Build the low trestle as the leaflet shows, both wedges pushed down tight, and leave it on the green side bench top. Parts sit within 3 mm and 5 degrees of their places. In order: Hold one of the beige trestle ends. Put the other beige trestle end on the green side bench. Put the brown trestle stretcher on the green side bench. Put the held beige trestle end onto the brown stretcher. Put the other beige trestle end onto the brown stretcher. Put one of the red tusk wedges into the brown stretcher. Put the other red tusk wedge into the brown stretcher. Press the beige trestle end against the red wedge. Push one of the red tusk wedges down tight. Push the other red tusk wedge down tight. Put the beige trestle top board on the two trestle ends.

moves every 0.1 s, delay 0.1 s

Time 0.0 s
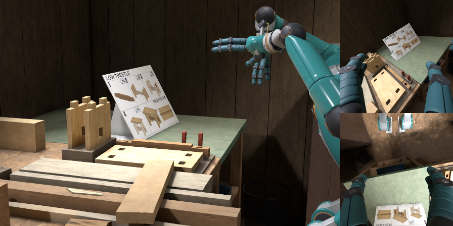C511 R590553699500600500455499411126t500425646i512574647m488574647e620509767 L552526631441530575579541546126t500575645i512426647m488426647e607556533

hold
R500497500e497503500 L500497500e494502501
R500491500e494505499 L501491500e488502505
R500484500e493502498 L501483500e484498506
R501477499500500501500e494496496 L501477500e483491507
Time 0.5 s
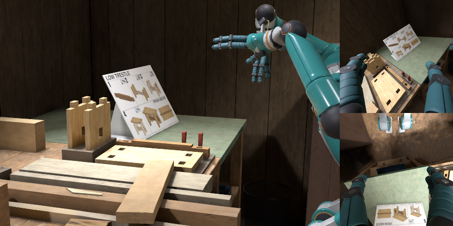C511 R590549699500600499455499411126t500425646i512574647m488574647e618510767 L553521631441530575579541546126t500575645i512426647m488426647e602556535

R501472499e495491495 L500472499500500501500e482486507
R500473500e497488495 L500473499e485484506
R500478500501500500500e498488496 L500478500e489485505
R500480500e499486496 L500479500e492484504
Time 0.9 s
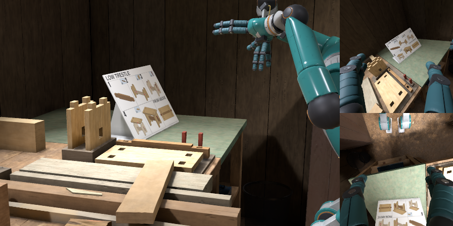C511 R591539699499600499455499411126t500425646i512574647m488574647e616507765 L553511631441529575579542546126t500575645i512426647m488426647e597551537

R500480500e500485497 L500479500e493484504
R500479500e501486497 L500480500e494484504
R500480500e501487497 L500481501e493485505
R499487500500500499500e501491498 L499486501500500499500e495489505
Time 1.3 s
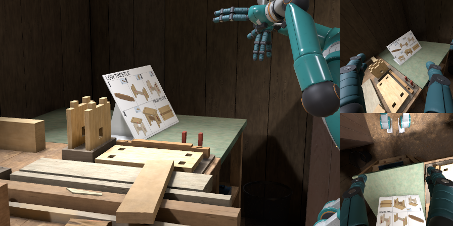C511 R591528699499600500455500411126t500425646i512574647m488574647e616499763 L553501631441529575579542546126t500575645i512426647m488426647e593542540

Re500499499 L498495501e496496506
R499501500499500499500 L499501501500500499500e497501504
Le497502502
hold
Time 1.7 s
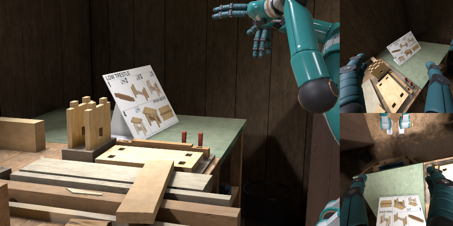C511 R590528699500600499455499411126t500425646i512574647m488574647e616499763 L552500631441530575579541546126t500575645i512426647m488426647e592542541

hold
hold
B501501500
B502504500
B504509500
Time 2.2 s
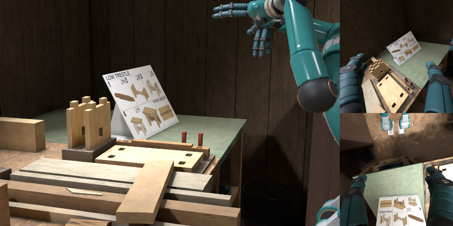C511 R590527699500600499455499411126t500425646i512574647m488574647e616499763 L552500631441530575579541546126t500575645i512426647m488426647e591542541

B506514501
B508517501
B510521501
B512524501
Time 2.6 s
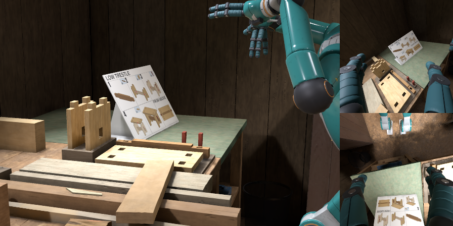C511 R586527695500600499455499411126t500425646i512574647m488574647e611499759 L548500627441530575579541546126t500575645i512426647m488426647e587542537

L499500499 B513527501
B514530501
B516533501
B517535501
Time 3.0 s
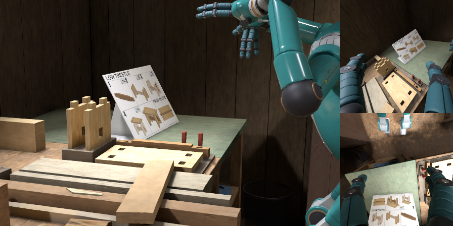C511 R574527686500600499455499411126t500425646i512574647m488574647e597499749 L536500618441530575579541546126t500575645i512426647m488426647e574542527

B517536501
B517537501
B518538501
B519539501
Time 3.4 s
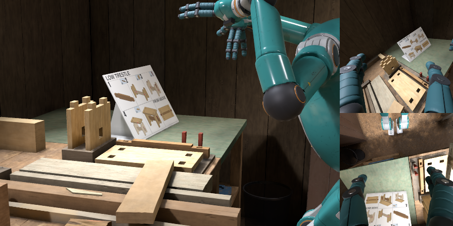C511 R560527675500600499456499410126t500425646i512574647m488574647e583499738 L522500607441530575579541546126t500575645i512426647m488426647e560542516

B518538502
B518537502
B517536501
B517535501
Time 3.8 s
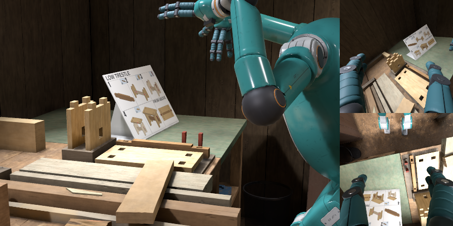C511 R545527664500600499456499410126t500425646i512574647m488574647e568499726 L508500595440530575578541547126t500575645i512426647m488426647e547542504

B515533501
B514531501
B513527501
B512524501
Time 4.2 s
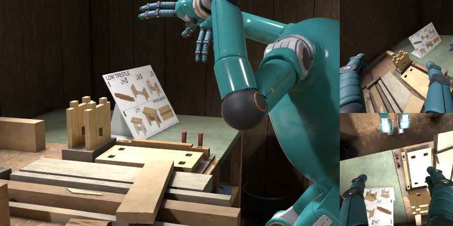C511 R534527655500600499456499410126t500425646i512574647m488574647e559499719 L497500586440530574578541547126t500575645i512426647m488426647e538542497

B510520501
B508517501
B506513500
B504509500
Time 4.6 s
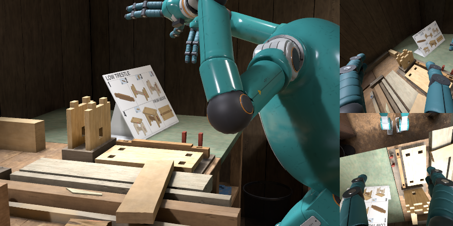C511 R525527648500600499457499410126t500425646i512574647m488574647e549499712 L488500579440530574578541547126t500575645i512426647m488426647e529542490

B502505500
hold
hold
hold
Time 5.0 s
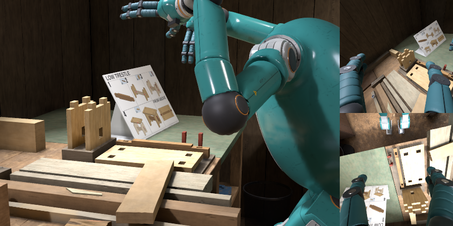C511 R524527646500600499456499410126t500425646i512574647m488574647e549499711 L487500577440530574578541547126t500575645i512426647m488426647e528542489

hold
hold
R495502501499502500500t500504500i500496500m500496500 L494505503500502499500t500496500i500504500m500504500
R489504504497505499500t500512500i500488500m500488500e504498505 L487510507499504498500t500488500i500512500m500512500
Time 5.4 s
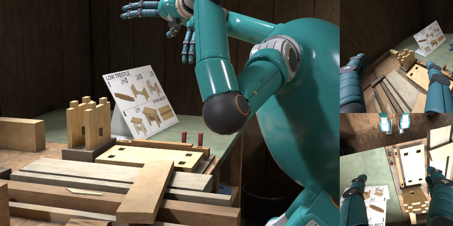C511 R523528647500600499455499410126t500426646i512573647m488573647e549500711 L486501578441530575579540546126t500574646i512427647m488427647e528542489

R480507507494510499500e509493510 L477517511498506497500t500488500i500512500m500512500
R473509508491513499500t500510499i500490499m500490499e511495513 L470523515497507497500t500490500i500511500m500511500
R469512509489515499500t500507499i500490499m500490499e507504511 L467527516497508496500t500493500i500511500m500511500
R468512509489515499500t500506500i500489500m500489500e504510509 L467526516497508496500t500494500i500511500m500511500
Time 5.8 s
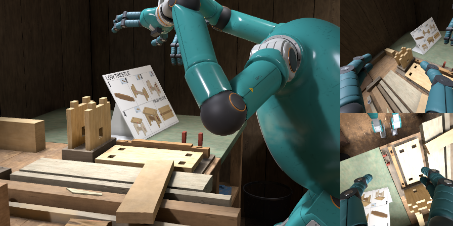C511 R513531649501599487440490420101t500440645i512558647m488558647e552499715 L475510584451536579585538536102t500561646i512442647m488442647e526542490

R469513510490516499500t500506500i500488500m500488500e502515508 L467527516497507497500t500495500i500511500m500511500
R470512510490516499500t500506500i500487500m500487500 L468526515497506497500t500494500i500511500m500511500
R470512509490516500500t500507500i500488500m500488500 L470525515498506497500t500493500i500511500m500511500
R470511508489515500500t500508500i500488500m500488500 L472523515498505498500t500492500i500511500m500511500
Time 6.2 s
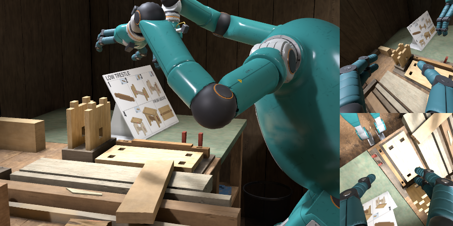C511 R499537653498596472423480439080t500447645i512544646m488544646e552505718 L461521591461541582590534525081t500553646i512455647m488455647e521538492

R471512508489515500500t500509500i500495500m500495500 L473523515497504498500t500491500i500510500m500510500
R471513508490516500500t500509500i500495500m500495500 L473523515497504498500t500491500i500505500m500505500
R471513508490516500500t500509500i500497500m500497500 L474522515498504498500t500491500i500504500m500504500
R472513508490516500500t500509500 L474522515498504498500t500491500
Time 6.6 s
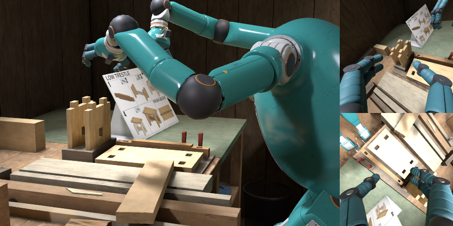C511 R486542657490590458411473463062t500457646i512537647m488537647e552512719 L450532598468546583593532518062t500543646i512464647m488464647e513535498

R472512508489515500500i500492499m500492499 L475522516497503498500t500499499i500504499m500504499
R473512507489515500500t500502500i500499500m500499500 L476522516497503498500t500488498i500512498m500512498
R473513507490515500500t500508498i500494499m500494499 L477521517498503498500t500496499i500502499m500502499
R473512507490516501500t500501500i500503501m500503501 L477521518498503498500t500498500i500497500m500497500
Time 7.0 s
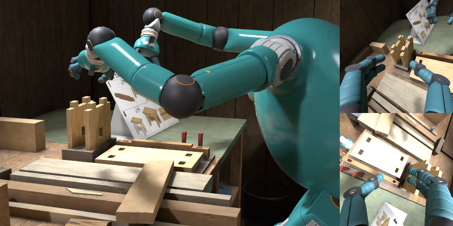C511 R474547660480583448405470488052t500464645i512532646m488532646e552519719 L439541605474550583595530511045t500534645i512471646m488471646e504538507

R473512507490516501500 L477521519497503498500
R474512507490516500500 L478521519497502498500i500496501m500496501
R475513507489516500500 L478521521497502498500
R475513507490516500500 L478521522497503498500
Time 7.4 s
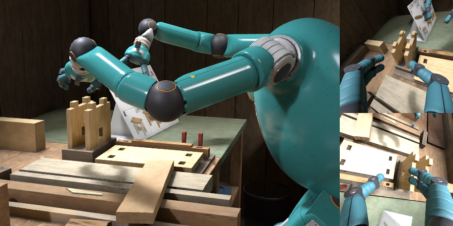C511 R463552663469575442405470513053t500464645i512535647m488535647e551524718 L431549613479553582596527507053t500536645i512465646m488465646e498542517

R474512506490516501500 L478520523497503498500
R474511505490516501500 L478521523497503498500
R476512506490515500500 L479521524497503498500
R478511505491514500500 L480519525497503498500
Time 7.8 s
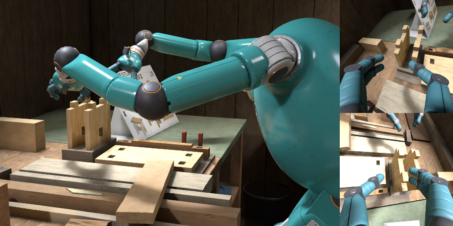C511 R451557666453565440412475541054t500464645i512535647m488535647e550532716 L421559624486558580597524500054t500536645i512465647m488465647e489544537

R483508504493511501500 L485514519497502498500
R489505503495508501500 L491509513498501499500
R495502501 L496505506
R498500500 L499502501500500500500
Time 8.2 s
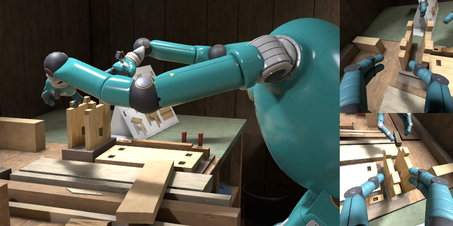C511 R445560667446560442418478553054t500464645i512535647m488535647e550535714 L416564630489560579598522496054t500536645i512465647m488465647e486543547

hold
hold
R500505498t500504500i500495500m500495500
R499510495t500505500
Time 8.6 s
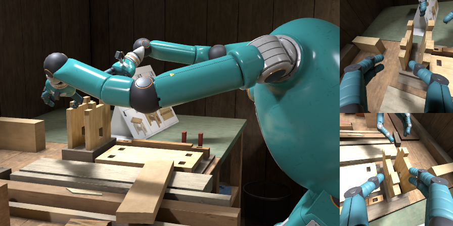C511 R445560667446560442418478553053t500464646i512534647m488534647e550535714 L416564630489560579598522496054t500536645i512465647m488465647e486543547

R497517491t500505500i500494500m500494500
R496521489t500505500i500495500m500495500
R496523488t500505499i500496499m500496499e497508492
R496521488t500514496i500489497m500489497
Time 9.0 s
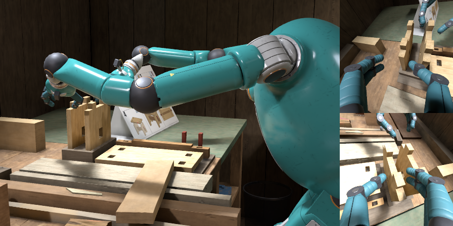C511 R444569662446560442418478553040t500471645i512528647m488528647e549539711 L416564630489560579598522496054t500536645i512465647m488465647e486543547

R497517490t500501500i500499500m500499500
R498513493
R499507497i500504501m500504501
hold
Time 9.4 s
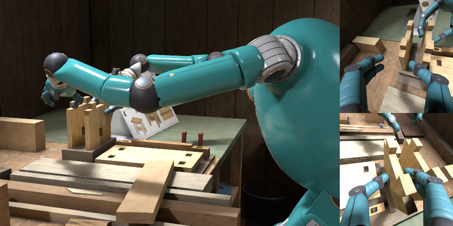C511 R442574659446560442418478553035t500473645i512526647m488526647e548541709 L416564630489560579598522496054t500536645i512465647m488465647e486543547

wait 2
Rt500504500i500496500m500496500
Rt500512500i500488500m500488500
Ri500488500m500488500
Rt500506500i500495500m500495500
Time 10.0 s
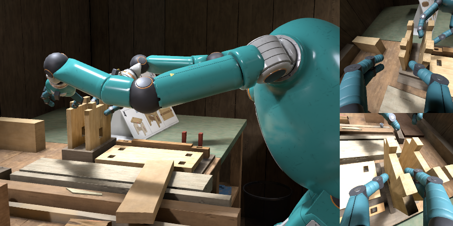C511 R442574659446560442418478553024t500479645i512521647m488520647e548541708 L416564630489560579598522496054t500536645i512465647m488465647e486543547

Rt500509497i500493498m500493498
Rt500520491i500485494m500485494
Rt500530484i500476489m500476489
Rt500529483i500476488m500476488
Rt500529483i500475488m500475488
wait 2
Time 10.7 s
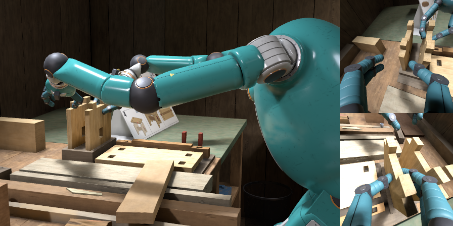C511 R442574659446561442418478553012t500486644i512515646m488515646e547541708 L416564630489560579598522496054t500536645i512465647m488465647e486543547

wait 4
R500493500 Lt500495500i500505500m500505500
R500487500
R500480501 Lt500495500i500505500m500505500
R500476501 L500500501t500495500i500505500m500505500
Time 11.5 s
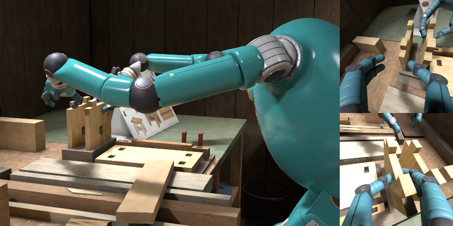C511 R443571659446561442418478553012t500486644i512515646m488515646e547539709 L416564630489560579598522496046t500532645i512469647m488469647e486543547

R501473500 L501501505t500492499i500507499m500507499
R506475498 L503503510t500498500i500503500m500503500
R516479496500501500500 L507507520t500491497i500508498m500508498
R526483492e515492523 L509510528t500502500i500499500m500499500
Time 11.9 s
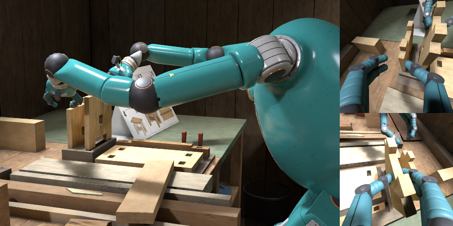C511 R444560659446561442418478553012t500486644i512515646m488515646e549534713 L417565633489560579598522496035t500526645i512474646m488474646e486544549

R532486490e518493525 L510512531
R534487490e517493523 L510512530t500505502
R528490491e514495517 L508514526
R520491494e509496511 L506514522
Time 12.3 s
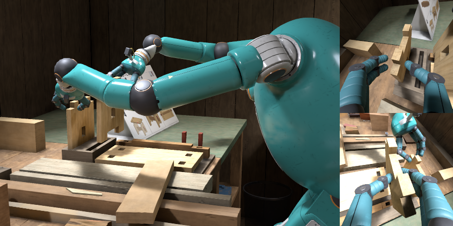C511 R458554655445561443419478554012t500486644i512515646m488515646e556531722 L421570646490560579598522496037t500528645i512474646m488474646e486547556

R510495497e505498506 L505513516
L504510512
R500499500 L502504506
hold
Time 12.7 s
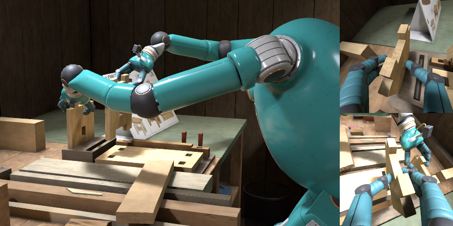C511 R461553653445561443419478554012t500486644i512515646m488515646e557531724 L423575653489560579598522496038t500528646i512473646m488473646e486549559

hold
hold
Lt500491499i500508500m500508500
Lt500487499i500511500m500511500
Lt500488500i500511500m500511500
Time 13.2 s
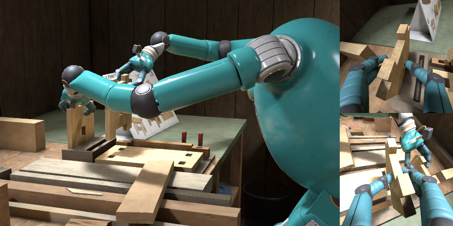C511 R461553653445561442419478554012t500486644i512515646m488515646e557531724 L423575653489560579598522496031t500524645i512476646m488476646e486549559

Lt500497500i500502500m500502500
Lt500488495i500509497m500509497
Lt500477488i500518492m500518492
Lt500470483i500525489m500525489
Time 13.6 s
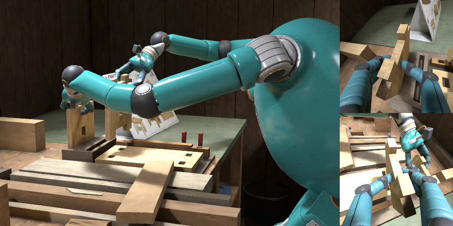C511 R461553653445561442419478554012t500486644i512515646m488515646e557531724 L423575653489560579598522496015t500516644i512483646m488483646e486549559

Lt500472484i500523489
Lt500472484i500524489m500524489
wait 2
R501499501 L500495499
R501498501 L500489499
R502498503499501500500 L500480500
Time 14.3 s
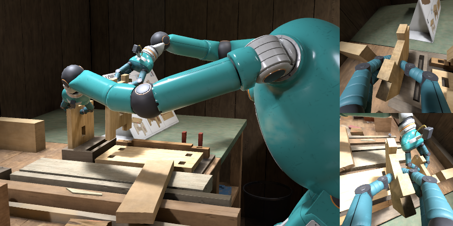C511 R461553654445561442419478554012t500486644i512515646m488515646e557531724 L423574653490560579598522496013t500514644i512485646m488485646e486548559

R502497504 L500474500
R503497505499502500500 L500469497
R503497505 L500467492500500500500
R504498506500502500500 L500466482500502500500
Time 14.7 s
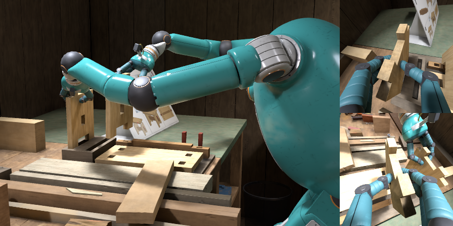C511 R462552655444560443420479556012t500486644i512515646m488515646e558531725 L423563652490560579598522496012t500514644i512485645m488485646e485544558

R504497508500503500500 L500465472500503500500
R504496508499504500500 L502462465501503500500
R505496508499503500500 L505460462501503500500
R506496510499504500500 L509460463
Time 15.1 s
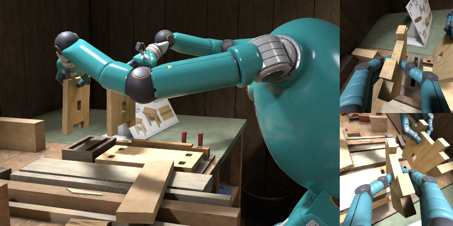C511 R464551659442560445423479560012t500486644i512515646m488515646e562530728 L424546637493560580597522492012t500514644i512485645m488485645e484536548

R506496511499504500500 L512459466e503487476
R506496512499505500500 L517458469e505487476
R507497512499505499500 L522458472501500499500
R508497513499505499500 L527458477501499499500
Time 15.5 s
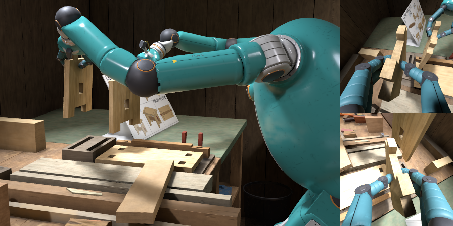C511 R466550664438560448427480565012t500486644i512515646m488515646e565529731 L430530625493560580597522492012t500514644i512485645m488485645e485531539

R508498514499506500500 L532460481501498500500
R508498515499507500500 L537461486501496500500
R509498514499506500500t500528485i500475488 L540463489501495499500
R509498514499506500500 L544466494501494499500
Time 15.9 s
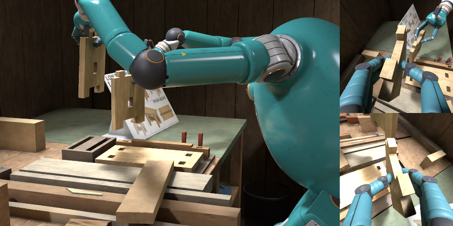C511 R470549671434559454433482572012t500486644i512515646m488515646e572528736 L446511617488559580598522498012t500514644i512485645m488485645e490523524

R508499515499507500500 L546469498501493500500
R509500516499508499500e514494509 L548472502501492500500
R509499515499507499500e513493508 L550475504501491499500
R509500515499507500500 L552478507501491499500
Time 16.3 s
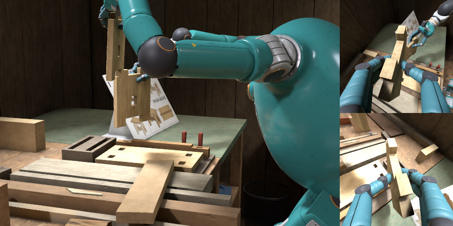C511 R474549677430560461441483579012t500485645i512514646m488514645e578526739 L467499617478559578597521511012t500514644i512485645m488485645e495514517

R509500516499508500500 L552481509501490499500
R509501516499508499500 L552486511501490499500
R509501515499507500500 L549489511501490499500
R507501511500506500500 L537492509501492499500
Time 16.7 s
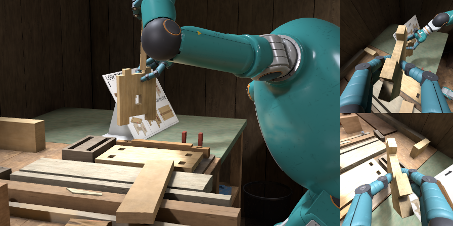C511 R477549684426559468451485586012t500485645i512514646m488514645e584526742 L488493621467558574594521526012t500514644i512485645m488485645e495504519

R504501507500504500500t500529483m500477489 L524495506500494499500
R502500503 L511498503
L504499501
hold
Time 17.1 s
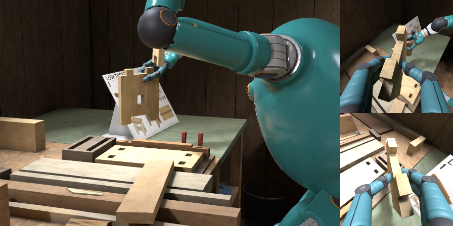C511 R479550686425559471454485587012t500485645i512514646m488514645e585525743 L495492622463559572593520531012t500514644i512485645m488485645e493501523

R500499500
hold
R500499500 B500497498
B501493495
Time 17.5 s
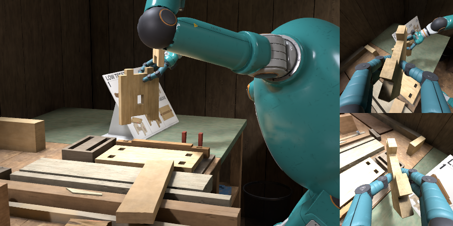C511 R479550686425559471454485587012t500485645i512514646m488514645e585525743 L495492622463559572593520531012t500514644i512485645m488485645e493501523

B502488492
B503483489
B503478485
B503474482
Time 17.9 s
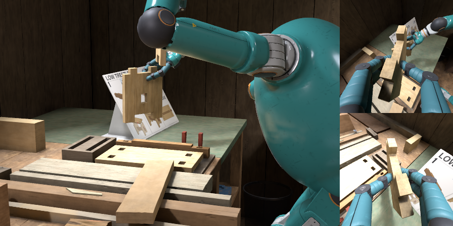C511 R482550695424559473456485589012t500485645i512514646m488514645e590525748 L497492631465559573594520528012t500514644i512485645m488485645e493501530

B504471480
B505468479
B505466477
B505465476
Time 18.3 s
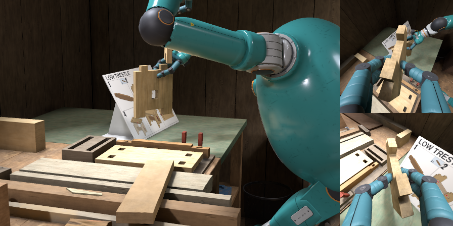C511 R493550715423559478462485591012t500485645i512514646m488514645e602525760 L503492650470559575595520523012t500514644i512485645m488485645e493501549

B505464475
B505463474
B505463474
B505464476
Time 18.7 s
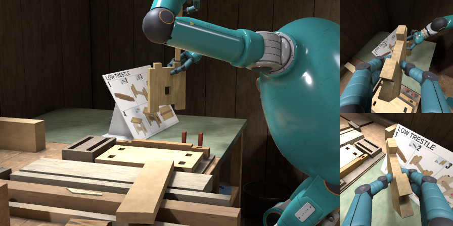C511 R507550739421559484469485594012t500485645i512514646m488514645e619525775 L512492673476559577597520515012t500514644i512485645m488485645e494501573

L500499499501500500500 B504466477
B504469479
B504471480
Rt500530483m500478490 B504475483
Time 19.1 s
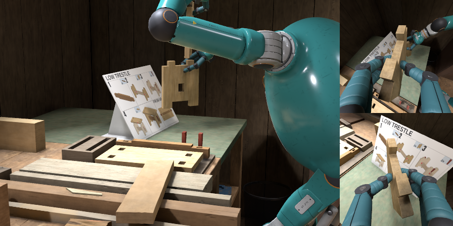C511 R521550759420559489475485596012t500485645i512514646m488514645e636525788 L522492693481558579598520509012t500514644i512485645m488485645e497501595

B503479486
B502484489
B502488492
B501493495
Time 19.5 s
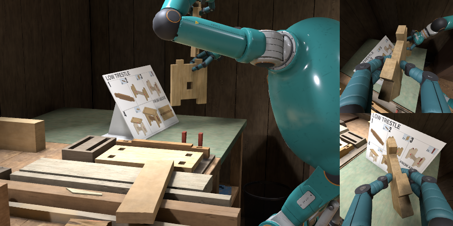C511 R531550771420559492480485597012t500485645i512514646m488514645e648525796 L529492706484558580598520504012t500514644i512485645m488485645e500501610

hold
hold
hold
hold
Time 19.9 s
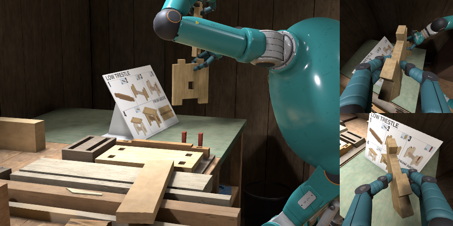C511 R531550772420559493480485597012t500485645i512514646m488514645e649525797 L529492706485558580598520504012t500514644i512485645m488485645e500501611

hold
hold
hold
R501500501500501500500 L506496504500497500500
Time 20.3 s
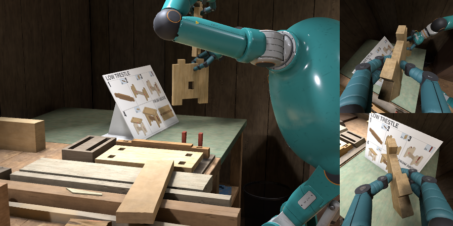C511 R531550772420559493480485597012t500485645i512514646m488514645e649525797 L529492706485558580598520504012t500514644i512485645m488485645e500501611

R502501502500502500500 L513492511500494500500
R505502505499504500500 L523488520501489500500
R506502507499505501500 L530486527501485500500
R507502508500506501500 L534487532501483500500
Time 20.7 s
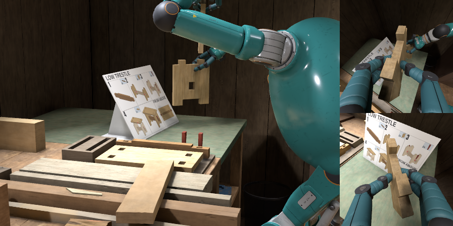C511 R532551774419559497485485598012t500485645i512514646m488514645e651526797 L537488714473558577596520519012t500514644i512485645m488485645e501491630

R508504508500507500500 L534491535501482499500e528452560
R509505509499508500500 L531499537501481499500e535450546
R509505509499509500500 L527505537501481500500e539455540
R510505511499510500500 L522515538501482500500e538470543
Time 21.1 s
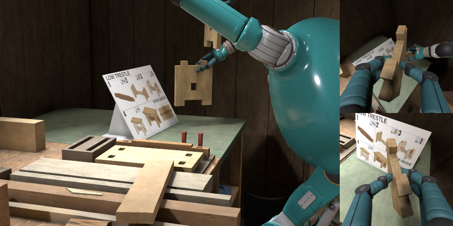C511 R536553778420559504495486599012t500485645i512514646m488514645e653527797 L549487728455558568589519542012t500514644i512485645m488485645e511475649

R510505512499510500500 L516525537501483500500e536481542
R510506513499510500500 L509535533501484499500t500473485e529493539
R511507513499510500500 L504541527502485499500e522504536
R511507512499510500500 L497546520501486499500e517506528
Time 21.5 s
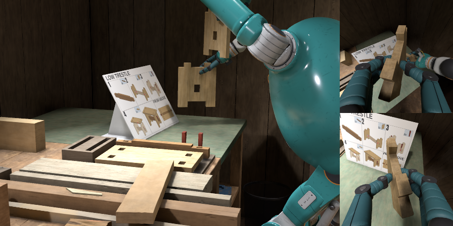C511 R541556784421560517512488599012t500485645i512514646m488514645e658528797 L554501744438557553573518566012t500515644i512485645m488485645e529467671

R511507512499509500500 L492549513501488500500e511510523
R510505512500509500500 L489549506501489500500e504514519
R510506511500508499500 L486550499501489499500e503511514
R509505511499508500500 L483548492501489499500e500510509
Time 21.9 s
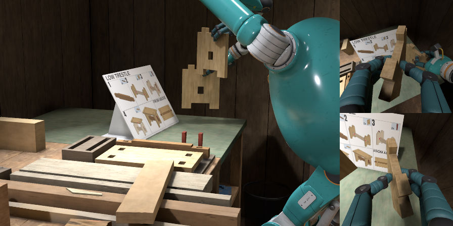C511 R545559789425560526525489596012t500485645i512514646m488514645e660529797 L549523747429557542560517578012t500515644i512485645m488485645e532472679

R509505511499508500500 L483545486501490500500e499509507
R508506510499507500500 L482544481500490500500e498508505
R508504510500506500500 L481540477500490500500e494511503
R508505509500506500500 L481538472500489499500e494509501
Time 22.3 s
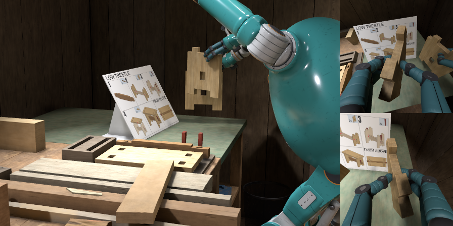C511 R549561794428561533534490594012t500485645i512514646m488514645e662530797 L542540740424556532549517586012t500515644i512485645m488485645e532475681

R508505509500506500500 L481535468501489499500e496506500
R507504508499506500500 L481531465501489500500e493508499
R507504508499506500500 L482530462500489500500e494505498
R506504508500505500500 L482527459500488499500e496500496
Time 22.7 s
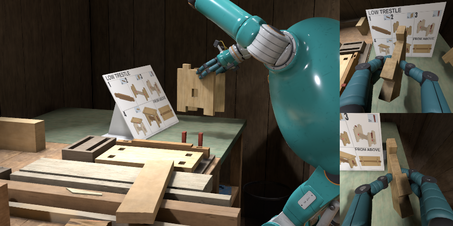C511 R552564798431561538542491590012t500485645i512514646m488514645e664531796 L534555726420557520535515593012t500515644i512485645m488485645e529479681

R507504508500505500500 L483523458500488499500e493504495
R506505507500505500500 L486520459500489500500
R505508506500504500500 L487521462500490500500
R503513503500502500500t500530482m500479491 L491521473500493500500
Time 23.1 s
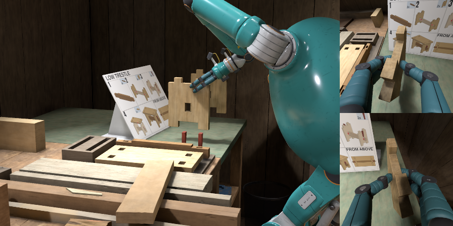C511 R555567802434562544549491587012t500485645i512514646m488514645e665532796 L526566706418557506517515597012t500515644i512485645m488485645e524483679

R503517502 L495521485500495500500
R502516501500501501500 L499517494
R500511500 L500511498
R500505499500500500500 L500506500
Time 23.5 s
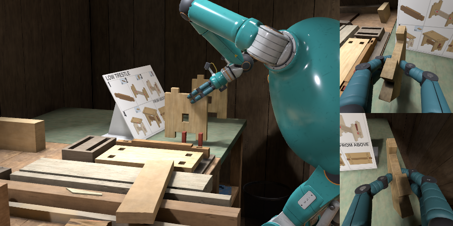C511 R555573802435561545550491586012t500485645i512514646m488514645e666536795 L524574702418557502513515598012t500515644i512485645m488485645e522489681

L500501500
hold
hold
R500501501499499501500 L500502500499500500500
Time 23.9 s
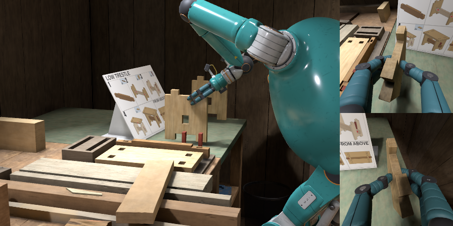C511 R555574802435562544550491586012t500485645i512514646m488514645e666536795 L524574702418557502513515598012t500515644i512485645m488485645e522489681

R499503502497499501500 L498505500499499501500
R499506503497498501500 L498507500499499501500
R499507503497498502500e504498500 L498507500499499500500
R500507502 L499506499
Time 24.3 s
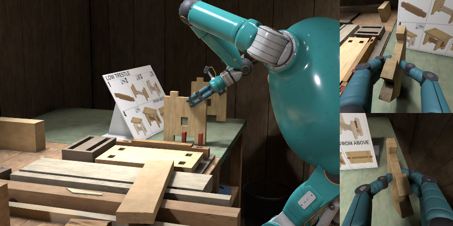C511 R555576803433562541548495587012t500485645i512514646m488514645e667536795 L523577702418557501512516598012t500515644i512485645m488485645e522491682

R500504500 L500504499
R500502499
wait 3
R500502499
hold
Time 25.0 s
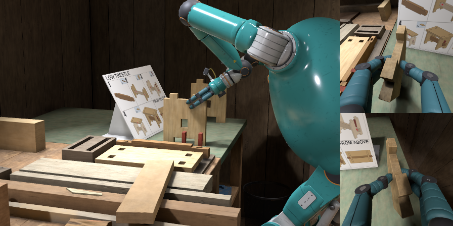C511 R555577803432562540548496588012t500485644i512514646m488514645e667537795 L523578702418557500512516598012t500515644i512485645m488485645e521493682

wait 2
Lt500486494i500512496m500512496
L500500500t500501500i500501500m500501500
L500499500t500501500i500499500m500499500
L500498500t500502500i500497500m500497500
L502495500t500502500i500496500m500496500
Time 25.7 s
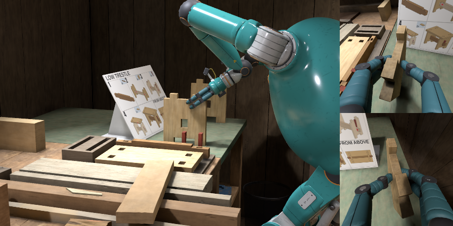C511 R555578803432562540548496588012t500485644i512514646m488514646e667537795 L523578701418557500512517598016t500517644i512484646m488484646e521492682

L505490499t500508500i500491500m500491500e506490501
L508482498t500518501i500483501m500483501e515475502
L511476497t500518501i500483501m500483501e518469500
L510474497i500488500
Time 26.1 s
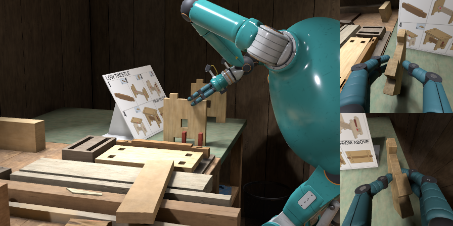C511 R555577803432562540548496588012t500485644i512514646m488514646e667537795 L526572701418557500512516598039t500529645i512472647m488472646e526483682

L504474499500498498500
L487477506500496496500
L470482513499494493500
L457487516499493490500
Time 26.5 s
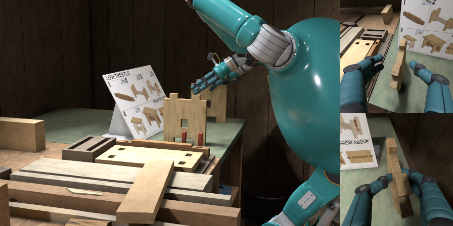C511 R555578803432562540548496588012t500485644i512514646m488514646e667537795 L524562702420560497509516598056t500537645i512464646m488464647e522476672

L451491515500493489500
L448495510501494487500
L449500504501495484500
L454506494501496483500
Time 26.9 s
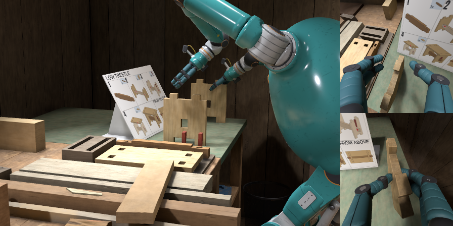C511 R555578803432562540548496588012t500485644i512514646m488514646e667537795 L506559707432572490502516599057t500537645i512464646m488464647e514477659

L461512485502498483500
L469517477503500482500
L477522470502502482500
L485526464502504482500
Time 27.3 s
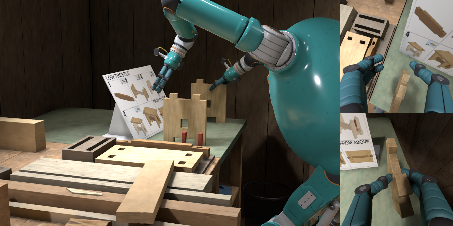C511 R555578803432562540548496588012t500485644i512514646m488514646e667537795 L488566700457590489502513599057t500537645i512463646m488464647e504485636

L491528459502505483500
L497529456502506484500
L502529455502507484500
L506529455501508484500e505511458
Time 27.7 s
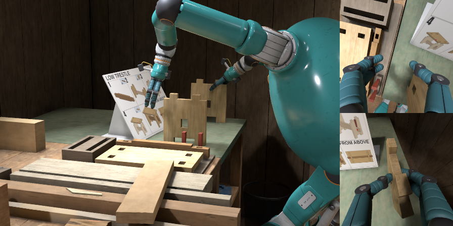C511 R555578803432562540548496588012t500485644i512514646m488514646e667537795 L486578682481598494513508599057t500537645i512463646m488464647e502493614

L509527455501508484500
L511523456501508485500
L511519459500507486500
L509513469499506488500
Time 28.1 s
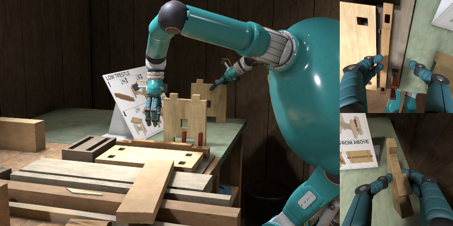C511 R555578803432562540548496588012t500485644i512514646m488514646e667537795 L490589663503600497526502597057t500537645i512463646m488464647e505497599

L506507481500504492500
L503503491
L501501497
L500500500499500500500
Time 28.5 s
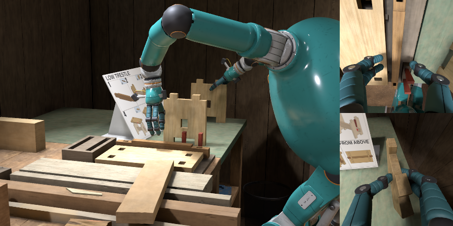C511 R555578803432562540548496588012t500485644i512514646m488514646e667537795 L493592656513599497531499595057t500537645i512463646m488464647e507498595

hold
L500501501t500496500i500504500m500504500
L500505501t500495500i500505500m500505500
L501511500t500495500m500505500
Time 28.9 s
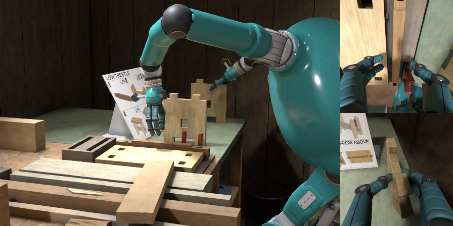C511 R555578803432562540548496588012t500485644i512514646m488514646e667537795 L493592656513599496531500595054t500536645i512465646m488465647e506499596

L501519500t500499500i500501500m500501500
L501523501t500491498i500507499m500507498
L501520501t500498500i500502500m500502500
L501515501t500491498i500507499m500507499
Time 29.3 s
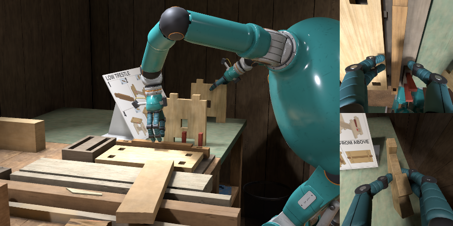C511 R555578803432562540548496588012t500485644i512514646m488514646e667537795 L493600656513599495531500595042t500530645i512470646m488471646e504501600

L500508500t500503501i500499501m500499501
Lt500503501
hold
Li500499500
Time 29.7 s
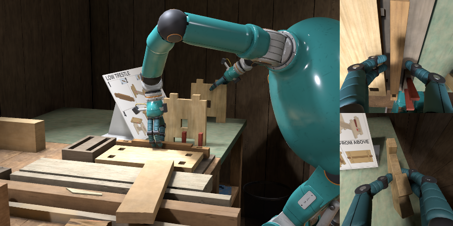C511 R555578803432562540548496588012t500485644i512514646m488514646e667537795 L493603656513599496531500595041t500529645i512471647m488472647e504502600

Lt500496500i500505500m500505500
Lt500488500i500513500m500512500
Lt500488500m500512500
Lt500497499i500503499m500503499
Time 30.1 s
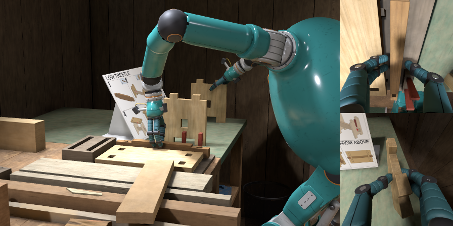C511 R555578803432562540548496588012t500485644i512514646m488514646e667537795 L493603656513599496531500595030t500524646i512477647m488477647e504502600

Lt500487495i500510496m500511496
Lt500476488i500519492m500519492
Lt500468483i500525489m500526489
Lt500470485
Lt500471485i500524490
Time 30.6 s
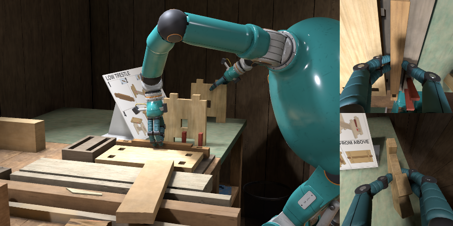C511 R555578803432562540548496588012t500485644i512514646m488514646e667537795 L493603656513599496531500595020t500519644i512482646m488482646e504502600

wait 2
L500495501
L500489501
L498479501500502500500
L496469500500503500500e506491493
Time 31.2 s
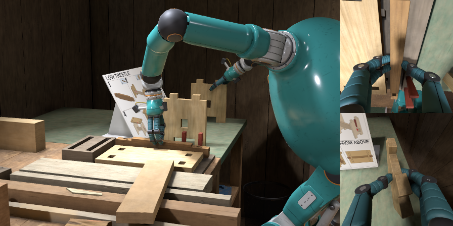C511 R555578803432562540548496588012t500485644i512514646m488514646e667537795 L493601656513599496531500595019t500518644i512482646m488482646e504501600

L493459502500505500500e507489492
L491452504499507500500e507489492
L492449507499504501500e505490496
L495448512500500502500e504489500
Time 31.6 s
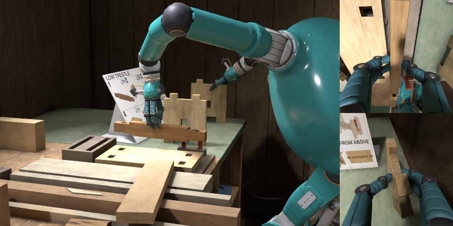C511 R555578803432562540548496588012t500485644i512514646m488514646e667537795 L490582657512599494538501592019t500518644i512482646m488482646e508496595

L500450517500494501500
L506454522499489501500
L511461526499485501500
L515470527500482501500
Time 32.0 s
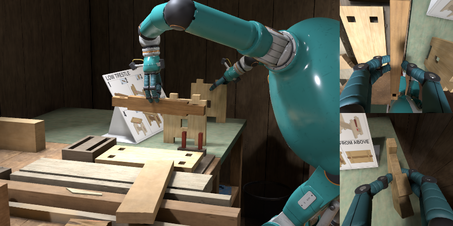C511 R555578803432562540548496588012t500485644i512514646m488514646e667537795 L490563664510599495530502595019t500518644i512482646m488482646e508492597

L516477528500481501500
L516481529500481501500
L517486529500481501500
L517489529501481501500e499487520
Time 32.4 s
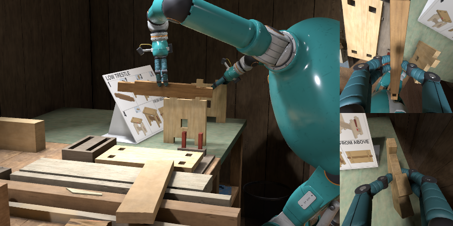C511 R555578803432562540548496588012t500485644i512514646m488514646e667537795 L497552676509600497503503600019t500518644i512482646m488482646e507488604

L517491530501481500500
L517492531500481500500
L518495532500481500500
L518496534501481501500
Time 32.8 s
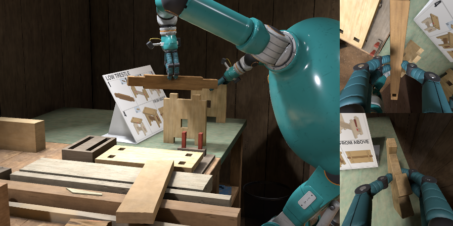C511 R555578803432562540548496588012t500485644i512514646m488514646e667537795 L506548690508600500471502596019t500518644i512482646m488482646e506482618

L518497535500481501500
L518499536500481500500e504488534
L518501537500481500500e506488536
L519501538500480500500
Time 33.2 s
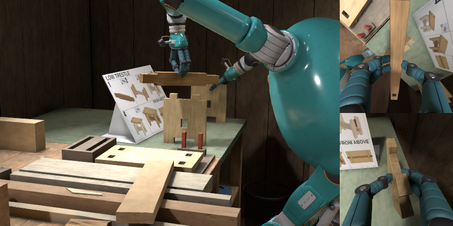C511 R555578803432562540548496588012t500485644i512514646m488514646e667537795 L513548703507600502448502586019t500518644i512482646m488482646e507478629

L518502540501481501500
L518504542501481501500
L519505543500481500500
L519506545500481500500
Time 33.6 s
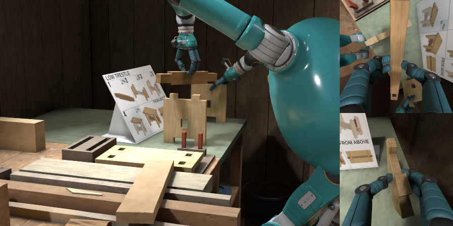C511 R555578803432562540548496588012t500485644i512514646m488514646e667537795 L522549723504600503423501564019t500518644i512482646m488482646e512475651

L519507548500481501500e520500547
L518509548500482501500e523502546
L516514544501484501500
L513522535501487500500
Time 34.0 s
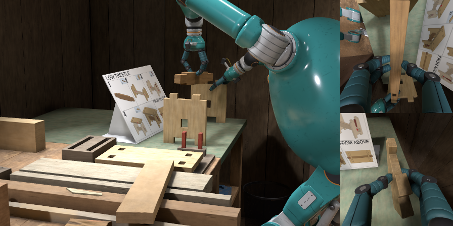C511 R555578803432562540548496588012t500485644i512514646m488514646e667537795 L530553743502600504409500541019t500518644i512482646m488482646e521477671

L508532522500492500500
L503541510
L500545504
L500545503501500500500
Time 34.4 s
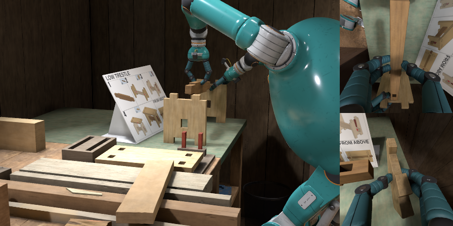C511 R555578803432562540548496588012t500485644i512514646m488514646e667537795 L533566752502600503405500532019t500518644i512482646m488482646e523484679

L502538506
L503530509
L503520508
L502511506
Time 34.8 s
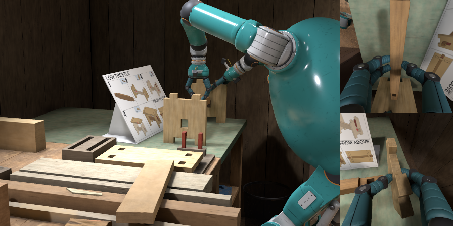C511 R555578803432562540548496588012t500485644i512514646m488514646e667537795 L534584755502600504405500531019t500518644i512482646m488482646e524495686

L501504503
hold
L500499500
hold
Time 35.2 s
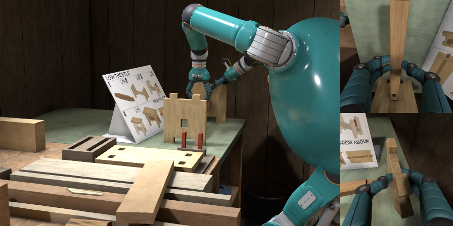C511 R555578803432562540548496588012t500485644i512514646m488514646e667537795 L535586756502600504405500532019t500518644i512482646m488482646e524496686

L499499501
L499500503500500499500
L499501506499500498500
L500501507
L501501508
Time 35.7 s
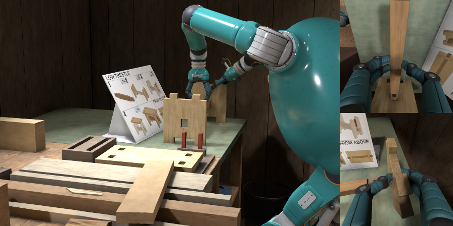C511 R555578803432562540548496588012t500485644i512514646m488514646e667537795 L534587758503600503405502532019t500518644i512482646m488482646e525499688

L502500507
L502500506
hold
hold
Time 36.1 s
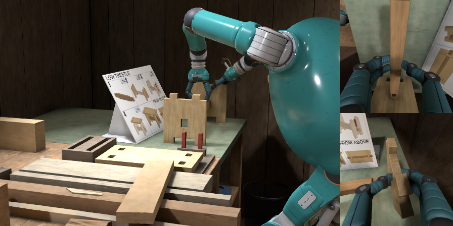C511 R555578803432562540548496588012t500485644i512514646m488514646e667537795 L535587760503600503405502532019t500518644i512482646m488482646e526500690

hold
L501500504
L502500509
L504501514
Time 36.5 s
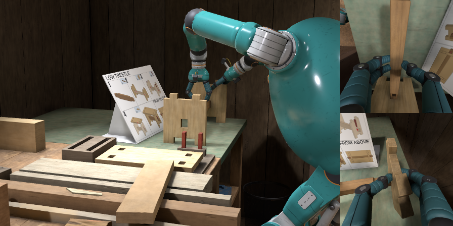C511 R555578803432562540548496588012t500485644i512514646m488514646e667537795 L536587762503600503405502532019t500518644i512482646m488482646e528501691

L505501516
L506502517501500500500t500472486i500524489m500526488
L505502516
L504502513501500499500
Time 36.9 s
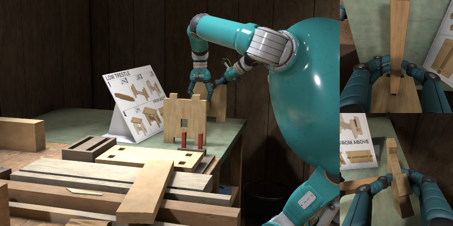C511 R555578803432562540548496588012t500485644i512514646m488514646e667537795 L538588768503600504405502532019t500518644i512482646m488482646e532505695

L503501511502500499500
L502501508
L502501505
hold
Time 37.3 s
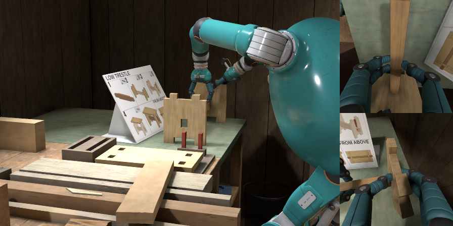C511 R555578803432562540548496588012t500485644i512514646m488514646e667537795 L539589773504600505405502532019t500518644i512482646m488482646e535509698

hold
Lt500478491i500519493m500520492
Lt500492497i500507498m500507498
L500499501t500501500i500499500m500499500
L500497501t500502500i500498500m500498500
L500494500t500503500i500497500m500497500
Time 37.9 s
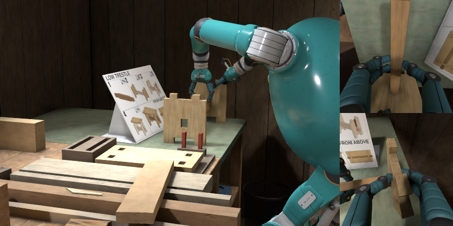C511 R555578803432562540548496588012t500485644i512514646m488514646e667537795 L539589773504600506405502532023t500520645i512480646m488480646e535509698

L499490499t500503500i500496500m500496500
L499483497t500512500i500488500m500487500
L499476495499501500500t500516501i500484500m500484500
L498476485497505501500
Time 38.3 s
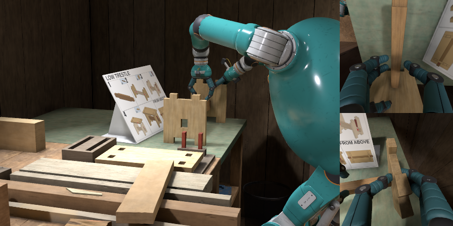C511 R555578803432562540548496588012t500485644i512514646m488514646e667537795 L539581771504600505405502532044t500531645i512470646m488470646e534503696

L497480474495509502500i500492500
L496483464493512502500t500504500e487473482
L496485459491514503500t500502500
L496486458491515504500
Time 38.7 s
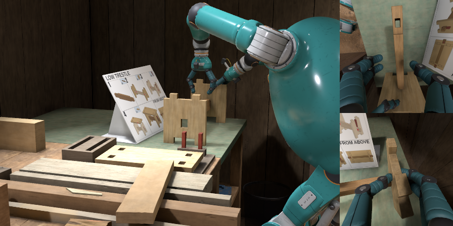C511 R555577803432562540548496588012t500485644i512514646m488514646e667536795 L537573757500600496412502547059t500539645i512462646m488463646e529492689

L497489458490515504500
L497486461490516504500
L497486464490516504500
L497487465491515505500
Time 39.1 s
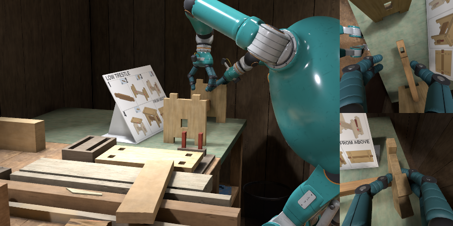C511 R555578803432562540548496588012t500485644i512514646m488514646e667536795 L535568741493599484423505564059t500539645i512462646m488463646e526485683

L498488466491515506500
L498489468491515506500
L498490471491515506500
L498491473492515506500
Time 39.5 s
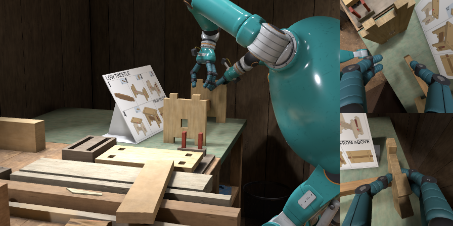C511 R555578803432562540548496588012t500485644i512514646m488514646e667536795 L534563726480595475439508579059t500539645i512462646m488463646e525478677

L498493475492515506500e505487492
Rt500530482m500479492 L498495477492515506500e506487493
L499496477492515506500
L499496479493516507500
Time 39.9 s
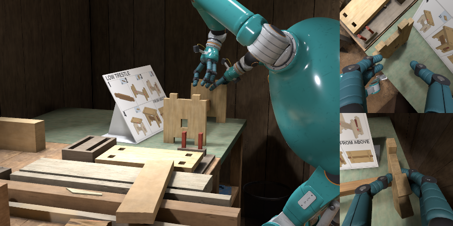C511 R555578803432562540548496588012t500485644i512514646m488514646e667537795 L533560715465589471458512590059t500539645i512462646m488463646e526472673

L498499480494516507500
L498500482494515507500
L499502484494515507500
L499504485494516508500e502500502
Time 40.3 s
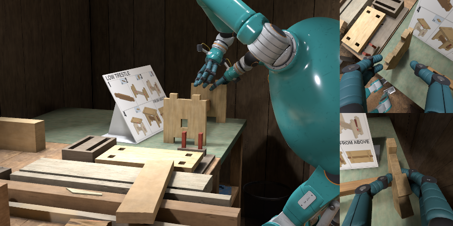C511 R555578803432562540548496588012t500485644i512514646m488514646e667537795 L531559707449582474479518596059t500539645i512462646m488463646e528468671

L499505486495516508500e497505502
L499507487496515508500e499505504
L499508489496514507500
L499506492497511506500
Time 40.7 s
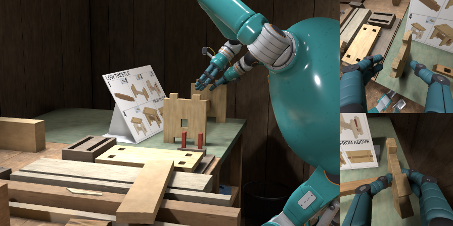C511 R555578803432562540548496588012t500485644i512514646m488514646e667537795 L530562701435574482500523597059t500539645i512462646m488463646e528469672

L499504496498507504500
L500503498
hold
L500500500
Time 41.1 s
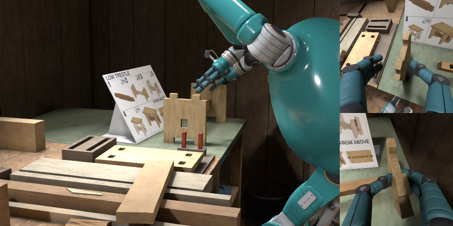C511 R555578803432562540548496588012t500485644i512514646m488514646e667537795 L530563699430570486507526596059t500539645i512462646m488463646e530470674

hold
Lt500496500i500504500m500504500
L498505501t500492500i500507500m500506500
L495511502t500491499m500506500
L492517503t500498500i500502500m500502500
L490520504t500495500i500505500m500504500
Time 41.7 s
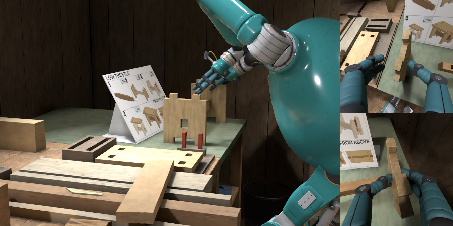C511 R555578803432562540548496588012t500485644i512514646m488514646e667537795 L529565699430570486507526596048t500533645i512467646m488467646e529471675

L489522505m500505500
L490522504
L492518503t500491498i500506499m500506499
L494513503t500480493i500515496m500515496
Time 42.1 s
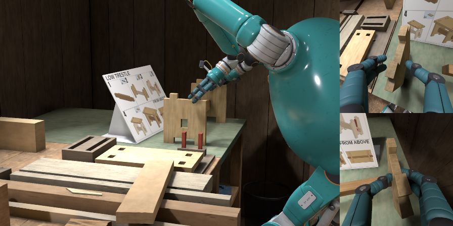C511 R555578803432562540548496588012t500485644i512514646m488514646e667537795 L525574701430570486507526596039t500528645i512472646m488472646e526478678

L497507502t500501500i500500501m500500501
Li500496501
Lt500512504i500493502m500493502
Rm500478490
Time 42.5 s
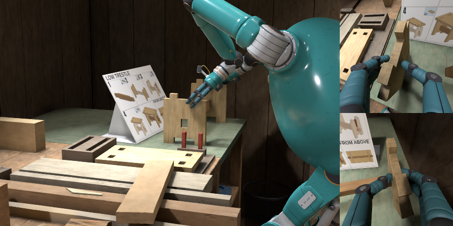C511 R555578803432562540548496588012t500485644i512514646m488514646e667537795 L523578702430570486507526596033t500525644i512475646m488475647e525481679

Lt500497501i500504500m500505500
Lt500488500i500512500m500512500
Lt500488500m500512500
Lt500494500i500505500m500504500
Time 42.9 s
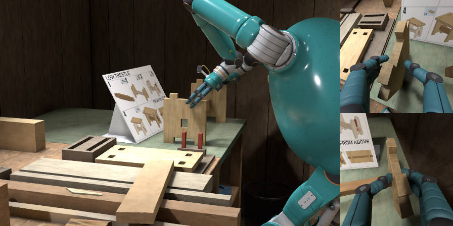C511 R555578803432562540548496588012t500485644i512514646m488514646e667537795 L523578702430570486507526596029t500523646i512477647m488478647e525481679

Lt500491497i500507498m500507498
Lt500480490i500515494m500516493
Lt500470482i500524489m500525488
L500500500t500470482i500524488m500525488
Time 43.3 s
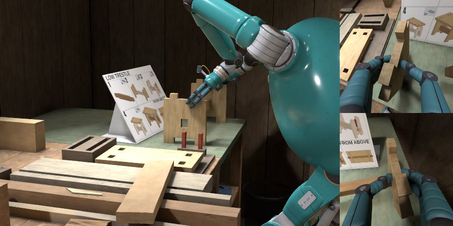C511 R555578803432562540548496588012t500485644i512514646m488514646e667537795 L523578702430570487507526596013t500515644i512485646m488485646e525481679

hold
Li500524489
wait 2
L500496500
L500493502e503492498
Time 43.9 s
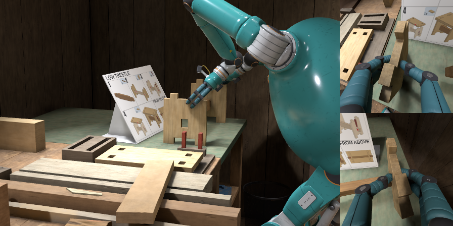C511 R555578803432562540548496588012t500485644i512514646m488514646e667537795 L523578702430570487507526596012t500515644i512485646m488485646e525481679

L502491507500501500500
L504491514500501501500
L507494521500501501500
L508497527500502502500
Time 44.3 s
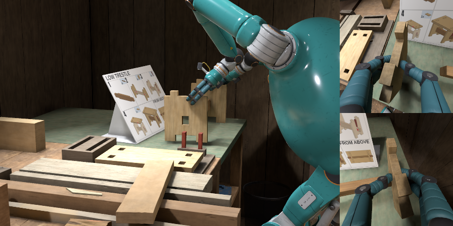C511 R555578803432562540548496588012t500485644i512514646m488514646e667537795 L524574706429570487508526596012t500515644i512485646m488485646e528479681

L509499530500502502500
L509500530500502501500
L509499529500502501500
L508499528501502502500
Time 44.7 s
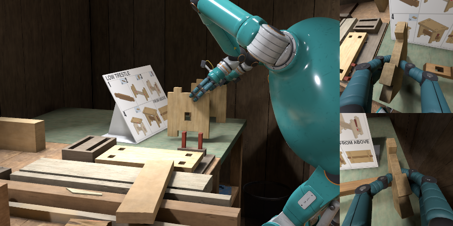C511 R555578803432562540548496588012t500485644i512514646m488514646e667537795 L527574717428569489510526596012t500515644i512485646m488485646e532481686

L507499523501502501500
L505499517500502501500
L503499509
L501500503
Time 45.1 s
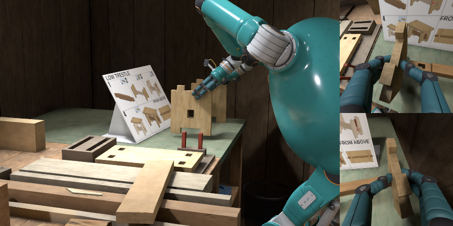C511 R555578803432562540548496588012t500485644i512514646m488514646e667537795 L531574727427567491512526596012t500515644i512485646m488485646e537484691

hold
hold
L500500503
L501501506
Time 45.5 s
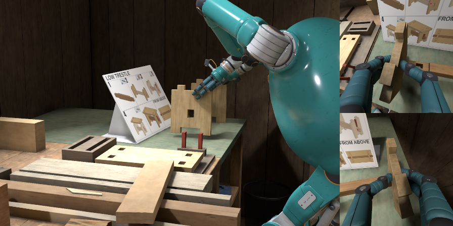C511 R555578803432562540548496588012t500485644i512514646m488514646e667537795 L531574728426567491512526596012t500515644i512485646m488485646e537485692

L502502507
L502501507501500500500
L501500507
L501500507
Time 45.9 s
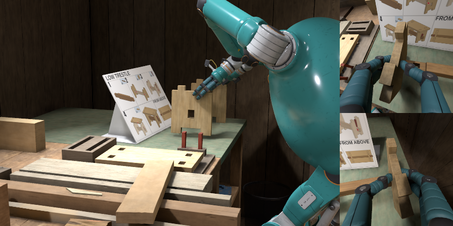C511 R555578803432562540548496588012t500485644i512514646m488514646e667537795 L531575730427567491512525596012t500515644i512485646m488485646e538486693

L502500506
L502500505e504499502
Le504499502
hold
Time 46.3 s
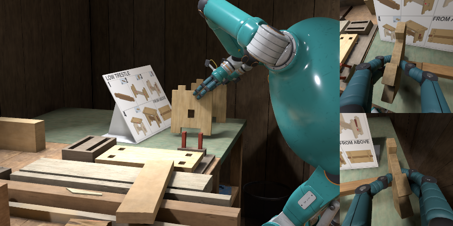C511 R555578803432562540548496588012t500485644i512514646m488514646e667537795 L532575732427567491512525596012t500514644i512486646m488485646e539486694

hold
L502500506
L504500512
L506500517
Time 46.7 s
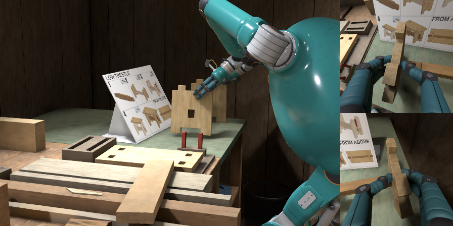C511 R555578803432562540548496588012t500485644i512514646m488514646e667537795 L532575734426567491512525596012t500514644i512486645m488485645e541487695

L507500520
R500502498501499500500i500477489m500477489 L507501519
R498502493501499499500 L507503517503501499500t500474485i500525487m500526488
R496502488502499499500t500527484i500474488m500474488 L505504514506501498500t500477487i500528486m500529486
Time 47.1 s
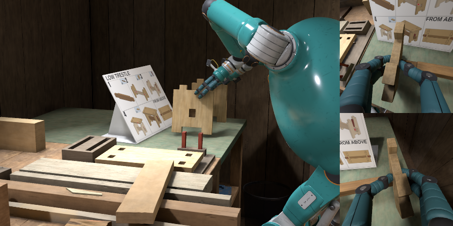C511 R555578805433561542549494587011t500487644i512516646m488516646e668537795 L534575739426567490511526596011t500511643i512483647m488482647e543490697

R495502485503498499500t500525485i500472487m500471487 L505504510507502498500t500477486i500528487m500529487
R495502485502498499500i500472488m500471487 L504503509506502498500
R495502486 L505503509
L504502509503501499500
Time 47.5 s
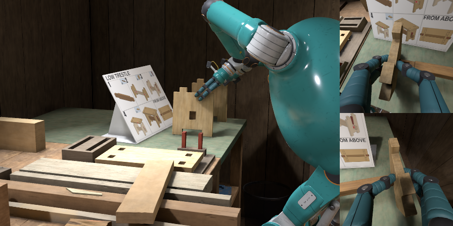C511 R555578804435561546550487586011t500492642i512520647m488520648e665538795 L534578741428569494511520597011t500506641i512478648m488477648e542491697

R496502488 L505502509
hold
hold
R497502492 L504501507
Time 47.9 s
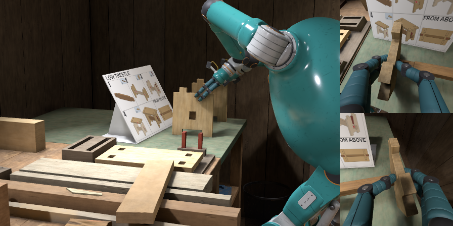C511 R555577803435560547550487586011t500493642i512520647m488521648e665538795 L534578741428569494511520597011t500505641i512478648m488476648e542491697

R498502496497498501500 L503501506501502499500
R500502500496498501500 L502500504
R501502505496499501500 L501498502500502500500
R502502509497500501500 L499497500
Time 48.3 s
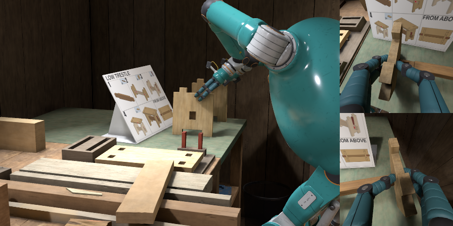C511 R555577805434561544549490587011t500492642i512519647m488520647e667537795 L534578741428569495513520597011t500507641i512479648m488479648e542490697

R503502511497500501500 L498496498499501500500i500529487m500530487
R503502511 L497496497t500477486i500527488m500528488
R503502509498500500500i500473488m500473488 L498497497499500501500
R502502507
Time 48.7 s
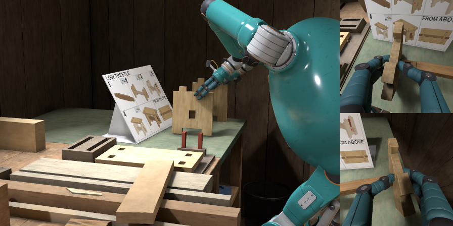C511 R556577808433561542548494587011t500489642i512517647m488518647e669536795 L533576740427569495514521597011t500509642i512482647m488481647e542489696

hold
hold
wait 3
L499501500
hold
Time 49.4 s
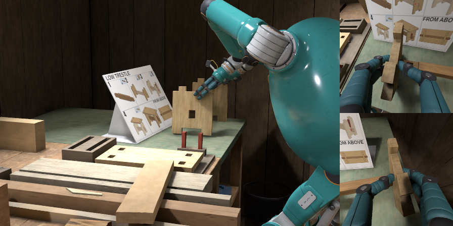C511 R556577808433561541548494587011t500489642i512517647m488518647e670536795 L533576740427568495514521597011t500509642i512481647m488481647e542489696

Rt500525485i500475489m500475489
Lt500475485i500525489m500526489
hold
hold
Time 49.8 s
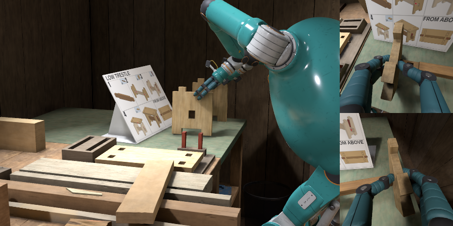C511 R556577808433561541548494587011t500489642i512517647m488518647e670536795 L533577740427568495514521597011t500509642i512481648m488481648e541489696

R501503504 L500500499501502500500
L499499497502503500500
R501503504499501500500 L499499495504503500500
R501503503 L499498494505504499500
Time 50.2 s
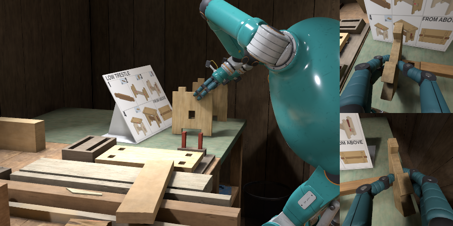C511 R557577809433561541548494587011t500490642i512517647m488518647e670536795 L533576739427569499516519597011t500509642i512481648m488481648e541488695

L499498494504504499500
L499498496503503500500
hold
L500499500500500500500
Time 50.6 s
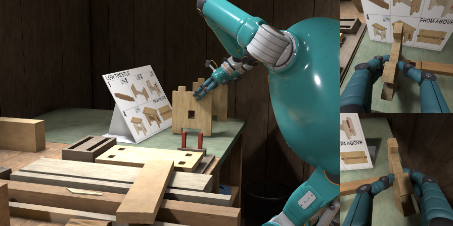C511 R557577809433561541549495587011t500490642i512517647m488518647e670535795 L533576737428569506521513597011t500509642i512481648m488481648e538485692

hold
hold
R501503502 L500499501
L501498502t500475484
L501497503500499501500
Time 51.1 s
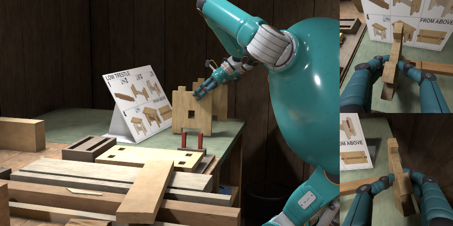C511 R557577809433561541549495587011t500490642i512517647m488518647e670535795 L533576737428570506521514597011t500509642i512481648m488481648e538485692

L502498504
L502499505
L502499506
L502500506
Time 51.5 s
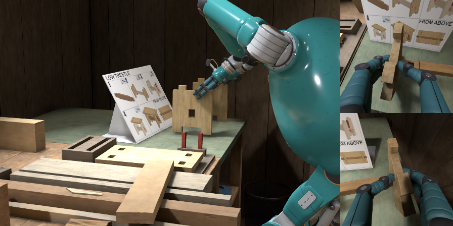C511 R557577809433561541549495587011t500490642i512517647m488518647e670535795 L533575739428569505520514597011t500509642i512481648m488481648e539486693

L503500506501500500500e505500503
L502500507e505500503
Rt500525484 L502499506e505500503
L501500503
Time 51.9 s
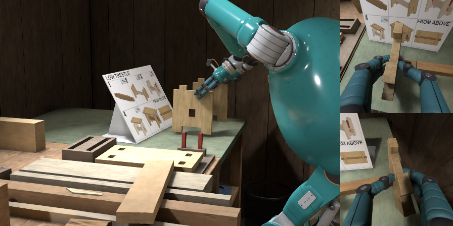C511 R557577809433561541549495587011t500490642i512517647m488518647e670535795 L534575741428569506520513597011t500509641i512481648m488481648e540486694

hold
hold
hold
L502500505
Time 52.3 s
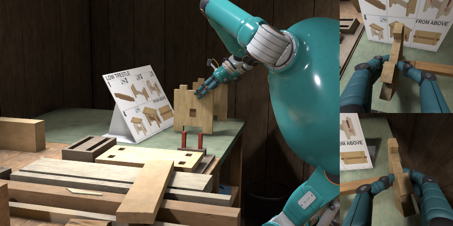C511 R557577809433561541549495587011t500490642i512517647m488518647e670535795 L534575741428569506520513597011t500509641i512481648m488480648e541486694

L503500511499500500500
L505500515498499501500
L506500517
R500502501 L506501517500499500500
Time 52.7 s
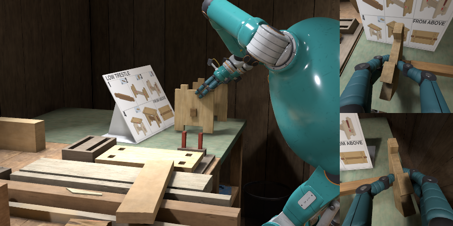C511 R557577809433561541549495587011t500490642i512517647m488518647e670535795 L536575746428569504519515597011t500509641i512481648m488480648e543488696

R500502499501500499500 L504501514
R499502497503500498500 L503502509503500499500
R498502496503501498500 L503503506505500499500
R499502496503500499500 L502503503504500499500
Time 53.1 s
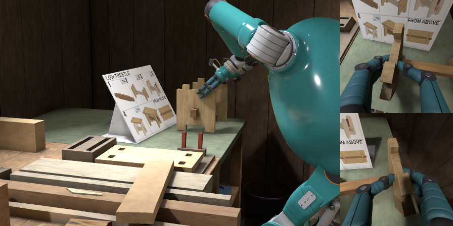C511 R556577808434561543549492587011t500490642i512518647m488518647e669536795 L538576751428570505519512598011t500509641i512481648m488480648e546491699

R499502497502500499500 L501502502
Rt500526484m500475489 L500501501
R500502500 L500501501
Re499497501
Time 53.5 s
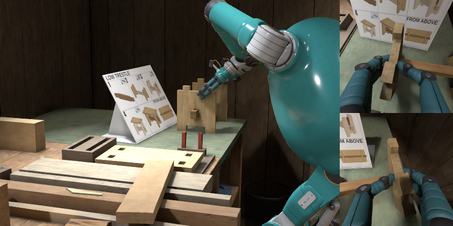C511 R556577807434561545549490586011t500490642i512518647m488518647e668537795 L538577752429570507519509598011t500509641i512481648m488480648e545492699

L500501500
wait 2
Rt500520489i500481493m500481493 Lt500481488i500520492m500520492
R500501501t500507497i500493498m500493498 L500500501t500493497i500507498m500507498
Rt500499500i500501500m500501500 L500499501t500501500i500499500m500499500
R500499501t500498500i500502500m500502500 L500498500t500502500i500498500m500498500
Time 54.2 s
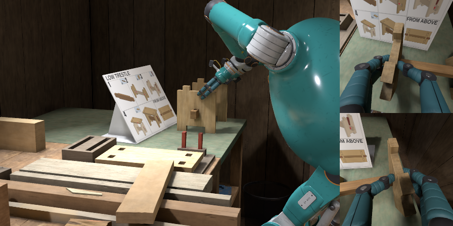C511 R556577807434561545549490586012t500489642i512519648m488519648e668536795 L538577752429570507519509598012t500509641i512480648m488479648e545492699

R502495500t500497500i500503500m500503500 L502494499t500503500i500497500m500497500
R505490499t500496500i500503499m500503499 L504489498t500504500i500496499m500497499
R509481498t500484502i500510499m500510499 L509482497t500516502i500490499m500491499
R511475496t500483503i500510499m500510499 L511476496t500518503
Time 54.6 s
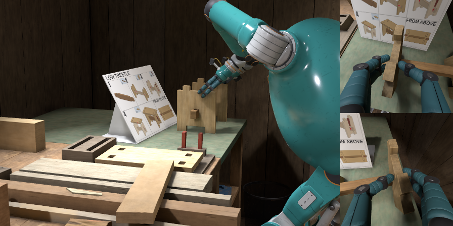C511 R557575807435561545549489586018t500486642i512521647m488522648e669535795 L539575752429570507519509598018t500513642i512477648m488477648e546490698

R510471495500500499500 L510472493500501500500
R506470493501500497500m500503500 L505473490499503500500t500508502
R495468489503500496500t500497501i500501500m500501500e485485503 L493477483498507500500
R485469486504499494500e472489504 L482482477497512499500
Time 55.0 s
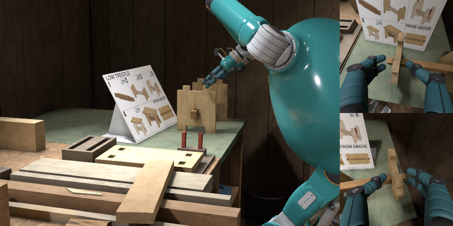C511 R561562804436562545549487586044t500470645i512531647m488531647e669526796 L542562748429570509522510597045t500530645i512469647m488469647e544479692

R481474483504496494500e470493503 L477491473495515497500t500501500i500500499
R483480481503493496500 L477501471493517496500
R488488482502489498500 L481511473492517495500e471494469
R491492483501486499500 L484517475491516495500
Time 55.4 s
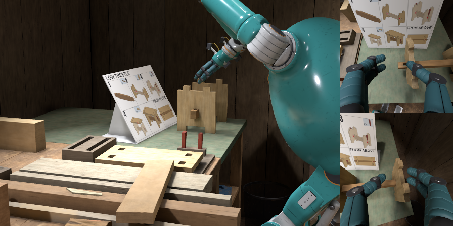C511 R554552797437564544541480589046t500468646i512531647m488531647e660523797 L533560736436574519545516588046t500532645i512469646m488469647e530473678

R494496483501485500500 L487521477491515494500
R496498483500484501500 L488524478490515494500
R498500483499482502500 L490524478488515494500
R500502484499482502500 L492524479488514494500
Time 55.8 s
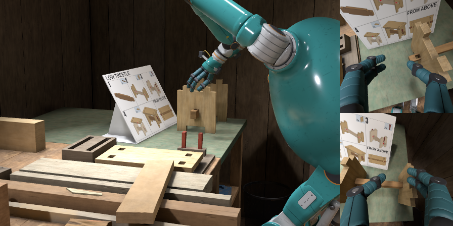C511 R551550789428564528519479596046t500468646i512531647m488531647e664522797 L528570727447582522565523572046t500532645i512469646m488469647e520476668

R501503483499482502500 L493524480487513495500
R501503483499482502500 L493524480486513495500e491508492
R501503483500482502500 L494524480486512495500
R502503484500482501500 L495522480486511496500
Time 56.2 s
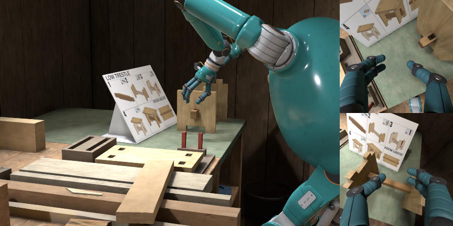C511 R551551781422562508493480598046t500468646i512531647m488531647e669522796 L525580717458590514580530552046t500532645i512469646m488469647e515480664

R502503483499482501500 L495520480485511496500
R502503483499483501500e503496499 L495518481484510496500
R502503483499484501500 L496517481484509496500
R502502483499484500500 L497515481483509496500
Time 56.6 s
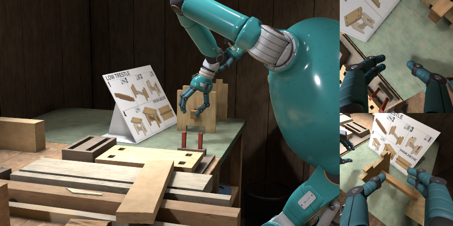C511 R552552774421560489471480594046t500468646i512531647m488531647e671521796 L523588709464593501588534534046t500532645i512469646m488469647e513483664

R501502482499484500500 L497514480482509497500
R501501483500485500500 L496511481483508497500
R502500482500485499500 L497509481483507497500
R501499482499486499500 L497507481482507497500
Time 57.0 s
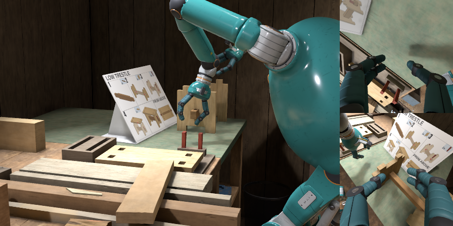C511 R552553766426560471451480585046t500468646i512531647m488531647e669522796 L522594701467593481593535513046t500532645i512469646m488469647e513487667

R501499482499487499500 L497506481481506497500
R500500483499487498500 L497505481482505497500
R500498483499488498500 L497503481482505497500
R500498483499489498500 L497502481481505498500
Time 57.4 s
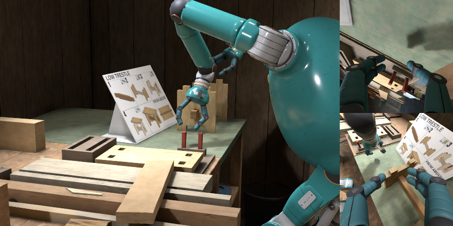C511 R553552757436561454432483572046t500468646i512531647m488531647e663526797 L520596691469585458595532493046t500532645i512469646m488469647e513492672

R500497482499489498500 L497500482481504498500
R500496482499490497500 L497498482481503497500e498518506
R500496483499491497500e483500500 L496497481481503497500e497519505
R499496483499491496500e484499500 L496496481481502498500
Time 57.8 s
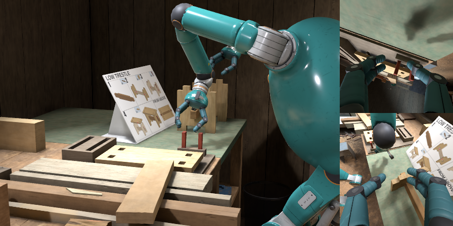C511 R553551749446562444422487561046t500468646i512531647m488531647e656528797 L519596682469571437595524480046t500532645i512469646m488469647e513500675

R499494483498491497500e483499499 L497493482481502498500
R499496483498492496500 L498495481480502497500
R499494484499493496500 L496493482481501498500
R499494484499493496500 L496492482481500498500
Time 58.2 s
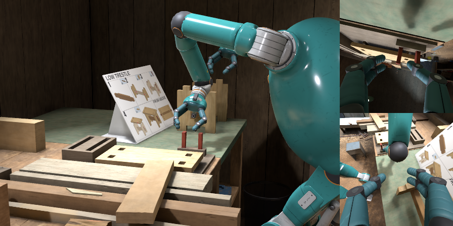C511 R553549742456563437415491551046t500468646i512531647m488531647e650528797 L518593675469554422595514472046t500532645i512469646m488469647e515503678

R499494484498493496500 L497491482481500498500
R498494485498494496500 L497490483482500498500
R498495489499496497500 L497493487487500498500e503507505
R499497492499497498500 L498495491491500499500e505502506
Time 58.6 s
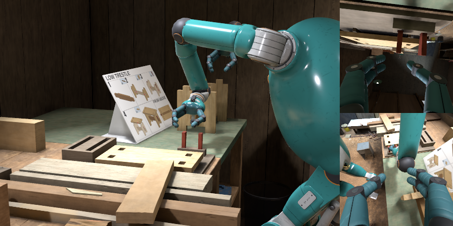C511 R553546735467564431409498542046t500468646i512531647m488531647e641527796 L516588666470529409595502470046t500532645i512469646m488469647e516509681

R500499496 Le504501505
hold
hold
L500500500500500500500
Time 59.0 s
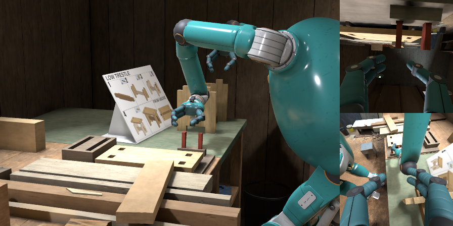C511 R553546733469564430408500540046t500468646i512531647m488531647e640527795 L515587664470524408595500469046t500532645i512469646m488469647e517510682

hold
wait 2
R500501500
hold
hold
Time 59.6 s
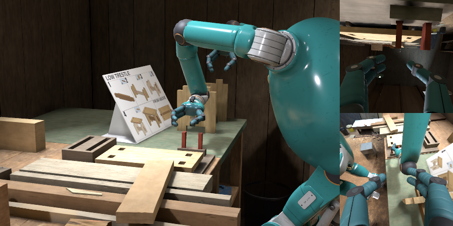C511 R553546733469564430408500540046t500468646i512531647m488531647e640528795 L515587664470524408595500469046t500532645i512469646m488469647e517510682

hold
L500505500t500495500i500504500m500506499
L501512499
L501520499t500495500i500504500
L500523499t500496500i500504500m500504500
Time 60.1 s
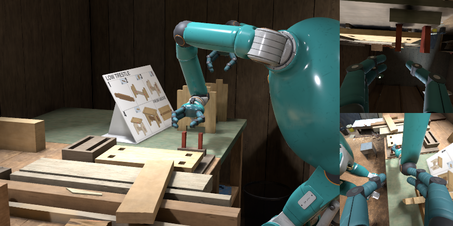C511 R553546733469564430408500540046t500468646i512531647m488531647e640528795 L516591664470524408595500469038t500528645i512472646m488473646e517514683

L500520499i500504500
L501515499t500496499m500503500
L501508500t500487496i500509498m500509498
L500503500t500497500i500502500m500502500
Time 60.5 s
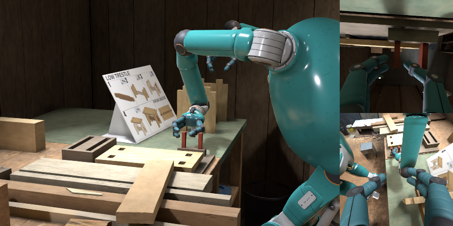C511 R553546733469564430408500540046t500468646i512531647m488531647e640528795 L516598664470524408595500469030t500524645i512476646m488476646e518520684

Lt500503501m500499500
Li500497501m500496501
hold
hold
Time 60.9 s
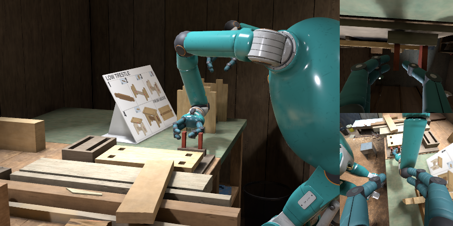C511 R553546733469564430408500540046t500468646i512531647m488531647e640528795 L516599664470524408595500469029t500523645i512477646m488477646e517520684

L500499500
hold
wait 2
Lt500492500i500508500m500508500
Lt500489500i500511500m500511500
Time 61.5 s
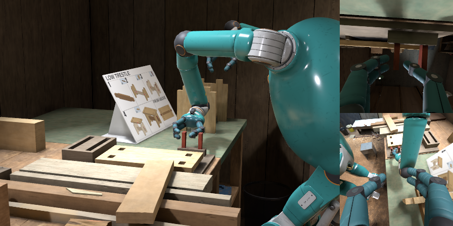C511 R553546733469564430408500540046t500468646i512531647m488531647e640528795 L516598664470524408595500469030t500524645i512477646m488477646e517520684

Lt500489500i500511500m500511500
Lt500493497i500506498m500506498
Lt500498500i500502500m500503500
Lt500492497i500506498m500506498
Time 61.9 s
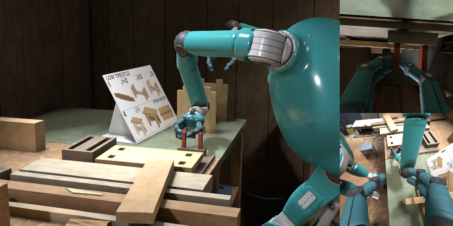C511 R553546733469564430408500540046t500468646i512531647m488531647e640528795 L516598664470524408595500469009t500514644i512487646m488487646e517520684

Lt500481491i500515494m500515494
Lt500471482i500523488m500523488
Lt500472483m500523488
Lt500474485i500521490m500522490
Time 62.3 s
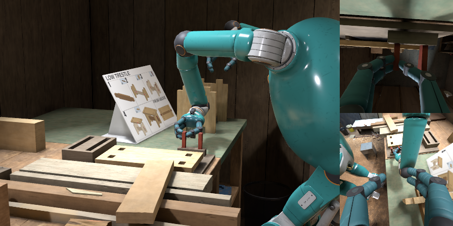C511 R553546733469564430408500540046t500468646i512531647m488531647e640528795 L516599664470524408595500469006t500511644i512488645m488488646e517520684

Lm500522489
Lt500473484i500522489
hold
L500497501
L500493501
L500486500500499500500
L500478500
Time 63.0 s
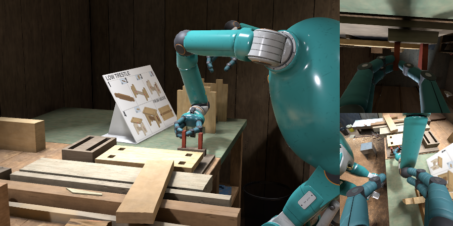C511 R553546733469564430408500540046t500468646i512531647m488531647e640528795 L516596664470524408595500469005t500511644i512488645m488488646e517517683

L500477500503498500500e497475494
L499481500506495501500
L497487501509492502500
R500500500500500499500 L496492501513489502500
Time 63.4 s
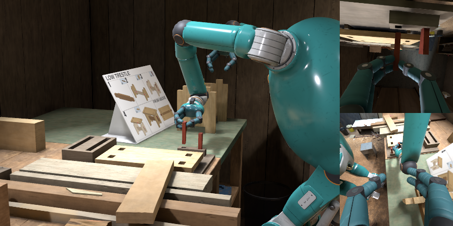C511 R553546733469564430408500540046t500468646i512531647m488531647e640527795 L516588664475530408597503475005t500511644i512488645m488488646e514507679

L496494501514488502500
L495495501514488503500
R500501499 L495496501514488503500
L495496501514487503500e487488470
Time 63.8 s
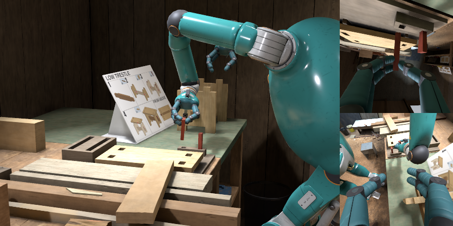C511 R553546733469564430408500540046t500468646i512531647m488531647e640527795 L514586664487545412599509491005t500511644i512488645m488488646e510501671

R498503496498499501500 L494496500513487503500e486491466
R496506491495499502500 L493496499513487503500e488493467
R495509485492498503500 L493496500513487503500e490493467
R494511480490498504500 L493496500513487504500t500474485e490497465
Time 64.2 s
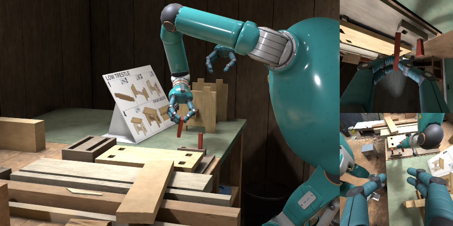C511 R551548730469560426408501539046t500468646i512531647m488531647e638532795 L512585665503564423598513515005t500511644i512488645m488488646e504495654

R493513476490498504500 L492497499512487505500e492497466
R492514474491498503500 L491498498511486505500
R492516472492498503500 L490498498511486505500
R491517469493498502500 L488498498511486506500
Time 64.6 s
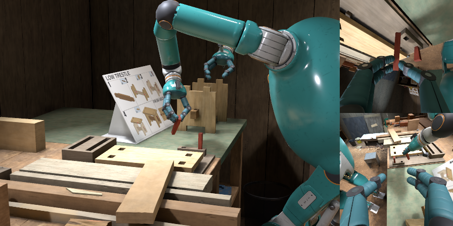C511 R548553720469547418407501536046t500468646i512531647m488531647e635542791 L508584665512577438592515537005t500511644i512488645m488488646e501493640

R491517466494499502500 L487498498511486506500
R490518465495499502500 L487499497510486506500e499500468
R490519463496499501500 L485499496509486507500e499505467
R489520461497500501500 L483499495509486508500e501503468
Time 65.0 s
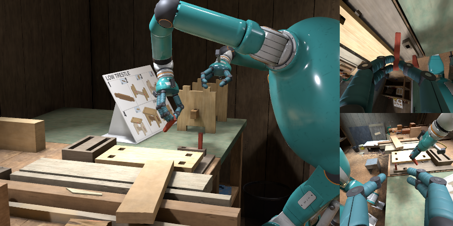C511 R544561705470539413406501534046t500468646i512531647m488531647e627552785 L503583664516587454580516558005t500511644i512488645m488488646e500493626

R489520459498500501500 L482498496510486509500e503499472
R489521459 L482497496510486509500
R489522460498500501500e479513480 L482498495509487508500
R489523461497500501500 L481498494509487508500
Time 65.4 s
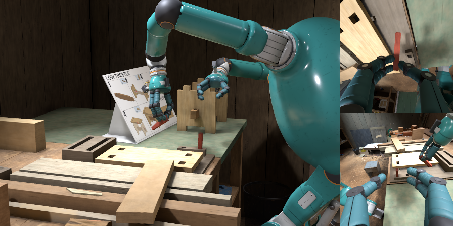C511 R538570687470536412406502533046t500468646i512531647m488531647e618558777 L495583663512595470564515576005t500511644i512488645m488488646e502493614

R489522462497499501500 L480497494510486508500
R490522462497499502500 L480496494511486507500
R490522464496499502500 L481496494511487507500
R490522466495499502500 L482496494510487507500
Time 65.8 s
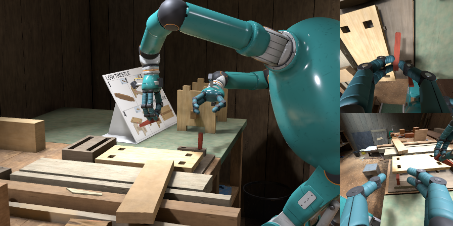C511 R534578672470532410405501532046t500468646i512531647m488531647e612565768 L488582661507599485547510587005t500511644i512488645m488488646e504494605

R492518472496499502500 L485497495509489505500
R495513481497500502500 L489498497506492503500
R497507490 L494499498504495502500
R499503497499500501500
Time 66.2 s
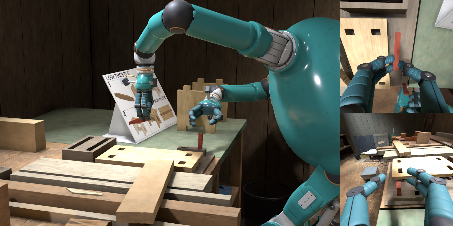C511 R530586660471525408405501530046t500468646i512531647m488531647e609574755 L481581660501600499531500595005t500511644i512488645m488488646e508495595

hold
hold
hold
R499505500t500506500i500495500m500495500
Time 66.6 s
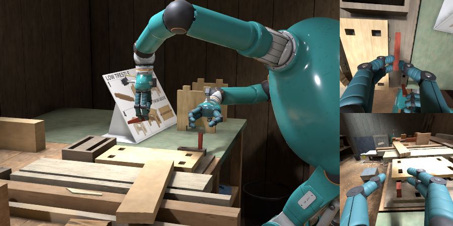C511 R530587659471524408405500530046t500468646i512531647m488531647e609574755 L480581659500600500531500595005t500511644i512488645m488488646e508495595

R499512499
R499519499t500506500i500495500m500494500
R499523499t500501500i500499500m500499500
R499521499499500499500t500509498i500494499m500493499
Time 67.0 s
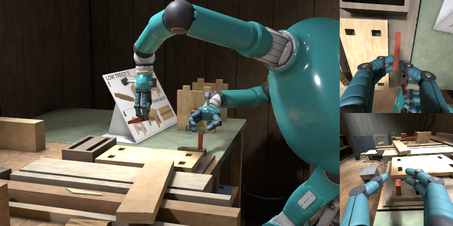C511 R530593659471524407405500530035t500474646i512526646m488526647e611578752 L480581659500600500531500595005t500511644i512488645m488488646e508495595

R499516500t500501500i500497500m500498500e501505494
R500508500500500500500t500507498i500495499m500495499
Rt500497500i500500501m500501500
R500500500m500501500
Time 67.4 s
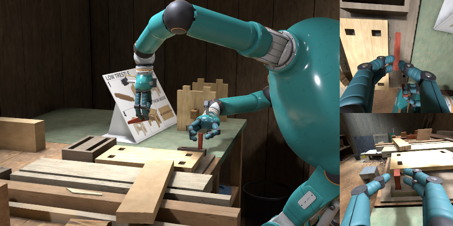C511 R529598659471523407405501530028t500478645i512523646m488523646e611580750 L480581659500600500531500595005t500511644i512488645m488488646e508495595

Rt500496501
Rt500503501i500496500m500496500 L499500500
Rt500511501i500487500m500489501
Rt500512500m500489500
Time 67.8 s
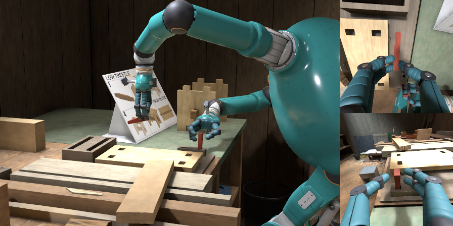C511 R529598659471524407405501530029t500476645i512523647m488523646e611580750 L480581659500600500531500595005t500511644i512488645m488488646e508495595

Rt500504499i500496499m500497499
Rt500515493i500488495m500488495
Rt500504499i500496499m500497499
Rt500513495i500489496m500489497
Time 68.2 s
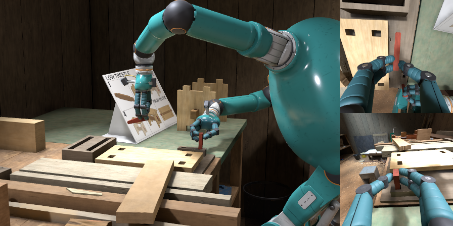C511 R529598659471524407405501530008t500488644i512512646m488513645e611580750 L480581659500600500531500595005t500511644i512488645m488488646e508495595

Rt500523488i500480491m500482492
Rt500529482i500475487m500476488
Rt500527485i500477489m500479490
Rt500524486i500479490m500480491
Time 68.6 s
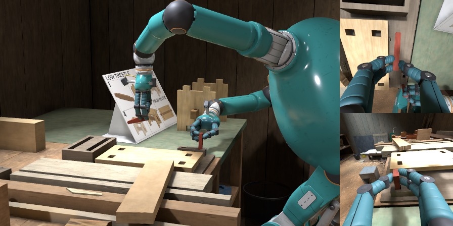C511 R529598659471524407405501530006t500489644i512511646m488512646e611580750 L480581659500600500531500595005t500511644i512488645m488488646e508495595

Rt500523487i500480490m500481491
Rt500523488i500480491m500482492 Lt500475486m500523488
Rt500522488i500481491 L501500500
R500496500 L502500503
R500490501 L505499506500498499500
R500481501 L509499511500496497500
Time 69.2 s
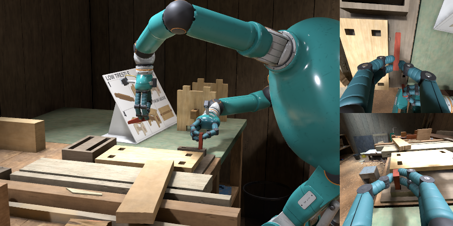C511 R529598659471524407405501530006t500489644i512511646m488512646e611579750 L481581660500600500531500595005t500511644i512489645m488489646e508495595

R500474503500501501500 L513499516501495496500
R502468509499502503500 L518498523502494495500e495494516
R505465517498504504500t500521489m500483493 L523497528502492494500
R508465526498506505500 L525496532502490493500
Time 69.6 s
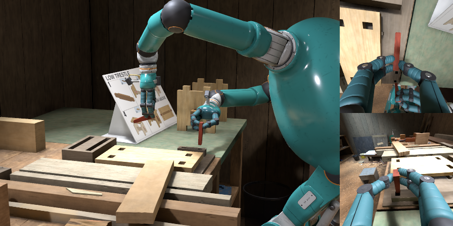C511 R530587661469523408405499532006t500489644i512511646m488512646e611575756 L486580667506600502523497597005t500511644i512489645m488489646e506494600

R510466533498507505500 L526497532503489492500
R512468538498506504500e523486534 L524497531503490491500
R514470540499506503500i500482492e525484534 L523497528503491491500
R514472542500505502500t500520490e528484530 L522497527504491492500e497497515
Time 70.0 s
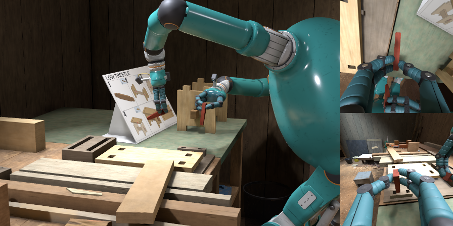C511 R535571677458518411409493542006t500489644i512511646m488512646e622568773 L499578682518598507506492599005t500511644i512489645m488489646e503493611

R515475542501504502500e530485526 L520497525504491492500
R515478543501504501500e531486524 L518497523504492492500
R516480544501504500500e533487522 L518498521503492492500
R517480545501503500500e533486519 L517497520503492492500
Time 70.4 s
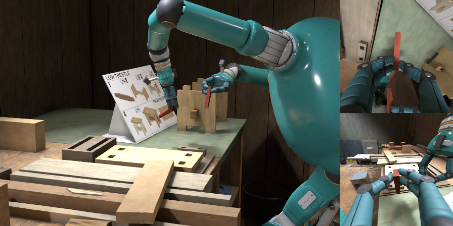C511 R541560696451519415413490548006t500488644i512511646m488512646e636561784 L508577692528595515492487599005t500511644i512489645m488489646e502492616

R517481545501503500500 L516497520504492492500
R517484545502503499500 L515498519504493492500
R517485546502502499500t500519490i500483492m500484493 L516497519504493492500
R517486546502502499500 L515497519504493492500
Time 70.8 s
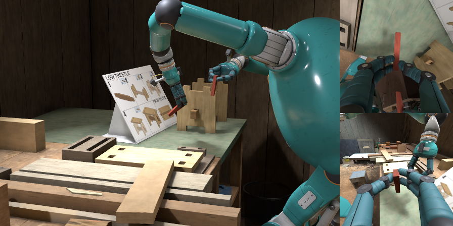C511 R549552715447522418415489552006t500488644i512511646m488512646e650555790 L515576701537590523479484596005t500511644i512489645m488489646e501494620

R518486546502503498500 L514498517504493492500
R518487547502502498500 L514497517504493492500
R518489546502502498500e527483505 L515497517503494492500
R518490546502502498500 L514498517503494492500
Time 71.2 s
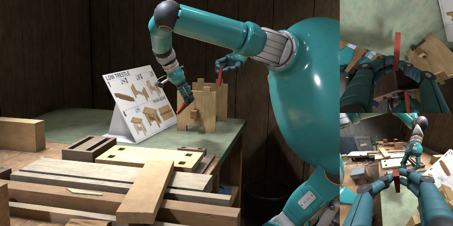C511 R557546736445525421417490555006t500488644i512511646m488512646e663548792 L522574709544584532467482593005t500511644i512489645m488489646e500496623

R517491543502501498500 L512498515504494493500
R514494533502501499500 L509498511503495494500
R509496521 L506498507502497496500
R504498510501500499500 L503499504
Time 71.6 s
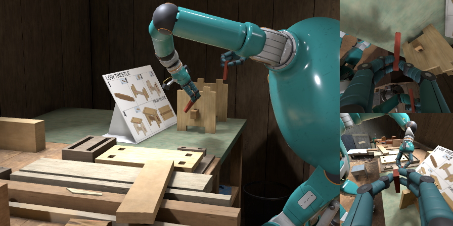C511 R564543752443529423418490556006t500488644i512511646m488512646e670544793 L527573715549578539458482589005t500511644i512489645m488489646e499498624

L501500501
hold
hold
hold
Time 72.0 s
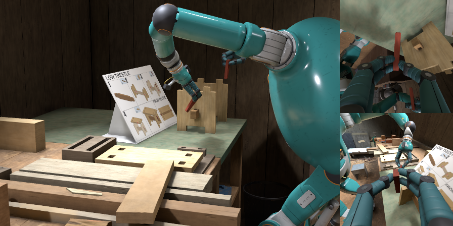C511 R565543753444530423418490556006t500488644i512511646m488512646e670544793 L527573716550577540457482589005t500511644i512489645m488489646e499498624

B502497505
B504491513
B508484522
B511478530
B514473538
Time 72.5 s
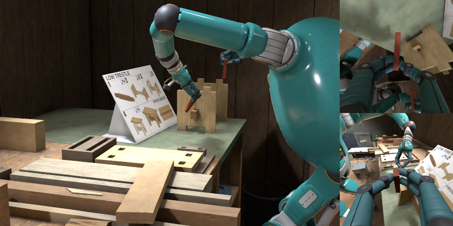C511 R562543755447530420415490552006t500488644i512511646m488512646e664544802 L526573715548577542453482587005t500511644i512489645m488489646e503498623

B515469543
B516467546
B517466547
B518467547
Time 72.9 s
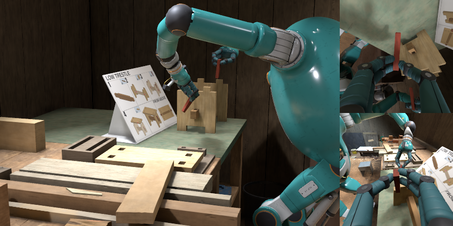C511 R554543760458530414409490541006t500488644i512511646m488512646e648544820 L524573716542577548442482580005t500511644i512489645m488489646e513498621

B517469545
B515471541
B512475535
B509481528
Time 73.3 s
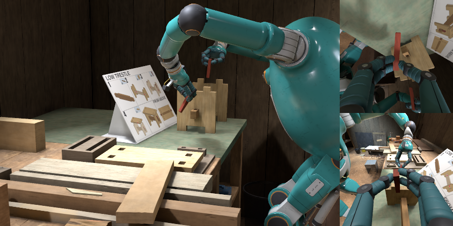C511 R545543763469530410405490530006t500488644i512511646m488512646e635544832 L520573716536577552433482572005t500511644i512489645m488489646e520498620

B506487519
B503493510
hold
hold
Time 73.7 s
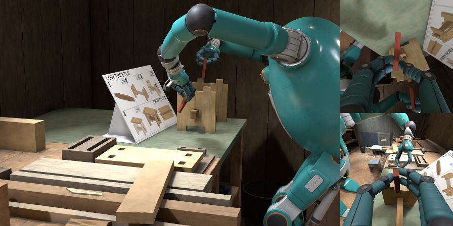C511 R541543764474530408403490524006t500488644i512511646m488512646e626544838 L519573716533577554429482568005t500511644i512489645m488489646e525498620

hold
hold
hold
R501500508 L501500503501499499500
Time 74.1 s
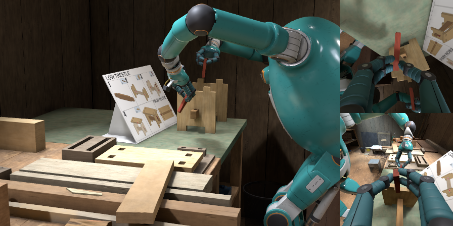C511 R541543764474530408403490524006t500488644i512511646m488512646e626544838 L519573715533577554429482568005t500511644i512489645m488489646e525498620

R502500517501500500500 L502499505503497497500
R504500530502500499500 L503499509505495495500
R507500541503500499500 L504498512506494493500
R508499547503501499500 L505498513507494492500
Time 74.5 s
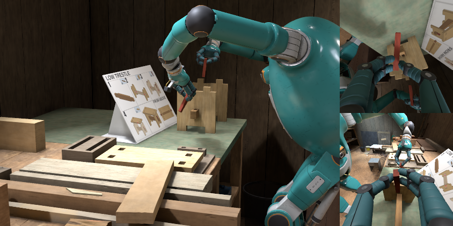C511 R543543774474532409403490524006t500488644i512511646m488512646e630541840 L520573718534573560425483563005t500511644i512489645m488489646e524500620

R509498548503501499500 L505499513508493492500
R510498549504501499500e513483505 L505499513508493491500
R511497549504501499500 L505499513508494491500
R512499548503501498500 L505498513508494492500
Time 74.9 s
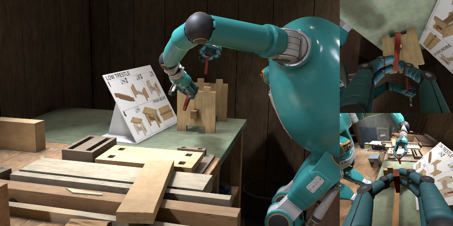C511 R547542792473536411404490525006t500488644i512511646m488512646e635537841 L522572724536562570418486555005t500511644i512489645m488489646e524505619

R512503548502502498500 L505498514509494491500
R512511546500502499500 L506497515510495490500
R511519541498502499500 L505495516510495490500
R510530533494503498500 L505493516511495489500
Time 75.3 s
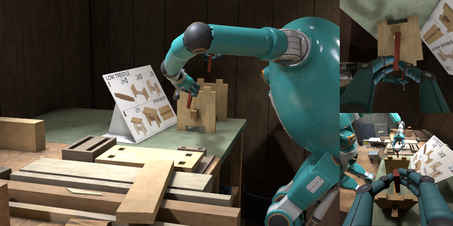C511 R553545815471538412404492528006t500488644i512511646m488512646e639535842 L525570731537546581411492545005t500511644i512489645m488489646e523515618

R507539523491503497500t500519491m500483492e500519496 L505493516511496489500
R504544511491502498500 L505496515509497491500
R501541502492501499500 L504500514507498493500
R498535494494501499500 L505509513504499496500
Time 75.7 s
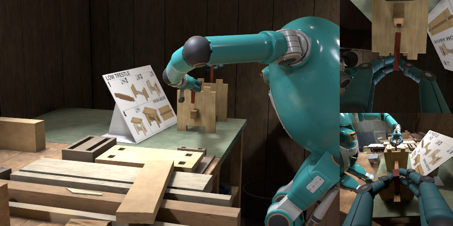C511 R555561824469528409405498532006t500488645i512511646m488512646e638545839 L527568738538529588408500540005t500511644i512489645m488489646e522525619

R497528489 L505515513502499498500
R497518490 L503514510
R498511493 L502510507
R499505496t500518492m500484493 L501505503
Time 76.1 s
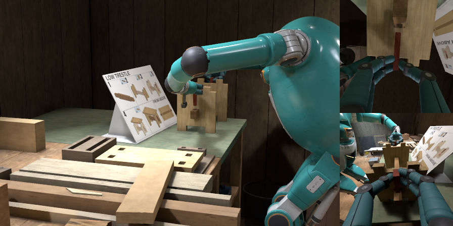C511 R554572820468524408406500533006t500488645i512511646m488512646e638550838 L529573743538525589408501539005t500511644i512489645m488489646e521531623

L501502501
hold
Ri500484493
R500501500t500517492i500485493m500485493 L500501500
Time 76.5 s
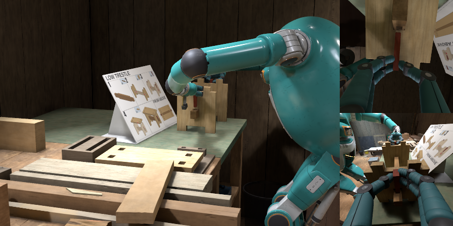C511 R554572819468525408406500533006t500488645i512511646m488512646e638551838 L529574744538525589408501539005t500511644i512489645m488489646e521531623

R499503498500501499500t500516492 L500503502
R499505495500502499500i500485494m500486494 L500505504500501500500
R499507495500502499500t500516493 L500507504
R499508496 L501508504
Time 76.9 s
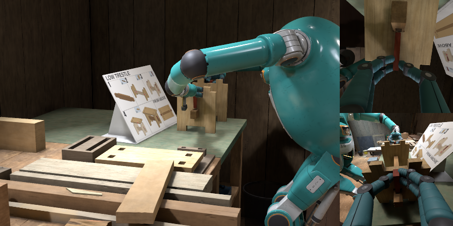C511 R554574818467525409406501534006t500488645i512511646m488512646e639551837 L529575745538525589408501539005t500511644i512489645m488489646e521532624

R499508497500501499500 L500507502
R500506498 L499506501
Rt500515493i500486494m500487494 L500503500
R500501500t500514493i500487494 L501501500
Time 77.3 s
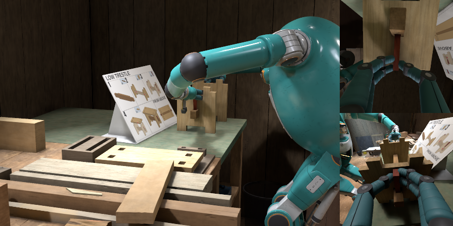C511 R553577817466525409407502535006t500488645i512511646m488512646e640552837 L529578745539525589408501540005t500511644i512488645m488489646e521535626

Rt500514494m500488495
Lt500476487i500523488m500524487
R500501500 L500501500
R500504500 L500505500
R500509499 L500509501499500501500
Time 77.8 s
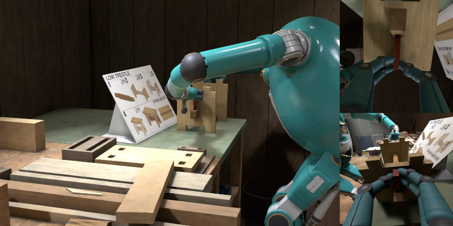C511 R553577817466525409407502535006t500488645i512511646m488512646e640553837 L529578745538525589408501539005t500511644i512489645m488489645e521535626

R500513499 L500513501
R500515500501500500500e498503499 L500515501499500500500
R500513500 L500515501e500507504
R500510500 L501513501500500500500e500506504
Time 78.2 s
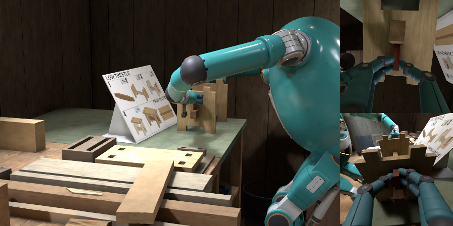C511 R553583817466526410406502535006t500488645i512511646m488512646e639555836 L529584746538526588408501540005t500511644i512489645m488489645e521538628

R500507500 L500510501501500500500
R500505500500500500500 L500508500
hold
hold
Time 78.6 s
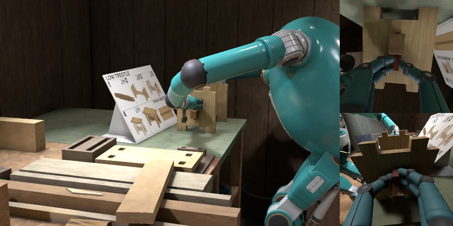C511 R553585816466525409407501535007t500488645i512511646m488512646e638556836 L530588746539525589408501540005t500511644i512489645m488489645e521541628

Ri500489495 L500501501
hold
Rt500511495i500491496m500491496 Lt500481491i500518492m500518491
Rt500504499i500497499m500497499 L500500500t500493498i500506498m500506498
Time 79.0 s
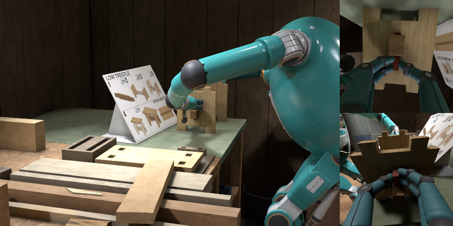C511 R553585816466525409407501535007t500487645i512511646m488512646e638556836 L530588746538525589408501540005t500511644i512489645m488489645e521541628

Rt500499500i500501500m500501500 Lt500501500i500499500m500499500
Rt500498500i500502500m500502500 Lt500502500i500498500m500498500
Rt500497500i500503500m500503500 Lt500503500i500497500m500497500
Rt500496500i500504500m500504500 Lt500504500i500496500m500496500
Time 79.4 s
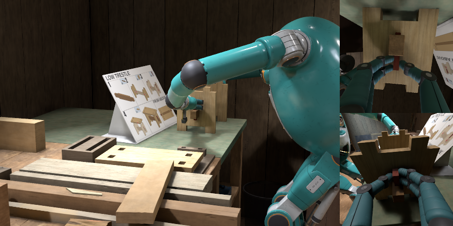C511 R553586817466526410407501536010t500485646i512512646m488514646e638556836 L530588746538525589408501540010t500514645i512487646m488487646e521541628

R500500500t500494500i500507500m500506500 Lt500506500i500495500m500495500
hold
Lt500503501i500497501m500497501
Lt500502501
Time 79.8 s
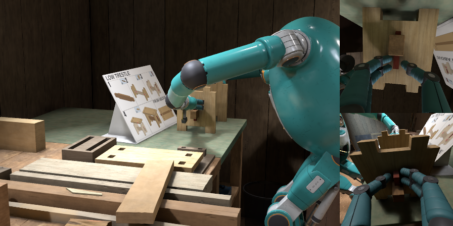C511 R553586817466526410407501536022t500479646i512519646m488519646e638556836 L530588746538525589408501540021t500520645i512482646m488482646e521541628

hold
Lm500499500
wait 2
R500492501 L500492499
R499485502 L500484498
R494484503 L506481496
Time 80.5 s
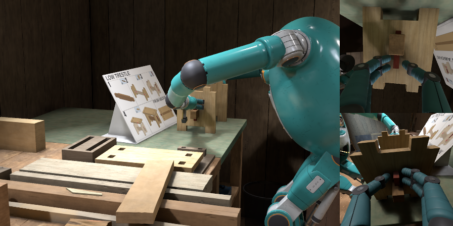C511 R553584817466526410407501535024t500479646i512520646m488520646e638555836 L530587746539525589408501540023t500521646i512480647m488480647e521540628

R488488503 L512485495
R487498503 L512495496
R491508502 L508505497
R496511500 L504509499
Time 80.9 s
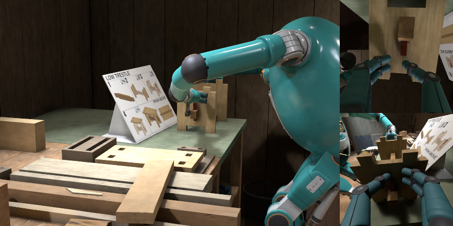C511 R549581818466526410406501535024t500479646i512520646m488520646e633555836 L534582744538526589408501539024t500521646i512480647m488480647e522537624

R499507500 L501507500
R500505500 L500505500
R500505500 L500504500
hold
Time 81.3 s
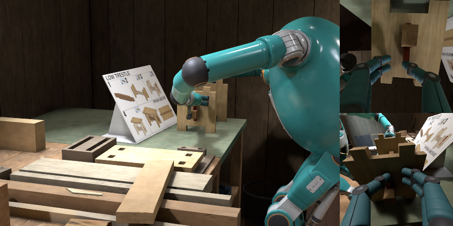C511 R548583818466525409407501536024t500479646i512520646m488520646e632556835 L534584744539525589408501540024t500521646i512480647m488480647e522539625

L499502500
hold
L500501500
hold
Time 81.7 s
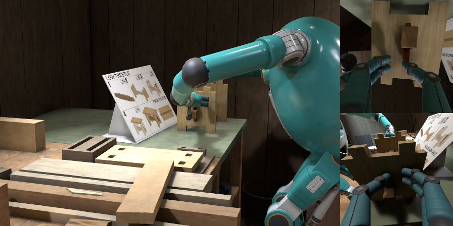C511 R548584818466526409407501535024t500479646i512520646m488520646e632556835 L534585744539525589408501540023t500521646i512480647m488480647e522539625

hold
R500501500
R500502500
hold
Rt500500499
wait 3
R501498504t500498500i500504500m500503500 L498497497t500502499i500498500m500499500
R502493507t500488500i500514500m500511500 L497492494t500511499i500490500m500491500
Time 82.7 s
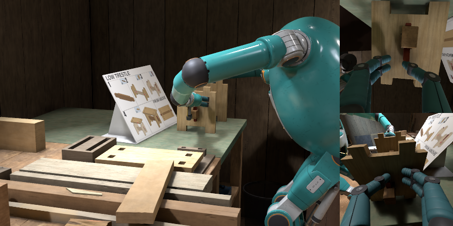C511 R548584818466525409407501536024t500479645i512519646m488520646e632556835 L534585744539525589408501540024t500521646i512480647m488480647e522539625

R503484511t500478500i500519500m500518500 L496485490501501500500t500520499i500482500m500482500
R502477514501501500500t500484500i500515500m500515500 L494481486501502501500t500524500i500476500m500476500
R498474513504503498500t500492500i500508500 L492484486502505504500t500526501i500473500m500473500
R492473510506506497500e506477509 L489492488503509507500t500524500i500472499m500472499
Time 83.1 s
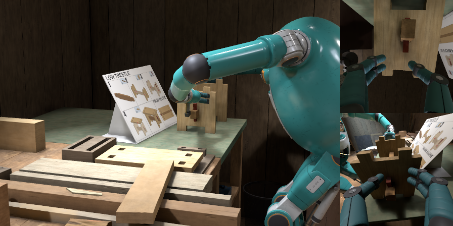C511 R549577823465527410407502537059t500460645i512537646m488536646e633551837 L532578739540525588409499541064t500542645i512461647m488461647e523533620

R488474506508508496500 L487499491504512509500t500527500i500474499m500476500
R487475502509508495500 L487502493504513510500i500479499m500480499
R488478497510508494500 L488503495504514511500t500513499m500487499
R490480494510507494500 L489503495505515511500
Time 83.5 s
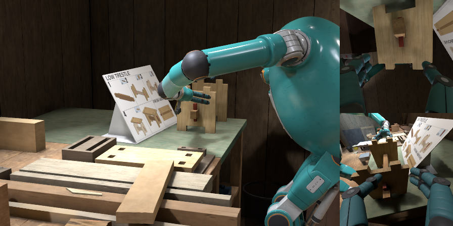C511 R544566825458541419412503547060t500460645i512538646m488538646e636540841 L527578735552526582419484556124t500571646i512430647m488431647e521533624

R491482490510506494500 L490502495505514511500t500502500m500497500
R493484487510505493500 L490502496505514511500
R495486484511505493500 L491502497504514512500e494497519
R495487481511504494500 L492502497504514512500e494496520
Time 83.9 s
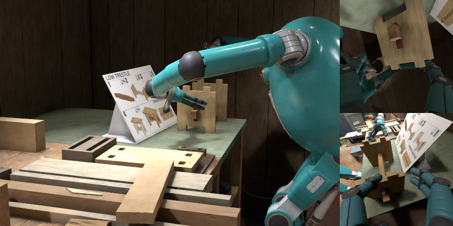C511 R541560821457555428416504554060t500460645i512538646m488538646e638533842 L523578733562529573434469569126t500575645i512427646m488426646e520534629

R496489478510503494500 L493501498504514511500
R497491476510502493500 L494502498504514511500
R499492474511501493500 L494501498505514511500
R500493472511501493500 L494501498505514511500
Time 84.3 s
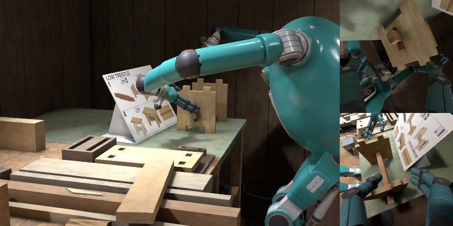C511 R539555811461571442419503559060t500460645i512538646m488538646e635524842 L520579731572537559460453578126t500575645i512427646m488427647e517533639

R501495471511500494500 L494501499504515511500
R501497470510500494500 L494500499504515512500
R502498468510499494500 L495501499504514512500
R502499467510498495500 L496501499504514511500
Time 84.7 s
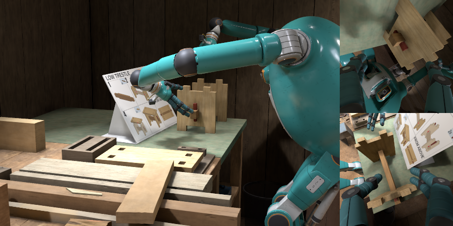C511 R539553799468583455420501560060t500460645i512538646m488538646e628521842 L517580730576546546487442581126t500575645i512427646m488427647e516532648

R503501468510498495500 L496501499504514511500
R503502470509498496500 L495500500504513511500
R503502477507498497500e481496495 L497501500503510508500
R502501484505499498500 L498501500501507505500
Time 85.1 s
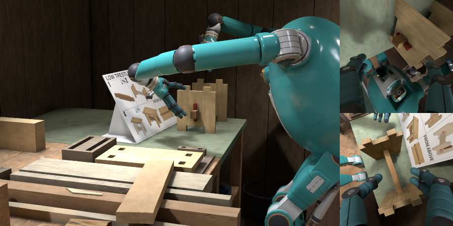C511 R540554787474590465418499558060t500460645i512538646m488538646e620521840 L515580730576554535509438578126t500575645i512427646m488427647e516530653

R501500492
hold
hold
B500501500
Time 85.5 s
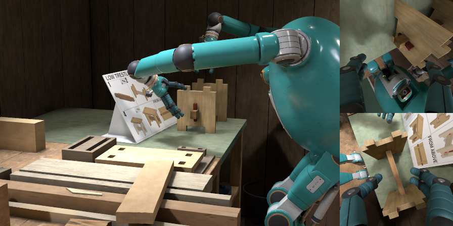C511 R541554783476592469418498557060t500460645i512538646m488538646e616520839 L515581730576558531517437576126t500575645i512427646m488427647e516530655

B499503500
L500500499501500500500 B499507499
B498510499
B497514498
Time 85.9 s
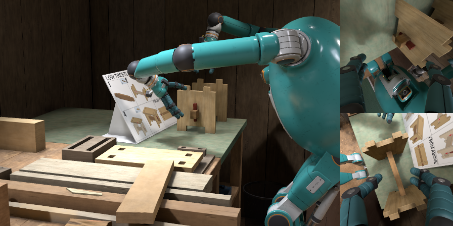C511 R541554781476592469418498557060t500460645i512538646m488538646e616520838 L515581728576557531517437576126t500575645i512427646m488427647e516530653

B497517498
B497520498
B496522498
L500500500 B495525498
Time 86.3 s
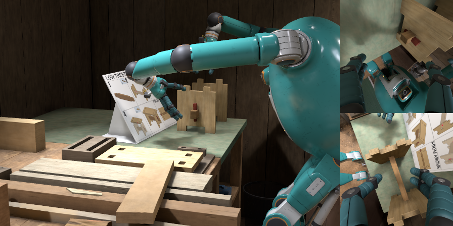C511 R539554773476592469418498558060t500460645i512538646m488538646e615520828 L513581720576557530517437575126t500575645i512427646m488427647e513530644

B494528497
B494531497
B494533497
B494535497
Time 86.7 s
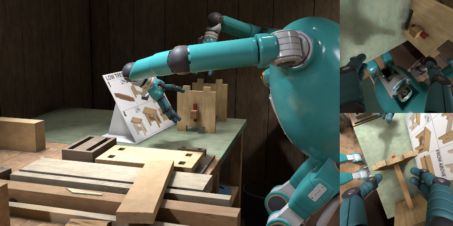C511 R538554760476592469419498558060t500460645i512538646m488538646e614520815 L511581707576557530518437575126t500575645i512427646m488427647e510530632

B494535496
B493537496
B493538496
B493539496
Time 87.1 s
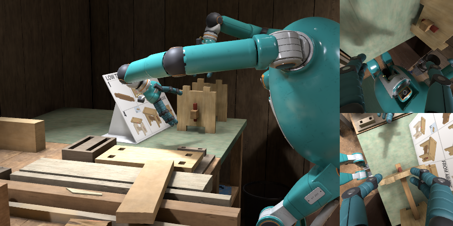C511 R535554746475592470419498559060t500460645i512538646m488538646e612520800 L508581693577557529519437575126t500575645i512427646m488427647e506530618

B493539496
B493539496
B493539496
B493538496
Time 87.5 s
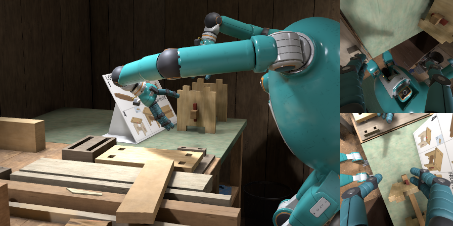C511 R532554730475592470420498560060t500460645i512538646m488538646e609520783 L504581678577557528520437575126t500575645i512427646m488427647e502530603

B493537496
B493536496
B493535497
B494533497
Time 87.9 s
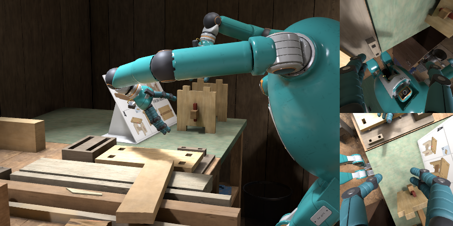C511 R530554717475592470421498561060t500460645i512538646m488538646e608520771 L501581665577557527521437575126t500575645i512427646m488427647e499530592

B495531497
B495529497
B495526497
B495523497
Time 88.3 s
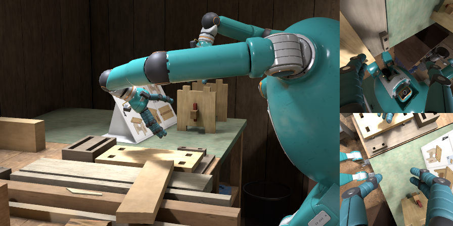C511 R527554705474592471421498562060t500460645i512538646m488538646e606520758 L498581653578557527521437574126t500575645i512427646m488427647e495530579

B496521498
B497518499
B497514499
B498511499
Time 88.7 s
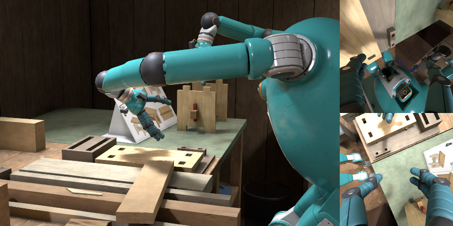C511 R525554696474592471422498562060t500460645i512538646m488538646e604520749 L496581645578557526522437574126t500575645i512427646m488427647e492530571

B499508499
hold
hold
hold
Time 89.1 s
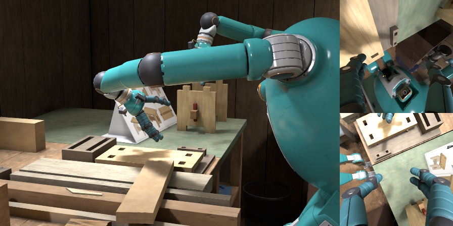C511 R525554694474592471422498562060t500460645i512538646m488538646e604520745 L495581643578557526522437574126t500575645i512427646m488427647e491530568

hold
hold
hold
hold
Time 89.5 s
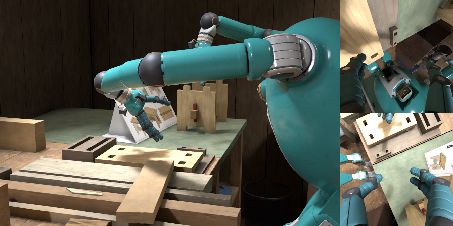C511 R525554694474592471422498562060t500460645i512538646m488538646e604520745 L496581643578557526522437574126t500575645i512427646m488427647e491530568

hold
R500500495501500499500 L499500500501502502500
R499501488503500499500 L498501499502505504500
R498503478506500498500 L497501499503508507500
R498504470508500497500 L496502499504511509500
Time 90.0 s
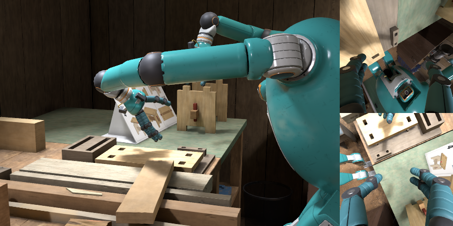C511 R525555691475593474422497562060t500460645i512538646m488538646e598520744 L495581643577560523528436572126t500575645i512427646m488427647e491529569

R498505466508499497500 L495501499505513511500
R497506464508499498500 L495502498505514511500
R497507462508499499500 L494502498505514511500
R497507462508499500500 L493503498504514511500
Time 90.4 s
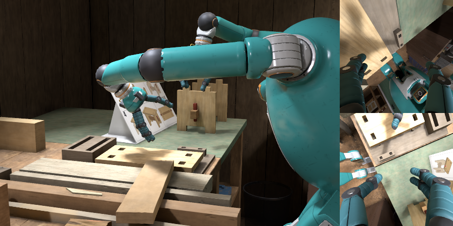C511 R524557676479597485421492561060t500460645i512538646m488538646e582521737 L493582642570570514551437559126t500575645i512427646m488427647e492526573

R497509461508499501500 L492503498504514511500
R497511460507498501500 L491504498505514511500
R497512461507497502500 L490504497504514511500
R497513462507497504500e469499469 L489504497504515511500
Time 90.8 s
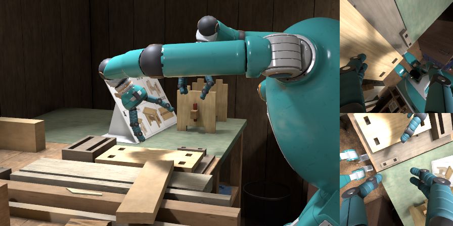C511 R522561660479598496420485558060t500460645i512538646m488538646e566522725 L489584641560580506571444542126t500575645i512427646m488427647e492524575

R498514462507497505500 L488504497504515511500
R498516462507497505500 L487505497504515511500
R498518463507496506500 L485506496504515510500
R498520464507495508500 L484506496504515510500
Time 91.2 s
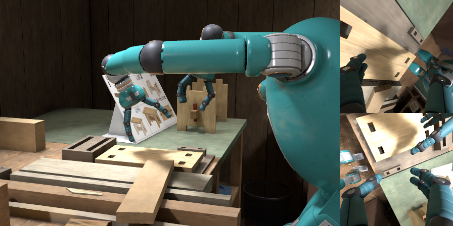C511 R521568643472596506419473552060t500460645i512538646m488538646e554523710 L483586639547588499587454520126t500575645i512427646m488427647e492522576

R499521467507494509500 L482507495504514510500
R500522468507493509500 L481507495504514511500
R501524470507493510500 L479508495504515511500
R501525472507493511500e489507465 L478508495503515510500
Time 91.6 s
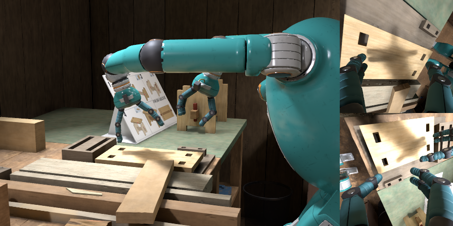C511 R520576631461591512419460542060t500460645i512538646m488538646e548525698 L476589637534594496594466501126t500575645i512427646m488427647e492521576

R502525475507492511500e491507467 L477508495503515510500
R502524479507492510500e493508470 L478508495503514509500
R502520485506493508500 L482507496503510507500
R501512491504495506500 L488504497502506505500
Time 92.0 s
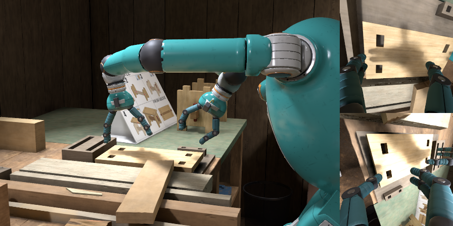C511 R520588619444581517423442526060t500460645i512538646m488538646e543530681 L465593635518598495595481476126t500575645i512427646m488427647e492522575

R501506496 L494502499501504503500
hold
hold
hold
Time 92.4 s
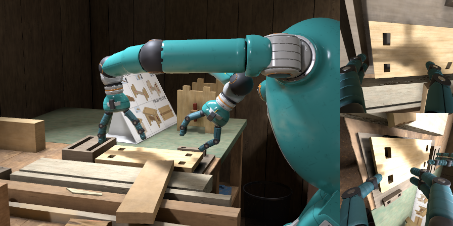C511 R520590617441579518425438522060t500460645i512538646m488538646e543530679 L462594635515599496594485471126t500575645i512427646m488427647e492522574

R500506500 L501505500
R500513499 L502511500
R501518499 L502517500
R501519499 L501519500
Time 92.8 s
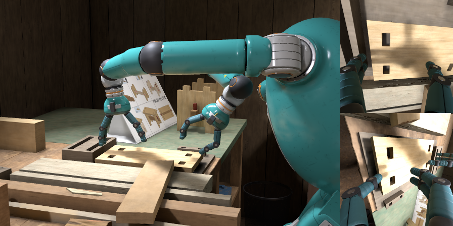C511 R520595617441579518424438522060t500460645i512538646m488538646e543534679 L463598635515599496595484471126t500575645i512427646m488427647e492524575

R500518499 L500518500
R500516500 L500515500500499500500
R498511501e501503500 L502510499
R496506502e500499501 L504506499
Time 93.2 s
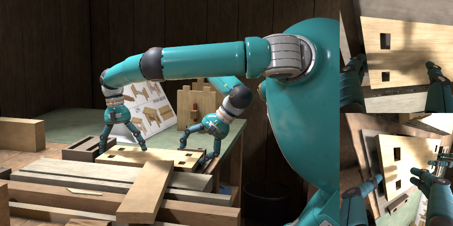C511 R520602617441579518424438522060t500460645i512538646m488538646e544537678 L463604634515599496595484472126t500575645i512427646m488426646e492527575

R494501502 L506503498
R492501502 L508502497e498496496
R491500502t500501500 L508501497m500504501
R492500503 L508501498i500506503m500507503
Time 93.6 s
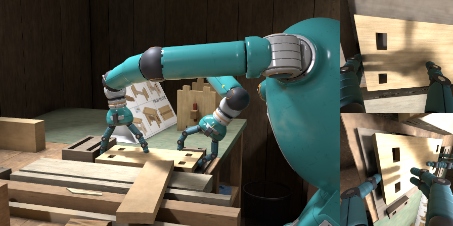C511 R518602617442579517424439522064t500456645i512538646m488538646e544537679 L465605634514599496595485472126t500575645i512420644m488420644e492526574

R493500503t500506501 Li500509504m500510504
Rt500508501 L505501499i500512505m500513505
Rt500510501 Li500515506m500515506
Rt500511500 Li500516506m500517506
Rt500512500 L505500499i500518507m500519507
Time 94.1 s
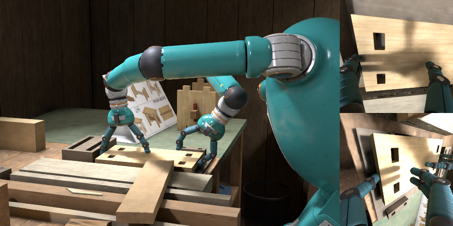C511 R517602617442580517423440522066t500455646i512538646m488538646e544536680 L466605634514599496595485472126t500575645i512419643m488418643e492526573

R494497502t500513500 L505497499i500519507m500520507
R495492503t500514500 L506492499i500520507m500521507
R495483505t500516499 L506485500i500521507m500521507
R494475509501499503500t500519499 L505477502499498498500i500520507m500521507
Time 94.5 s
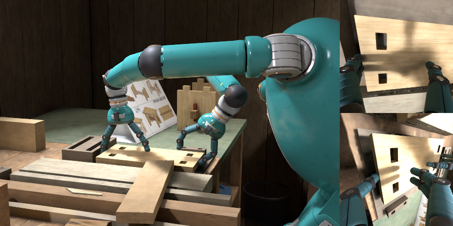C511 R518599618443580517423440522068t500453646i512538646m488538646e544535680 L465602633514599496595486472126t500575646i512423645m488423645e491524572

R491470520501494503500t500521498e501474526 L502471505499494497500i500520506m500521507
R488467532500490503500t500522498e507467542 L498468509500490497500i500520506
R486464541500488503500t500524497 L496466513499487496500i500520506m500521506
R484463545500486503500t500525497 L496465515499485495500i500520506
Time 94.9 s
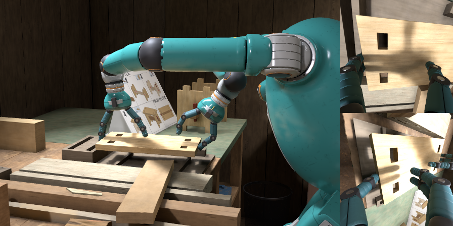C511 R517588626441580510421440514067t500453646i512538646m488538646e545527690 L463590636516599498597484483126t500575646i512425646m488425646e491520574

R484463547501485503500t500526497 L497465516500485495500i500521506m500522506
R484463548500484504500t500526496 L499465516500484495500
R484464548500483504500t500527496e551467558 L501466517500484495500i500522506m500523506
R484465549500483504500t500528496e556469550 L503467517501484494500
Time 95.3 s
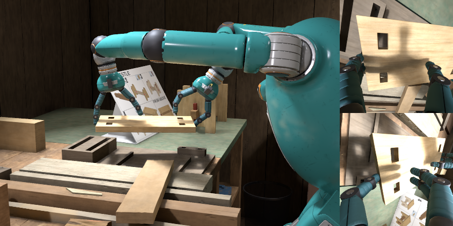C511 R514573648441580494420440492065t500456645i512538646m488538646e565509723 L458574642521598502597479511126t500575646i512425646m488425646e494514584

R484466548500483504500t500528496e559472543 L506467518501483494500i500523506m500524506
R484468548499482504500e559478535 L509469519501483494500
R485469547499481504500t500527495e555483526 L513470520502483494500e504494511
R486471545499482504500t500527495 L515473520503483494500i500524506m500525506e502489503
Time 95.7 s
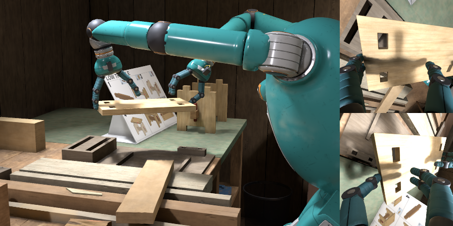C511 R511561669444580478425440472062t500459646i512538646m488538646e590499738 L458561648524597509590474536126t500575646i512425646m488425646e497509590

R487473542499482504500t500528495 L518476520504484494500
R487476540498482505500 L520477520504484494500i500525506m500526506
R489478540498482505500e521513509 L524479521505484493500
R491481539498482504500 L528480522506483493500i500525506m500527507
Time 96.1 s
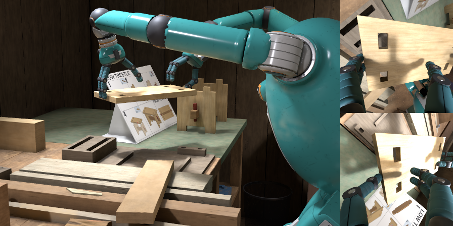C511 R509553689451580464435440454060t500461646i512538646m488538646e605499743 L463552654525595519576468557126t500575646i512425646m488425646e496504586

R493485536498481504500 L532483522506483493500i500525506
R494487532497481504500 L534484521507484494500i500525506
R496490523497485503500 L531489519507488494500i500526506m500527507
R496493513497489503500 L525492516506491495500
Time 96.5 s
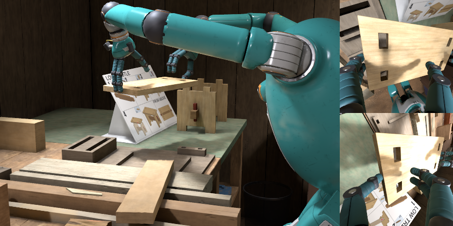C511 R510548705461579452449438440059t500462646i512538646m488538646e607504744 L472547659524592530558461572126t500575646i512426646m488426646e494502576

R496495502498494503500 L518495513m500528506
R495496495498497503500 L512495511504499497500
Rt500524494 Li500526506
hold
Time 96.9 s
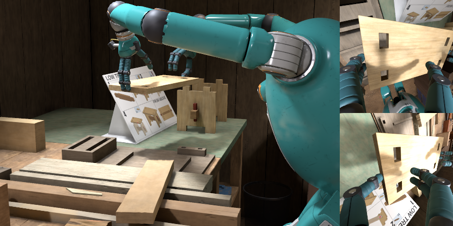C511 R510548709463579451452438438058t500463645i512538646m488538646e606504744 L475546660524592532554460574126t500575646i512427646m488427646e494501575

Rt500523495 L509497509
Rt500522495
Rt500521495 B500497500
Rt500521496 B501493500
Rt500520496 Lm500528506 B502489500
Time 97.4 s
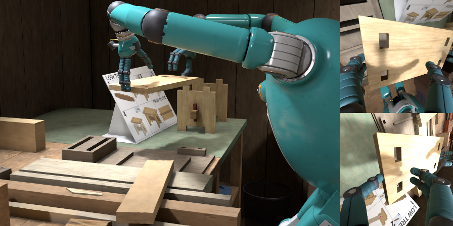C511 R510548709463579451452438437058t500463645i512538646m488538646e607504745 L475546660524591532554460574126t500574646i512427646m488427646e494501575

B502486500
B502482499
Rt500520496 B503478499
Rt500519497 B504475499
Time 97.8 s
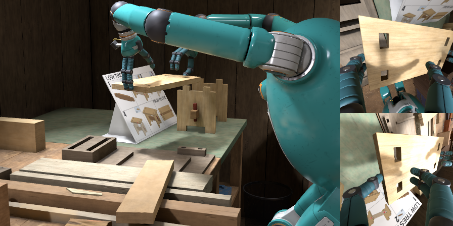C511 R513548717463579451452438438058t500463645i512538646m488538646e609504753 L477546669524591532554460574126t500574646i512427646m488427646e496501583

B504472500
B504469500
B505467499
Rt500520497 B505465499
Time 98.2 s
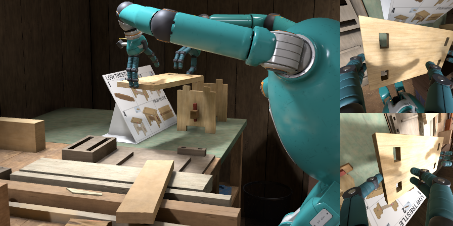C511 R517548730462579451452438438059t500461645i512538646m488538646e614504766 L482546682524591532554460574126t500574646i512427646m488427646e500501596

B505463499
Rt500520497 B505462499
B505462499
B505462499
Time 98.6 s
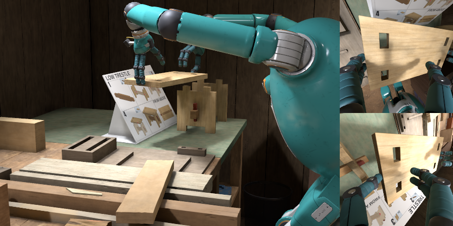C511 R522548746462579451452438438060t500461646i512538646m488538646e619504781 L487546698524591532554460574126t500574646i512427647m488427646e505501612

B506462499
B506462499
B505463499
Li500525506 B505465499
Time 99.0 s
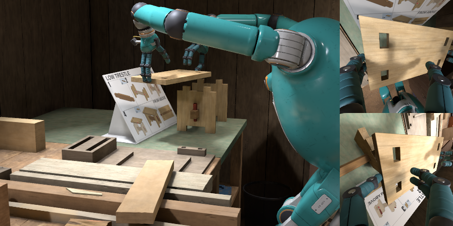C511 R528548762462579451452438438060t500461646i512538646m488538646e624504797 L492546714524591532554460574126t500574646i512427647m488427647e510501629

B504468500
B504470500
B504472499
Lm500528506 B504475499
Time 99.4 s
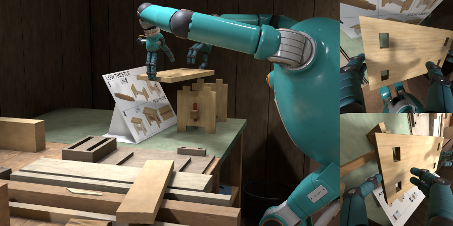C511 R532548775462579451452438438060t500461646i512538646m488538646e629504810 L496546727524591532555460573126t500574646i512427647m488427647e514501641

B503478499
Rt500521496 B502482500
B502486500
B502490500
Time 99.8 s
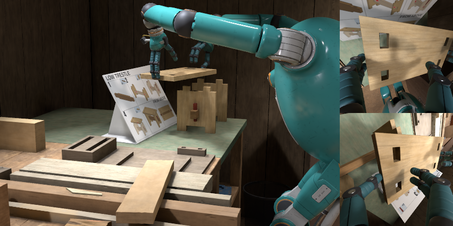C511 R535548783462579451452438438060t500460646i512538646m488538646e632504818 L499546735524592532555460573126t500575646i512428647m488427647e517501649

B501494500
Li500524506m500527506
Rt500522496
hold
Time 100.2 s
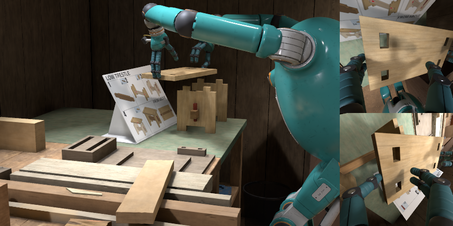C511 R535548785462579451452438438061t500460646i512538646m488538646e632504819 L499546737525592532555460573126t500575646i512427647m488427647e517501651

hold
hold
hold
hold
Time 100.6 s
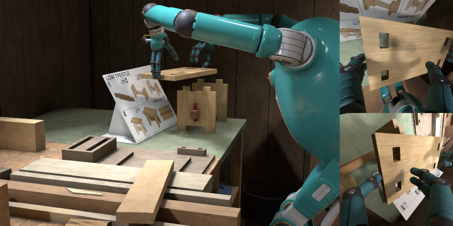C511 R535548784462579451451438438061t500460646i512538646m488538646e632504819 L499546737525591532555460573126t500574646i512427647m488427647e517501651

R499497496497497502500t500523496 L515497512505500497500
R503498504497495502500 L523497517507497496500i500523506
R510498516498492502500 L534496523510493494500
R515499524498489502500 L543495528512491493500
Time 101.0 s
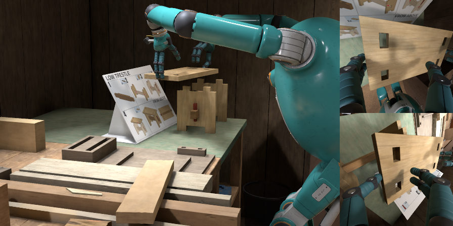C511 R538548788464579449454438436060t500460646i512538646m488538646e633505819 L503546739525590536551456574126t500575646i512427647m488427647e517502649

R517498528497487502500 L549494530514490492500m500527507
R517498529497486502500 L549493531515489492500
R517497528497486502500t500523495e497502501 L548493530515489492500
R515498524497488501500 L545494528515490493500
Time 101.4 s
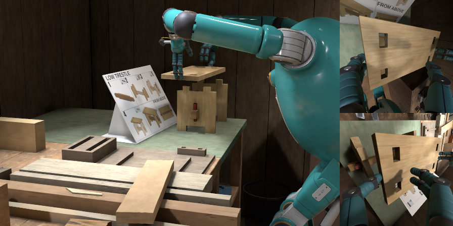C511 R548548807474579444467438429060t500460645i512538646m488538646e636507820 L523545750524580555532440574126t500575646i512427647m488426647e516502643

R510504515497491501500 L535500523512492495500i500524505
R504511504497493501500 L523506517509495496500m500528506
R499512496t500522496 L514508513
R497509491 L508506510506500498500
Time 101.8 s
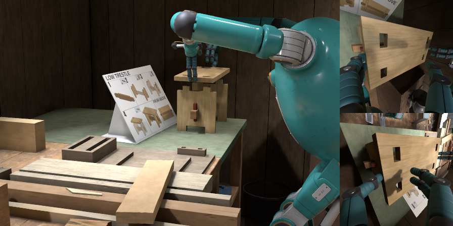C511 R553552814480579442473438426059t500462645i512538646m488538646e634509820 L532549754522575562523434572126t500574646i512428647m488427647e516503643

R496503489 L505501509
Li500522505
Lm500526505
Rt500521497
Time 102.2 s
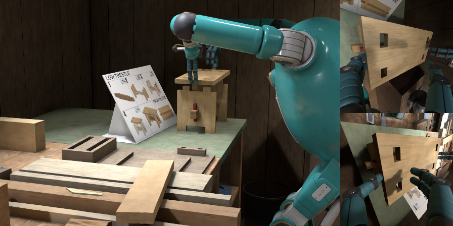C511 R553554814480579442473438426059t500462645i512538646m488538646e634509820 L532550754522575562523434572126t500575646i512428647m488428647e516503643

R496499488 L505496509i500521505
R495502488 L505498508
R495506488496498502500 L506500508505500499500
R495509488495498502500 L505502508504500499500m500525505
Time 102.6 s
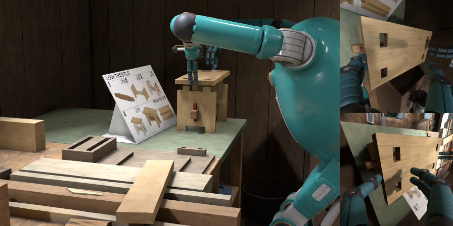C511 R553555814480578441473438426060t500461645i512538646m488538646e634510820 L532551754522575562523434572126t500575646i512428647m488428647e516504643

R495509488495498502500 L505502508503500499500i500520505e500501503
R495507488 L505502508e500501503
R496505488 L505502508
R496503488 L505501509
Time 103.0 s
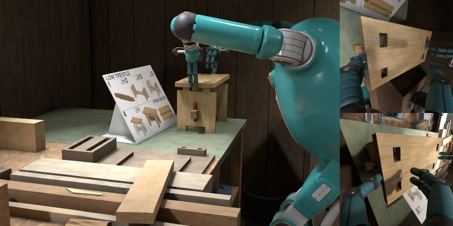C511 R552559814480577440474437427060t500461645i512538646m488538646e634512821 L532554754521577561523436573126t500575646i512428647m488428647e516503644

R495502489 L505500509i500519505m500524506
R495500489
hold
hold
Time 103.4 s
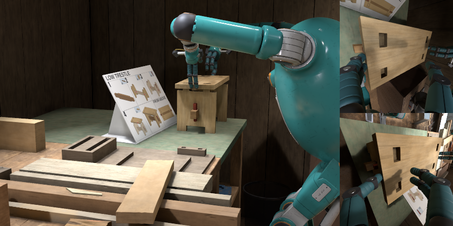C511 R552560814480577440474437427060t500461645i512538646m488538646e634513821 L532555754521577561523436573126t500575646i512427647m488427646e516504644

R496501488 L505499508506500500500
R497504488497499503500 L505502508
R497505488 L505504508506501500500
R497505488 L505504508
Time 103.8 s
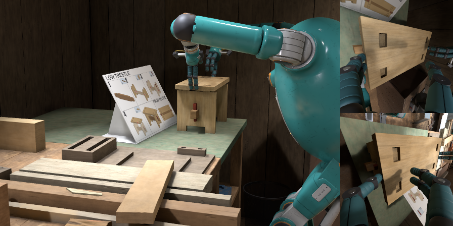C511 R553562814478577440475437427060t500461645i512538646m488538646e635513821 L532557754520576561524435572126t500575646i512427647m488427646e515505643

R496505488497498502500 L505503508505501500500
R496503488 L505501508
R496502488
hold
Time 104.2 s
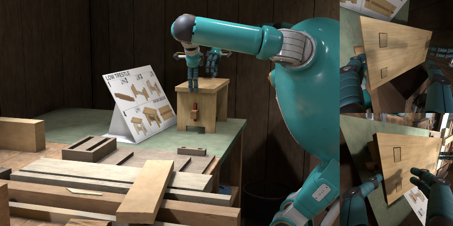C511 R553564814478578441475437426059t500462645i512538646m488538646e635514821 L533559753519577561525436572126t500575646i512427647m488427647e515505644

Rt500521497
Li500519506
R496501488 L504499508m500524506
R497500491t500520497 L503499505
R498500496t500519498 L502498500
R500499502e497499499 L500498495i500517504
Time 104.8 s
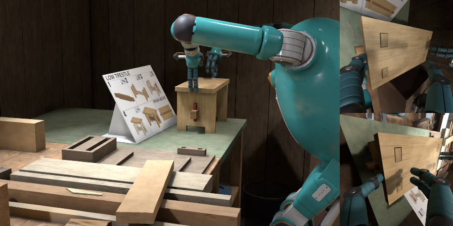C511 R553564815478577440476436427055t500465645i512538646m488538646e635514821 L532559752520576561525436572126t500575646i512431649m488431648e515505642

R504496507t500515498 L499496490i500514503m500519504
R512490509t500511498 L504489483i500510502m500514503
R522486509t500504499 L513485478i500503500m500507501
R534480509t500492501 L522480473i500489497m500492498
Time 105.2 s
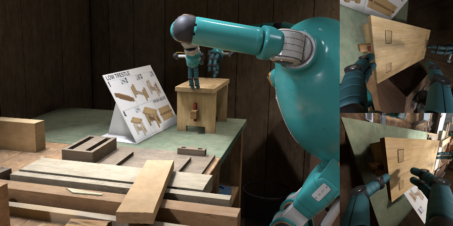C511 R556562818478576438477435428042t500478644i512538646m488538646e636513821 L533556747520574564525433570112t500575646i512443651m488447652e515505637

R540477506t500485501 L528476472i500485496m500483496
R534478504t500485501 L525479476i500486496m500482495
R524484503 L518485483e506486486
R512493501 L508493491m500494498
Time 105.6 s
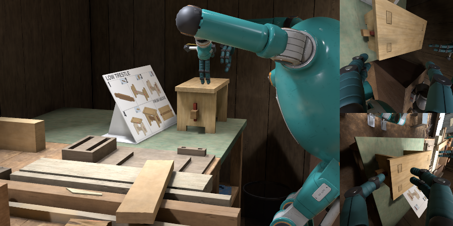C511 R572552820478576439477435428057t500463645i512538646m488538646e651506821 L544547735520573565525432569126t500574646i512429647m488430648e518497624

R504498500t500498500 L502497498m500497499
hold
hold
hold
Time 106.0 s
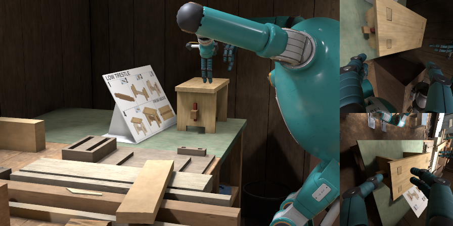C511 R573552820478575438477434428059t500462645i512538646m488538646e652506821 L545546735521574565524432569126t500575645i512428647m488428647e518496624

hold
hold
hold
hold
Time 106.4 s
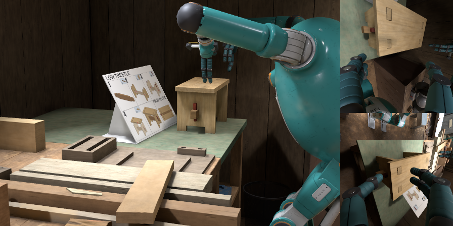C511 R573552820478575438477434428059t500461645i512538646m488538646e652506821 L545546735521574565524432569126t500575645i512428647m488427647e518496624

hold
hold
hold
hold
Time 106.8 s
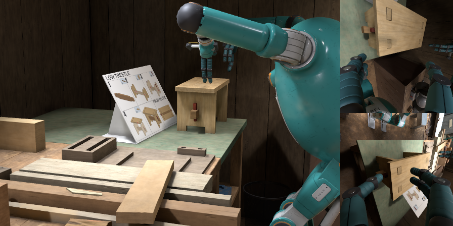C511 R573552820478575438477434428059t500461645i512538646m488538646e652506821 L545546735521574565524432569126t500575645i512428647m488427647e518496624

done
